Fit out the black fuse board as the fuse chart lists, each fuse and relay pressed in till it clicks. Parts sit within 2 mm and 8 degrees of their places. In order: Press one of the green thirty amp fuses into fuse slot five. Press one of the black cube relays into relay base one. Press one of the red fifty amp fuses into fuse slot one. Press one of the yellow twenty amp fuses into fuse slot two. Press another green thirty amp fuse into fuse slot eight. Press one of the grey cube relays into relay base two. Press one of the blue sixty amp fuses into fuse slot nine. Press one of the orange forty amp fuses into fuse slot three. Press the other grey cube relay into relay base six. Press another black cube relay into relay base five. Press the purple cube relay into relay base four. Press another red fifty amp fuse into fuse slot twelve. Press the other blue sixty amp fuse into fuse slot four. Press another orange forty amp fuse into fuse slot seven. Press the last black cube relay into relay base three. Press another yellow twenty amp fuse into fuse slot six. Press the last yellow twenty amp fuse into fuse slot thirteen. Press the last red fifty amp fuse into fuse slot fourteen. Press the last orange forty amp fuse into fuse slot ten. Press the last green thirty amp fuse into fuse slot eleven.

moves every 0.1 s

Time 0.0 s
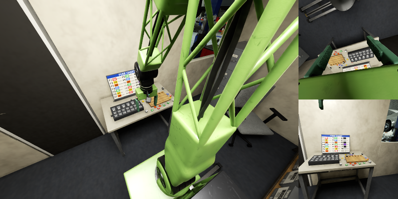C543 R497615352500600500408500460104e526462285

hold
B500498501
B500494502
B500489503
B500483505
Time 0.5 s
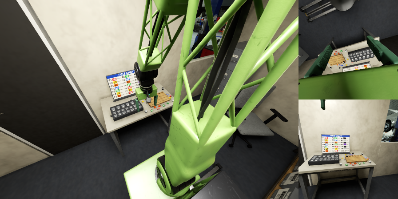C543 R497615352500600500408500460104e525462284

B500477508
B500471510
B499466511
B499461512
B499457514
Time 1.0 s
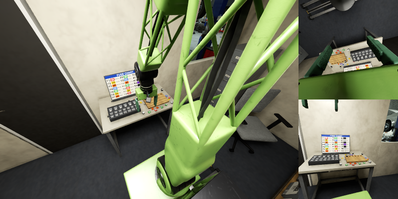C543 R497615352500600500408500460104e524462284

B498452516
B497448517
B496444518
B495441520
B494437521
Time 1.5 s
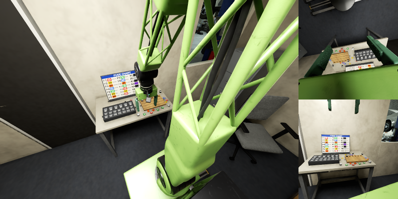C543 R497615352500600500408500460104e523462283

B493435521
B492433521
B491432522
B489430523
B487430523
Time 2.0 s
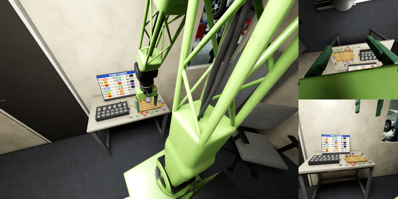C543 R497615352500600500408500460104e522462284

B486430523
B486430523
B485431523
B483433523
B482436522
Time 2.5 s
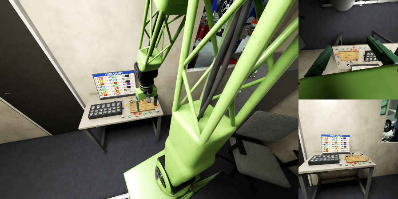C543 R497615352500600500408500460104e522462284

B482438521
B482440520
B482444519
B483448518
B483452517
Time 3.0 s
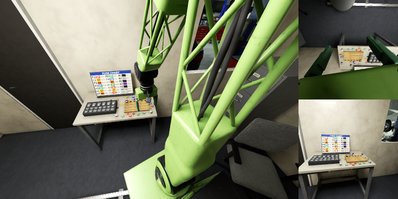C543 R497615352500600500408500460104e523462284

B483456516
B485460514
B486465512
B488470510
B490475509
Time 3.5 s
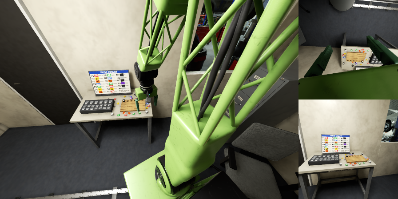C543 R497615352500600500408500460104e524462285

B491480507
B493485505
B496490504
hold
hold
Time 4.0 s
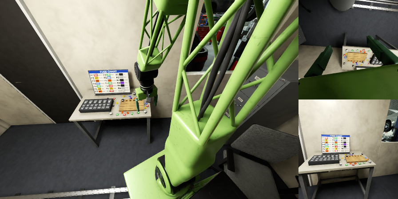C543 R497615352500600500408500460104e526462284

hold
hold
hold
hold
R497504507498495500460
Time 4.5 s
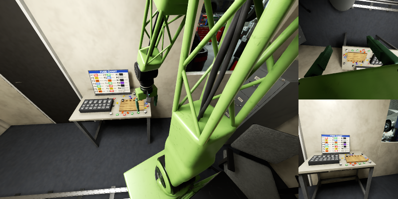C543 R497615352500600500409500460104e526462285

R494507517497489501460
R490506531498481503460
R487502539499474505460
R486501543500471506460
R485503546501470507466
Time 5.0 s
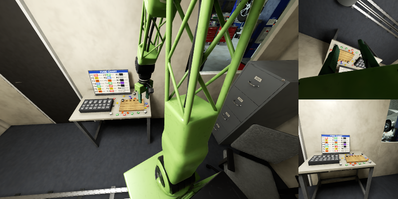C543 R491617371494600495434492425047e520464302

R485504544502470507500
R485506543502470507500
R485509544502469507500
R485513545503469507500
R486517543504470508500
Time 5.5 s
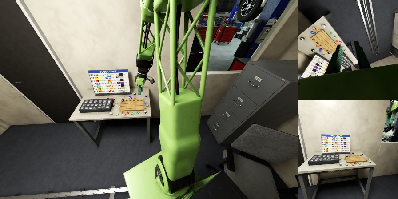C543 R483622395484598492487490401034e515470326

R485520543503470508500
R485526543503470508500
R485531543503470508500
R487537541503472508500
R487543539503473508500
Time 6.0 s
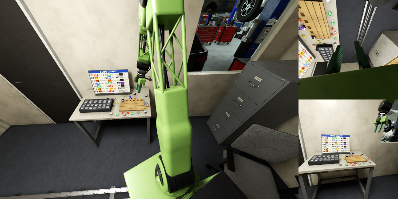C543 R475638418476596485542497409034e509484356

R488550535502476508500
R489554532501478508500
R491557528500481507500
R492560523499484506500
R493561519499487505500
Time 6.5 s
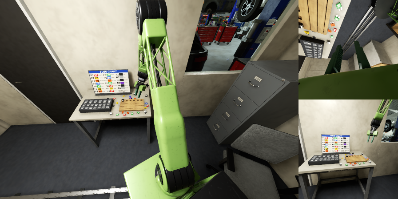C543 R470669433471592474572504431034e502508389

R495562516498490504500
R496563513497492503500
R496564510497493502500
R497564508497495502500
R498563506497497501500
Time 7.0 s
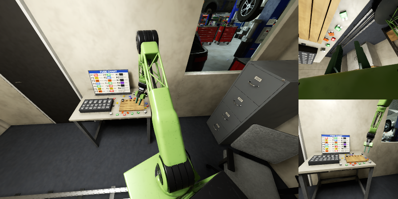C543 R468703439470589465580503441034e497538414

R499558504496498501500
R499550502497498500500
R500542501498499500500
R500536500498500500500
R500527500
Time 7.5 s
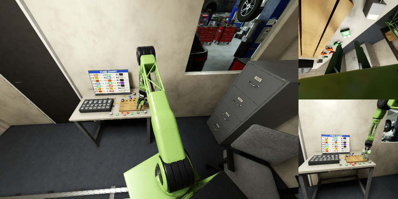C543 R467728440471586459582500442034e495563428

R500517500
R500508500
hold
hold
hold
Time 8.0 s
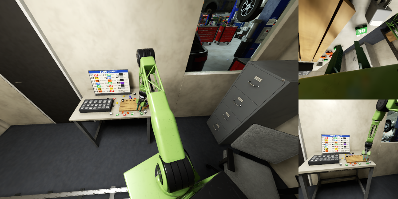C543 R467731440471587459582500442034e494567430

hold
hold
hold
R500495500501499497500
R502490500502497493500
R503490499504495487500
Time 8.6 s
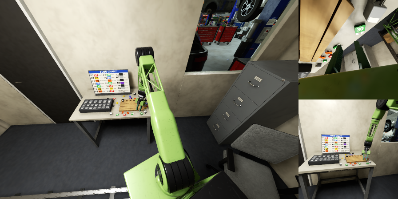C543 R468728440478589461583496445034e492564428

R505494500507493482500
R505497500509493481500
R505497500511493483500
R505498500511494484500
R503499501512495487500
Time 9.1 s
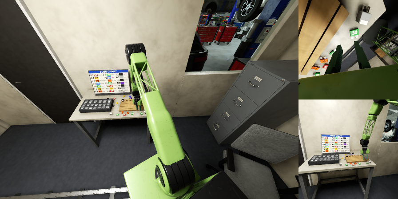C543 R470726440511597477585479452034e478557420

R503499501512495490500
R504498501512495492500
R504499500511496495500
R502499500511497498500
R503499501510498502500
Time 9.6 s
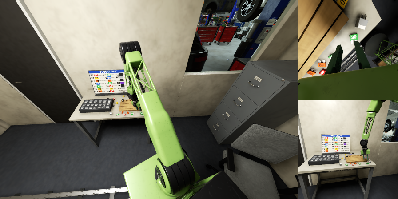C543 R472726441521598499586481453034e471552415

R503499499508501512500
R505499498507503520500
R506499499506504520500
R504500499503503514500
R502501499500503510500
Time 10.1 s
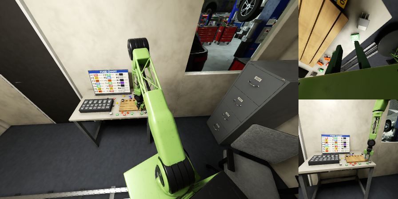C543 R474725440493599508585510449034e483548417

R501500498499502509500
R502500498498502509500
R502500499499503509500
R501500499500503509500
R502500499500502509500
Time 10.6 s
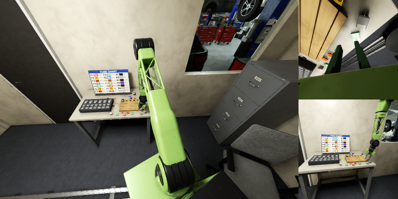C543 R474725440477597507580523445034e492549420

R501501500498502509500
R501501499495502509500
R501501499493502509500
R501500499491501509500
R502500498489500508500
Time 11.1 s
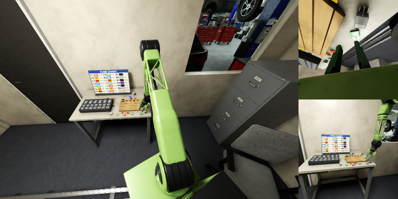C543 R475725439462592497574528439034e501552424

R502501498489499507500
R502501497488498504500
R502502497487497502500
R502502497487496500500
R503502498487495496500
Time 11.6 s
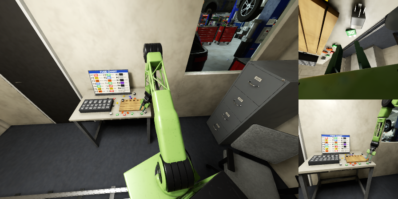C543 R476726437459587474576517437034e506558428

R504503498487494493500
R504506498489494492500
R503508499493495493500
R501509499497497496500
R500509499
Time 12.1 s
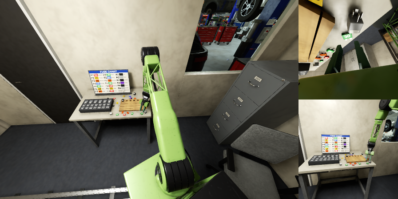C543 R478730437471587459582500443034e502564430

hold
R500502500
R500500500500500500500
hold
hold
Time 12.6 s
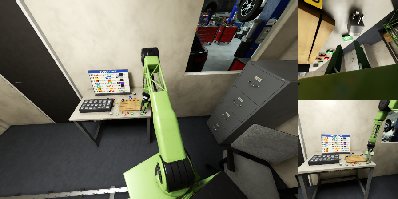C543 R478731437471587459582500443034e502565431

hold
hold
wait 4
R500507499
R500513499499500500500
R500515499
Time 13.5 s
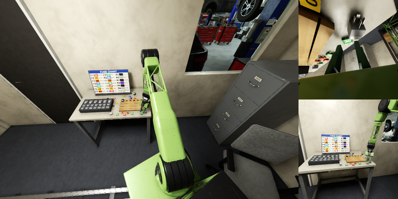C543 R478734437471586458582499443034e502568432

R500513499
R500510499
R500507501
R500504501
R500502500
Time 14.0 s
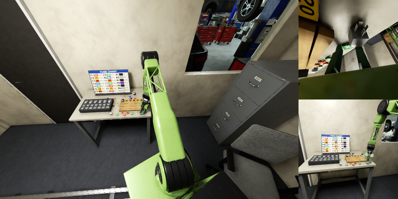C543 R478739437471586458582499443034e501572434

hold
R500501500500500500483
hold
hold
hold
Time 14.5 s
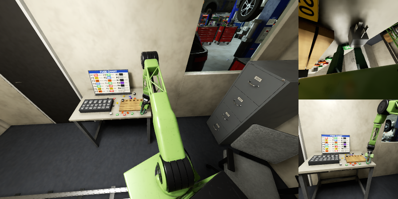C543 R478739436471586458582499443028e501573434

R500500500
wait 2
R500493500
R500484500
R500475500
R500471500
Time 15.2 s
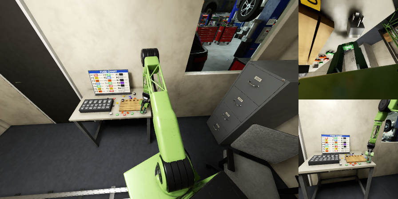C543 R478731437471586459582500442028e502567431

R500474499
R500481499
R500490500
hold
hold
hold
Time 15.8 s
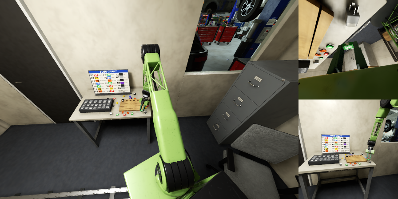C543 R478724436471586458582499443028e502559428

hold
B500501501
B504509511
B510522528
R497501500 B516535545
B521541554
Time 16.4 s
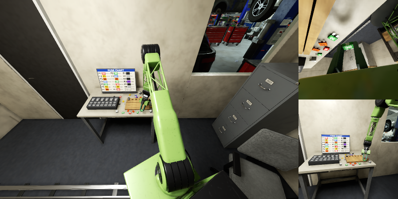C543 R478724436471586458582500443028e502560428

B522540553
B518532543
B512518526
hold
hold
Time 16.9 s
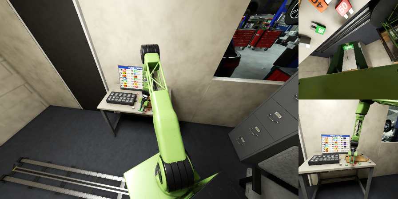C543 R478724436472586458582499443028e502559428

hold
hold
hold
hold
R498490502502500500500
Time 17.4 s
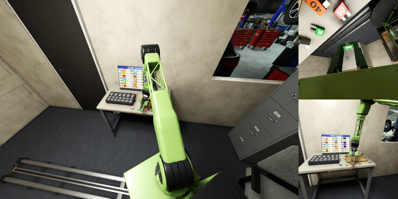C543 R478724436471586458582499443028e502560428

R494481506505499500500
R483477517515497498500
R470479530525494496500
R459483540532492494500
R455487546535491492500
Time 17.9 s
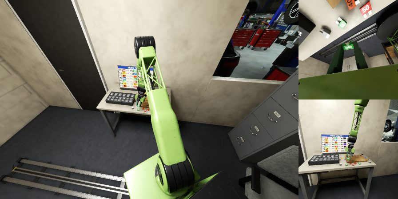C543 R466714449478597487586513452028e491545417

R453491548535491489500
R452494549535492488500
R451495549535492488500
R451496550534493487500
R451498549534494486500
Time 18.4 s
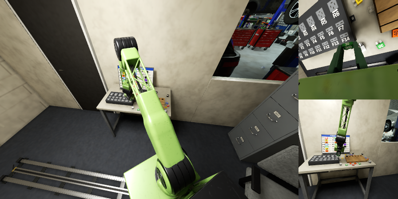C543 R441711475496589545596517476028e463547408

R453500547533495486500
R457501542530497486500
R463503536526499487500
R472506527521500490500
R480509519515501493500
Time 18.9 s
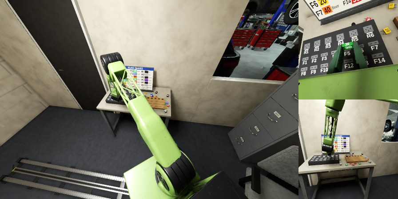C543 R420712495510557581599503486028e440569406

R489510510509501496500
R496510503
R500507500
hold
hold
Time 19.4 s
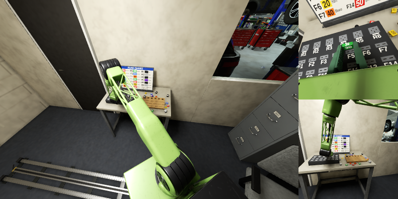C543 R417715498513550585599500485028e435577407

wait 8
R501500500
hold
hold
hold
hold
hold
hold
R499501500
R498504500
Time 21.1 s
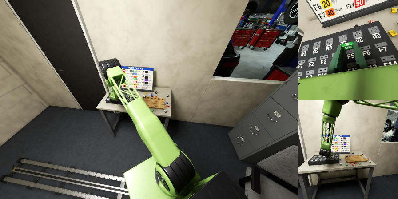C543 R417716498513550585599500485028e435577407

R498508500499500500500
R499511500
R500509500
R500507500
R500504500
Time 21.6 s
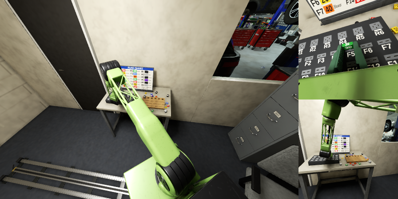C543 R417720498513551585599500485028e434581408

R500503500
R500503500
hold
hold
hold
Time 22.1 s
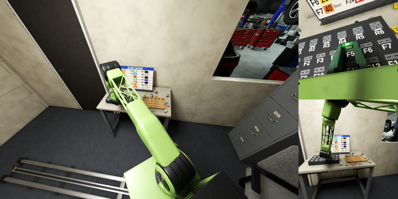C543 R417720498513551585599500485028e434581408

R500505500
R500508500
R499510500
R499510500
R500510500
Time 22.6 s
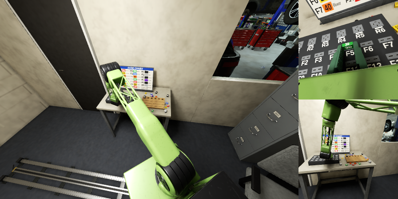C543 R417723498513550586599500485028e433584409

hold
hold
R499503500
R499501500499500500510
R500500500499499500507
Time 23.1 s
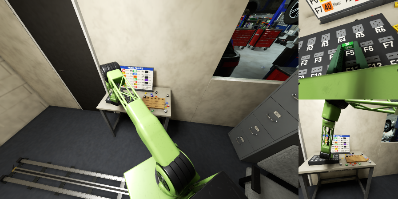C543 R417723498513550585599500485034e434583409

hold
hold
hold
hold
R500490500
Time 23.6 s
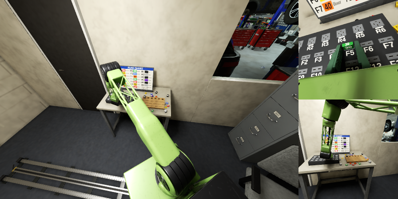C543 R417722498512551585599500486035e434583409

R501481500
R506477501
R515480503
R531486507500500499500
R546491509
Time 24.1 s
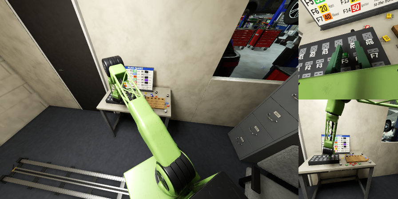C543 R426712500513551585599499486035e440573409

R557497511500500499500
R561498512
R563499512
R563501512501501500500
R562504512
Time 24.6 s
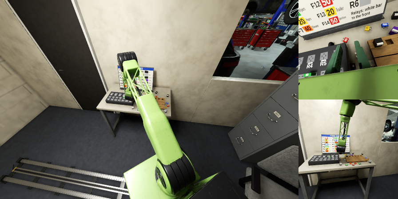C543 R460712506514550586599499485035e463570420

R560506512
R554507510500500501500
R546510509500501501500
R533514506
R521517504
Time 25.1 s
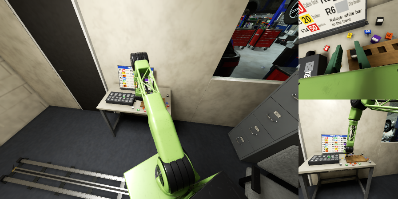C543 R484717511514550585599500484035e483573429

R510515502
R503511500
R500506500
hold
hold
hold
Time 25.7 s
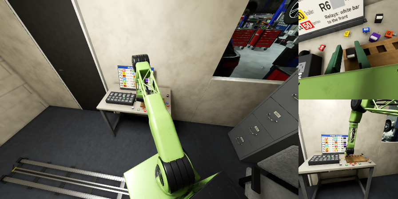C543 R486721511514550585599499484035e484577431

hold
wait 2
R499508500500499501500
R499516500
R500519500
R500516499
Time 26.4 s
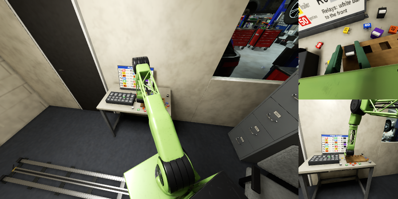C543 R485728511513550586599500485035e484582433

R500511499
R500508500
R500505500
R500503500
hold
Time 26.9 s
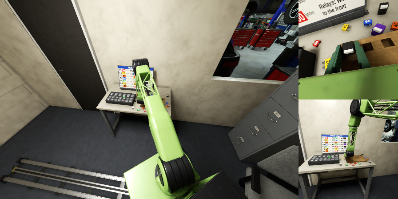C543 R485731511513550586599500485035e484586434

R500500500500500500481
hold
hold
hold
hold
hold
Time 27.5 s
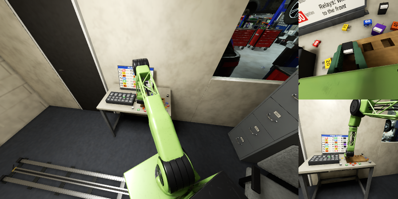C543 R485731511513550586599500485027e484586434

R500489500
R497477500
R485469501
R470469503
R451474505
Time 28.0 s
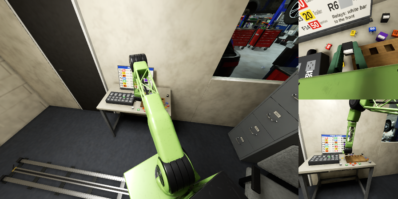C543 R476718512513550586599500485027e480576429

R439480507
R432487507
R431491507
R431493507
R431495507
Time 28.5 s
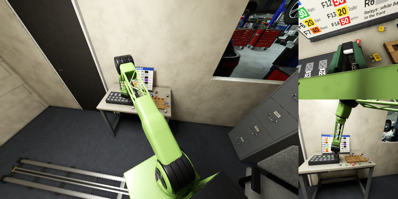C543 R440712516513550585599500485027e457575419

R431497507
R431497507
R430498507
R430500507
R430501507
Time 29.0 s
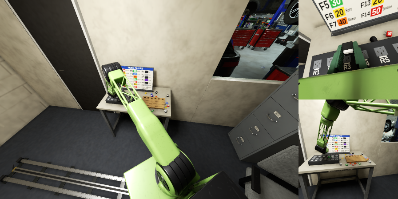C543 R402711520513550585599500485027e435585411

R432502507
R438503506
R446505505
R457506505
R468508504
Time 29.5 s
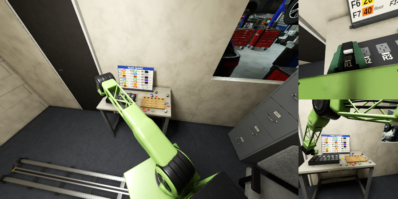C543 R372714523513550585599500485027e420602404

R483510502
R495510501
R501507501
hold
hold
hold
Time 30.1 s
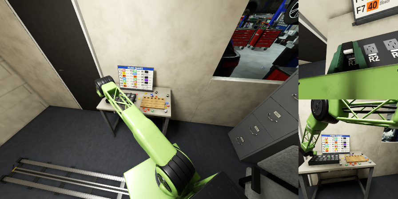C543 R370717523513550586599500485027e418608404

hold
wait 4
R500502500500499500500
R500505500
R501506500
R501505500
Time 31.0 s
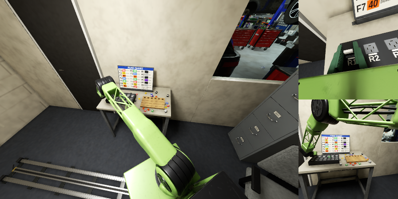C543 R370719523512550586599500486027e418609404

R500504500
R500503500
hold
R500502500
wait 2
R500505500
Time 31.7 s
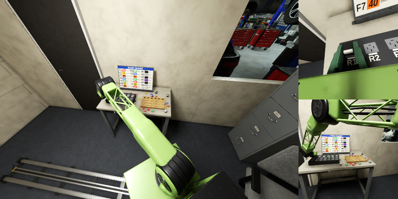C543 R370720523512550586599500486027e418610404

R500508500
R500510500
R500510500
R500510500
hold
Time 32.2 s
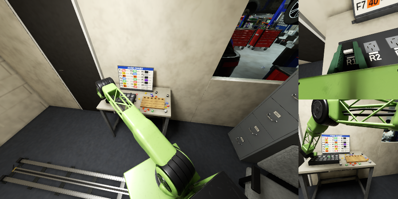C543 R370722523512549586599500486027e418613405

hold
hold
R500503500
R500501500499499500510
R500500500499500500508
R500500500499500500500
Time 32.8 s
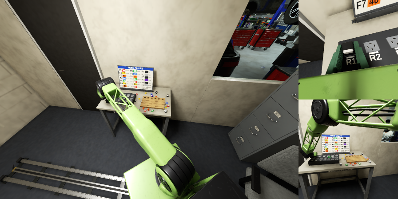C543 R370722523512550586599500486035e418612404

hold
hold
hold
hold
R500489500
R501479500500500501500
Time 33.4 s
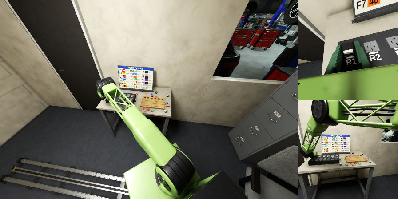C543 R370721523512550586599500486035e418610404

R508476500497504504500
R517482501494509507500
R529489503491516513500
R539494503487521518500
R545497503486524521500
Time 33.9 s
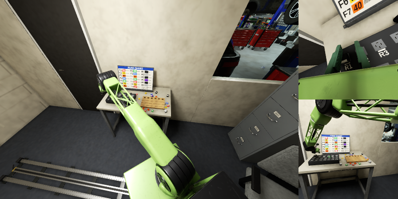C543 R382712524519564575592515464035e425598407

R545498503486525522500
R544500503486525523500
R544501503487525524500
R544501503488525523500
R543502502488526523500
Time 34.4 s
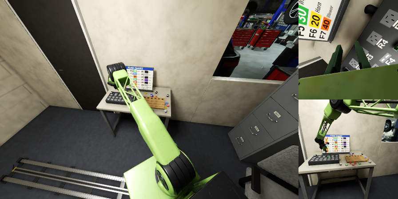C543 R406712525515586549554534423035e444587417

R543503503488526523500
R543504503489526523500
R543505503491527523500
R542506504491527522500
R543507504491528522500
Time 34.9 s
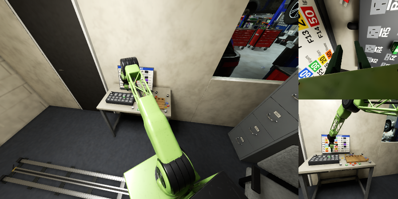C543 R428714527495595529495529404035e466580426

R544511504492529522500
R543513504493529521500
R541519504493529519500
R536524504493525516500
R524527503495517510500
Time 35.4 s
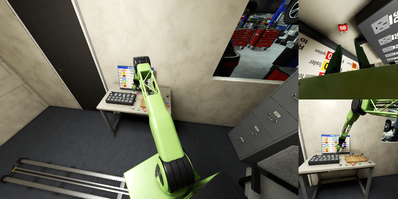C543 R450723529474593525441505420035e488582434

R513525501497509505500
R504520500499504502500
R502512500
R500504500
hold
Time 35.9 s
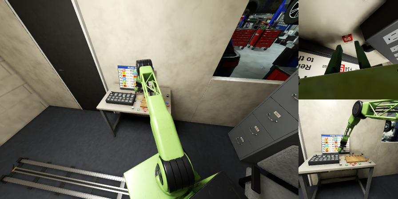C543 R454731530472593525434500425035e491589437

hold
hold
hold
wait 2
R500507500
R500514500
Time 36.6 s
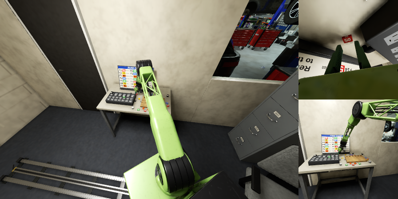C543 R454733530472593525434500425035e490589437

R500517500
R500513500
R500509500
R500507500
R500505500
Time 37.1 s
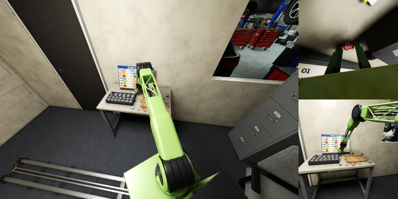C543 R454739530472593525434500425035e490595438

hold
hold
R500501500500499500482
hold
hold
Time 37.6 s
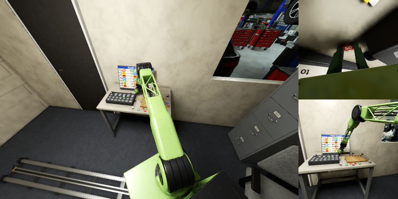C543 R454739530472593525435500424028e490595438

hold
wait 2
R500489500
R499477500500499499500
R491464497501493496500
R480458494502486493500
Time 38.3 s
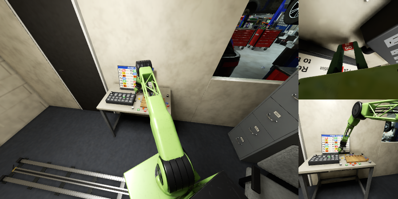C543 R452731529473593524438502422028e489588436

R470464491503480488500
R464474489504476484500
R461483488504475481500
R461486488504475480500
R462489488504475479500
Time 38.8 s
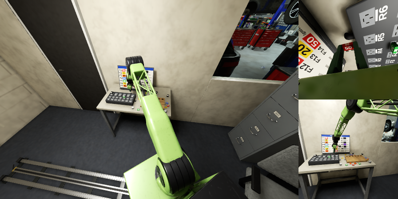C543 R434716524491597523480521404028e471580428

R462492489505476478500
R461494489507476477500
R460495489508477477500
R461497489509477477500
R461497489510477477500
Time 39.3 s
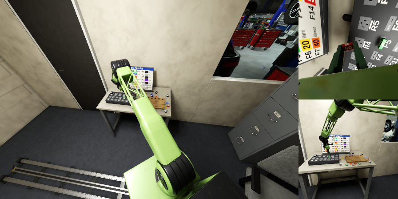C543 R413713517518591537534529411028e447582417

R460497489511477476500
R459498489512478476500
R458500489513477476500
R458500489514477477500
R457501489515476479500
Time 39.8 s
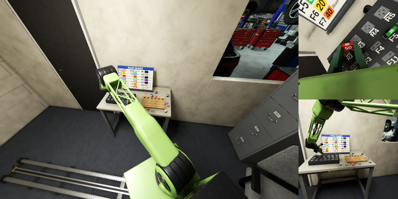C543 R391711512531568566578521441028e425590404

R457503489515476480500
R458503489515476481500
R462505489514478484500
R470509491511482488500
R480511494507488493500
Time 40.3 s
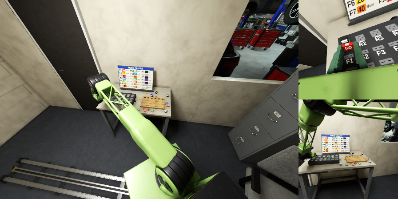C543 R370713506516541590598502481028e412600396

R491512498503494497500
R498510500
hold
hold
hold
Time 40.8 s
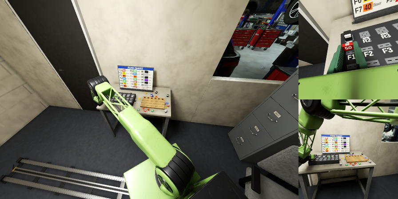C543 R367717506513538592599500486028e411604396

hold
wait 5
R500503500
R500506499
R500507499
R500505500
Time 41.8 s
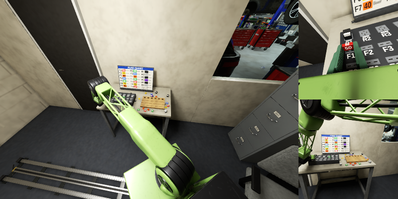C543 R367719505513538592599500486028e410605396

R500504500
R500504500
hold
hold
R500503500500500500500
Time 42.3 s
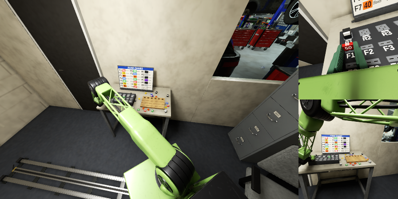C543 R367720506513537592599500486028e410606396

hold
hold
R500506500
R500509500
R500510500
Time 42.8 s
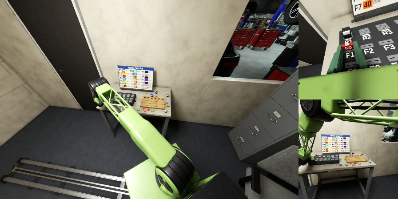C543 R367721506513536592599500486028e410608396

R500510500
R500510500
hold
hold
R500503500
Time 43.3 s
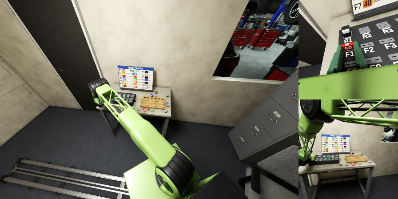C543 R367722506513536592599500486028e410609396

R500501500498500500510
R500500500499500500507
hold
hold
hold
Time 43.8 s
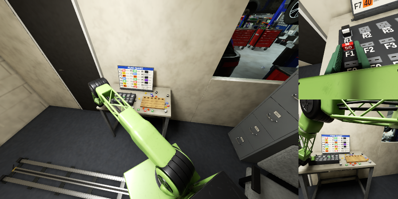C543 R367722506513537592599500486035e410608396

hold
hold
R500490500
R501481500
R507477500498503500500
R516483500495507501500
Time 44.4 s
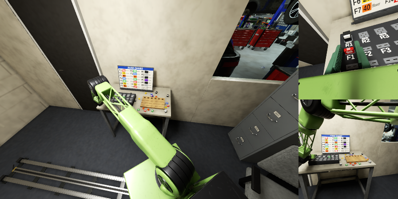C543 R369716506514538591599500484035e411602396

R529488501490513502500
R541493499485518503500
R546497499482520506500
R547499499481520508500
R547500499480519510500
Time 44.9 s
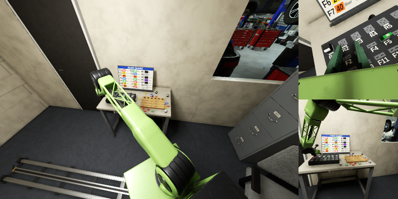C543 R389712505535562570589500455035e420590401

R546501498480518512500
R546502498481518513500
R546502498481518515500
R545503498482517517500
R545502499483517518500
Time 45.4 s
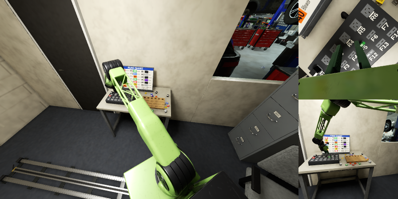C543 R414713504532589533570501429035e441579412

R545504499484517519500
R545506499485517520500
R545505499487517521500
R544506500489517522500
R544508500490518522500
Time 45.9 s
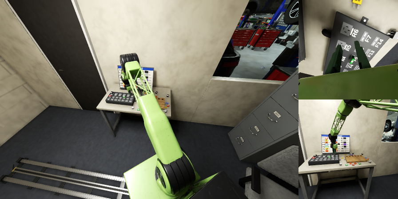C543 R438715504502600504544502410035e469573424

R545510500492519521500
R545511501493519520500
R542515501495519519500
R538520501496518516500
R527524500497513511500
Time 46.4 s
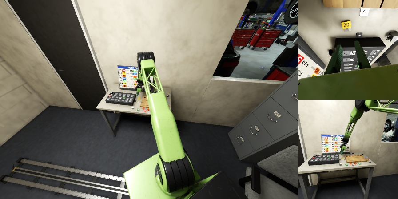C543 R460722504468595498510502400035e496574433

R516525500498507506500
R506521500499503502500
R502513500
R501507500
hold
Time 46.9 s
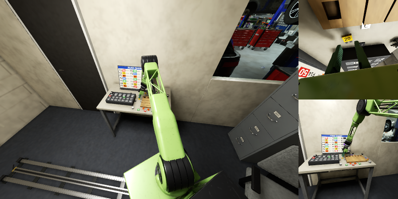C543 R465731504463593499503500400035e501581436

R500500500
hold
hold
hold
hold
R500507500
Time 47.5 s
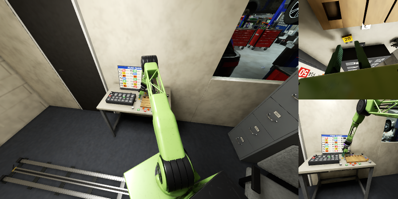C543 R465731504463593499503500400035e501581436

R500514500500499501500
R500516500
R500513500
R500510500
R500507500
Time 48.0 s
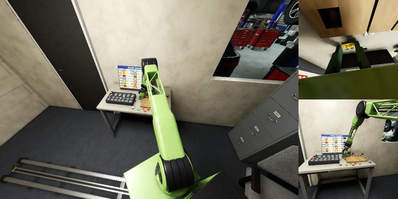C543 R465738504462593498504500400035e501587438

R500504500
hold
R500501500
hold
R500501500500500500482
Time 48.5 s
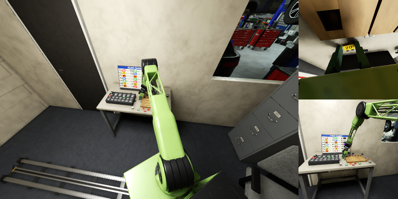C543 R465739504462592499504500400035e501587439

hold
hold
R500500500
hold
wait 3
R500489500
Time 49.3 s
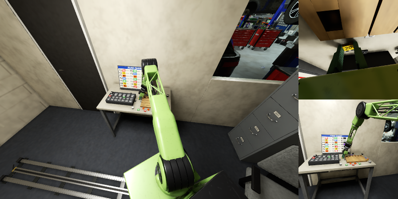C543 R465739504462593499504500400028e501587438

R498477501501499499500
R487463500502493495500
R475459499502487490500
R467465498503484484500
R465475498504482482500
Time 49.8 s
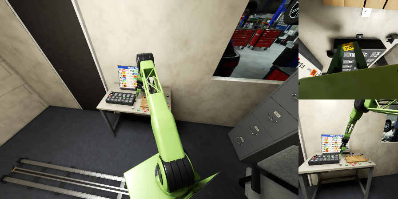C543 R456722504475597497520502402028e490574432

R464482499505482481500
R464487499507483479500
R463489499508484479500
R463492500509484479500
R464494500511484479500
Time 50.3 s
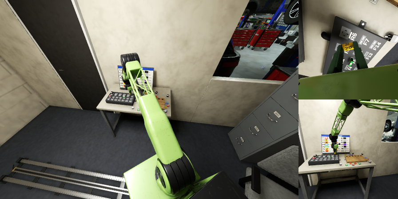C543 R437715504511599507550500413028e464573422

R463494500513485479500
R462495500514485480500
R463497501515484481500
R463498500516484482500
R461498500518484483500
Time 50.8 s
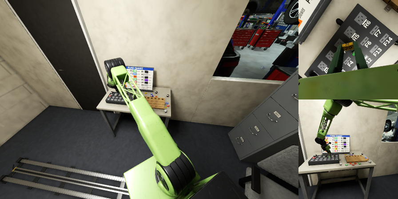C543 R417712504538584538573498431028e439578411

R460499501518483485500
R460500501518482487500
R460500501519481489500
R459501500519480491500
R458503500518479493500
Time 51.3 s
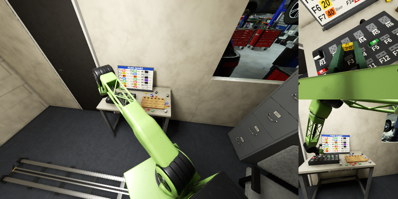C543 R396711504535557574591499458028e422587401

R459504500516479495500
R465507499513482498500
R473511499510485499500
R486512499505491500500
R496512499
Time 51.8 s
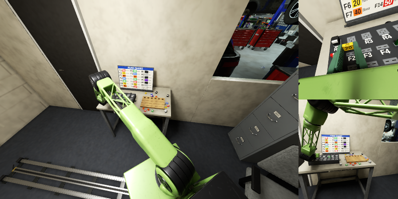C543 R380715504514538591599500485028e416596398

R500507500
R500503500
hold
hold
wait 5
R500503500
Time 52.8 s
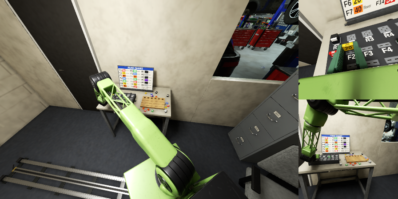C543 R380717504513538591599500486028e415597399

R500506500
R500507500
R500505500
R500504500
R500504500
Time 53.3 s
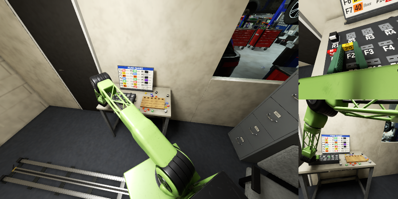C543 R379719504513538592599500486028e415599399

hold
R500503500500500500500
hold
hold
R500506501
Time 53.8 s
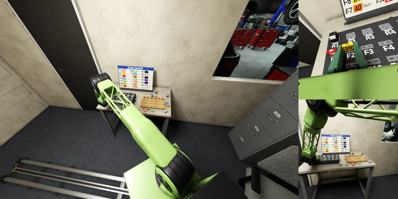C543 R379720504513537592599500486028e415600399

R500510501
R500512501
R500511501
R500510501
hold
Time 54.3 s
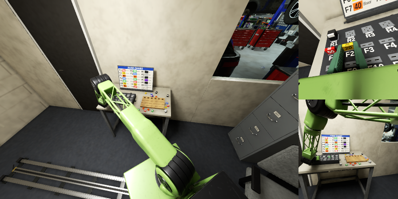C543 R380722504513537592599500486028e414602399

hold
R500503501
R500501501499500500510
R500500501499500500507
hold
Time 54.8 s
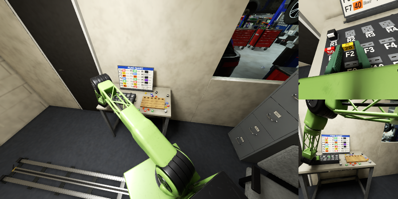C543 R380722504513538592599500486035e415602399

hold
R500501500
hold
hold
R500490500
R501480500
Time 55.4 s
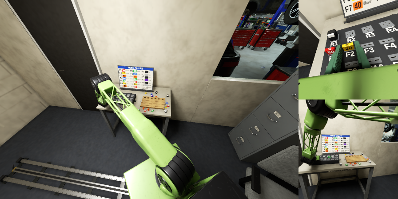C543 R380721504513538592599500486035e415600399

R505477497496503503500
R511483493492508507500
R521489488486514513500
R530495483480519518500
R533498481478521522500
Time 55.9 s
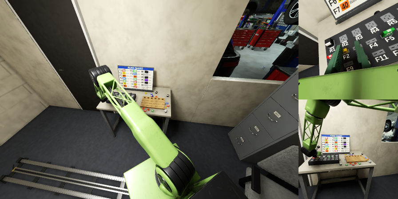C543 R388713499521558579593513466035e421583398

R531500480479521524500
R530501481481521524500
R529500482483521524500
R528500482485522524500
R530501481486524525500
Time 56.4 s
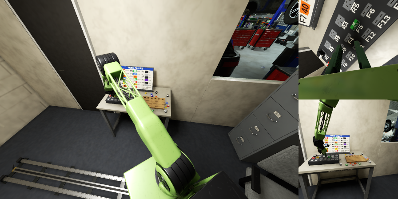C543 R404713489513587548561532427035e437565403

R531501480488526527500
R535501480490529528500
R537501479492531528500
R529501483494525521500
R518501489496515512500
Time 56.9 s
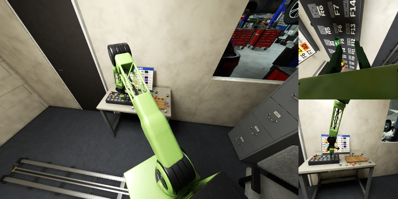C543 R421712479489594534501534406035e456553408

R509503492497509507500
R508503494498507505500
R509501495498507505500
R508501495499507505500
R507501494498506505500
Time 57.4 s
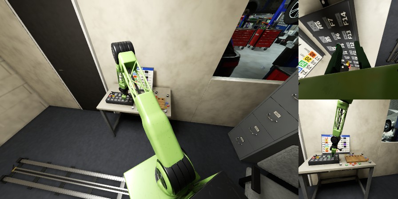C543 R426713477483593532483530406035e461551409

R507501494498506505500
R507501495498507505500
R507501496497507506500
R514502492496513510500
R526503485493524517500
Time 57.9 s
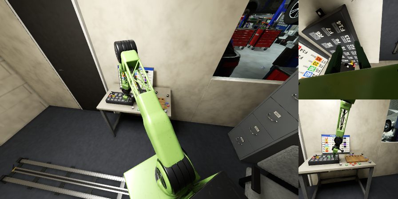C543 R431713474477592532465522409035e466550411

R532503481493530520500
R530504483496529517500
R526504486498526513500
R526505487499525511500
R528506487501525509500
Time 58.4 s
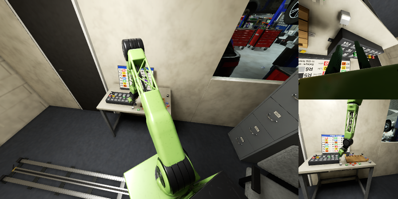C543 R446715465469586540421499439035e476549415

R529508486503526507500
R530510485504526504500
R531514485506526501500
R530518486506524498500
R523523489505518497500
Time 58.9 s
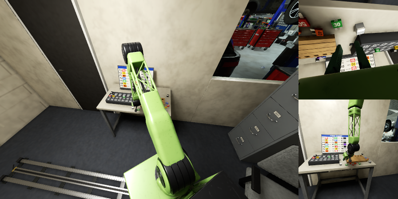C543 R463722457487580558402497482035e473556417

R514524493503511497500
R505519497501505498500
R501512499
hold
R500502500
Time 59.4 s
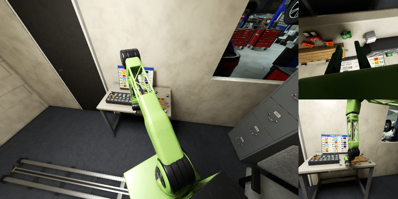C543 R466730455495579561400500492035e468565420

hold
hold
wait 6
R500507500
R500514500
R500516500
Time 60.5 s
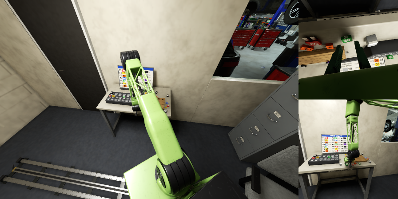C543 R466734455495579561400500492035e468568421

R500513500
R500510500
R500507500
R500503500
R500502500
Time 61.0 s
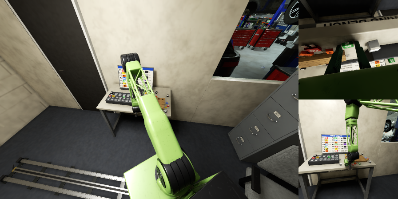C543 R466738455495579561400500492035e467573423

R500501500500500500482
hold
R500501500
hold
hold
hold
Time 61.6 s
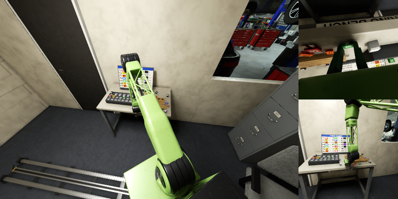C543 R466738455495579561400500492028e467573423

R500490500
R497477501501502502500
R485465506503510508500
R471460511505519514500
R457464517506527519500
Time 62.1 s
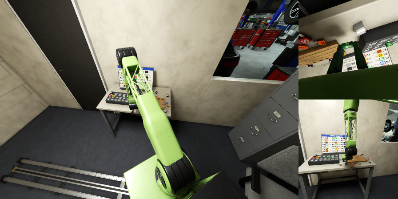C543 R458723459496575566402484512028e463561416

R451472519507533524500
R448481520507534527500
R449486519507533529500
R450489519507533530500
R451491519507532530500
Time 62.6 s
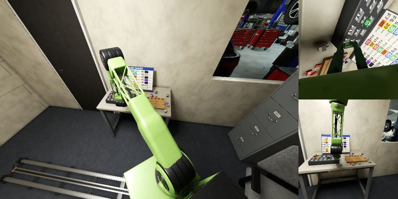C543 R430714469504566575447438558028e443559404

R451494518507531531500
R452495517506530532500
R453497517506530532500
R455497517506530532500
R455499517506529533500
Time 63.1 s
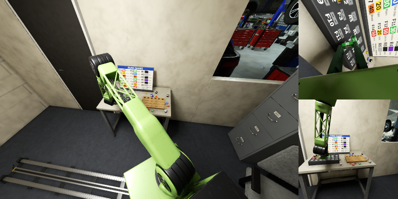C543 R405712479510562578528423557028e429565396

R455500517506528533500
R455500516506528534500
R455501516506528534500
R456502516506527534500
R458503516505526534500
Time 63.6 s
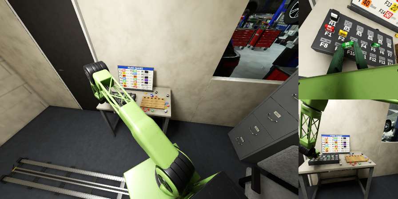C543 R381713488513561578589459518028e418576393

R462504514504524531500
R467504512504521527500
R473507510503516522500
R480508507502511516500
R489510504501506509500
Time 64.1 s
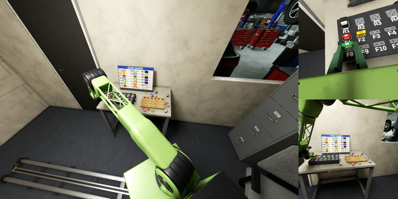C543 R366716493512562578599499486028e412588392

R496510501
R500507500
hold
hold
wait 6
R500502500
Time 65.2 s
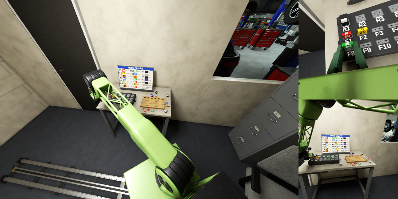C543 R365718493512562578599500485028e411590392

R500505499
R500506499
R500505500
R500503500
R500503500
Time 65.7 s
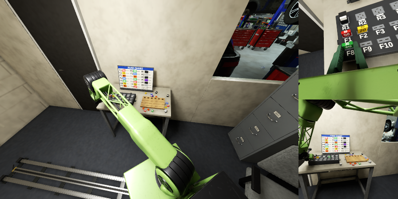C543 R365721493512562578599500485028e411592392

R500503500
hold
hold
R500506500
R500509500
R500511500
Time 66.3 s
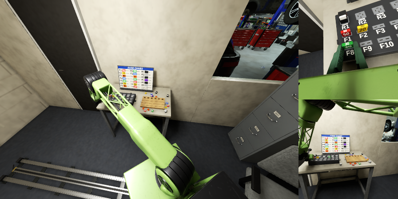C543 R365722493512561578599500485028e410594393

R500510500
R500510500
hold
hold
hold
R500503500
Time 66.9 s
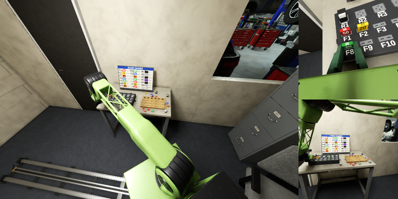C543 R365723493512561578599500485028e410595393

R500501500499500501510
R500500500499500501507
R500500500499500500500
hold
hold
hold
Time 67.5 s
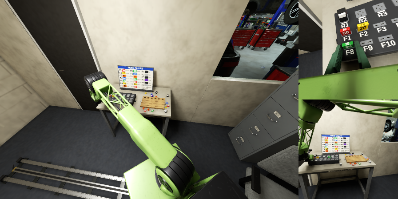C543 R366723493512562578599500485035e410594393

R500490500
R501481500500499499500
R505479498499496495500
R511484495498491489500
R521490492497483481500
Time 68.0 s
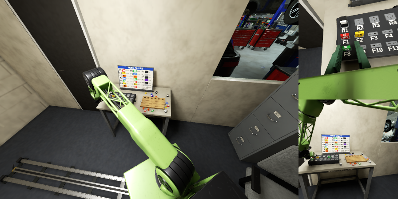C543 R369715492511562578599488496035e413586392

R529493490495476474500
R534496488494473470500
R535497487494472469500
R535499486494471469500
R535499487494470470500
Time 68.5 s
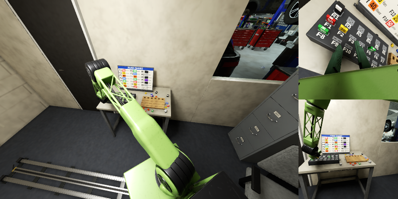C543 R387713485506565576566441545035e421573394

R536500487494470470500
R536499486494470470500
R537501486494470471500
R537502487494469471500
R537502486494468472500
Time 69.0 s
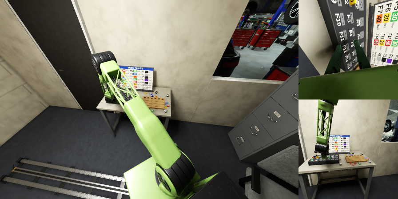C543 R407713477501571571492430571035e432563398

R537502485494468472500
R538503485494468473500
R538505485494467474500
R538505486495466474500
R538506485495465475500
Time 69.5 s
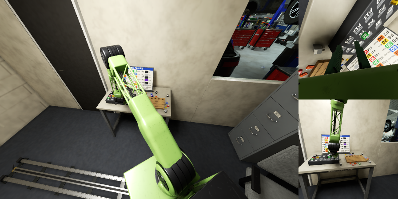C543 R428715469496578563422458547035e445555403

R539508485494465476500
R538510485494466477500
R534512487495469480500
R529515488496473483500
R522519491496480488500
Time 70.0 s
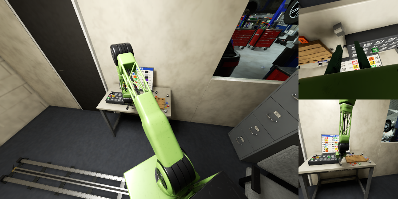C543 R446722462493585553400495496035e458554410

R515522494497487492500
R507519497498493496500
R502513500
R500506500
R500502500
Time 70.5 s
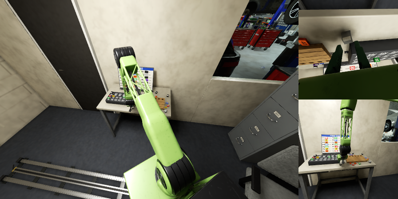C543 R448729461493586550401500487035e460560414

hold
hold
hold
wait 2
R500508500
R500516500
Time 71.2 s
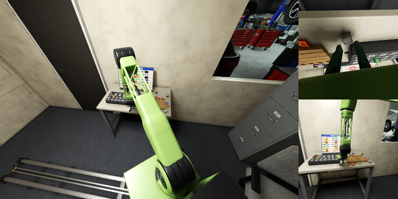C543 R448731461493586550401500487035e460561415

R499519500500501500500
R500516500
R500512500
R500508501
R500504500
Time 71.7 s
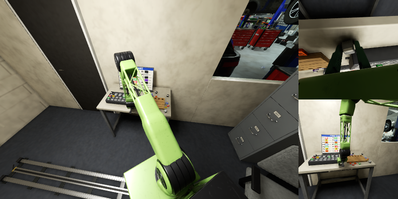C543 R448738461494586550401500488035e458568418

R500503499
hold
hold
R500499500500500500481
hold
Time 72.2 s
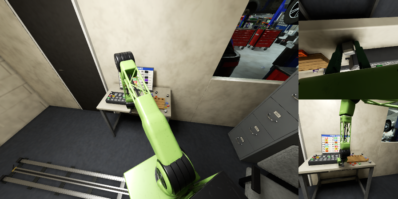C543 R448738461494586550401500488032e458569418

hold
hold
hold
hold
R500489500
R498477502501503502500
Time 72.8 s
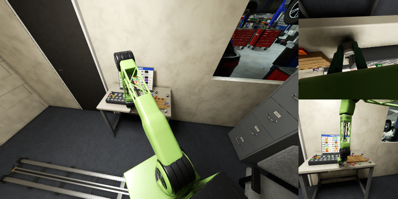C543 R448735461494586550401499488027e459567417

R490464509504512508500
R481459518506522514500
R474464525506530519500
R471472528507534523500
R469480530507536526500
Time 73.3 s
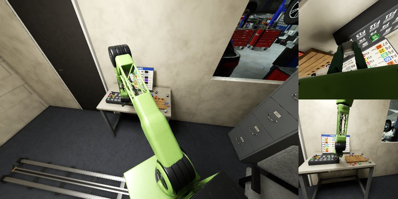C543 R436718472495578562412466535027e455556409

R469485529507536527500
R469489528507535527500
R470492528507534528500
R470493528507533529500
R471494528507532530500
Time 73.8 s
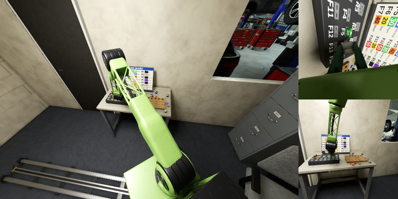C543 R420712488499569573478429567027e445561406

R470496528508531531500
R470497528508531532500
R471499527508530532500
R471499527508529532500
R471500527508529533500
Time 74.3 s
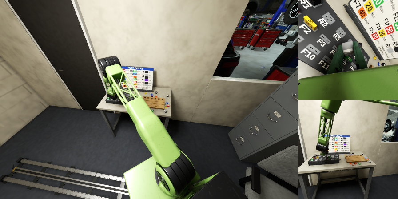C543 R404711503505559580557432546027e436572405

R471501527508528534500
R471502526508527534500
R472502525508526534500
R475504523508524531500
R479505521508520528500
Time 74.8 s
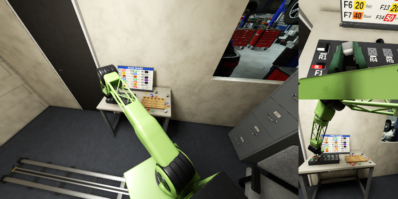C543 R389712516511553584598479500027e428588406

R483507516506515523500
R487508511505511517500
R492509506503506509500
R498511502
R501507501
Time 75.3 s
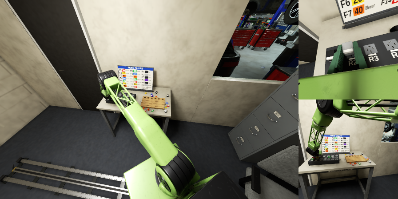C543 R385717521512550586599501485027e425598407

hold
hold
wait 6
R500502499
R500504499501500500500
R499505500
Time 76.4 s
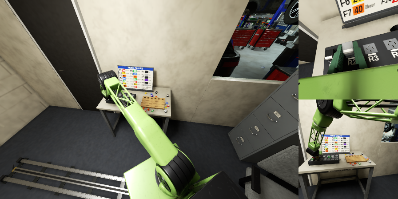C543 R385718521512550586599501486027e424599407

R499505500
R500505500
R500504500
hold
hold
hold
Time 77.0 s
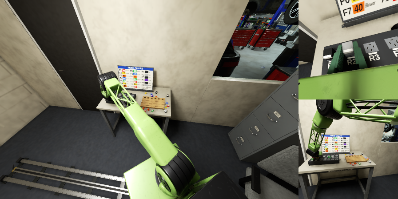C543 R385720521512549586599500486027e424601407

R500505500
R500508500
R500510501
R500510501
R500510501
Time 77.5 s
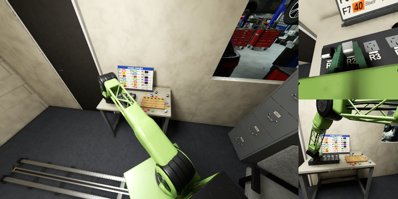C543 R384722521512549586599501485027e424603408

hold
hold
R500503500
R500501500500500500510
R500500500500500500508
hold
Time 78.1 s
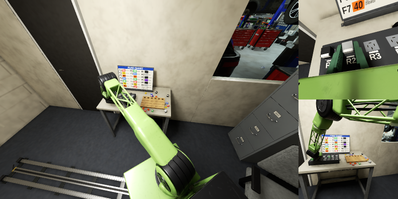C543 R385722520512549586599501485034e424603407

hold
hold
hold
R500489500
R500478500
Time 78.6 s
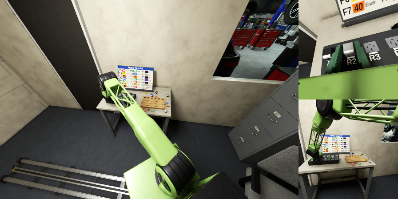C543 R385719521512549586599501486035e424602407

R500472500
R500477499
R500486500
R500495500
hold
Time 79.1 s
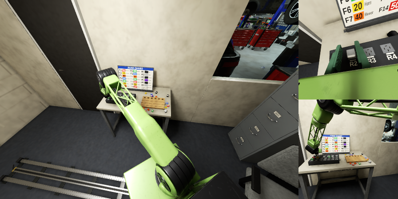C543 R385711520512549586599501486035e425593406

hold
B499499499
B494492489
B486480472
B477468454
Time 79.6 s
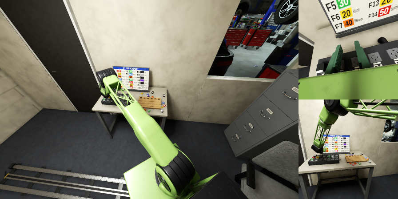C543 R385711520513549586599500485035e421593404

B473461445
B476460446
B482467457
B490480474
hold
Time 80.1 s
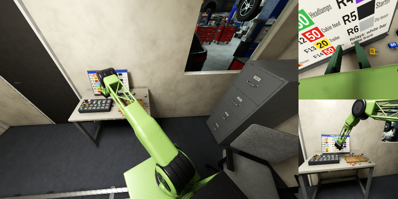C543 R384710521512549586599501486035e424593406

hold
hold
hold
hold
hold
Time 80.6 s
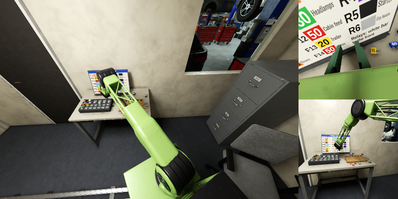C543 R385711521512549586599501486035e425593406

hold
hold
R505494499499498497500
R512489498497496492500
R527488495492492483500
R539493493488487474500
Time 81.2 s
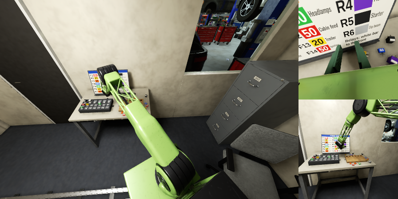C543 R393707519514553583598481496035e429587406

R547496491486483471500
R549497490485482471500
R548498489485481472500
R547500488485481472500
R547500487485480473500
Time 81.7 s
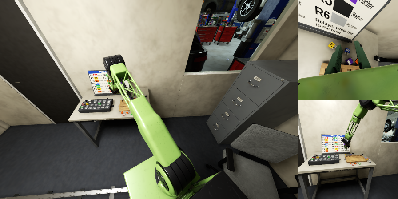C543 R418706513518566573569439538035e442572410

R547501486485479475500
R547501486485479476500
R546502485484479477500
R546503484484478478500
R546504483484477479500
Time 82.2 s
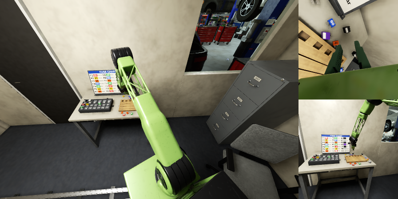C543 R444707505521576561516435574035e456561413

R545505482484476481500
R544506481484476482500
R544507481484475483500
R543509480484475484500
R543511479484475485500
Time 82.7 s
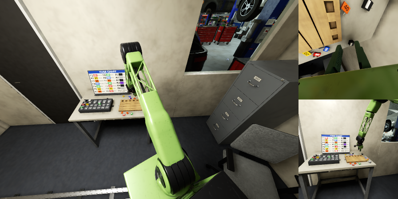C543 R467711494522585548461463584035e471554416

R543515478484474486500
R542518478484474487500
R539523478485475489500
R533527480486478491500
R523530484489485494500
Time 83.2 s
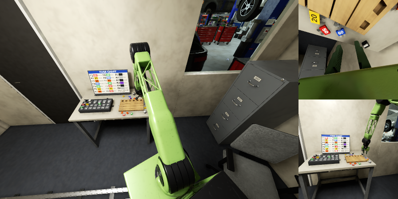C543 R488722483522592534422496563035e485556422

R513529491493492497500
R505522496
R502515498499499499500
R500507500
R500503500
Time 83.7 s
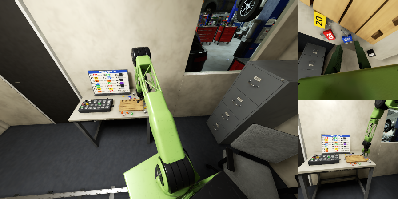C543 R490731482522592531419500559035e486563426

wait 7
R499500500
hold
R499500500
hold
hold
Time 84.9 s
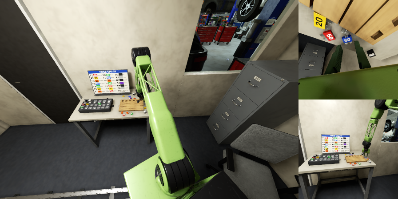C543 R490731481522592531419500559035e486564426

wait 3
R501503500
R503506500499501501500
R503508500
R501509500
R500511499
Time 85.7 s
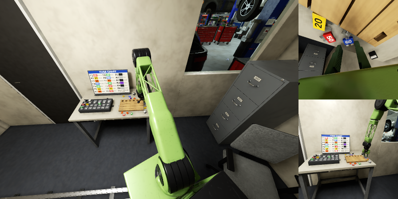C543 R490735481522593530420500560035e487566428

R500512500
R500509500
R500506500
R500504500
R500503500
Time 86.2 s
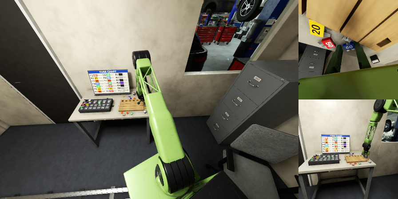C543 R490739481522593530420500560035e486570429

hold
hold
R500500501500500500482
hold
hold
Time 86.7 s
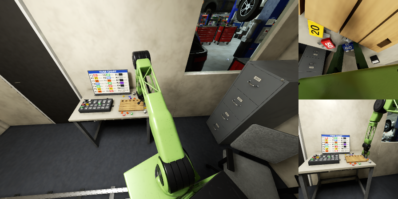C543 R490739481522593530420500560028e486570429

hold
hold
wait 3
R501489497
R502478493
R506470480
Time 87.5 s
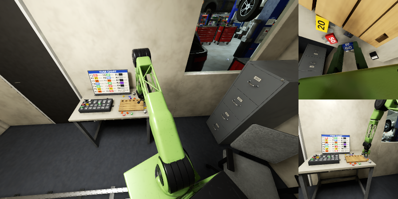C543 R491733479522593530420500559028e487566427

R509471469
R510477469
R508486475
R504495486499501500500
R501499495
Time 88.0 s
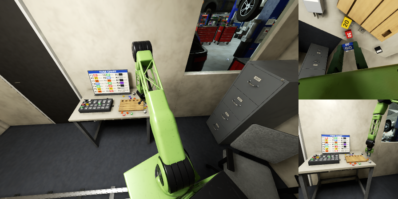C543 R495724467522593530420500560028e489553422

hold
hold
B501504505
B506516519
B514530537
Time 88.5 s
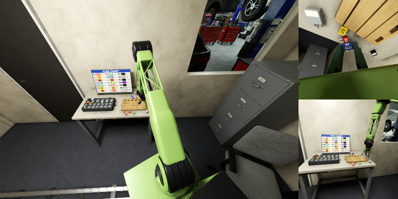C543 R494724467521593529420499560028e492553422

R497500499 B520541551
B522544556
B522538550
B517526535
B508512516
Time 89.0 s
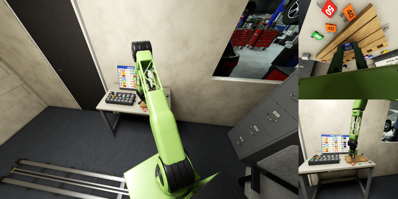C543 R495725466523593529420501560028e491553421

hold
hold
hold
hold
hold
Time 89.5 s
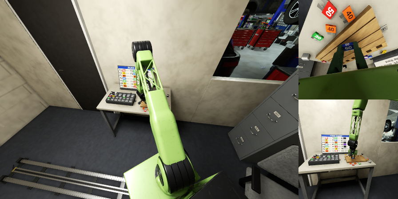C543 R495724467522593529420500560028e489553421

hold
R497491502501502500500
R492483504504505501500
R479481510509512504500
R466484516513520506500
R458488518515524507500
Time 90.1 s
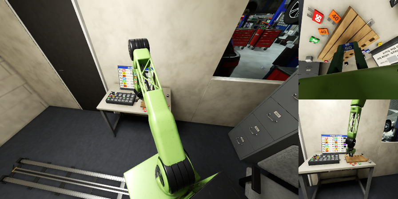C543 R486717471523590536432488573028e482549417

R456491518517525509500
R456493518518524511500
R455495517518524512500
R454495516518524514500
R452496515518523515500
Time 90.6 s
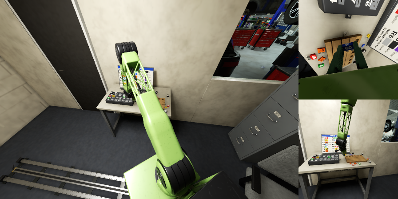C543 R462713480525581552477452585028e463553412

R452497514518522517500
R451498513519522518500
R451497513519522520500
R450498512519521521500
R449499510519520523500
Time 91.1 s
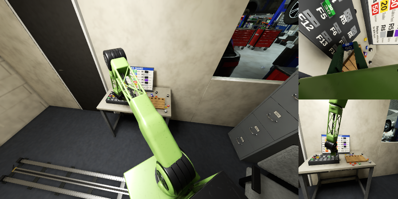C543 R435712487524569568531428562028e445562406

R448499509519520525500
R448499509519519526500
R448500507518518527500
R448501506518516528500
R448501505518515530500
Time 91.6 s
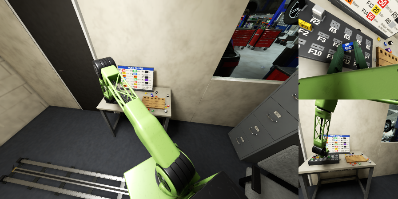C543 R407712492520555581580443519028e428574400

R447501503518515531500
R450502502517513530500
R456503501515511528500
R466505500511508523500
R474507499508505518500
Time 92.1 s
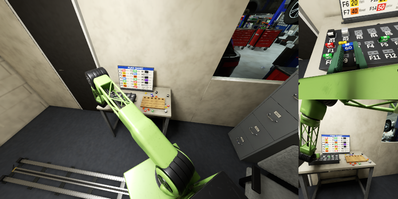C543 R382713493515540591599490488028e414588394

R485509500505503511500
R495511500
R500507500
hold
hold
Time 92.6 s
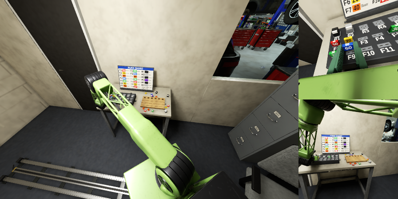C543 R378717492513537592599500485028e411594393

hold
R500500500
hold
hold
hold
hold
hold
hold
R501500500
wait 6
R500503501
R500505501
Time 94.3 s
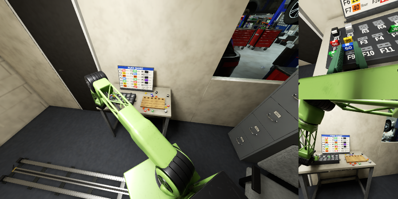C543 R379717493514537592599500485028e411594394

R500506500500499500500
R500505499
R500504500
R500505500
hold
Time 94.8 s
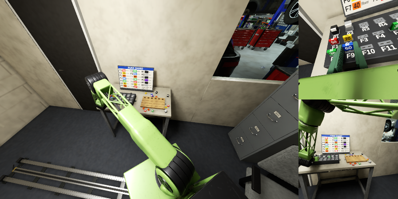C543 R379720493513537592599500486028e411596394

hold
R500502501
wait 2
R500505501
R500508501
R500510501
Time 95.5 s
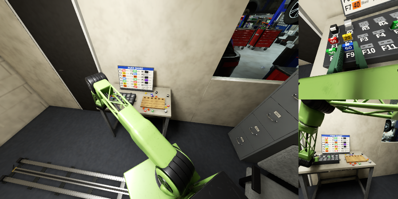C543 R378720493513536592599500486028e411597394

R500511501
hold
hold
hold
R500503501
R500501501498500500510
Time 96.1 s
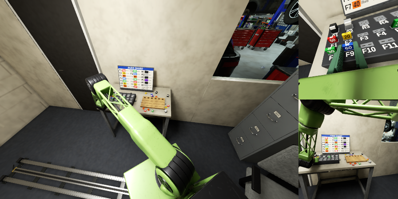C543 R378722493513536592599500486028e410598394

R500500501498500500507
hold
hold
hold
hold
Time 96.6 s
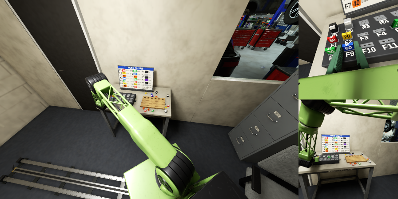C543 R379722493513538592599500486034e411597394

hold
R500500500
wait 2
R500490500
R501481500500500499500
R507477498498499496500
R516483495495497490500
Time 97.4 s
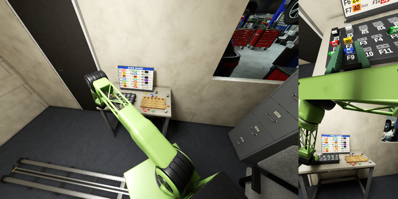C543 R380716492513538591599497487035e412591394

R532487491491495481500
R546493486486493473500
R554496484483490469500
R556498483481489468500
R558500483480488468500
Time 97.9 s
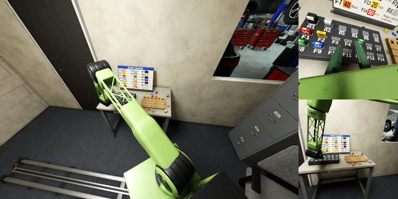C543 R404711485521552583586451509035e423574396

R557500482480487469500
R558501482479487471500
R558502482478486473500
R558502483478485475500
R558503482477484476500
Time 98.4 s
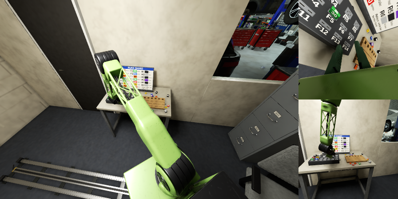C543 R435712476533566567544426551035e437561401

R558503481477484478500
R558504482477484480500
R558505482476483481500
R557507482476483483500
R557509482476483485500
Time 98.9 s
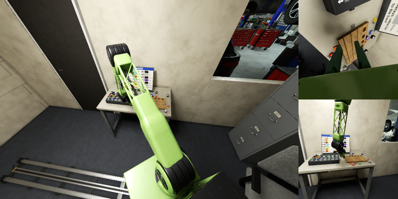C543 R466714466541577548497449586035e455554408

R557511482476482487500
R557513482476482489500
R552516483477484492500
R544519486480486494500
R532522489485489496500
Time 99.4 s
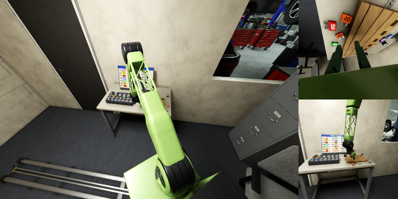C543 R494722457544585527461490592035e475554418

R520524493490494497500
R509520497495497498500
R503514499
R501507499
R500503500
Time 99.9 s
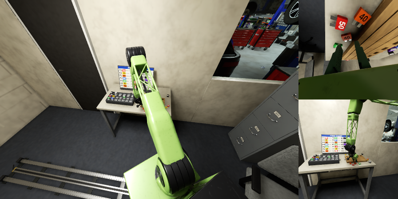C543 R500731455545586522455500589035e478562423

hold
hold
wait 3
R500507500
R501514500500501500500
R501516500
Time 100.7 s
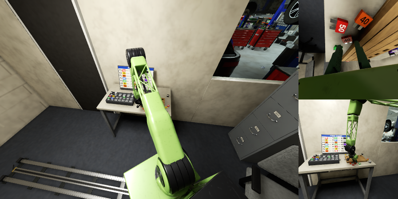C543 R500734455545586522456500590035e477565424

R500513500
R500509500
R500507500
R500504500
R500502500
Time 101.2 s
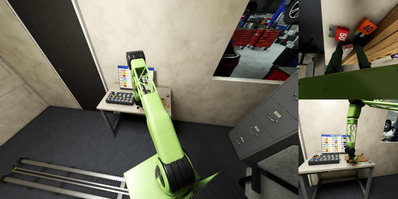C543 R500739455545586522456500590035e477569426

R500501500500500500482
hold
hold
hold
hold
hold
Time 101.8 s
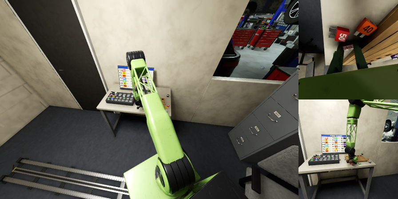C543 R500739455545586522456500590028e477570426

R500490500
R499479501501501500500
R492467506505504502500
R483461513510507504500
R469463521516513506500
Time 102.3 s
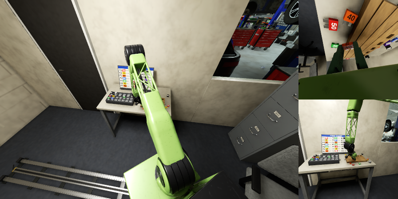C543 R494724459544586528464489593028e476558420

R458471528522519509500
R451480530525521512500
R450485529525521513500
R449488528524521515500
R449492527523520517500
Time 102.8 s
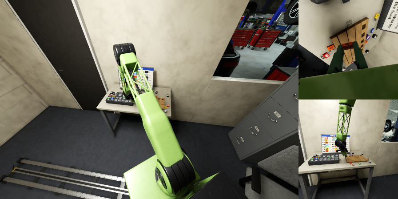C543 R468714474539579548509445583028e462554412

R449494525522519518500
R449496524522519519500
R448497524522519520500
R447497523521518522500
R447498521520517524500
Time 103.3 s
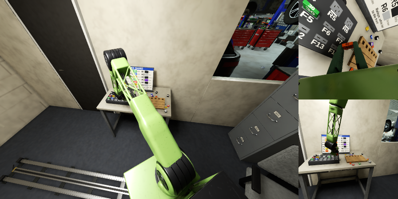C543 R440712487531570565558432546028e447561407

R447499520519516525500
R446500519519516526500
R446501518518516527500
R445502518518515529500
R447503516517514529500
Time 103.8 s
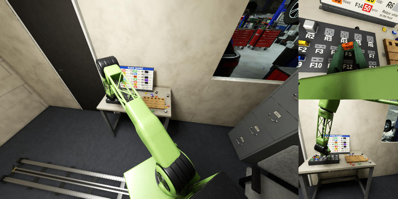C543 R411712497520558579593464503028e433572404

R450504514515512528500
R457506511512509524500
R467508508509507519500
R478511505506504513500
R489511503503502507500
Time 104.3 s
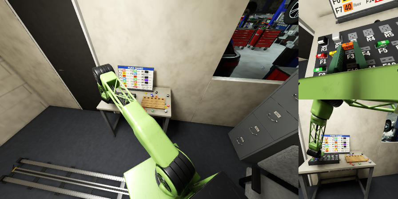C543 R393716501512550586599500486028e424584401

R498509501
R501505500
hold
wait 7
R500503499
R499505499
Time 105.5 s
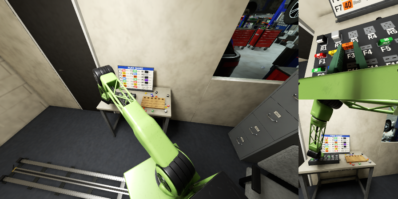C543 R393718501512550586599501486028e423587402

R499506499
R500505500
R500504500
R500504500
hold
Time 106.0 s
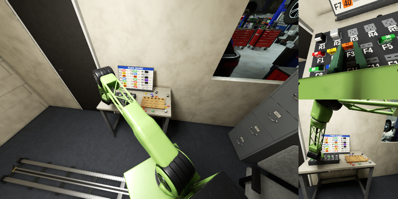C543 R392720501512549586599500486028e422589402

hold
hold
R500506500
R500509500
R500511500
R500510500
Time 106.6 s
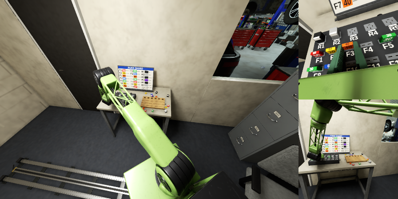C543 R392721501512549587599501486028e422591403

R500510500
R500508500498500500500
hold
hold
R500503500
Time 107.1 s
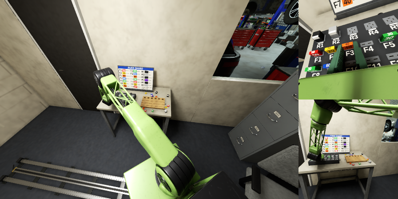C543 R392722501512549586599500486028e422592403

R500501500498500500510
R500500500499500500507
hold
hold
hold
hold
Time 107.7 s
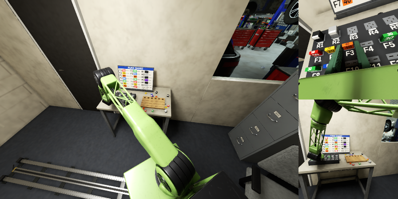C543 R392722501512550586599500486035e422591403

R500488500
R500477500
R500471500
R500475500
R500485500
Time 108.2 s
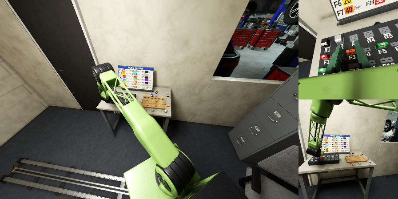C543 R392711501512550586599500486035e424582401

hold
hold
hold
B499499499
R500500500 B494492489
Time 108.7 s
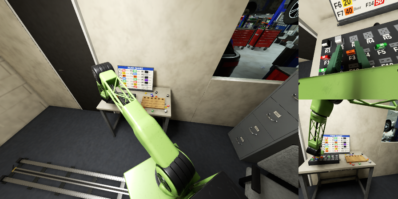C543 R393711501512550586599500486035e424581400

B486480472
B477468455
B473460446
B475460447
B481467457
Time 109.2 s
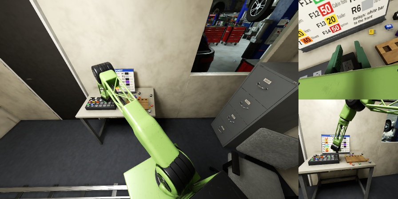C543 R392711501512550586599500486035e419581398

B490480474
hold
hold
hold
hold
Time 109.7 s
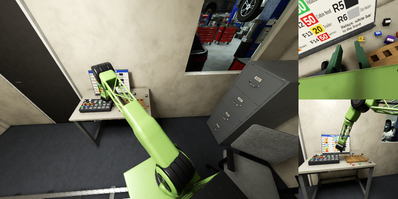C543 R392711501512550586599500486035e424581400

hold
hold
R505494497499498496500
R513488493496496491500
R527488484492492482500
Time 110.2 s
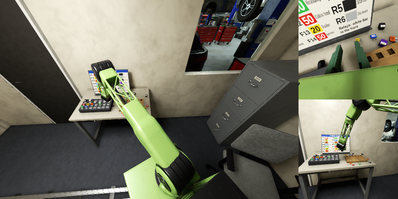C543 R396707499513552584599490491035e425577400

R540493476488487473500
R548496472485484469500
R551497471483483468500
R551499471482482469500
R550500471482481470500
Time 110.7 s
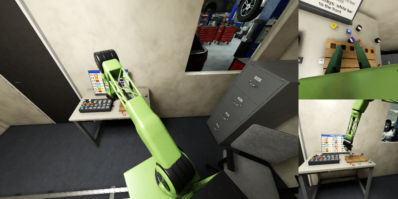C543 R422706484521565573575441530035e436561399

R551501470482481471500
R551503470481480472500
R551503470480479473500
R552504470479479475500
R552505469479478476500
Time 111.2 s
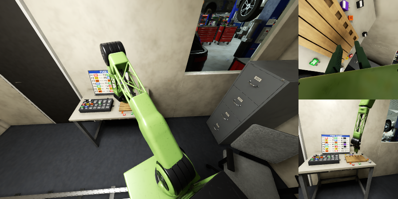C543 R449707468530575559521435573035e448550401

R552508469478477477500
R552510469477477479500
R552512469477477480500
R552515469476477482500
R549519470476478484500
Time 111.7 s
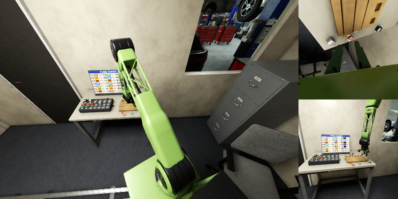C543 R477713451538583540466473590035e461546406

R544524474478481487500
R534528480482485490500
R521530487488491494500
R510526493493496497500
R503518497
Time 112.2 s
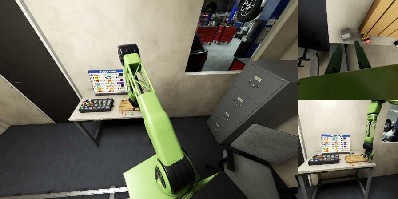C543 R490727443542586527446500584035e467556416

R501511499
R500505500
hold
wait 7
R499500500
hold
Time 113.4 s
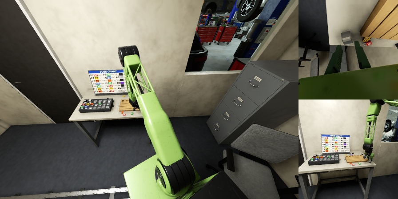C543 R489729443542586527446499584035e467559417

R499500500
hold
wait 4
R501503501
R503507501499501499500
R503510500
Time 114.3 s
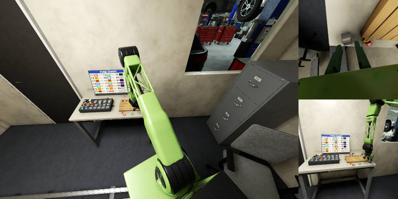C543 R490730443543586527447500585035e467561418

R501511500
R500512500
R499514501
R499512500
R500508500
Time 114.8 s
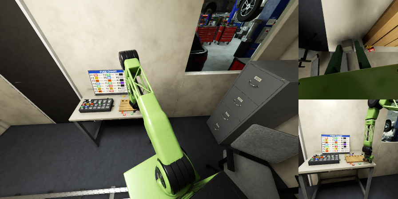C543 R490737443543586526447501585035e466567420

R500504500
R500503500
hold
hold
R500500500500500500481
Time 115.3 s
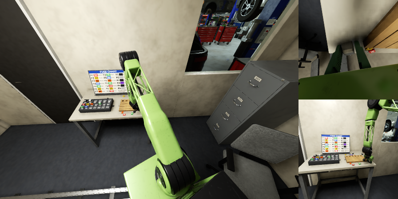C543 R490738443543586526447501585035e465568421

hold
hold
hold
hold
hold
R500489500
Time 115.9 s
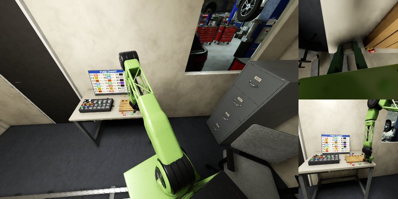C543 R490738443543586526447501585027e465568421

R496477502502501501500
R484466506507505504500
R470462511513509506500
R456465517518514510500
R446471520522518513500
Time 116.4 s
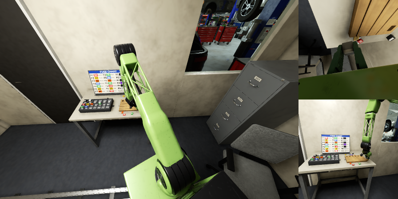C543 R478722448539585536460481589027e461554411

R440479523523519516500
R437484523522519519500
R438487523521519521500
R439490523520519522500
R439494523519519523500
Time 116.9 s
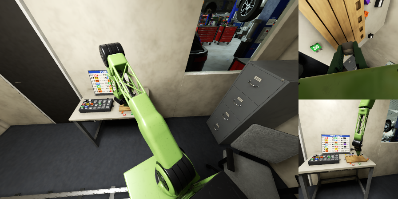C543 R445713460527578556507440580027e444552400

R439495523519519524500
R439496522518518526500
R438498522516517528500
R439499523515517530500
R439500522514517531500
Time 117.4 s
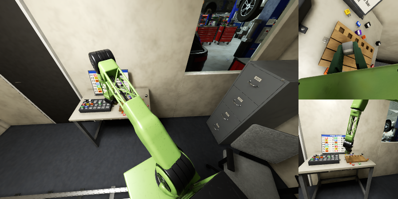C543 R412711472513568572563438547027e430560395

R439501522513516531500
R439502522513515532500
R443504521511514532500
R448504519509512530500
R457505516508509526500
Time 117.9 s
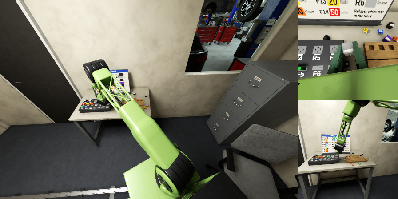C543 R380712483500556583597479514027e418574392

R466508512506507520500
R478511508503504513500
R491512504501501506500
R499509502
hold
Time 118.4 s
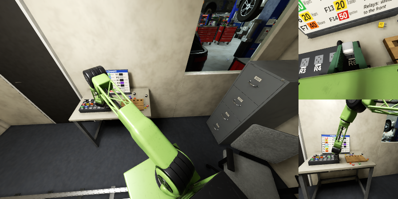C543 R370717487494550586600500507027e414584392

hold
hold
hold
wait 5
R500503500501500500500
R500505499
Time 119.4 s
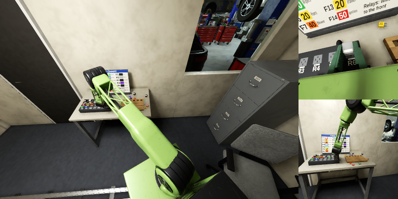C543 R370718487494550586600500507027e413585392

R500506499501500501500
R500504500
R500504501
R500503500
R500503500
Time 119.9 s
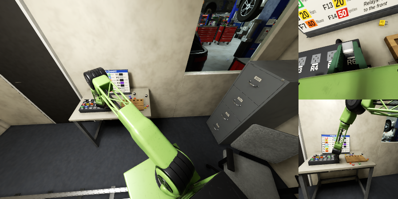C543 R370720487494549587600500507027e413587393

hold
hold
hold
hold
R500504500
R500507500
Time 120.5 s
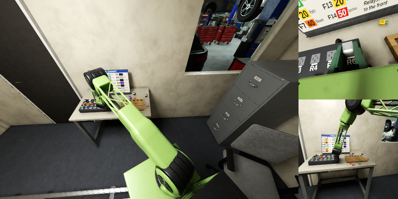C543 R370720487494549587600500507027e413588393

R500509500
R500511500
hold
hold
hold
R500503500
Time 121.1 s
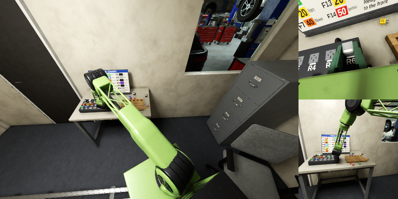C543 R370722487494549587600500507027e412589393

R500501500499500500510
R500500500499500500508
hold
hold
hold
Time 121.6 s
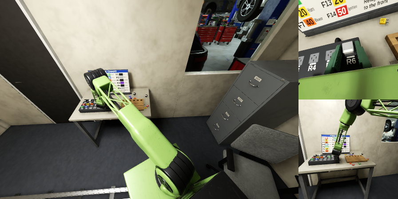C543 R370722487494549587600500507037e413589393

hold
hold
hold
hold
R500490500
R502480500500500499500
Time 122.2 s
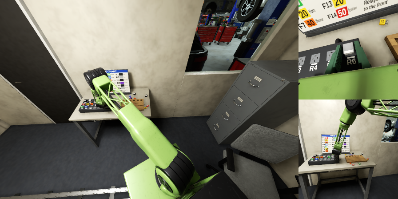C543 R370719487494550587600500507035e413587393

R508477503500498495500
R515482507499495489500
R530488514498490479500
R544492518497485471500
R550496519496482468500
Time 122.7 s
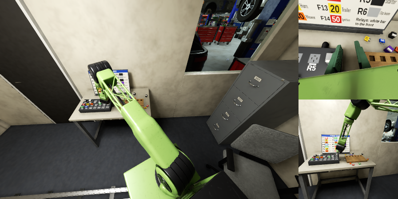C543 R385712493497554584591466525035e422577397

R550498519496482467500
R550498518496481467500
R552500518495481468500
R553500518494481468500
R552500516494480469500
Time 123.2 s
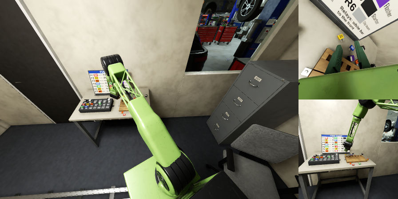C543 R413711503503561579542428555035e440570407

R551501515494479470500
R552502515494478470500
R552502515493478471500
R552502514493478472500
R551502512493478473500
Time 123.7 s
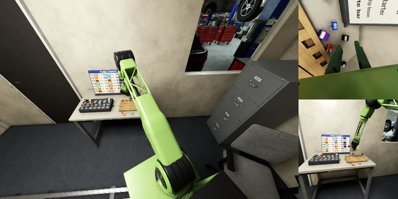C543 R441712510507568573475430567035e459566417

R551504511493478473500
R552505511492477473500
R552506511492476474500
R552507511492476475500
R551509509491476475500
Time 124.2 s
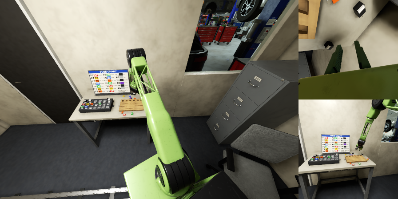C543 R470715516511574567421466551035e478565424

R550512508491476477500
R547515507492477479500
R539519505493481483500
R525523503495487488500
R513522500497493494500
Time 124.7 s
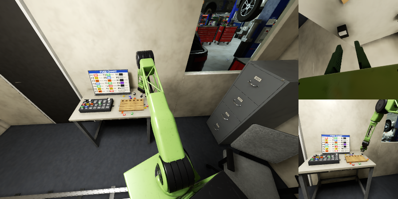C543 R490725519513578561402499522035e493571431

R505517500
R501508500499500499500
hold
R499501500500500500500
hold
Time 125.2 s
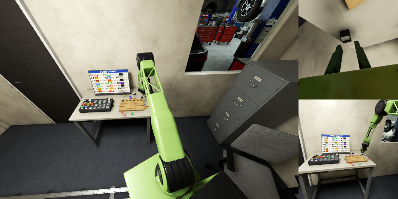C543 R490728519513579560402500521035e493574433

hold
hold
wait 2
R501504500
R502508500
R502510501500501500500
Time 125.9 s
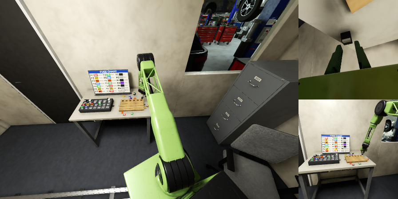C543 R491731519513579560402500521035e493576433

R501510500
R500512500
R500514500
R500512500
R500508500
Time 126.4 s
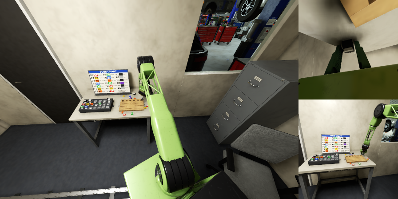C543 R491737519514579560402500522035e493581435

R500504500
R500502500
R500501500
R500500500501500500481
hold
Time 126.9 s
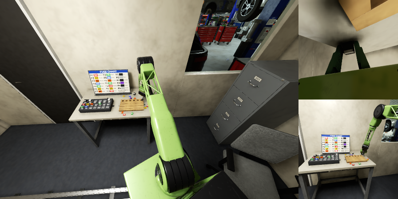C543 R491738519514578561402500522028e493583435

R500500500500500500500
hold
hold
hold
R500493500
R500485500
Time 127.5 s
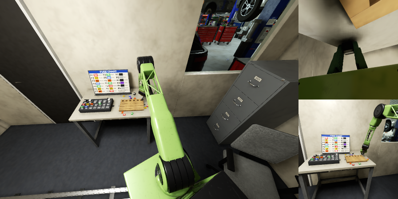C543 R491736519514578561402500522027e493582435

R500476499
R500473499
R500476500
R500481501
R500491500
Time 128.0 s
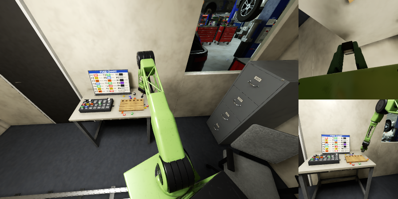C543 R491724519514578561402500522027e494571431

R500497500
hold
hold
B501500501
B501500511
R500500500 B500501526
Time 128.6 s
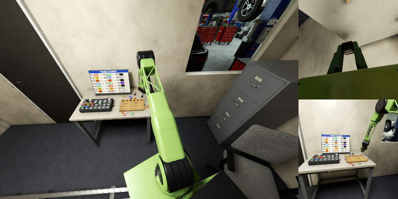C543 R491724519513579560402500522027e494571431

B500500536
B500500533
B499500518
hold
hold
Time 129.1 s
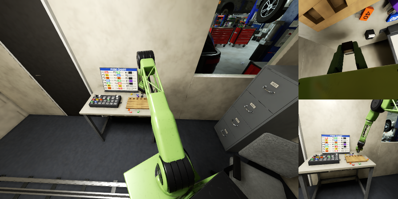C543 R491724519514578561402500522027e494571431

hold
hold
hold
hold
R498490500500498500500
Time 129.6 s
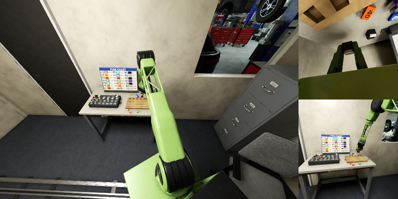C543 R491724519514578561402500522027e494571431

R494479499500496500500
R486475498500489500500
R476478497499481499500
R469482496498476497500
R464484494497472494500
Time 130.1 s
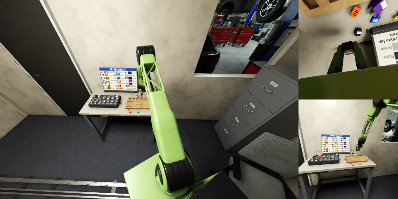C543 R481713518500579561400502496027e494561427

R459487493496469491500
R454489492496466486500
R450491492497463483500
R448492492498461481500
R451494492499462481500
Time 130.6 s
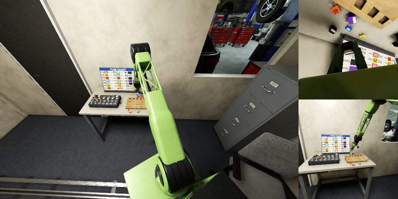C543 R456707514485585551427525436027e484556422

R459496493499469485500
R467498495500475488500
R471499495500478490500
R465498494500474489500
R456499492500466487500
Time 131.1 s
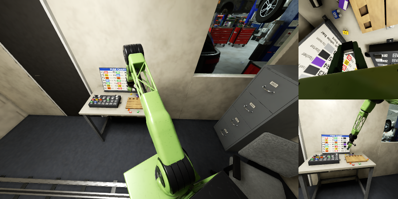C543 R437706510483589542476537410027e473557419

R453500492501463484500
R455501493502466483500
R461501494503470483500
R468501495504475484500
R472501496504480484500
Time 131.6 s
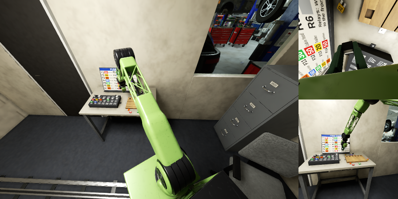C543 R415706506488593536542537417027e458562414

R475501496505482484500
R476502497507483484500
R476502497508484484500
R476502497509485484500
R475502497510484484500
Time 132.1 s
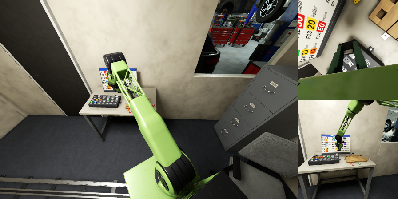C543 R402707505503589546575528440027e443568408

R474503497511484484500
R475504497512484484500
R474505498512483485500
R474504498513483486500
R474506497513483487500
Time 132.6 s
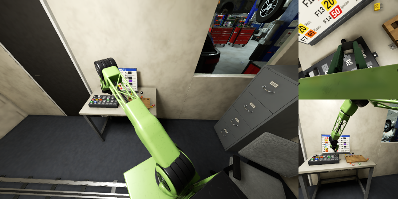C543 R388709503510575566595512472027e429575402

R474509497513482488500
R478512498511485491500
R484516498508489494500
R491516499504494497500
R498512500
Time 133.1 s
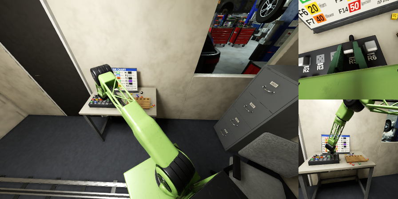C543 R377716502503562579600500496027e422585400

R501507500
hold
hold
hold
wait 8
R501500500
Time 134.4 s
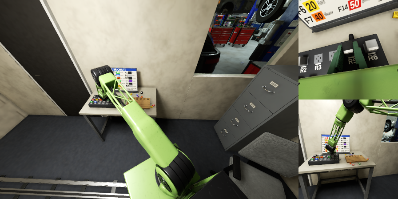C543 R378718502503562579600500496027e421586400

hold
hold
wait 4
R500502500500499500500
R499504499499499500500
R499505499
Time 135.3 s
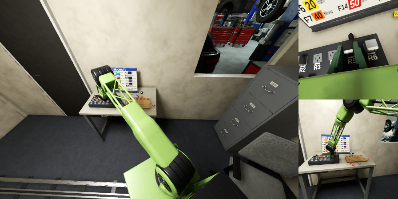C543 R378719502502562578600500497027e421587400

R500504500
R500504500
R500503500
R500503500
R500502500
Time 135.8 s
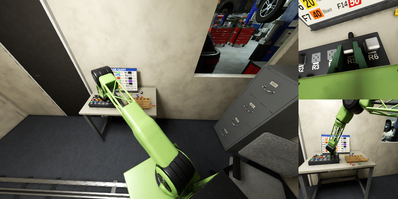C543 R378720502502562578600500497027e421588401

hold
hold
R500505500
R500508500
R500510500
R500510500
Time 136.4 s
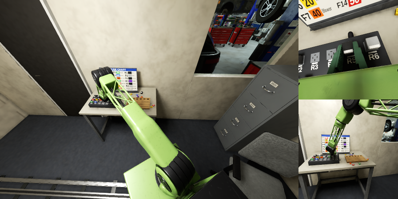C543 R377722502502562579600500497027e421589401

R500510500499499500500
hold
R500506500
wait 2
R500503500
R500500500499500500510
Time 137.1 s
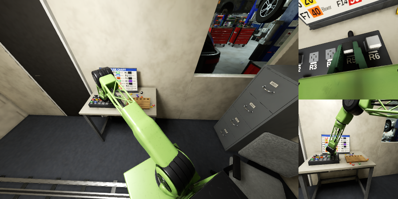C543 R378722502502562579600500498027e421590401

R500500500499500500508
hold
R500500500
hold
hold
R500490500
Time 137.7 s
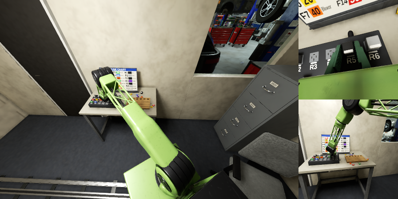C543 R378722502502563578600500498035e421589401

R500480500
R504477500500504503500
R509482501499509507500
R518489503498518514500
R526493504497527520500
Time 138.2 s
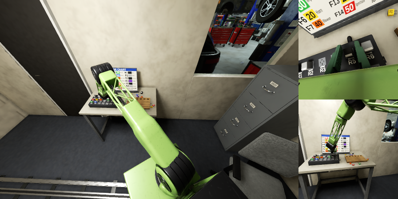C543 R382713502506564577598512483035e424581400

R530496504497533523500
R531498504498535524500
R532499504499536524500
R532500504499536523500
R531500504500536523500
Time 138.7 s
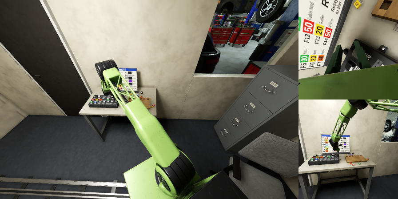C543 R399712505521573565554547430035e431578404

R531499504500536523500
R532500504500537522500
R531500503501538521500
R531501503501538520500
R530501504501538520500
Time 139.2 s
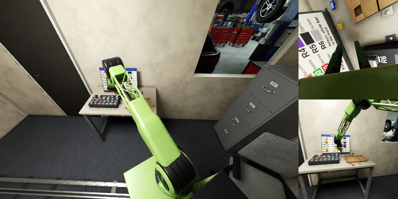C543 R416712506529583548476555420035e441575410

R530502504501538520500
R530503503501538519500
R530502503501539518500
R529503504500539517500
R529503504499539516500
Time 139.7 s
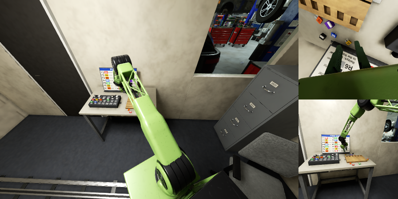C543 R432713508527592529414536464035e454574418

R530504503499540516500
R529505503499540515500
R529505504499540515500
R528507504498540514500
R527507503497539513500
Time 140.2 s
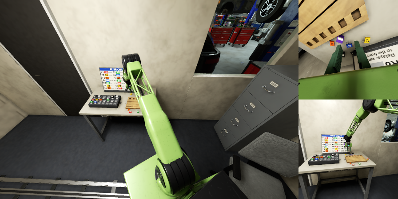C543 R447716510514598511407509536035e470575425

R524509503496535512500
R522511503496531510500
R517515502497524507500
R511517501497516505500
R505516501498508502500
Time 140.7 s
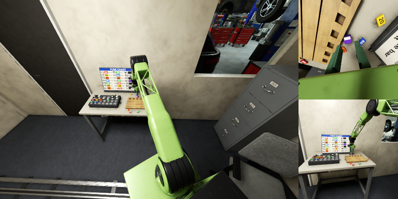C543 R458723512501600501437500578035e482580431

R502512501
R499506500
hold
hold
hold
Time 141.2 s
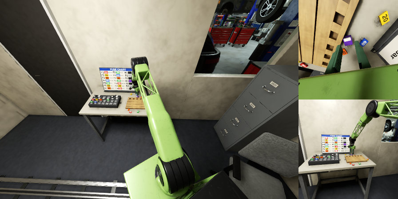C543 R458726512501600500439500579035e482582432

R500500500
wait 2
R503503502
R506506505500501501500
R508507506
R507507505
R504511503501500500500
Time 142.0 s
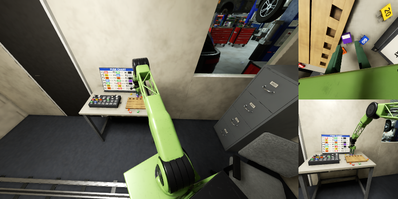C543 R461728514500600500439500579035e484585434

R503516502
R501519501
R500520500
R500518500
R500513500
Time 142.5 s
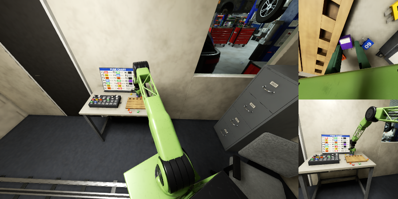C543 R461738514500600501439500579035e484593436

R500507500
R500504500
hold
hold
R500500500500500500481
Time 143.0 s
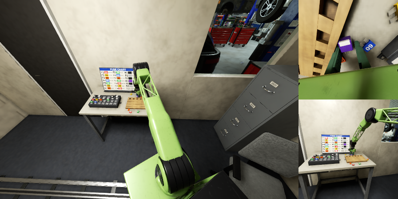C543 R461740515500600501439499580035e484594436

R500500500
hold
hold
hold
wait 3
R500490500
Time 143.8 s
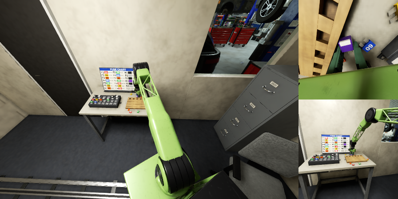C543 R461740514500600501439499580027e484594436

R501481500
R505475502500501500500
R511477505500502500500
R525485511500505500500
R538493516500508500500
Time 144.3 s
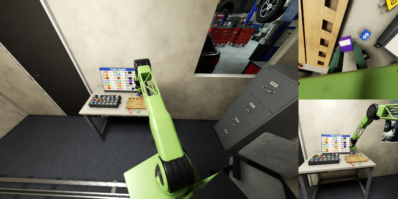C543 R467730517500600501442499582027e489587436

R543504518500509501500
R539512515500508501500
R526519510500505500500
R514523506500502499500
R505519502500501499500
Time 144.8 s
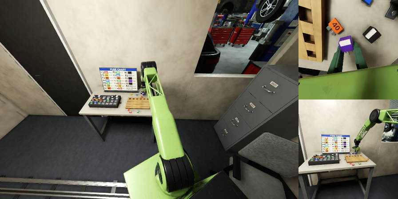C543 R484737524499600501452499588027e500595440

R502512501
R500505500
R500502500
hold
hold
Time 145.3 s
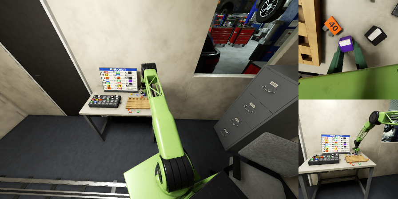C543 R484740524500600501453499588027e500597441

hold
R500500500500500500510
R500500500500500500506
hold
hold
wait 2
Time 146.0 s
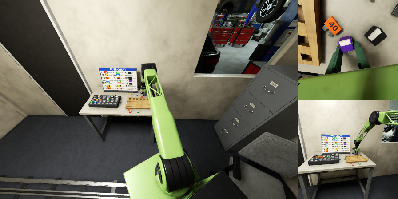C543 R484740524500600501453499588033e500598441

R500491500
R500480500
R500471500501500499500
R500469499501500497500
R499473499502500492500
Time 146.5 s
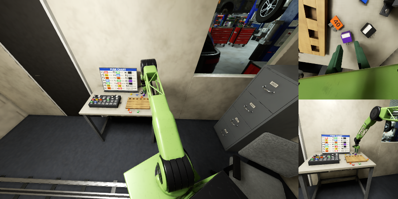C543 R484728524503600502453499588033e499588438

R498481498504501486500
R496490499507501481500
R497495498509501480500
R497499498510500481500
R497502499510499483500
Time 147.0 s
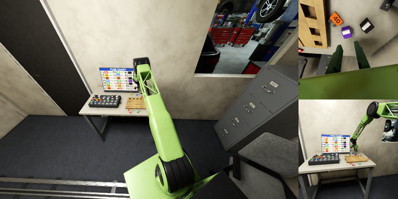C543 R483723523534593516454502589033e486584434

R496507499508499487500
R497511499506499491500
R499513500504499495500
R500511500
R500506500
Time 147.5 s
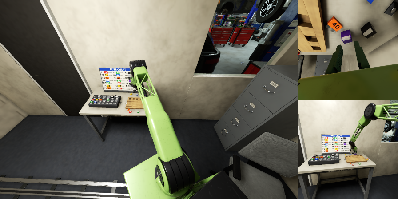C543 R482729523544587524453500588033e479588433

R500503500
hold
hold
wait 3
R500508500
R500516500
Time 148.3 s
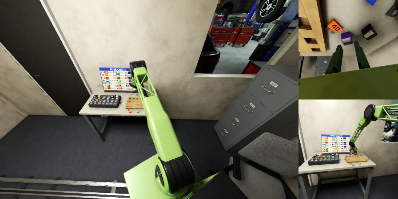C543 R482731523544587524453500588033e478590434

R500519500500499499500
R500515500
R500511500501500500500
R500509500
R500505500
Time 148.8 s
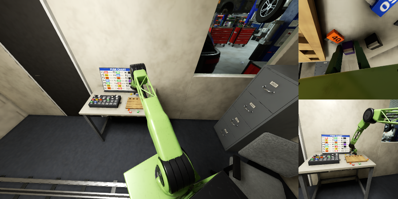C543 R482738522544586525452500588033e478596435

R500502500
hold
R500500500500500500483
hold
hold
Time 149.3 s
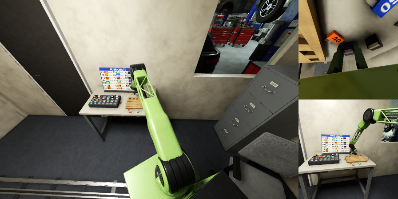C543 R482738523544586525452499588027e478597435

hold
hold
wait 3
R500489500
R497477499500498499500
R488462497498489497500
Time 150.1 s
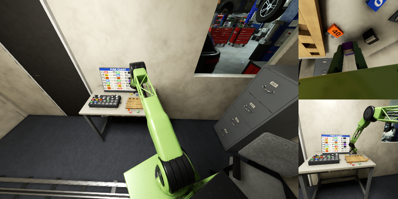C543 R481732522544586526449500586027e477593434

R478455496495479493500
R466456495492470489500
R459465493490464485500
R455474493489461483500
R455479493489461482500
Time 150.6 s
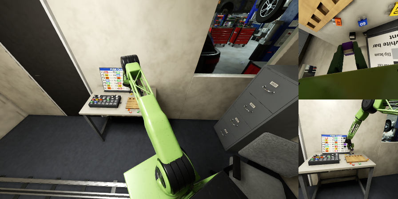C543 R461712519544580540412529538027e466576424

R455483493489461481500
R455488492489462480500
R454490493490462479500
R454491493490463478500
R454493492490463477500
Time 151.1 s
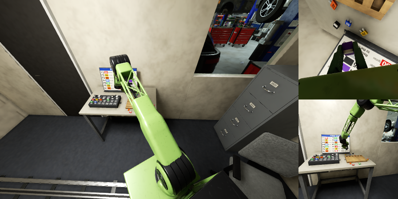C543 R436706515540573555430563468027e450573415

R454495493491463476500
R454496493492464476500
R454497492492464475500
R453498492493465474500
R453500492494465473500
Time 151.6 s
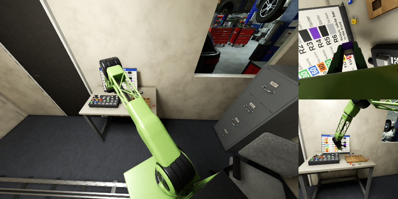C543 R411704511531565569501573431027e436575407

R452501492494465472500
R453501493495466472500
R452502493497467471500
R451504492498467470500
R452506492499467470500
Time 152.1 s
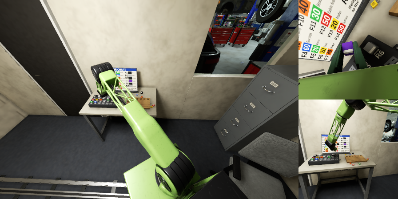C543 R385706507518557580575545452027e424581400

R453508492500469470500
R457510493501472472500
R461513493501475475500
R471515495501481481500
R480517497501487487500
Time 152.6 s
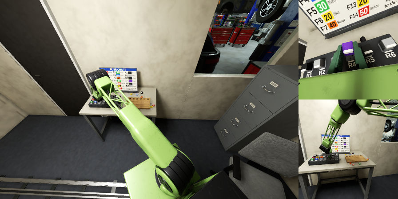C543 R365712503505551586600504492027e414591395

R489517498501493493500
R496512499
R500507500
hold
R501500500
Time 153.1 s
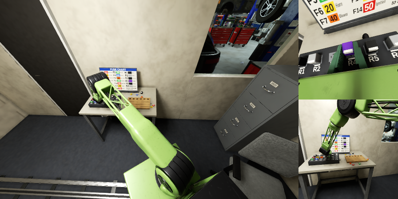C543 R363717503503550586600500496027e412597395

hold
hold
hold
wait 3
R500502500
R500504500
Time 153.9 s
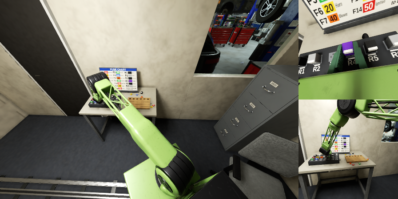C543 R363718503503550586600500496027e412596395

R500506500499499500500
R500505500
R500504500
R500503500
R500503500
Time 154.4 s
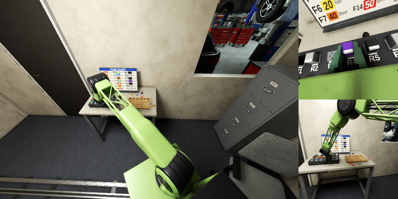C543 R363720503502551586600500497027e412598396

hold
hold
R500505499
R500508499
R501510499
R501510500
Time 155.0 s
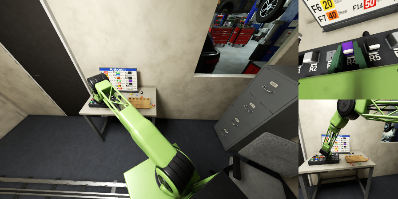C543 R362721503502550586600500497027e412600396

hold
hold
hold
hold
R500503499
R500501499499500499510
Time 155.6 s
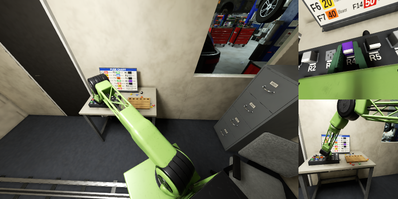C543 R363722503502550586600500497027e412600396

R501500499499500500508
hold
hold
hold
hold
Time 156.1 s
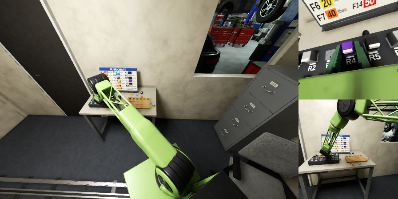C543 R363722503502551586600500497035e412600396

hold
R500490500
R501480499
R507476495498501498500
R514481490495503494500
R528488481489506490500
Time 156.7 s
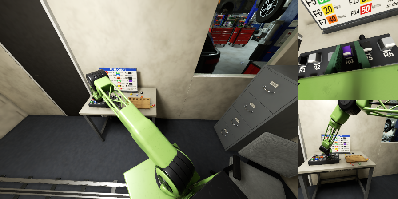C543 R366713500506554584600496495035e414590395

R540493472483507487500
R547496467480507486500
R547499466478507488500
R546501466476507490500
R547501466474506493500
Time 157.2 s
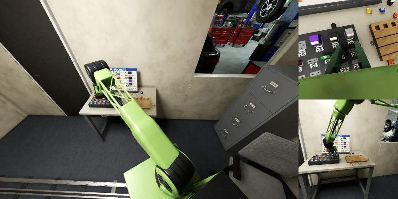C543 R389711484529576559595472490035e420573394

R547502466473505495500
R546503466473504499500
R545505465473504502500
R545505465473504505500
R545507466473504508500
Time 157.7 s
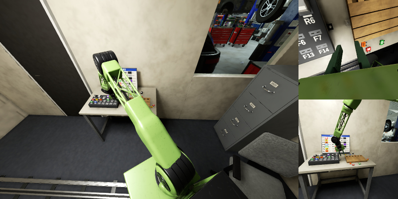C543 R414713465532594515595468498035e436562400

R544509466474504511500
R544511466475505513500
R543514466477506515500
R539519470480506515500
R532523476484506514500
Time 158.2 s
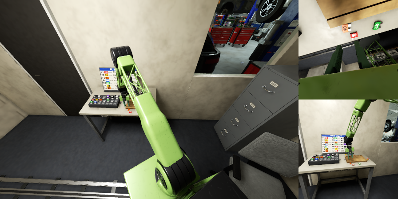C543 R437720448508596473600491499035e458559413

R521526484489505509500
R512525491493503505500
R504519496
R502513499
R500506500
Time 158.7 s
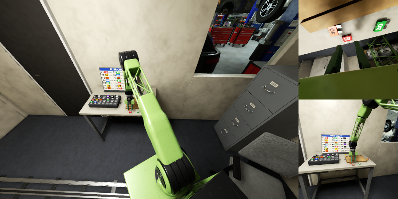C543 R443731443498593463600500495035e465568421

hold
hold
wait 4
R500507500
R500514500
R500516500
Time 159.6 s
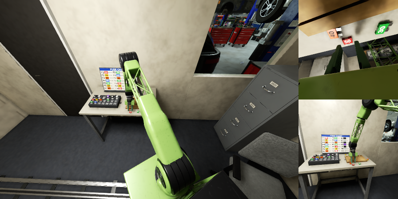C543 R443734443498593462600500495035e465571422

R500513500
R500509499
R500507500
R500504500
R500502500
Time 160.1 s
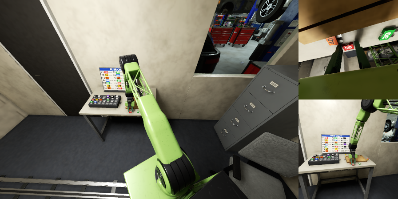C543 R443739443498593463600500495035e464575423

R500501500500500500482
hold
hold
hold
hold
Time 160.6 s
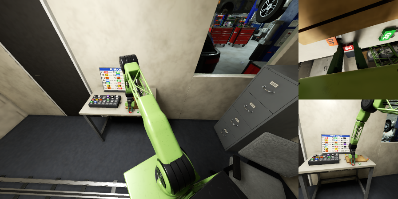C543 R443739443498593463600500495028e464575423

hold
R500493500
R500484501
R500474500
R500471500
R500473500
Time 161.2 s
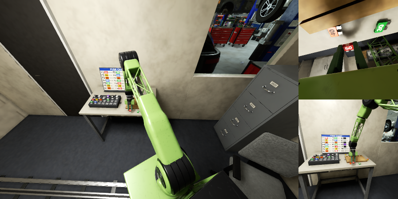C543 R443730443498593463600500495028e465567420

R500480500
R500490500
hold
hold
R500500501
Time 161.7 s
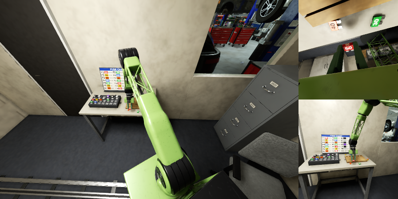C543 R443724443498593462600500495028e466563418

hold
R500500500
B500500505
B500500518
B500500533
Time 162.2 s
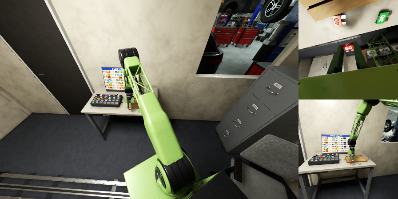C543 R443724443498593462600500495028e468563419

B500500540
B501500533
B500500515
hold
hold
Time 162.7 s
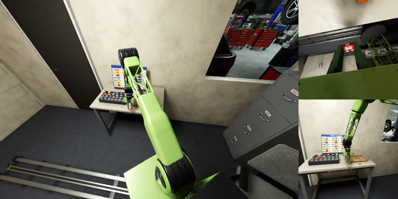C543 R443724443498593463600500495028e466563419

hold
hold
hold
hold
hold
R498491502501500499500
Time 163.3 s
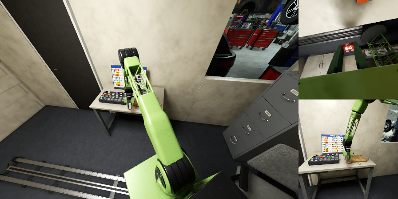C543 R443724443498593463600500495028e466563418

R495482505503499496500
R487479512508497488500
R479482520513496481500
R474488524517495478500
R475491525519496478500
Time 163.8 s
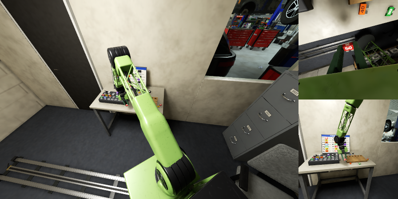C543 R434715452526595483596473498028e453558409

R474494526522497480500
R473496526525497482500
R473496525527496484500
R473496526529496488500
R473497526530496491500
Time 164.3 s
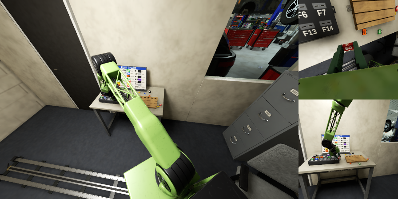C543 R420712466551582527586452483028e431565398

R473498526530495494500
R471499526530493498500
R472499526530492502500
R471500526529491506500
R470501526527489510500
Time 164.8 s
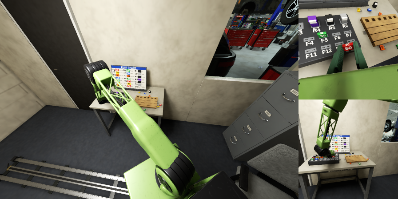C543 R404711480543557570590467471028e419575393

R470503525524488513500
R471503523521488515500
R475505519517488515500
R480508515512490513500
R488510510508493509500
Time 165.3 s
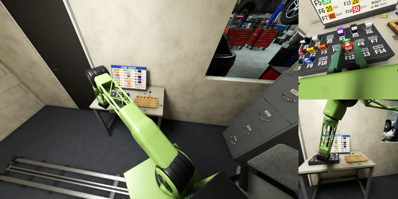C543 R391714490516539591599498483028e416585395

R495512504
R499509501
R500504500500500501500
hold
hold
hold
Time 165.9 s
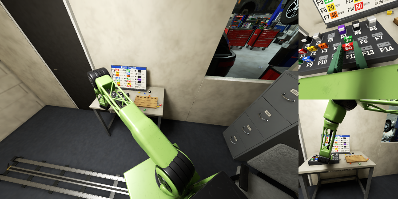C543 R391717491513537592599501485028e416589396

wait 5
R500502501
R500504502
R500505502
R500505501
R500504500500499500500
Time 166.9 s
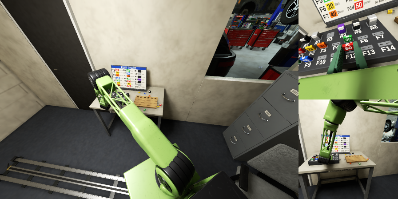C543 R391719491514537592599501485028e416591397

R500504500
hold
hold
hold
R500505500
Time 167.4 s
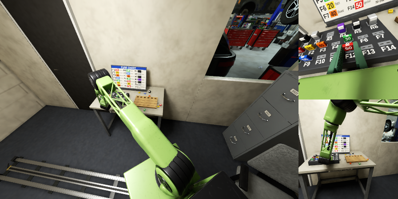C543 R391719491513537592599500486028e416591397

R500508500
R500510501
R500510501499500500500
R500510501
hold
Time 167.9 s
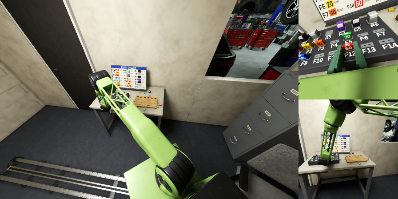C543 R391722491513536592599500486028e415594398

hold
R500503500
R500501500499500500510
R500500500499500500507
hold
hold
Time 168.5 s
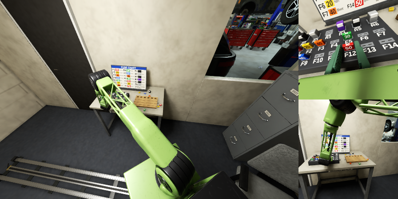C543 R391721491513537592599500486035e416593398

hold
hold
R500490501
R501481501
R507477503499503500500
R515481506498508501500
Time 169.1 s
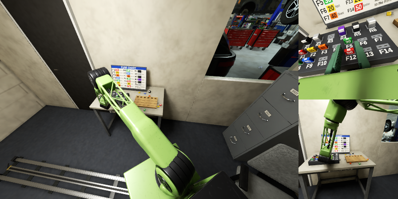C543 R392715492515538591599500484035e417587397

R530487513497517504500
R545492519495525506500
R554497523492529509500
R557498523491530511505
R557500523490530514500
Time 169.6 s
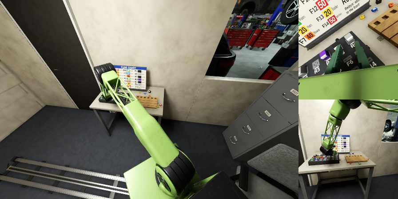C543 R416711502545551573582508443035e428583404

R556502523490530516500
R555502523490529517500
R554503522490528519500
R553505522491528521500
R553506523492527523500
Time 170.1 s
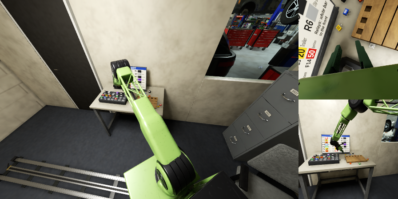C543 R445712514552578533536515408040e452583420

R552508523492526524500
R552509523493525525500
R550513522494523525500
R548515522495522524500
R543519519497520522500
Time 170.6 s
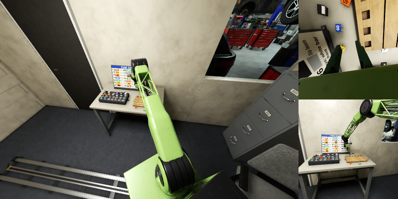C543 R473718527520598505486508401040e485587435

R536523516498517518500
R524524511498511513500
R514527506498506508500
R506522502
R502515500500501501500
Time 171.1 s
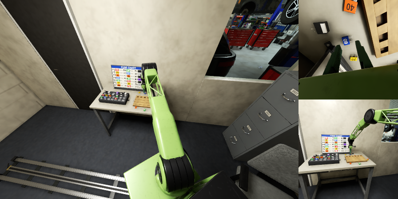C543 R485730532500600500467500406040e501598441

R500507500
R500503500
R500501500
hold
hold
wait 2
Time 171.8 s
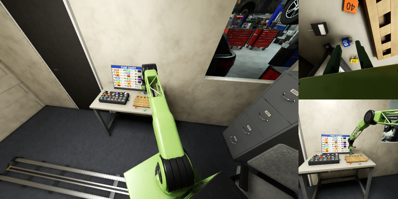C543 R485732532500600500466500406040e501599441

R502503499
R504506498500501500500
R503509498
R501510499
R500511499
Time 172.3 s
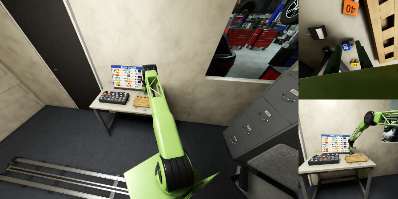C543 R486736531500600500465500406040e501601442

R500512500
R500510500
R500507500
R500503500
R500502500
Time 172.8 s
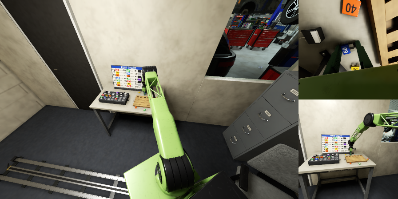C543 R486740531500600500465500406040e501604443

R500501500500500500488
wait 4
R500500500500500500494
hold
hold
R500490500
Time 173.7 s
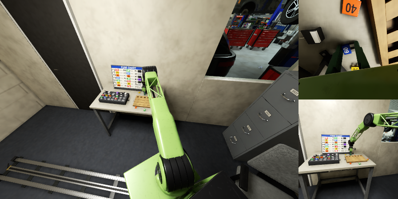C543 R486740531500600500465500406033e501605443

R499479500
R497472498500501500500
R492475495500502500500
R478482486500504500500
R463488477500507500500
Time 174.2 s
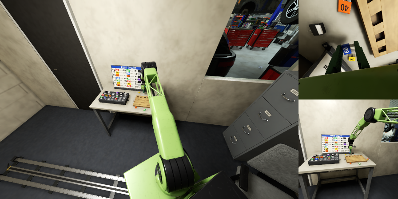C543 R481729528500600500462500407033e498593439

R452495469500510499500
R447499466499511500500
R445503465499511500500
R447506467500510500500
R452511470500509500500
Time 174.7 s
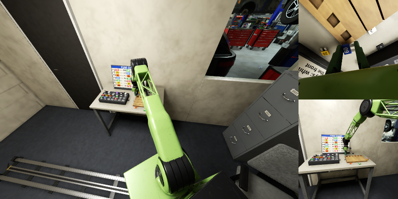C543 R453729511500600501445501416033e479585432

R461515474500508500500
R473520482500505500500
R484523490499503500500
R494519496
R498513499
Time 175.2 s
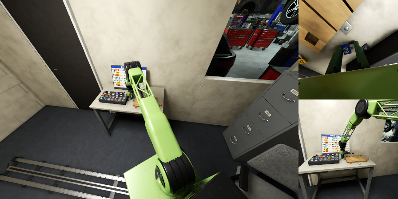C543 R440739502501600500438500422033e469590430

hold
R500502500
hold
hold
hold
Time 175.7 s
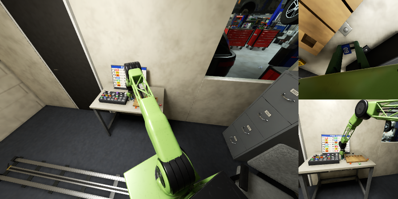C543 R440740502501600500438500422033e468591430

R500500500500500500510
R500500500500500500507
hold
hold
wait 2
R500489500
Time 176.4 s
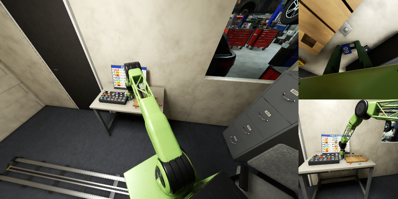C543 R440740502501600500438500422040e468591430

R500477500500498500500
R500471500498488502500
R500474501495478504500
R500481502493473505500
R500489501493471507500
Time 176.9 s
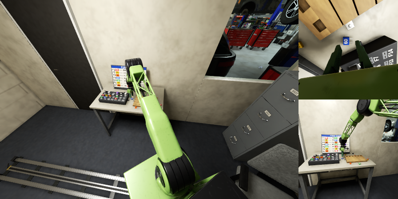C543 R440727503496600492467491406040e472584430

R499494501494470508495
R499496501494470510500
R499496500494470511500
R500498501495470512500
R499499501496470515500
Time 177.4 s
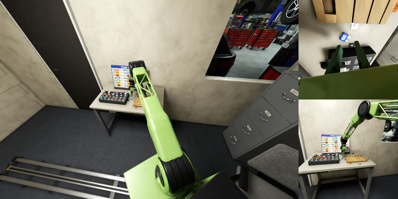C543 R440725503485596477525481405035e477590433

R499501501497469517500
R499502501498470518500
R499503501499471519500
R500506501500474518500
R500509501500480515500
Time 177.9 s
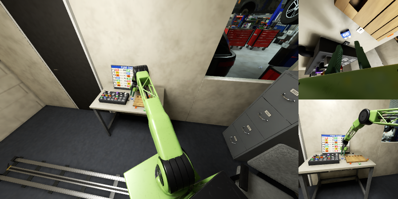C543 R439727503471588463574496433035e483601438

R499510500500488509500
R499511500
R500509499
hold
hold
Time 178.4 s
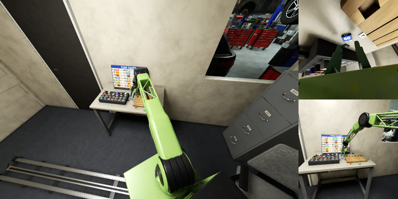C543 R439731503469587461578500438035e484607439

hold
hold
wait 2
R500507501
R500513500500500501500
R500516500
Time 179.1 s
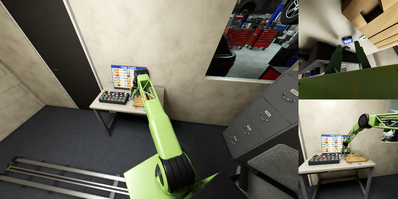C543 R439735503469586461578500438035e484610439

R500513500
R500510500
R500507500
R500503500
R500502500
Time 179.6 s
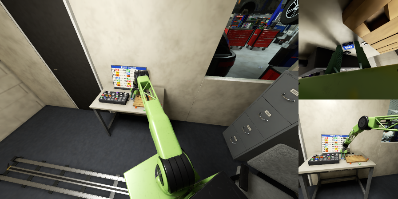C543 R439739503468586461578500438035e484614440

R500501500500500500482
hold
hold
hold
hold
hold
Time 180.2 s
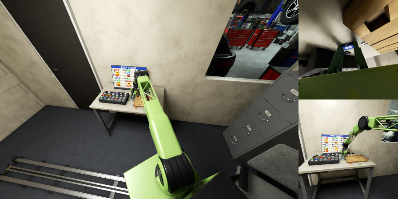C543 R439739503468586461578500438028e484614440

R500490500
R499478500501500499500
R495464500503499495500
R490457500506497489500
R482455500510495480500
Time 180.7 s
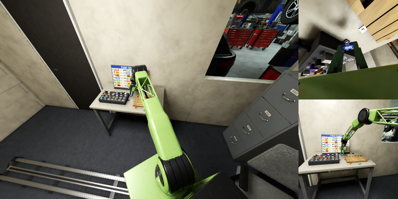C543 R436723504479592466580496440028e480600437

R475459499514494472500
R471469499518494470500
R471477500521494472500
R471482501522493474500
R469486502524493477500
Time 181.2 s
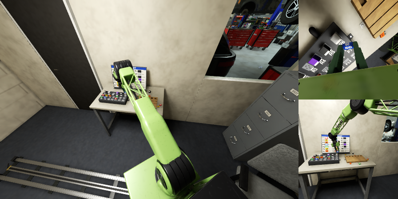C543 R421708504529596500579476443028e453584421

R469491501525492479500
R470493500525491483500
R469495500524489486500
R468496501524487489500
R467498501523486492500
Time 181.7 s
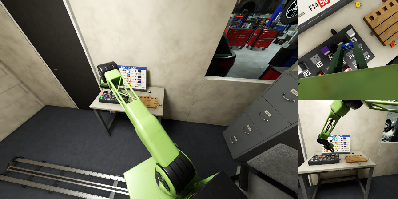C543 R405705504547575547583480448028e431582406

R467500500522485495500
R467503500519484498500
R467506500517483501500
R467509499515482503500
R468512499512482504500
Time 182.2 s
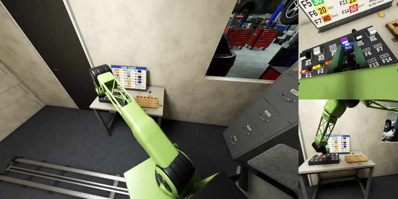C543 R388707504528555579595493471028e420584399

R472517499508484505500
R479522498505488504500
R487522499503492503500
R493518500
R499511500500498501500
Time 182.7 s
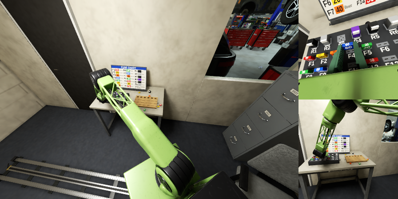C543 R380717504512550586599500486028e418591399

R500505499
hold
hold
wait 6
R500503500
R500505500499501500500
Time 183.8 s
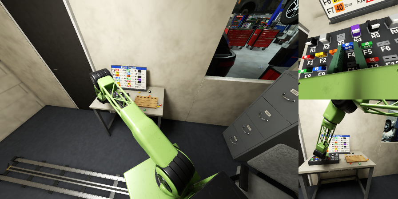C543 R380718503511550586599500487028e418592399

R500506500
R500505500
R501504500
R501504500
hold
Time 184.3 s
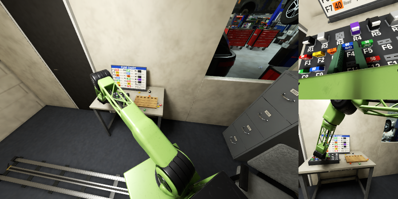C543 R380720503512551585599500486028e417594400

hold
hold
R500506500
R500509500
R500511500
R500510500
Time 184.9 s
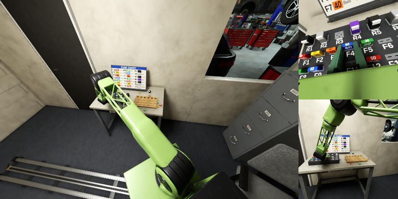C543 R380721504512550586599500486028e417596400

R500510500
hold
hold
R500503500
R500501500498500500510
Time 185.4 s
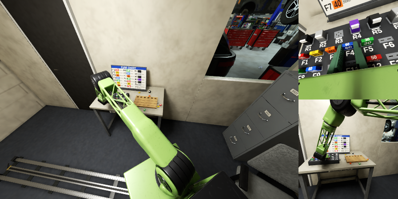C543 R380722503512550586599500486028e417596400

R500500500498500500507
hold
hold
hold
hold
R500490500
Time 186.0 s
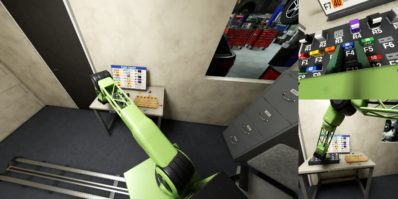C543 R380722503512552585599500486035e417596400

R501480499
R509478494496502498500
R520484489491504496500
R534490484485505495500
R546494478479506494500
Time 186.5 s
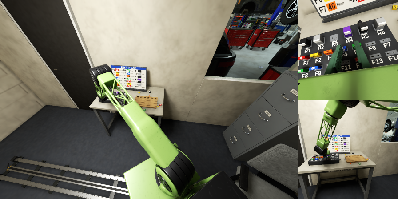C543 R388713499519561577598493482035e422582399

R550497476477506495500
R549500476477505498500
R548501475477505500505
R548501475478505503500
R547503475479504505500
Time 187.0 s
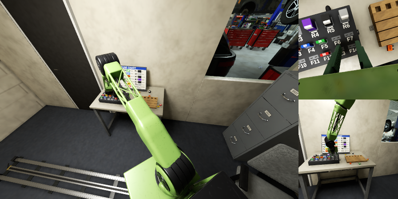C543 R414713486526585545596483478040e437565403

R547504476481504506500
R547505476482504508500
R547506476483504509500
R547509476486504510500
R546511477488505511500
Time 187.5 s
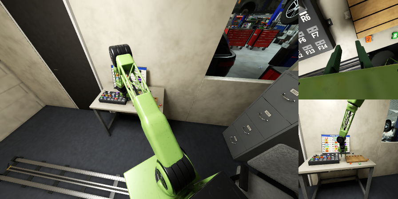C543 R439716473514598516597490476040e458555410

R545514477489505510500
R543520479490505509500
R535525483493505507500
R523527489495503504500
R511524494497501502500
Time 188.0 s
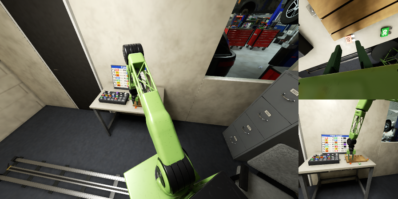C543 R458727463500600501595500469040e474558419

R504518498
R501511499
hold
R500501500
hold
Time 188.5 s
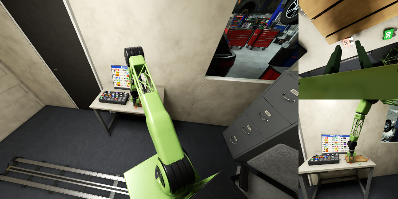C543 R459732463500600500595500469040e475562422

hold
hold
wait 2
R499507500500501500500
R499514500
R499516500
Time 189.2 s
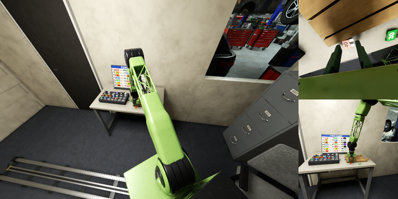C543 R459736462500600500595500468040e475565423

R500513500
R500509500
R500507500
R500504500
R500502500
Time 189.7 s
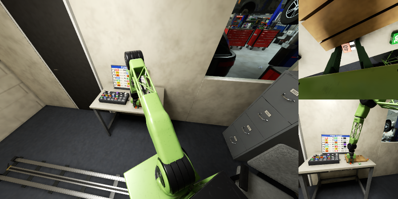C543 R459740463500600500595500468040e474569424

R500501500500500500488
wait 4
R500500500500500500494
hold
hold
R500490500
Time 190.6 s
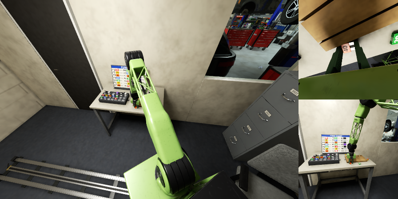C543 R459740462500600500595500468033e474569424

R500480500500501500500
R499476500500505500500
R497479499500512500500
R495486497500523500500
R493491496501533500500
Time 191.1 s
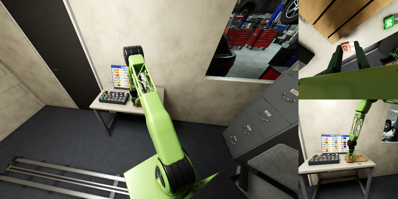C543 R457730462500600501583501445033e474560421

R492497495501538501500
R492500494500539501500
R492502493500539501500
R492503493500539500500
R493506494499537500500
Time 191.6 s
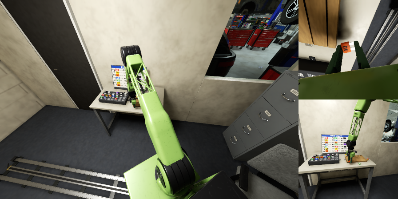C543 R453730458500600502525502403033e470559418

R494509494499535501500
R495514495499529500500
R496519495499520500500
R498519497499511500500
R500515499500505500500
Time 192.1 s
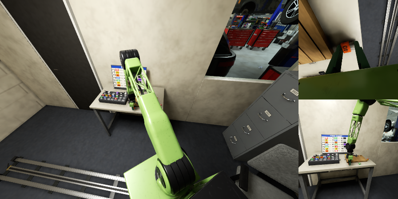C543 R451739456500600500486500401033e467566420

R500508500
R500503500
hold
hold
R500500500500500500510
R500500500500500500507
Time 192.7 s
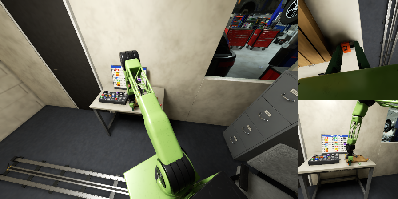C543 R451740456500600500485500401037e467568421

hold
hold
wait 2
R500489500
R500477500500498500500
R500471500497488500500
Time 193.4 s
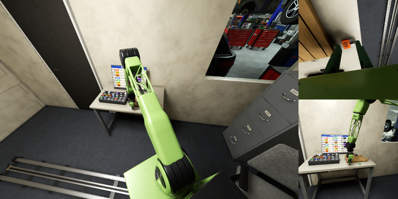C543 R451734456500600500489500401040e467563420

R500474500494477500500
R500482501492472501500
R500489500491470502500
R500494501490470503495
R500496501490470505500
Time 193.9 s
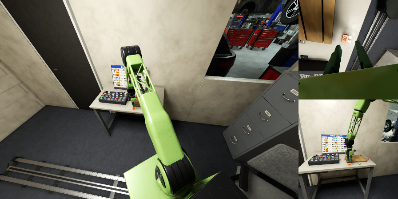C543 R451726456500599484541485410036e471560419

R500496500490470506500
R500498500489470508500
R500500500489471510500
R500500500489471512500
R500501500490471514500
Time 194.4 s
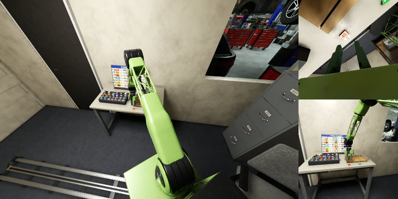C543 R451725456497593464585483450035e474566423

R500503500490471515500
R500506500490474515500
R499509500492480513500
R499510500495488509500
R500511500498495504500
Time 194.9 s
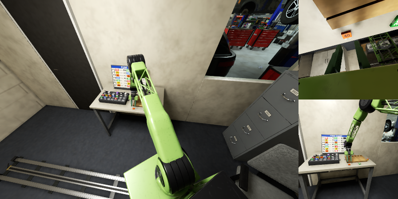C543 R451729456493587450599499486035e476577428

R501509500
hold
hold
hold
hold
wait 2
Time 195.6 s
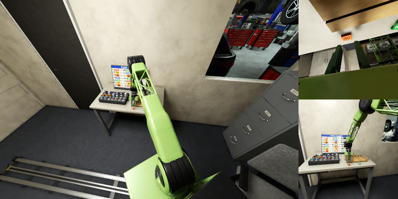C543 R451731456493587450599500486035e476579429

R499507500
R499514500
R499516500
R500513500
R500509500
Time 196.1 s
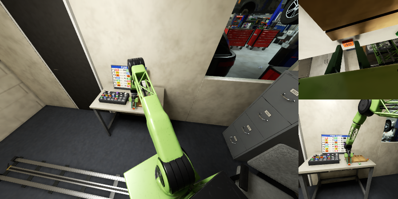C543 R451737456493587450599500486035e476584431

R500507500
R500504500
R500502500
R500501500500500500482
hold
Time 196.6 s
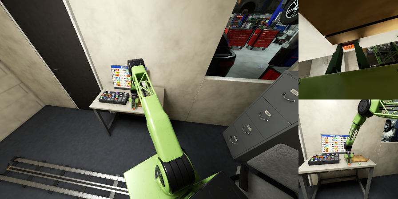C543 R451739456493587450599500486029e475585431

hold
hold
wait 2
R500490500
R499479502501500498500
R496466506506498492500
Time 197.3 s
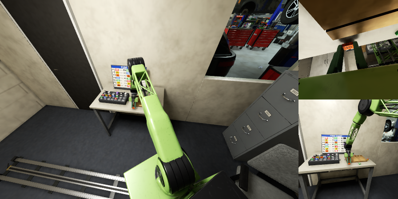C543 R451734457494587451599499485028e475582430

R491459512510495484500
R488464516515494478500
R486474519519494475500
R485481521521494475500
R485485521523495477500
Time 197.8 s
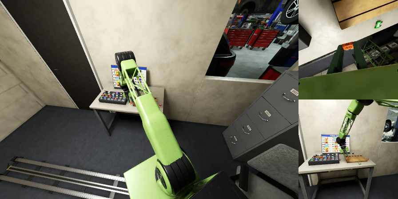C543 R445718465531592477593466489028e457568417

R485488521525495479500
R484490522527494482500
R483492522529493485500
R483494522529493490500
R482496522528492494500
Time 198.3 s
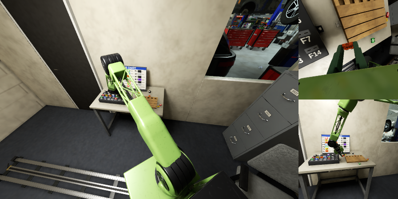C543 R437713477557579525582448475028e439569406

R482497521526491497500
R482498521525490501500
R481499521524489504500
R481500520522489508500
R481502520520489511500
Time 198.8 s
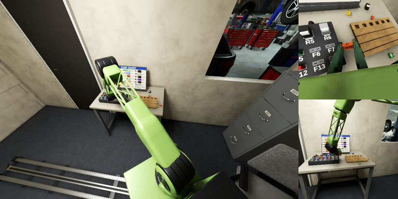C543 R427712488546560565588464470028e432572403

R481502520517488514500
R481504519514488515500
R483506516511489516500
R486509513508491514500
R490511509504493510500
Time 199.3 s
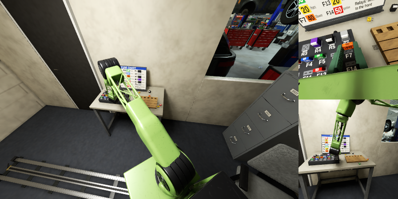C543 R418714497518551584598495482028e434576406

R495512504502496505500
R499509501
R500505500
hold
hold
hold
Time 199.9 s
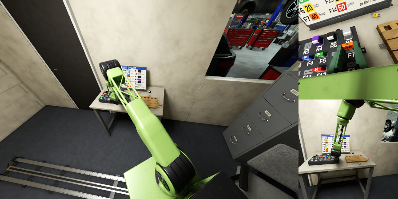C543 R417718498513550586599499486028e435579408

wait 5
R500503500
R500506500
R500506500
R500504500
R500503500
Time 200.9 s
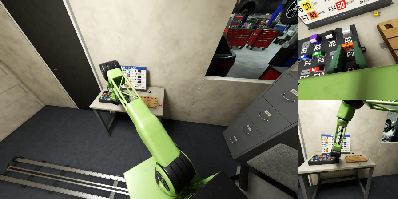C543 R417720498513550586599499485028e434581408

R500504500
hold
R500503500
hold
hold
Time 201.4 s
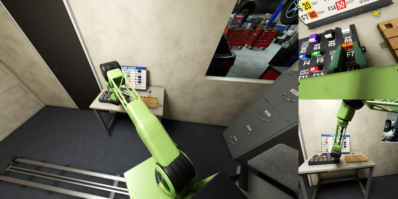C543 R417720498513550586599499485028e434582409

R500505500
R500508500
R500510500
R500510500
R500510500
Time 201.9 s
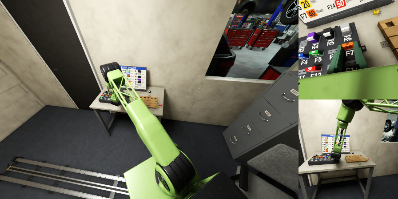C543 R417722498513549586599500485028e434584409

hold
hold
R500503500498500500500
R500501500498500500510
R500500500498500500507
hold
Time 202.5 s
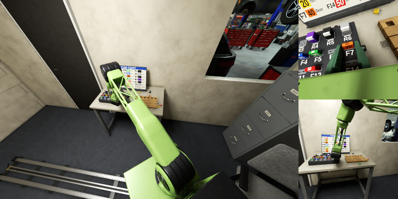C543 R417722498513550585599499485035e434583409

hold
hold
hold
R500490499
R501481500500501501500
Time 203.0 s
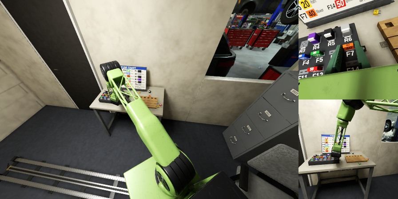C543 R417720498513551585599500485035e434582408

R506479503500505505500
R515485507500511511500
R526491513500520519500
R534493517501527525500
R538496519502530528500
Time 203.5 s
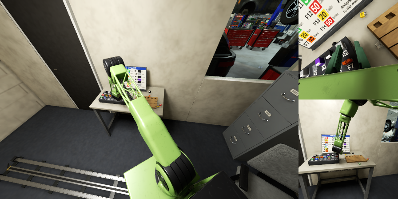C543 R429713504523556580584530454035e441574410

R540498520503531529500
R540499519504532530500
R539499519505533529500
R539500519505533529500
R538501519506532528500
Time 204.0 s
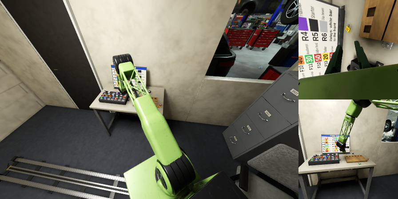C543 R451713515535566567517566426035e455573418

R539501519507532528500
R538502519508533527500
R538502519508534527500
R538503519508533527500
R537503519509533526500
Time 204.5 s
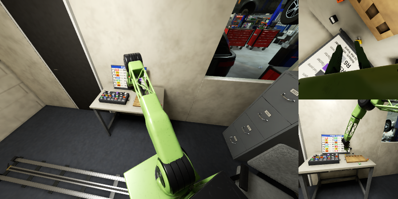C543 R471714525536575555440564451035e471573425

R537504519509534526500
R536505519509534526500
R537506519509534525500
R537508519509534524500
R536510519509533524500
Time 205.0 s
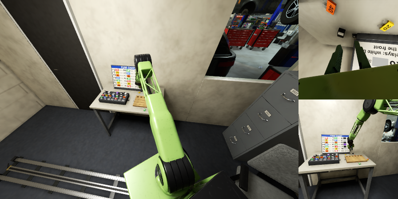C543 R492718536531583546405528513035e489577432

R533512517509531522500
R528514514507527518500
R520518511505520513500
R514521508503513509500
R507518504502506505500
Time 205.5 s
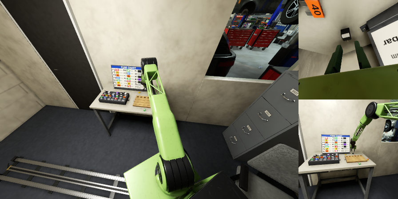C543 R503727542526586543414500551035e500585438

R503513501
R500506500500500500500
hold
hold
hold
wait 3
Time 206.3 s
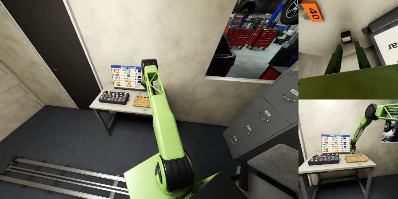C543 R503729542526586543414500552035e501588439

R500508500
R500516500
R500519500
R500516500
R500511500
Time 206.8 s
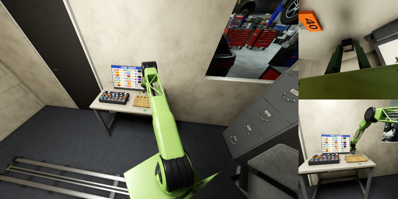C543 R503737542526586543414500552035e501594440

R500508500
R500505500
R500503500
hold
hold
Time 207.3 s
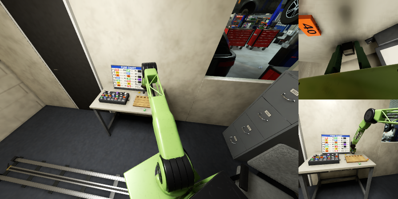C543 R504739542526586543414500552035e501596441

R500500500500500500481
R500500500
hold
hold
hold
hold
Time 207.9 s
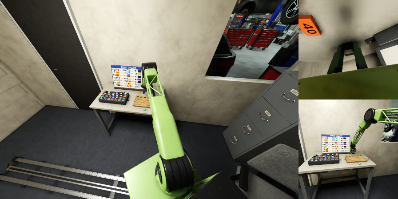C543 R504739542526586543414500552027e501596441

R500489500
R498475499501499499500
R491459498500494497500
R482449498499488494500
R470446495498480488500
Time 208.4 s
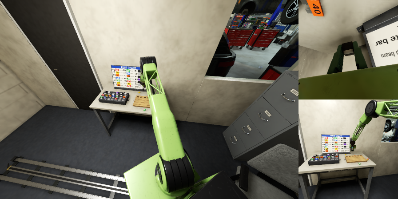C543 R498720541526585546409506540027e498583437

R458449493496472483500
R449458492494466479500
R445466493494463476500
R443474492494463475500
R442480492494463474500
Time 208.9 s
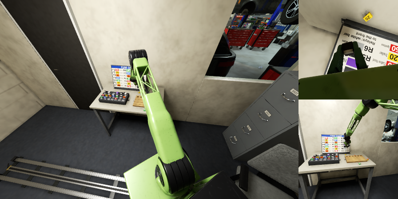C543 R470700537527579555415546476027e481568427

R443485492494463473500
R443488492494464473500
R442490491495465473500
R442493491495465472500
R442496491496465471500
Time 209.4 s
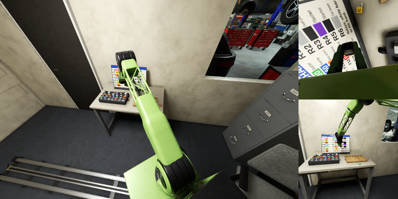C543 R438695532525571565481570431027e461568418

R441499492496466470500
R441502492497467469500
R440504491497467469500
R440506491498468468500
R440508491499468467500
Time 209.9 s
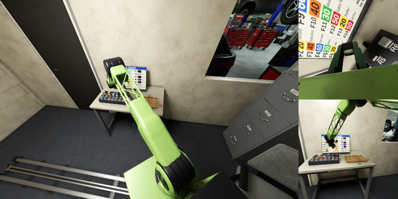C543 R406696527521562576562552441027e441576411

R440515491500469467500
R441518492501471467500
R446523492501474470500
R454528493501479474500
R470529496501485483500
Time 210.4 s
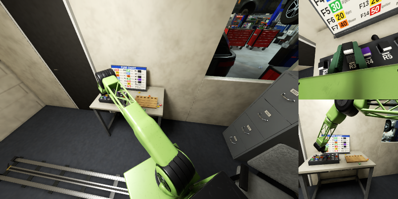C543 R377708523514551585598505480027e424595405

R484529498501492490500
R494522499501496496500
R498515499
R500506500
hold
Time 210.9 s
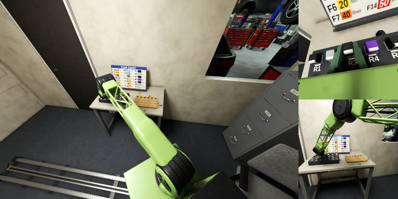C543 R375717523512550586599500486027e420605405

hold
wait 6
R500502500499500500500
R501505500
R501506500
R500505500
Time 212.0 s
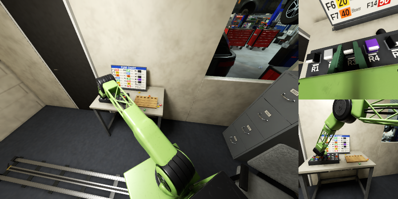C543 R375719523512551585599500486027e421606405

R500504500
R500503500
hold
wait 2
R500505499
R500508499
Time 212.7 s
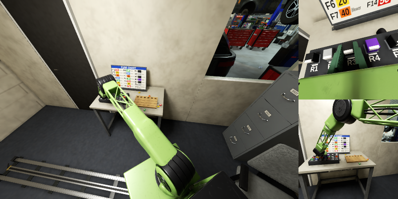C543 R375720523512550586599500486027e420607406

R500510499
R500510499
hold
hold
hold
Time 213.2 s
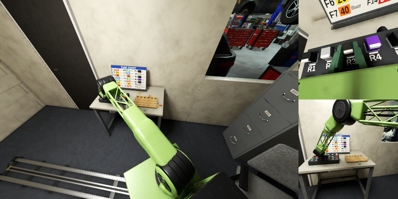C543 R375722523512550586599500486027e420609406

R500503500
R500501500499501500510
R500500499499501500508
hold
hold
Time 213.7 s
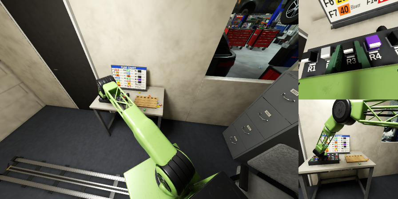C543 R375722522513550585599500485035e420609406

hold
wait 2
R500491500
R500481500500501501500
R504477500500504504500
R511482501499508508500
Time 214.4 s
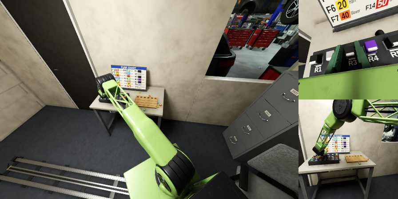C543 R376715523514551585598503482035e421603405

R522489504499516515500
R531492506499523523500
R536497507499528527500
R539498507499531528505
R538498507500532528500
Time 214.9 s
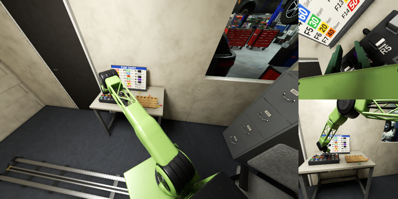C543 R392712525526560575573539444035e428596409

R539498507501533527500
R539500506501533527500
R538501506502534526500
R538501507502534525500
R537502507502534525500
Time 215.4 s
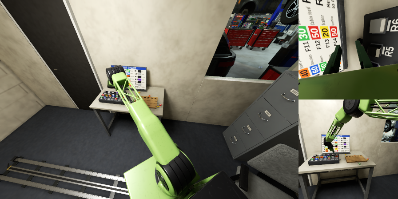C543 R413712529534574558501562421040e440593416

R537502506503535524500
R537502506503536523500
R537504506502536522500
R537504506502536522500
R537505506502537521500
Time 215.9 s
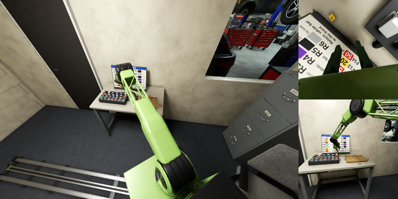C543 R433713532532586540429549450040e455590424

R536506507502537520500
R536508507501538519500
R536509506501538519500
R535511506501538518500
R534512506500537517500
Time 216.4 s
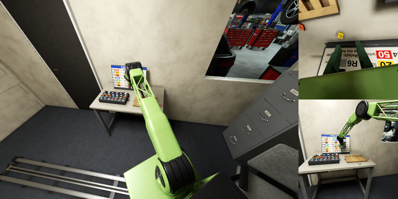C543 R452717536521595523403518516040e472592432

R531516506499533515500
R527519505499529513500
R518523503499521509500
R511525502498512505500
R505520501499505502500
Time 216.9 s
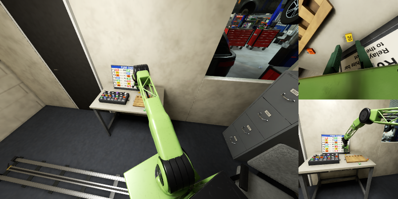C543 R465728538510599513419500558040e484601438

R502514500
R500505500
hold
hold
R500500500
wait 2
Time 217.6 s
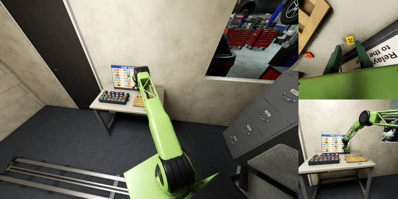C543 R465732538509599513419500559040e485603439

hold
R500507500
R499514500
R499516500500501500500
R499513500
R500510500
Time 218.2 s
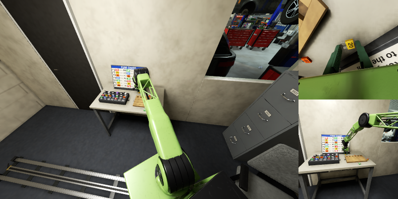C543 R465738538510599513420500560040e484608439

R500507500
R500504500
R500502500
hold
R500501500500500500488
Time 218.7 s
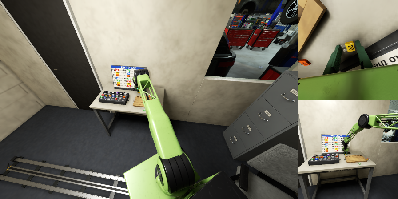C543 R465740538510599513420500560040e484610440

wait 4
R500500500500500500494
hold
hold
R500489500
R500479499500499500500
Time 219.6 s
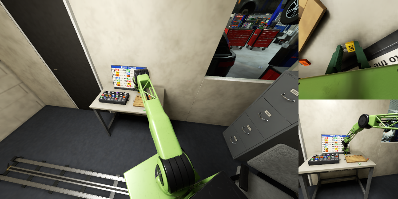C543 R465739538510599513420500560033e484609439

R504475495500493500500
R509481490500485500500
R515491484500476500500
R518501480500471500500
R515514483500475500500
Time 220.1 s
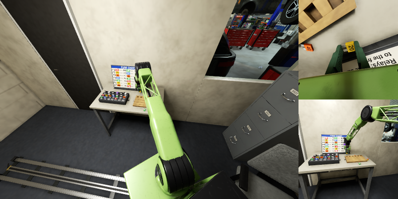C543 R470731532505599516405500530033e489593438

R510523488499483500500
R505521495499492500500
R502514498
R500507500
hold
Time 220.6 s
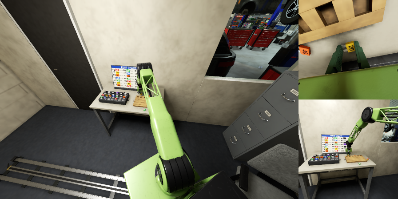C543 R473740529502599516401500515033e491596439

hold
hold
R500500500500500500510
R500500500500500500507
hold
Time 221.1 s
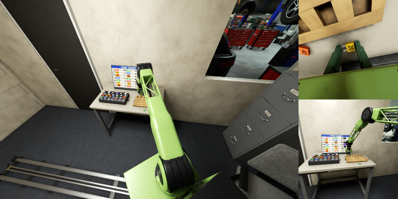C543 R473740529502599516401500515040e491596439

hold
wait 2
R500489500
R500478500500502500500
R499471500499511499500
R499474500497522498500
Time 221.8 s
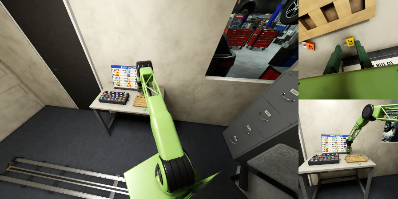C543 R473732529504599515402500522040e490591437

R499482501497528496500
R500489500497530494500
R500494500498531493495
R500496500500532492500
R500496500502532491500
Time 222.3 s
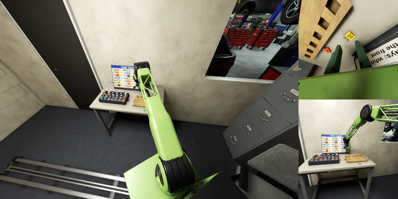C543 R473726529520598505430511571035e485594437

R500498500503532490500
R500500500505532489500
R500501501507532488500
R499503500508532487500
R500504500509530487500
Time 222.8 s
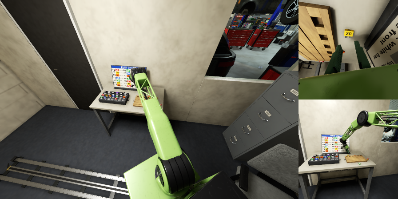C543 R473725529540592497485510598035e478607437

R501507500509525489500
R500509500507518491500
R500512500504510495500
R500512500
R501506500
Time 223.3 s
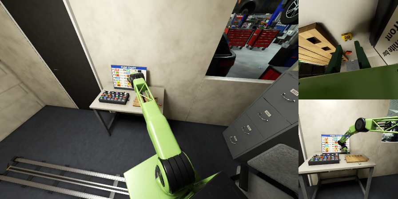C543 R473730529550587493515500599035e474619438

hold
hold
hold
hold
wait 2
R500507500
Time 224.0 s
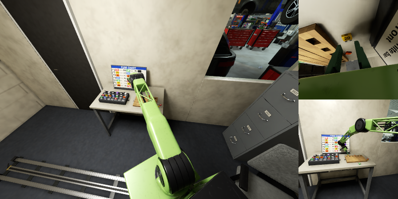C543 R473731529550587493514500599035e474620438

R500514500500501500500
R500516500
R501513500500501499500
R500509501
R500508501
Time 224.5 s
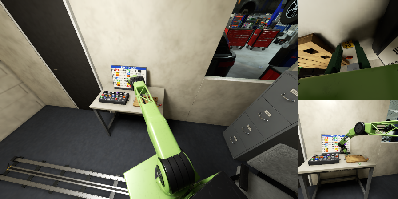C543 R473738529550586492516500599035e474627438

R500505500
hold
R500501500
R500501500500500500482
hold
hold
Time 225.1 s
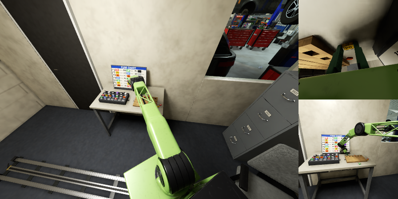C543 R473739529550586492516500599029e474628438

hold
hold
hold
R500489500
R498476500500498499500
R492461497497488497500
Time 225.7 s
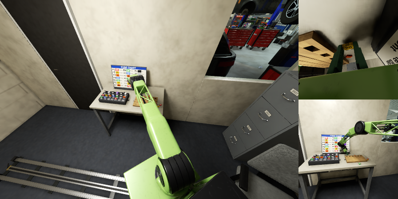C543 R473734529551586493515499599028e474624438

R487454494493477494500
R482455492490468491500
R478464490487463488500
R476474490485461486500
R476480490484461485500
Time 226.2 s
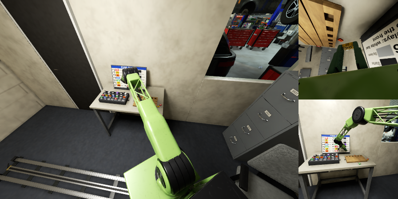C543 R463714525564576511459522588028e461601430

R477484490483462485500
R477487490482462484500
R476489491481463483500
R476491490481464481500
R476493490482464480500
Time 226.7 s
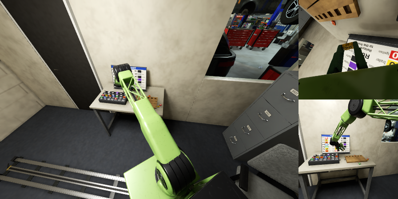C543 R450707519569563536428563530028e449591421

R476494490482465480500
R476495490481466479500
R476496491481466478500
R476497490482467477500
R476498489482467477500
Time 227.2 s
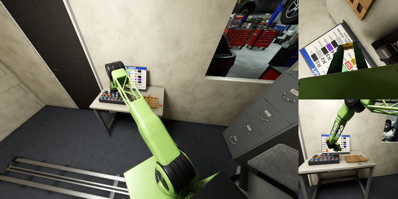C543 R437704514561552559462585464028e440584413

R475500490482467476500
R475500490483468475500
R475501490484468474500
R475503490485468473500
R475504489486468473500
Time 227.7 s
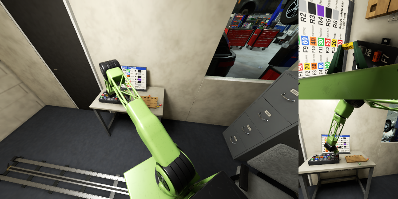C543 R423704508544548576535569436028e434579407

R475505489486468472500
R474507489487468472500
R475508489489469472500
R477510490491471474500
R480512491493474477500
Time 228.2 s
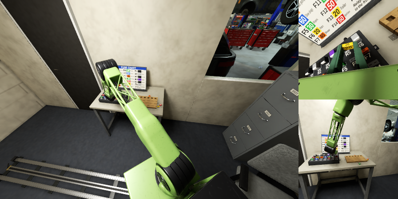C543 R410709502522549585591522464028e431577404

R485516494494480482500
R489519495496486487500
R494517497498493493500
R498513499
hold
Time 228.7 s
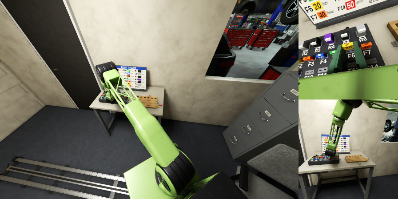C543 R405717500513550585599500485028e429582405

R500502500
hold
R500500500500499500500
hold
hold
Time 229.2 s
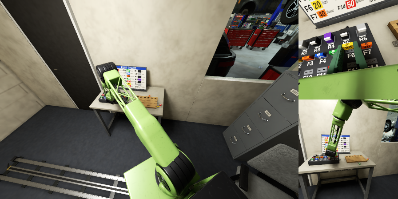C543 R405717500512550585599500486028e429582405

hold
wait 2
R500503500
R500506500
R500506500
R500505500
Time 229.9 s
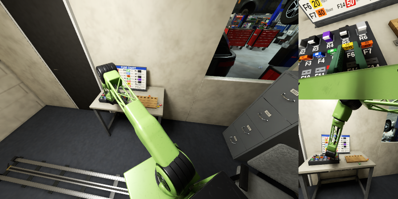C543 R405719500513550586599500486028e429584405

R500504500
R500504500
R500503500
hold
hold
R500505500
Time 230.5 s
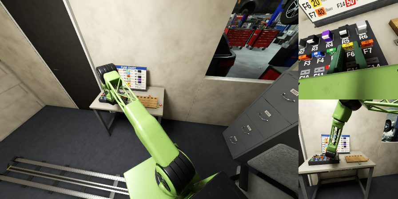C543 R405720500512550586599500486028e428585406

R500508500
R500510500
R500510500
R500510500
hold
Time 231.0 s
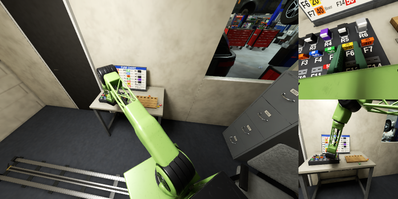C543 R404722500512549586599500486028e428587406

hold
R500503500
R500501500498501500510
R500500500498501500507
R500500500499500500500
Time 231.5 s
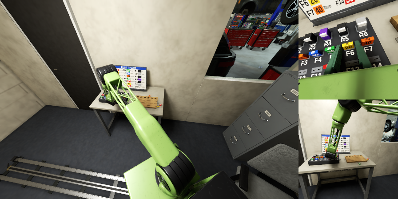C543 R405722500513551585599500485035e428587406

hold
hold
hold
R500488500
R500477500
R500471499
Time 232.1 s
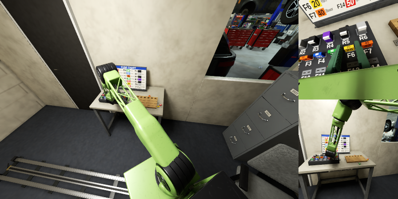C543 R405717500513551585599500485035e429582405

R500476499
R500485500
hold
R500500501
hold
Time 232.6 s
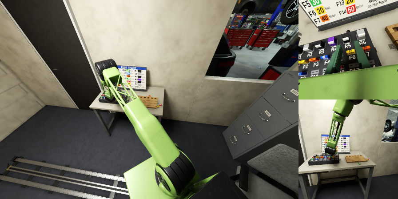C543 R405711500513551585599500485035e430577403

hold
hold
B500500495
B500500481
B500500463
B500500449
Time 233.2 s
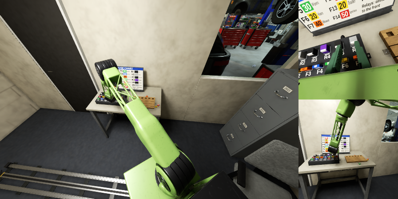C543 R405711500513551585599500485035e430577403

B500500445
B500500450
B500500463
B500500481
hold
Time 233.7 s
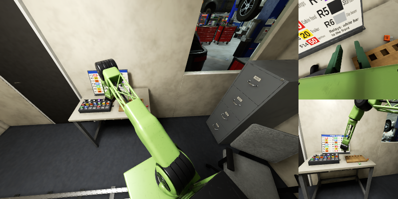C543 R405711500513551585599500485035e430577403

hold
hold
hold
R505494498498502500500
R512488495496505500500
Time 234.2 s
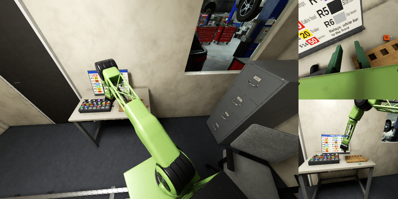C543 R406710499514552585599500484035e431575403

R527488488491511501500
R541494482486516502500
R547496480483518504500
R548498479482519506500
R547500479482519508505
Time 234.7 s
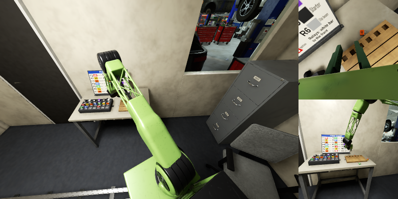C543 R426706491530571564591498458035e440561403

R547502479483518510500
R546502479484518511500
R545503479485518512500
R544505480486518513500
R544506480487518514500
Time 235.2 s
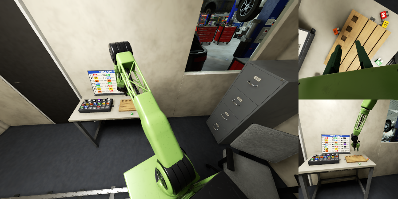C543 R450707480529591531573501431040e459550408

R544508480489519514500
R543510480490519514500
R542512481491519514500
R542515482493519513500
R542518482495519512500
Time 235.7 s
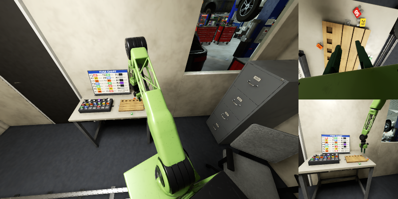C543 R472713470511599508544503410040e482547416

R538524483495517510500
R533530486495515507500
R522533491496511504500
R511531495498506502500
R504522497499502501500
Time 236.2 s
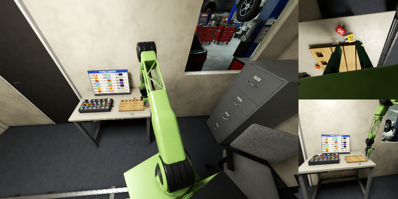C543 R487728463500600501521501402040e496556425

R501515498
R500508500
hold
hold
hold
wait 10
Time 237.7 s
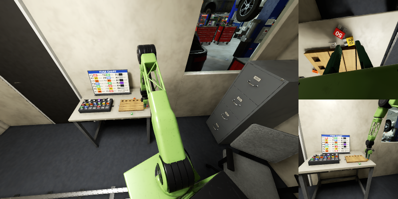C543 R487732463500600500521500402040e496560427

R500507500
R500514499500499500500
R500516499
R500513500500499500500
R500510500
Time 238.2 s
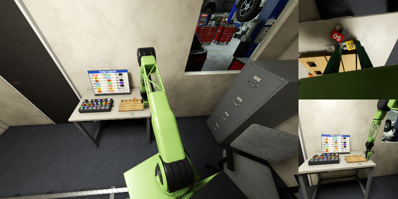C543 R487739463500600500523500403040e495565429

R500507500
R500503500
R500501500
R500501501500500500488
hold
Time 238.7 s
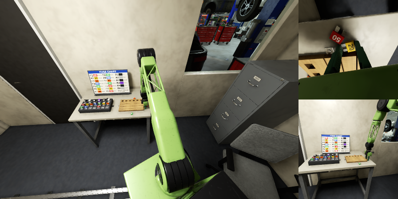C543 R487740463500600500523500403033e495567430

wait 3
R500500500500500500494
hold
hold
R500493500
R500484500
R500473500
R500469499
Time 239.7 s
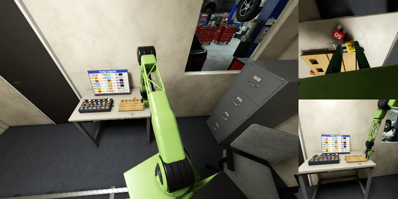C543 R487734463500600500523500403033e496561427

R500472499
R500480500
R499490501
R500497500
hold
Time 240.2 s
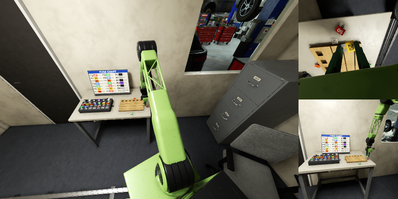C543 R487725463500600500523500403033e497553424

hold
B500500502
B500500511
B501500526
B501500538
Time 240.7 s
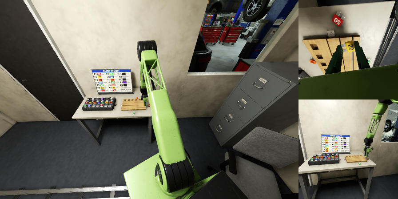C543 R487725463500600500522500403033e499553424

B500500537
B499500523
hold
hold
hold
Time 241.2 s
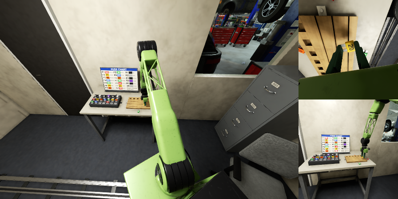C543 R487725463500600500522500403033e496553423

hold
R500499501
R499494504500503500500
R496488510500507500500
R490487525500516500500
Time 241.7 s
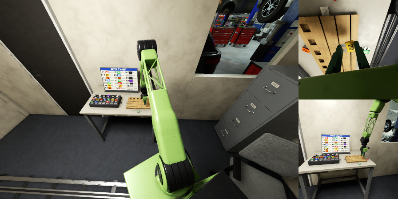C543 R486721466500600500515500401033e496552423

R484491540500526500500
R479496551500534500500
R477499557500538500500
R477503559500539500500
R477508559501539500500
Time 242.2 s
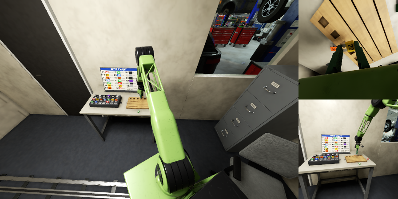C543 R475720495500600499450499413033e492563427

R478513556501538500500
R479519553501535500500
R483526544501529500500
R487530533502522500500
R492530519502513500500
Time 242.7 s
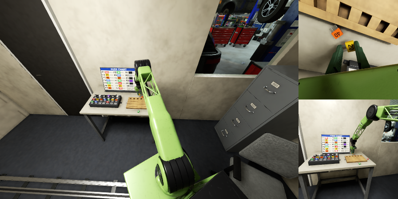C543 R465732518500600500413500451033e487589436

R496528509501506501500
R499521503
R500513501
R500506499500500500500
hold
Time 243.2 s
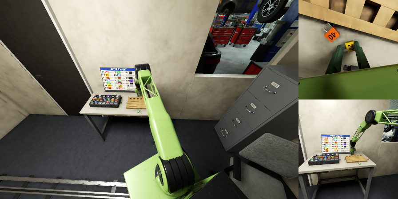C543 R465740520500600500411500454033e487598438

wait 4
R501500500
hold
hold
hold
R500500500500500500510
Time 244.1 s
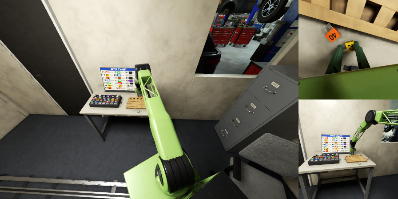C543 R465740520500600500411500454033e487598438

R500500500500500500507
hold
hold
hold
hold
R500489500
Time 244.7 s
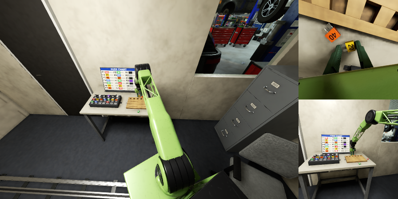C543 R465740520500600500411500454040e487598438

R501478499500502499500
R501472499502509497500
R500475500503517494500
R499482501504523491500
R500488500505525490500
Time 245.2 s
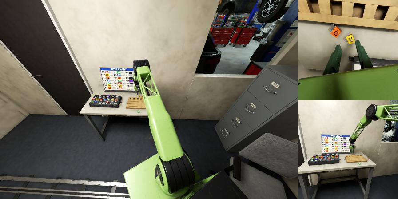C543 R465728520508600503403509475040e484588435

R500492500506526491495
R500494500508526491500
R500495500509525491500
R500497501510525492500
R500498501512525492500
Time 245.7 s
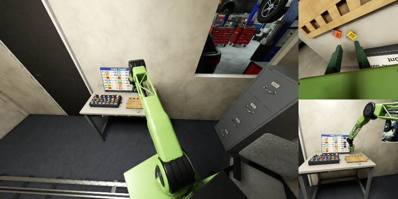C543 R465725520527596510406524525035e476587432

R500498500513524492500
R500499500515523493500
R500500500516523494500
R500501500517522495500
R500502500518521496500
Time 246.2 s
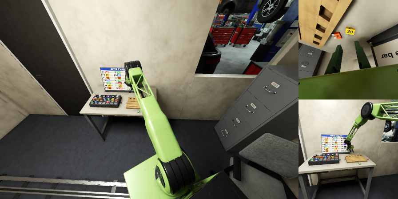C543 R465725520544588520430520568035e469589430

R500503500519521497500
R499506500517518497500
R500509501514514498500
R501510501509508499500
R500510500504503500500
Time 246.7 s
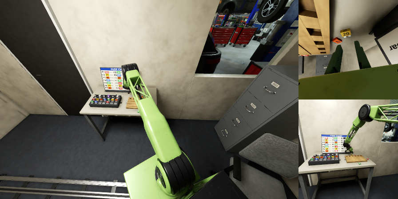C543 R465728520554579528453501588035e463595429

R500508500
R500504500
hold
hold
hold
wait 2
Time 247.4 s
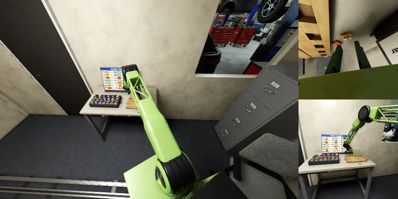C543 R465730520554579529453500589035e463596429

R500507500500501499500
R500514500500502499500
R500516500
R500512499
R500509499
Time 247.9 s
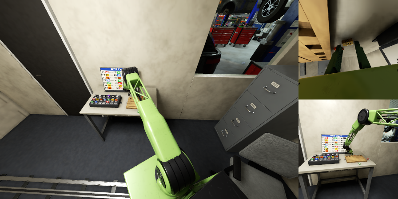C543 R465737520556578528455500589035e462602430

R500508500
hold
R500501500
R500501500500500500482
hold
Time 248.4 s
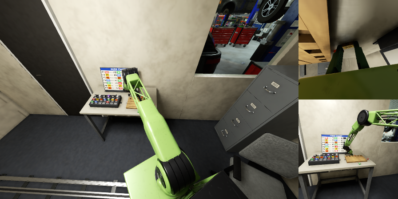C543 R466738520556578528455500589029e462604431

R500500500
hold
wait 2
R500489500
R498477499500498499500
R491461495497490496500
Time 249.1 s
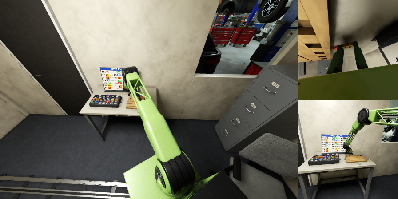C543 R465733520556578529454500589028e462599430

R483454490492481492500
R475456487488472488500
R470466484485465485500
R467475483484463482500
R468480483484463481500
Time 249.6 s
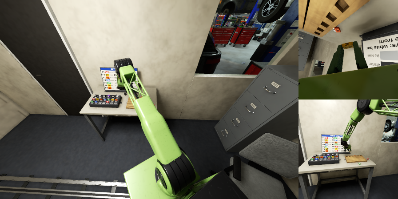C543 R452713512554573542419532549028e453580419

R468485483485464481500
R468488483485464480500
R467489482485464479500
R467492482485465479500
R468494483486465478500
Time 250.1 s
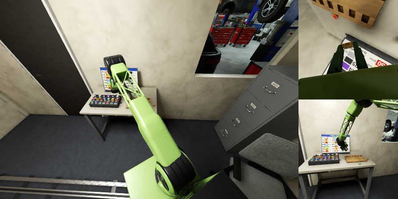C543 R434707503547567557429567479028e442571409

R467495483486465477500
R467496482487465476500
R467498482488465476500
R467499482489465475500
R466500482489465475500
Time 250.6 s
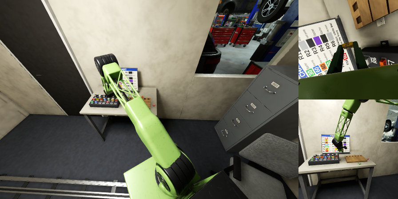C543 R416705493535563569495575434028e432567400

R466501482490466474500
R466502481491466474500
R466503481492466474500
R467504481493466473500
R467507482494466473500
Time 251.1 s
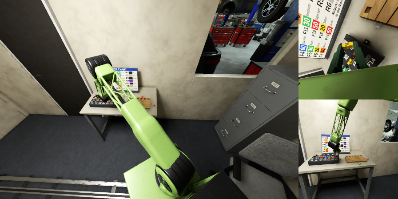C543 R398706483519562576569547445028e424566393

R466509482495467473500
R470510483497470475500
R474512485497473479500
R480516489498479483500
R486519493499486488500
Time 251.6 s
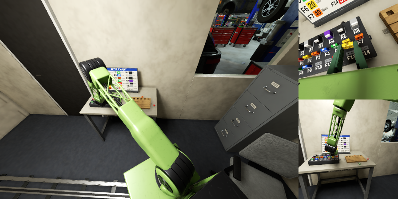C543 R382712475505562579599506489028e416570388

R492518496499492494500
R497512499
R500506500
hold
hold
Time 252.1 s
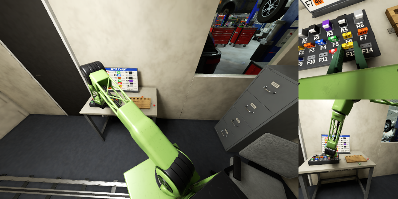C543 R380718474502562578600501496028e415575389

hold
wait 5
R500503500
R500505500500500499500
R500506500
R500505500
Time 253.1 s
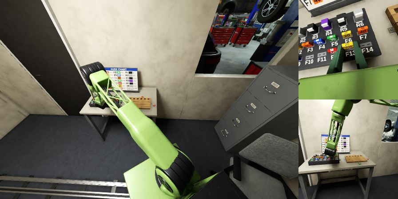C543 R381720473503562578600500496028e414576389

R500504500
R500503500
hold
R500502500
hold
hold
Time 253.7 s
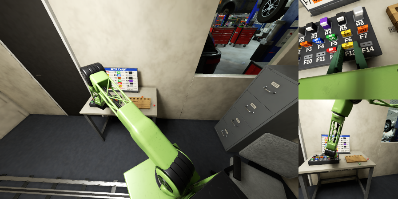C543 R380721474503562579600500496028e414577389

R500505500
R500508500
R500510500
R500510500
hold
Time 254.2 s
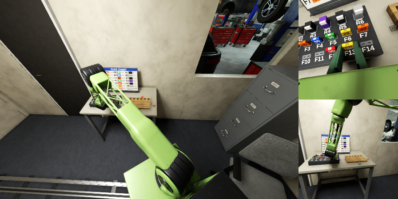C543 R380723474503561579600500496028e413579390

R500508500499500500500
hold
hold
R500503500
R500501500499500500510
R500500500499500500507
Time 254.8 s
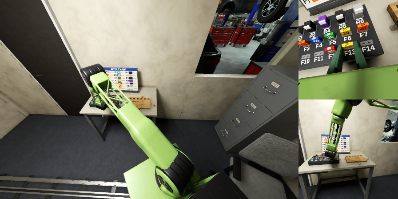C543 R380723473503561579600500496028e413579390

hold
hold
hold
hold
R500490500
R501481500500501501500
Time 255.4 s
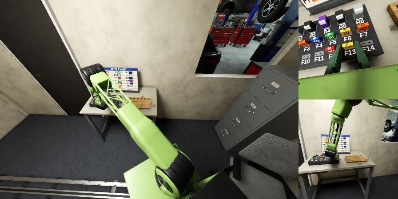C543 R381722473503561579600500496035e414578389

R508479499500506504500
R516485500500512509500
R527491501500522516500
R537494501500530521500
R543496500501534523500
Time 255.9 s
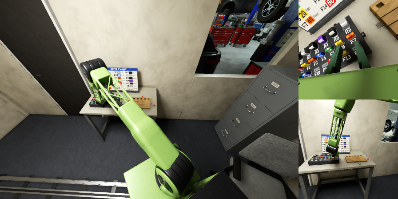C543 R392714474513563576591522466035e418570390

R545498500503536523500
R545499500504537523500
R544499500505537523500
R545499500507538522500
R544499500508538521500
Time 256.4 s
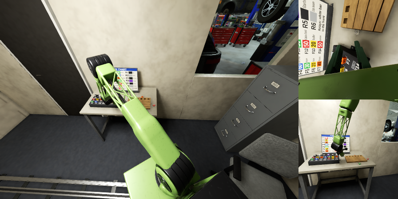C543 R416713473533567566533557425035e426566395

R543500500509538520500
R543500500510538519500
R543501500511539518500
R543501500512539517500
R542501499512539516500
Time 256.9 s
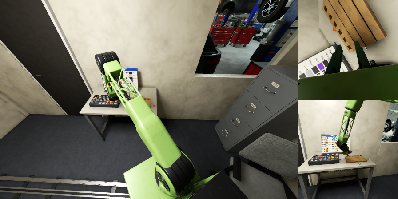C543 R439713473550571549458570442035e437564402

R541501499513539515500
R541501499514539514500
R541501499514539513500
R541501499514539511500
R541502499514540510500
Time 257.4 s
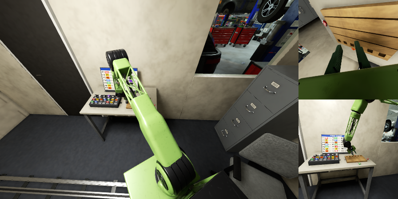C543 R461714473559576527420560508035e450563411

R540503499515540509500
R539503500515540508500
R539504499514540507500
R539504499514541506500
R539504499514541504500
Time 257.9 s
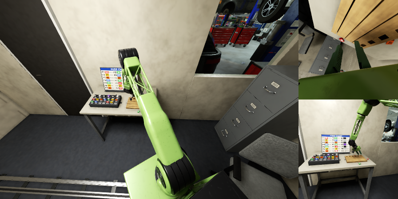C543 R483716472559580503447536577035e468564419

R538505499514541503500
R538507499513541502500
R539507499513541501500
R538508500512541500500
R536509500511541499500
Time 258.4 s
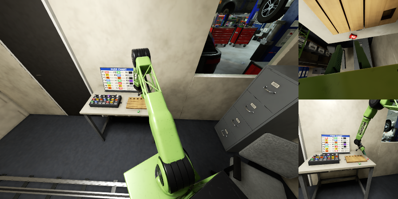C543 R504719472550584480519512598035e488566428

R532512500509537499500
R528514499507532499500
R521517499505525498500
R515520500503517498500
R507518500501508499500
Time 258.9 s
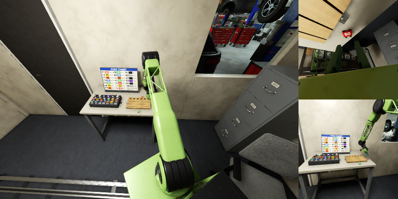C543 R517728472537586466567500574035e504574434

R502512500
R500506500
R500502500
hold
hold
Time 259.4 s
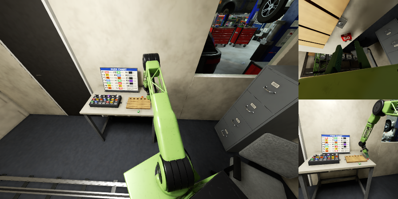C543 R518731472537586466568500573035e504577436

hold
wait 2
R500507500
R500513500
R500516500
R500513500
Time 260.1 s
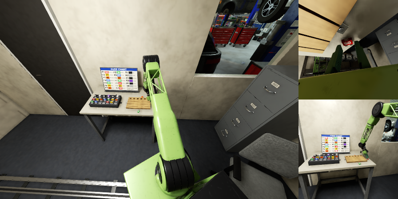C543 R518736472537586466568500573035e504580437

R500510500
R500507500
R500504500
hold
R500501500500501500482
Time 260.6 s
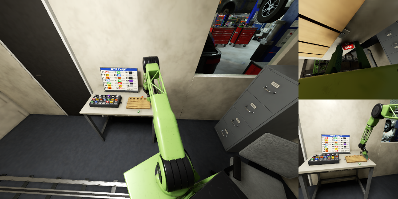C543 R518739472537586466568500573035e504583438

hold
R500500500500500500500
hold
hold
hold
R499490501500499500500
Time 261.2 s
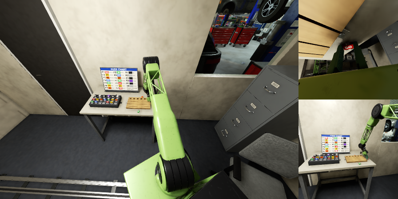C543 R518738472537586466568500573028e504583438

R497478501500496500500
R488468500498485501500
R477466500494472501500
R469470500491463500500
R467477500489459499500
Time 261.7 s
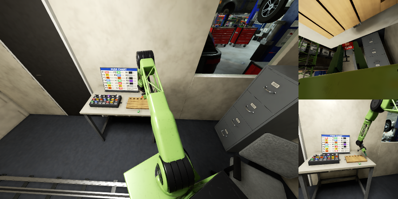C543 R507723472549584477529509595028e493570431

R466483501488458499500
R465487501487458498500
R465489501486458496500
R465490501485459495500
R465492501484460494500
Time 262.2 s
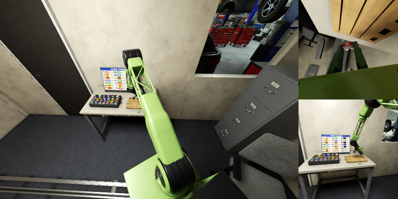C543 R488716472563578500456535583028e472566422

R465493501484460493500
R464494501484460492500
R464495500484460490500
R464496501484461489500
R463496501483461488500
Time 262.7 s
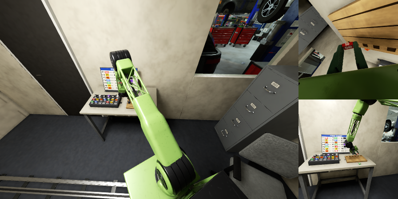C543 R469713473566570527425564519028e454565413

R463497501483462486500
R462497501484462485500
R462498501484462484500
R462497500485462483500
R462498500486463482500
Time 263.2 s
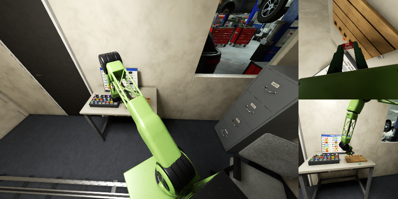C543 R448712473558563552460577451028e439565405

R461499501486464480500
R461500501487464479500
R460500501488464478500
R459500500489464477500
R459500500489464476500
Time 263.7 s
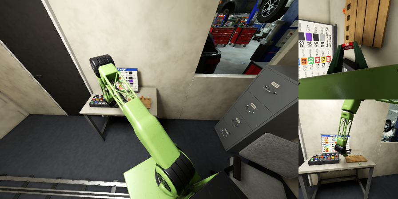C543 R426711474541557572534564431028e428568397

R459501500491464475500
R459502500493465475500
R459503500494466474500
R459503500495467474500
R462503500497469476500
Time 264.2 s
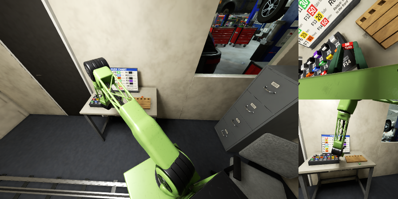C543 R404713473517552584591524467028e421571392

R467504500499473479500
R474506500500478483500
R480508500500484488500
R489510500500491493500
R497510500
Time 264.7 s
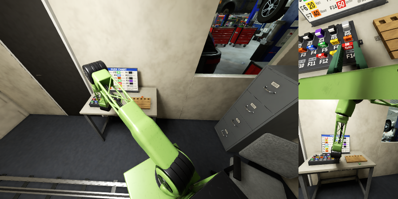C543 R393717473504550586600500496028e417575391

R500506500
hold
hold
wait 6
R500503500
R500505500499500500500
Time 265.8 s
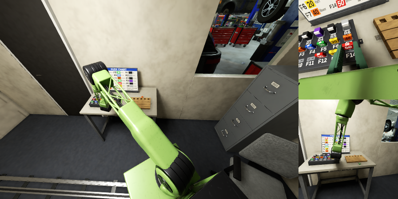C543 R393718473504550586600500496028e417577392

R500506501
R500505500
R500505500
R500504500
hold
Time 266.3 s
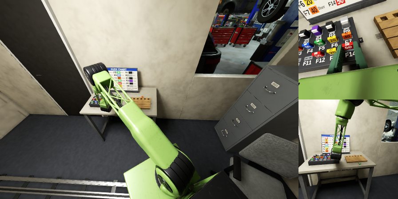C543 R393720474504550586600500496028e416579393

hold
hold
R500505500
R500508500
R500510500
R500510500
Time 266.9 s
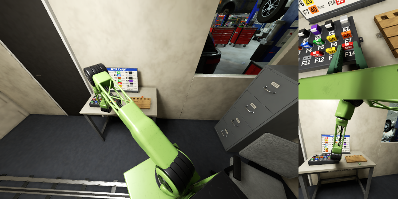C543 R393721474504550587600500496028e416580393

R500510500
hold
hold
R501503500
R500501500498500500510
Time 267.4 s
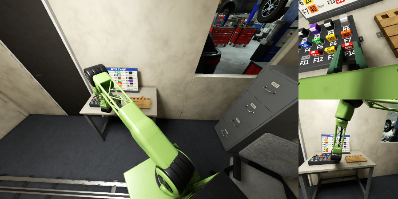C543 R393722474503550587600500496028e416581393

R500500500499500500507
hold
hold
hold
hold
R500489500
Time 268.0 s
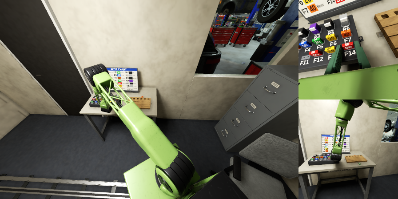C543 R393722473504550586600500496035e416581393

R501479500500501501500
R504477501500505505500
R508483505500511509500
R516490509500519516500
R523494511501527523500
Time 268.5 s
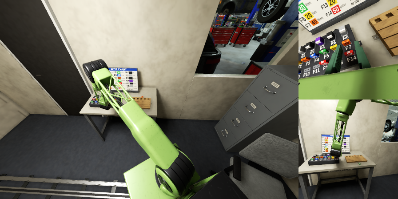C543 R397713476510551585597515480035e419573392

R526496513502532527500
R527497513503534529500
R527498513504535529500
R527499513505535528500
R526499513506535527500
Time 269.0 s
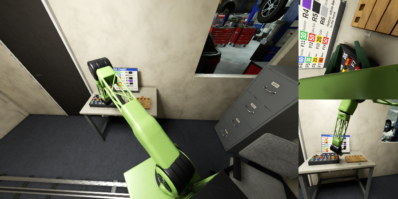C543 R411712482532558575547559434035e425572396

R526499512507535527500
R525500512508535526500
R525500512508535526500
R525501512509536525500
R525500512509536524500
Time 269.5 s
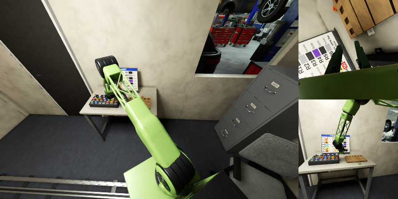C543 R425712489546568558467573440035e433571403

R524502512509536524500
R525501512510537523500
R525502512510538522500
R523503512510538522500
R524503511509538521500
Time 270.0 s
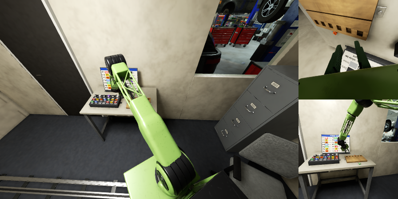C543 R438713495547580538415552498035e446571412

R524502512509539520500
R523503512509539519500
R523504512509539518500
R523504512508540518500
R523504512507541517500
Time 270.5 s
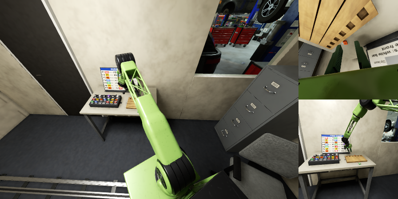C543 R451714502538590520427516567035e461571420

R523505512506541516500
R523506512506541516500
R523507512506542515500
R523508512505542515500
R522510512503542514500
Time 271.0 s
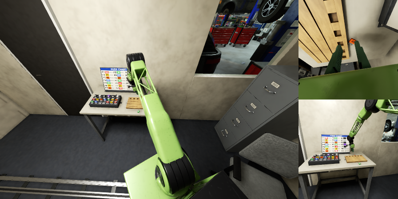C543 R463718509520598507497494600035e477574428

R522512512502541513500
R520515511501538512500
R518516510500533510500
R514520508500525507500
R509523505499517505500
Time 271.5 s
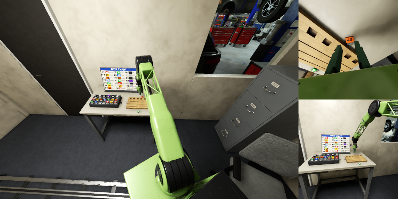C543 R473726514503600501559498580035e491581435

R504520502499509503500
R501513500
R499507499
hold
hold
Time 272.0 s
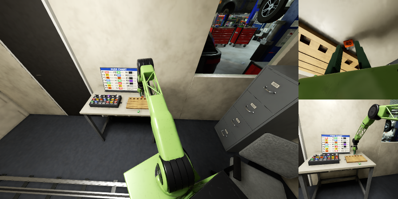C543 R475733515500600500566500575035e493586437

hold
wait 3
R500507500
R500514500
R500516500
R500513500
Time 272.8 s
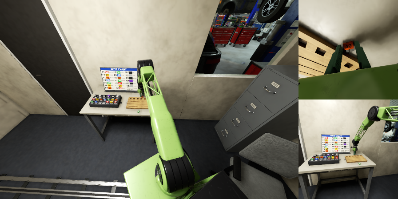C543 R475737515500600500566500576035e493590437

R500510500
R500507500
R500504500
hold
hold
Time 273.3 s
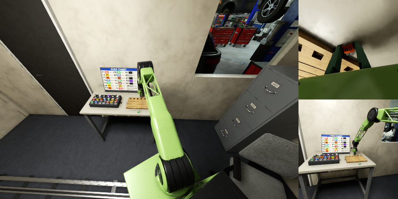C543 R475741515500600500566500576035e492593438

R500500499500500499482
hold
R499500500500500500500
hold
hold
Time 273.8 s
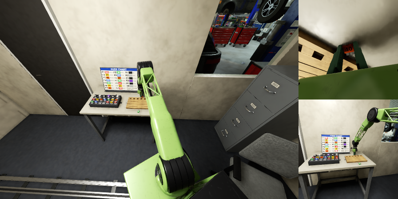C543 R474741515500600500566500575028e492593438

hold
R500492500
R500483500
R500473500
R500469500
R500472501
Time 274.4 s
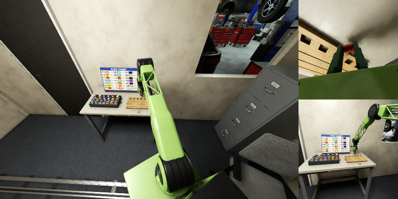C543 R474730515500600500566500575028e493584436

R500479500
R500490500
hold
R500500500
hold
B500500501
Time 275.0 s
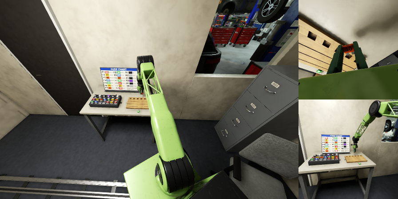C543 R474725515500600500566500575028e493580435

B500500511
B500500528
B500500545
B500500554
B500500553
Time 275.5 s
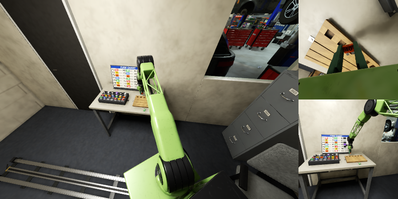C543 R474725515501600500566500576028e493580435

B500500544
B500500528
hold
hold
hold
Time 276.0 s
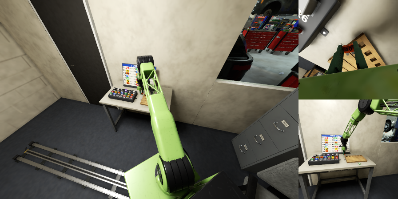C543 R475725515501600500566500575028e493580435

hold
hold
R499492500500497499500
R498484500500492498500
R493481498500482495500
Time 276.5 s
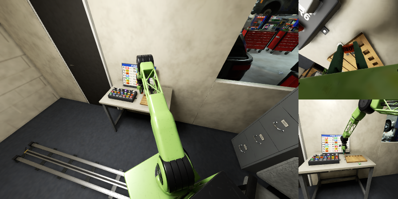C543 R474721515502600500561499579028e492578434

R490486496499471492500
R487490496498464489500
R486491497497461487500
R486493497496459486500
R486494497495459485500
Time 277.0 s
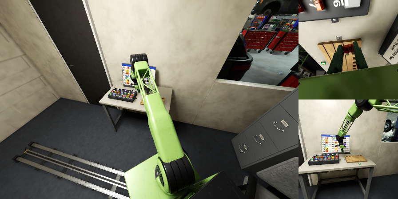C543 R467715513521598503499497600028e480576430

R487495498494460484500
R486495499493461483500
R485496500492461483500
R485496500491462482500
R484497501490463481500
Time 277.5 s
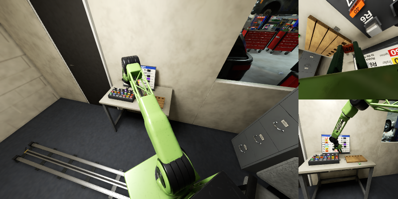C543 R460713512544589514434521572028e465579425

R484498501489463480500
R483498501489464479500
R482497502488465478500
R480498503488465477500
R479499503488466476500
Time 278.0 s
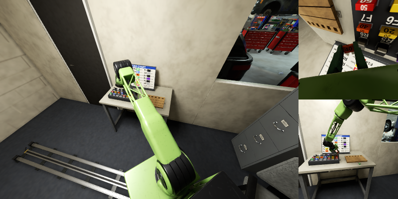C543 R450711513561572533422562509028e451585420

R478498503487467474500
R476498503487468473500
R474498503488469473500
R472499503488470471500
R471499503488472470500
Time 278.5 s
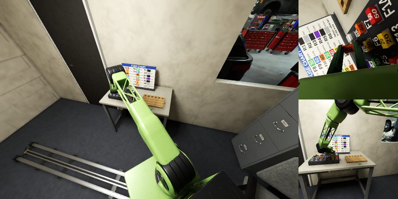C543 R437710515566550556472585456028e438593415

R469500503488472469500
R467499501489473468500
R465500500490474467500
R463500500492475466500
R462500499493476465500
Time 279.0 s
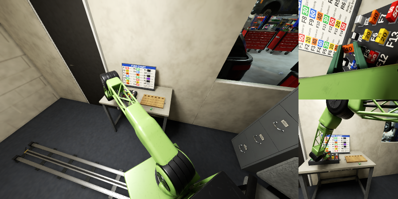C543 R418710516555526579548567444028e426602409

R460501498494477464500
R459501496495478464500
R462502495497481467500
R466503495499484471500
R472505495500488477500
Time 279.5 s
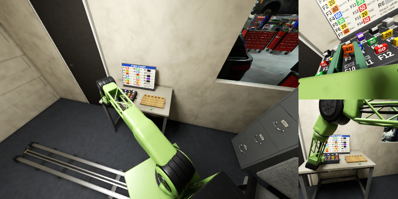C543 R397711514532505594593516467028e419612405

R479508496500491483500
R489509498500495491500
R497509500500498497500
R500506500
hold
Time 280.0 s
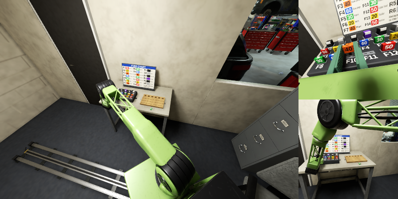C543 R392715512525500597597500475028e417617404

R500500500
hold
hold
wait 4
R501502500
R501505501
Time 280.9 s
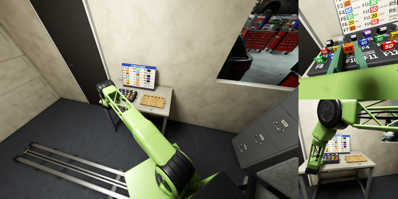C543 R392715512525501597597500475028e417618404

R501506501
R500505500
R500503500
R500503500
R500503500
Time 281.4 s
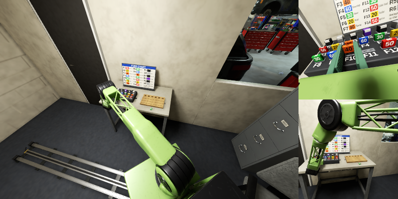C543 R392718513525500597597500475028e417620405

hold
hold
R500505500
R501508500
R501511500
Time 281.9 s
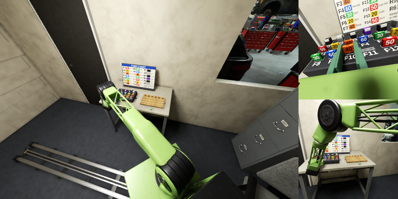C543 R392719513525500597597501475028e417621405

R500510500
R500510500
hold
hold
R501503500
R501501500499500500510
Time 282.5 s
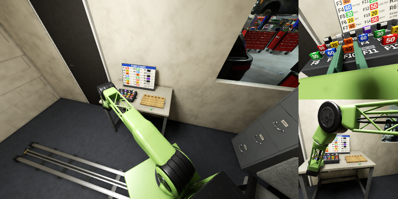C543 R392720513525500597597501475028e417623405

R500500500499500500507
hold
hold
hold
hold
R500490500
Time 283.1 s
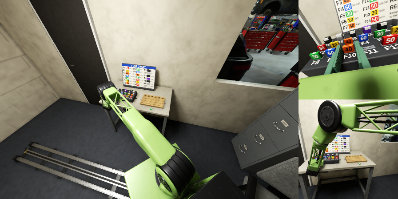C543 R392720513525500597597500475035e417622405

R502480499500500501500
R509478496499503507500
R518485492499506515500
R530492487499510525500
R540495482499515534500
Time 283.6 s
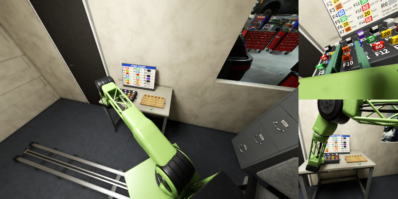C543 R399712509531508595592521468035e419608404

R546496480501519538500
R546498479503522538500
R546501479504524538500
R545500478506525537500
R545500478509527535500
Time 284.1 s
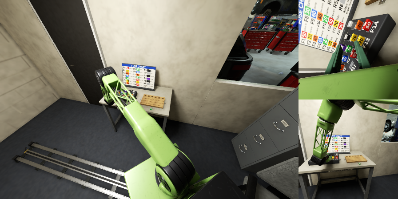C543 R424711498552532580539574445035e426589405

R544501479510529533500
R542502480511530532500
R542502480512531531500
R542502480514532529500
R541502480514533527500
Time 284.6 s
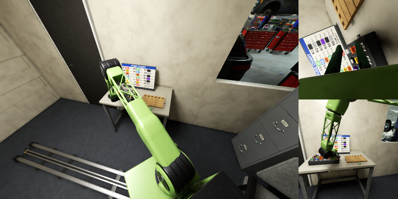C543 R447711487565551556463586465035e436576408

R540502480515534525500
R539503480516535523500
R539504481516536521500
R538504481516537520500
R538505481516538518500
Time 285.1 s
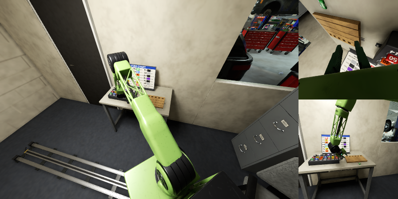C543 R468713476568567531427562527035e451567413

R537505482516539516500
R536505482516539514500
R537506481516539513500
R536507482515540511500
R535508483515541509500
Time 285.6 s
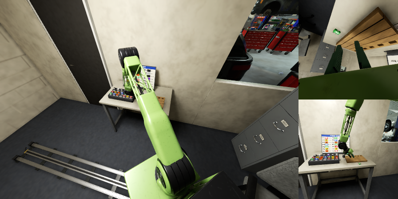C543 R488716466562579505459527587035e468562419

R534509483515541508500
R533510483514540506500
R531513485511537504500
R526516487509532503500
R519519490506524502500
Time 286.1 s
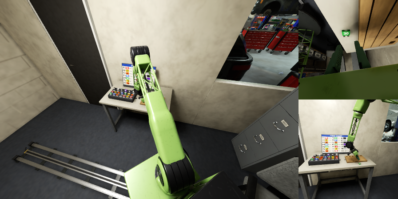C543 R505723458549586485525503597035e486562425

R513521493504517501500
R506519497502509500500
R502513499
R500506500
hold
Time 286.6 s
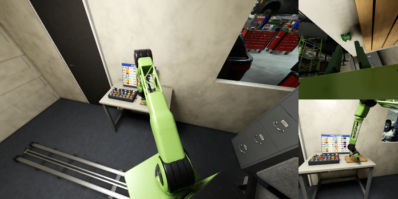C543 R508731456546587480540499591035e490568429

hold
hold
hold
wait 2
R500507499
R499514499
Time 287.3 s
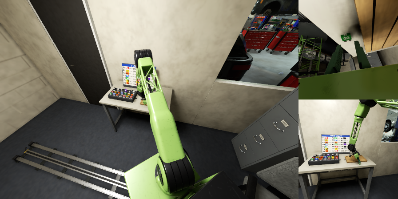C543 R508732456546587480540499592035e490569430

R499516499
R500513500
R500509500
R500507500
R500505500
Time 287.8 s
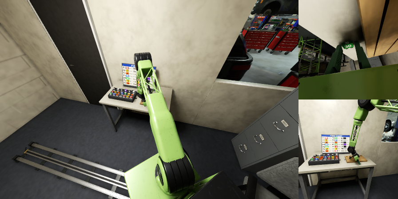C543 R508738456546587480540499592035e489574431

hold
hold
R500500500499500500482
hold
hold
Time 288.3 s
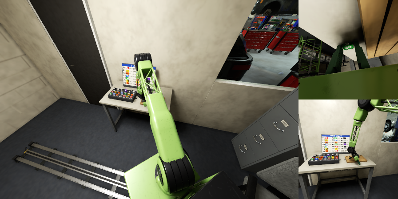C543 R508739456546586479540500592028e489575432

hold
hold
hold
R500489500
R498477501500497500500
R490463505498487501500
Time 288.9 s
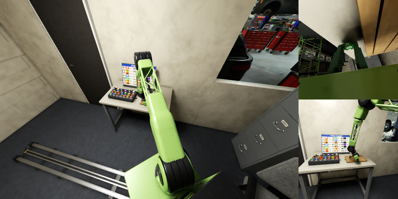C543 R508734456546586480539500592028e489571430

R482456509496476502500
R475459513493466501500
R470468515490460500500
R467477517488458498500
R467481517488458496500
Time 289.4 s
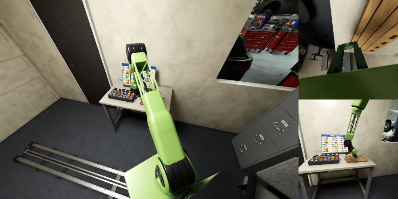C543 R494715463552586499477516596028e478556419

R468484517487458495500
R467488517487458494500
R467490517487458492500
R467491517487459491500
R466493517486460490500
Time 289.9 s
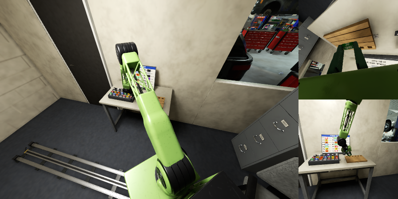C543 R476708473555581521421542545028e464554413

R466494517486460488500
R466495517487460486500
R466495517487460485500
R466497517487461484500
R465497518487461483500
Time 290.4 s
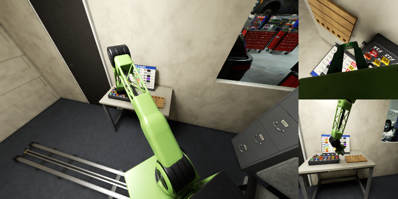C543 R458705482553575541430565471028e452557408

R464498518488462481500
R464499518489462480500
R464500517489463479500
R465501517489464478500
R464501518490464476500
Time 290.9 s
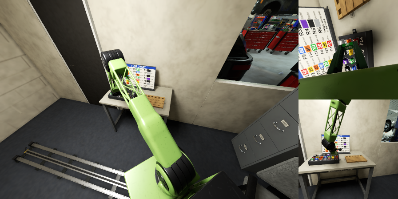C543 R438705491544567559495568427028e442563405

R464502518491464475500
R464504518492465474500
R463505517493466473500
R463506518495467472500
R465508517495468471500
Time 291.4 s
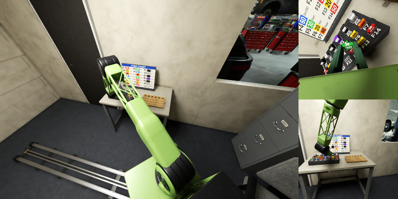C543 R418707501532558575570539440028e434572405

R467509516496471473500
R471512514498475476500
R478515511499481481500
R485518508499487487500
R493516504499493493500
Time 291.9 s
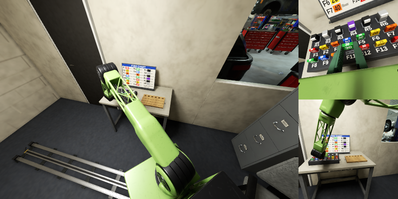C543 R404714507522551583597501474028e429585405

R498513501
R500507500
hold
hold
hold
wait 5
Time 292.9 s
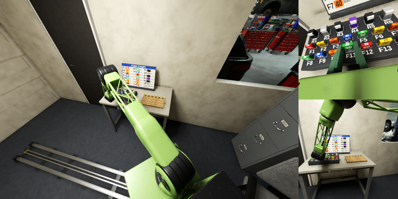C543 R404717508521551584597499476028e428588406

R500503500
R500505500
R500506500
R500505500
R500504500
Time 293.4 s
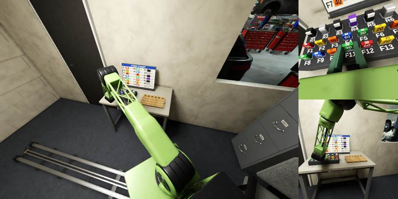C543 R403720508521551584597499476028e428590407

R500504500
hold
hold
hold
R500505500
R500508500
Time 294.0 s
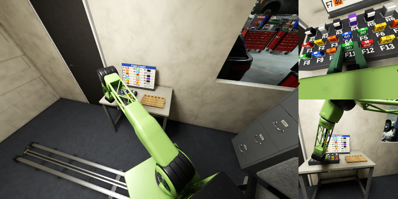C543 R403720508521550584597500476028e427591407

R500510500
R500510500
hold
hold
hold
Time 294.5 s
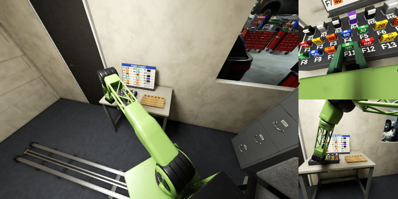C543 R403722508521549584597500476028e427593407

R500503500
R500501500499500500510
R500500500499500500507
hold
hold
hold
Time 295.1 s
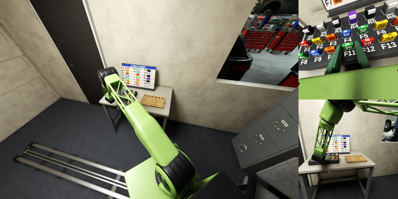C543 R403722508521550584597499476035e427592407

R500500500
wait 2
R500489500
R500477498
R499460495
R498452491
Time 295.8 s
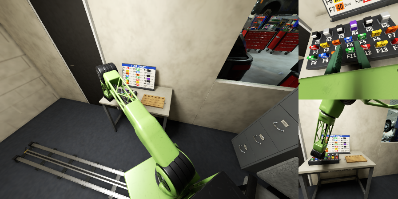C543 R403710506521550584597499476035e429584405

R496448486
R495453481500500500540
R495463481500500500540
R496473483500501500540
R497482488500501500540
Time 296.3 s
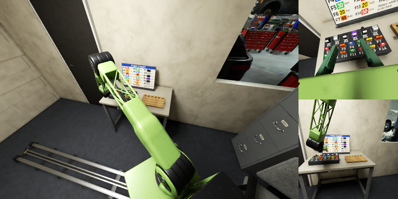C543 R401689497521550584597500476070e429563395

R498490491500500500540
R499495496
hold
hold
hold
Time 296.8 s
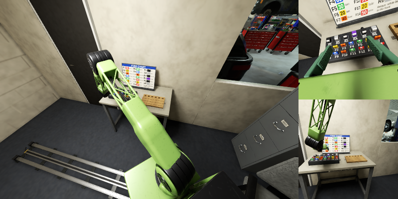C543 R401687496521550584597500476103e429560393

hold
R500500500
hold
hold
hold
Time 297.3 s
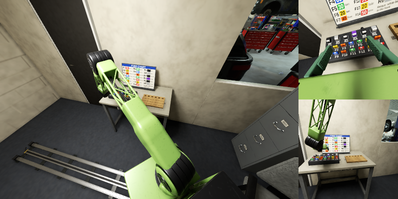C543 R401687496521550584597500476103e429560393

hold
hold
hold
hold
hold
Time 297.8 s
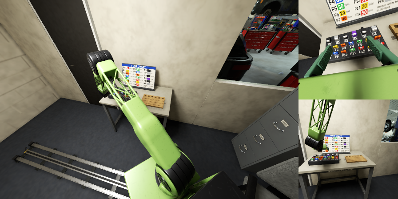C543 R401687496521550584597500476103e429560393

done
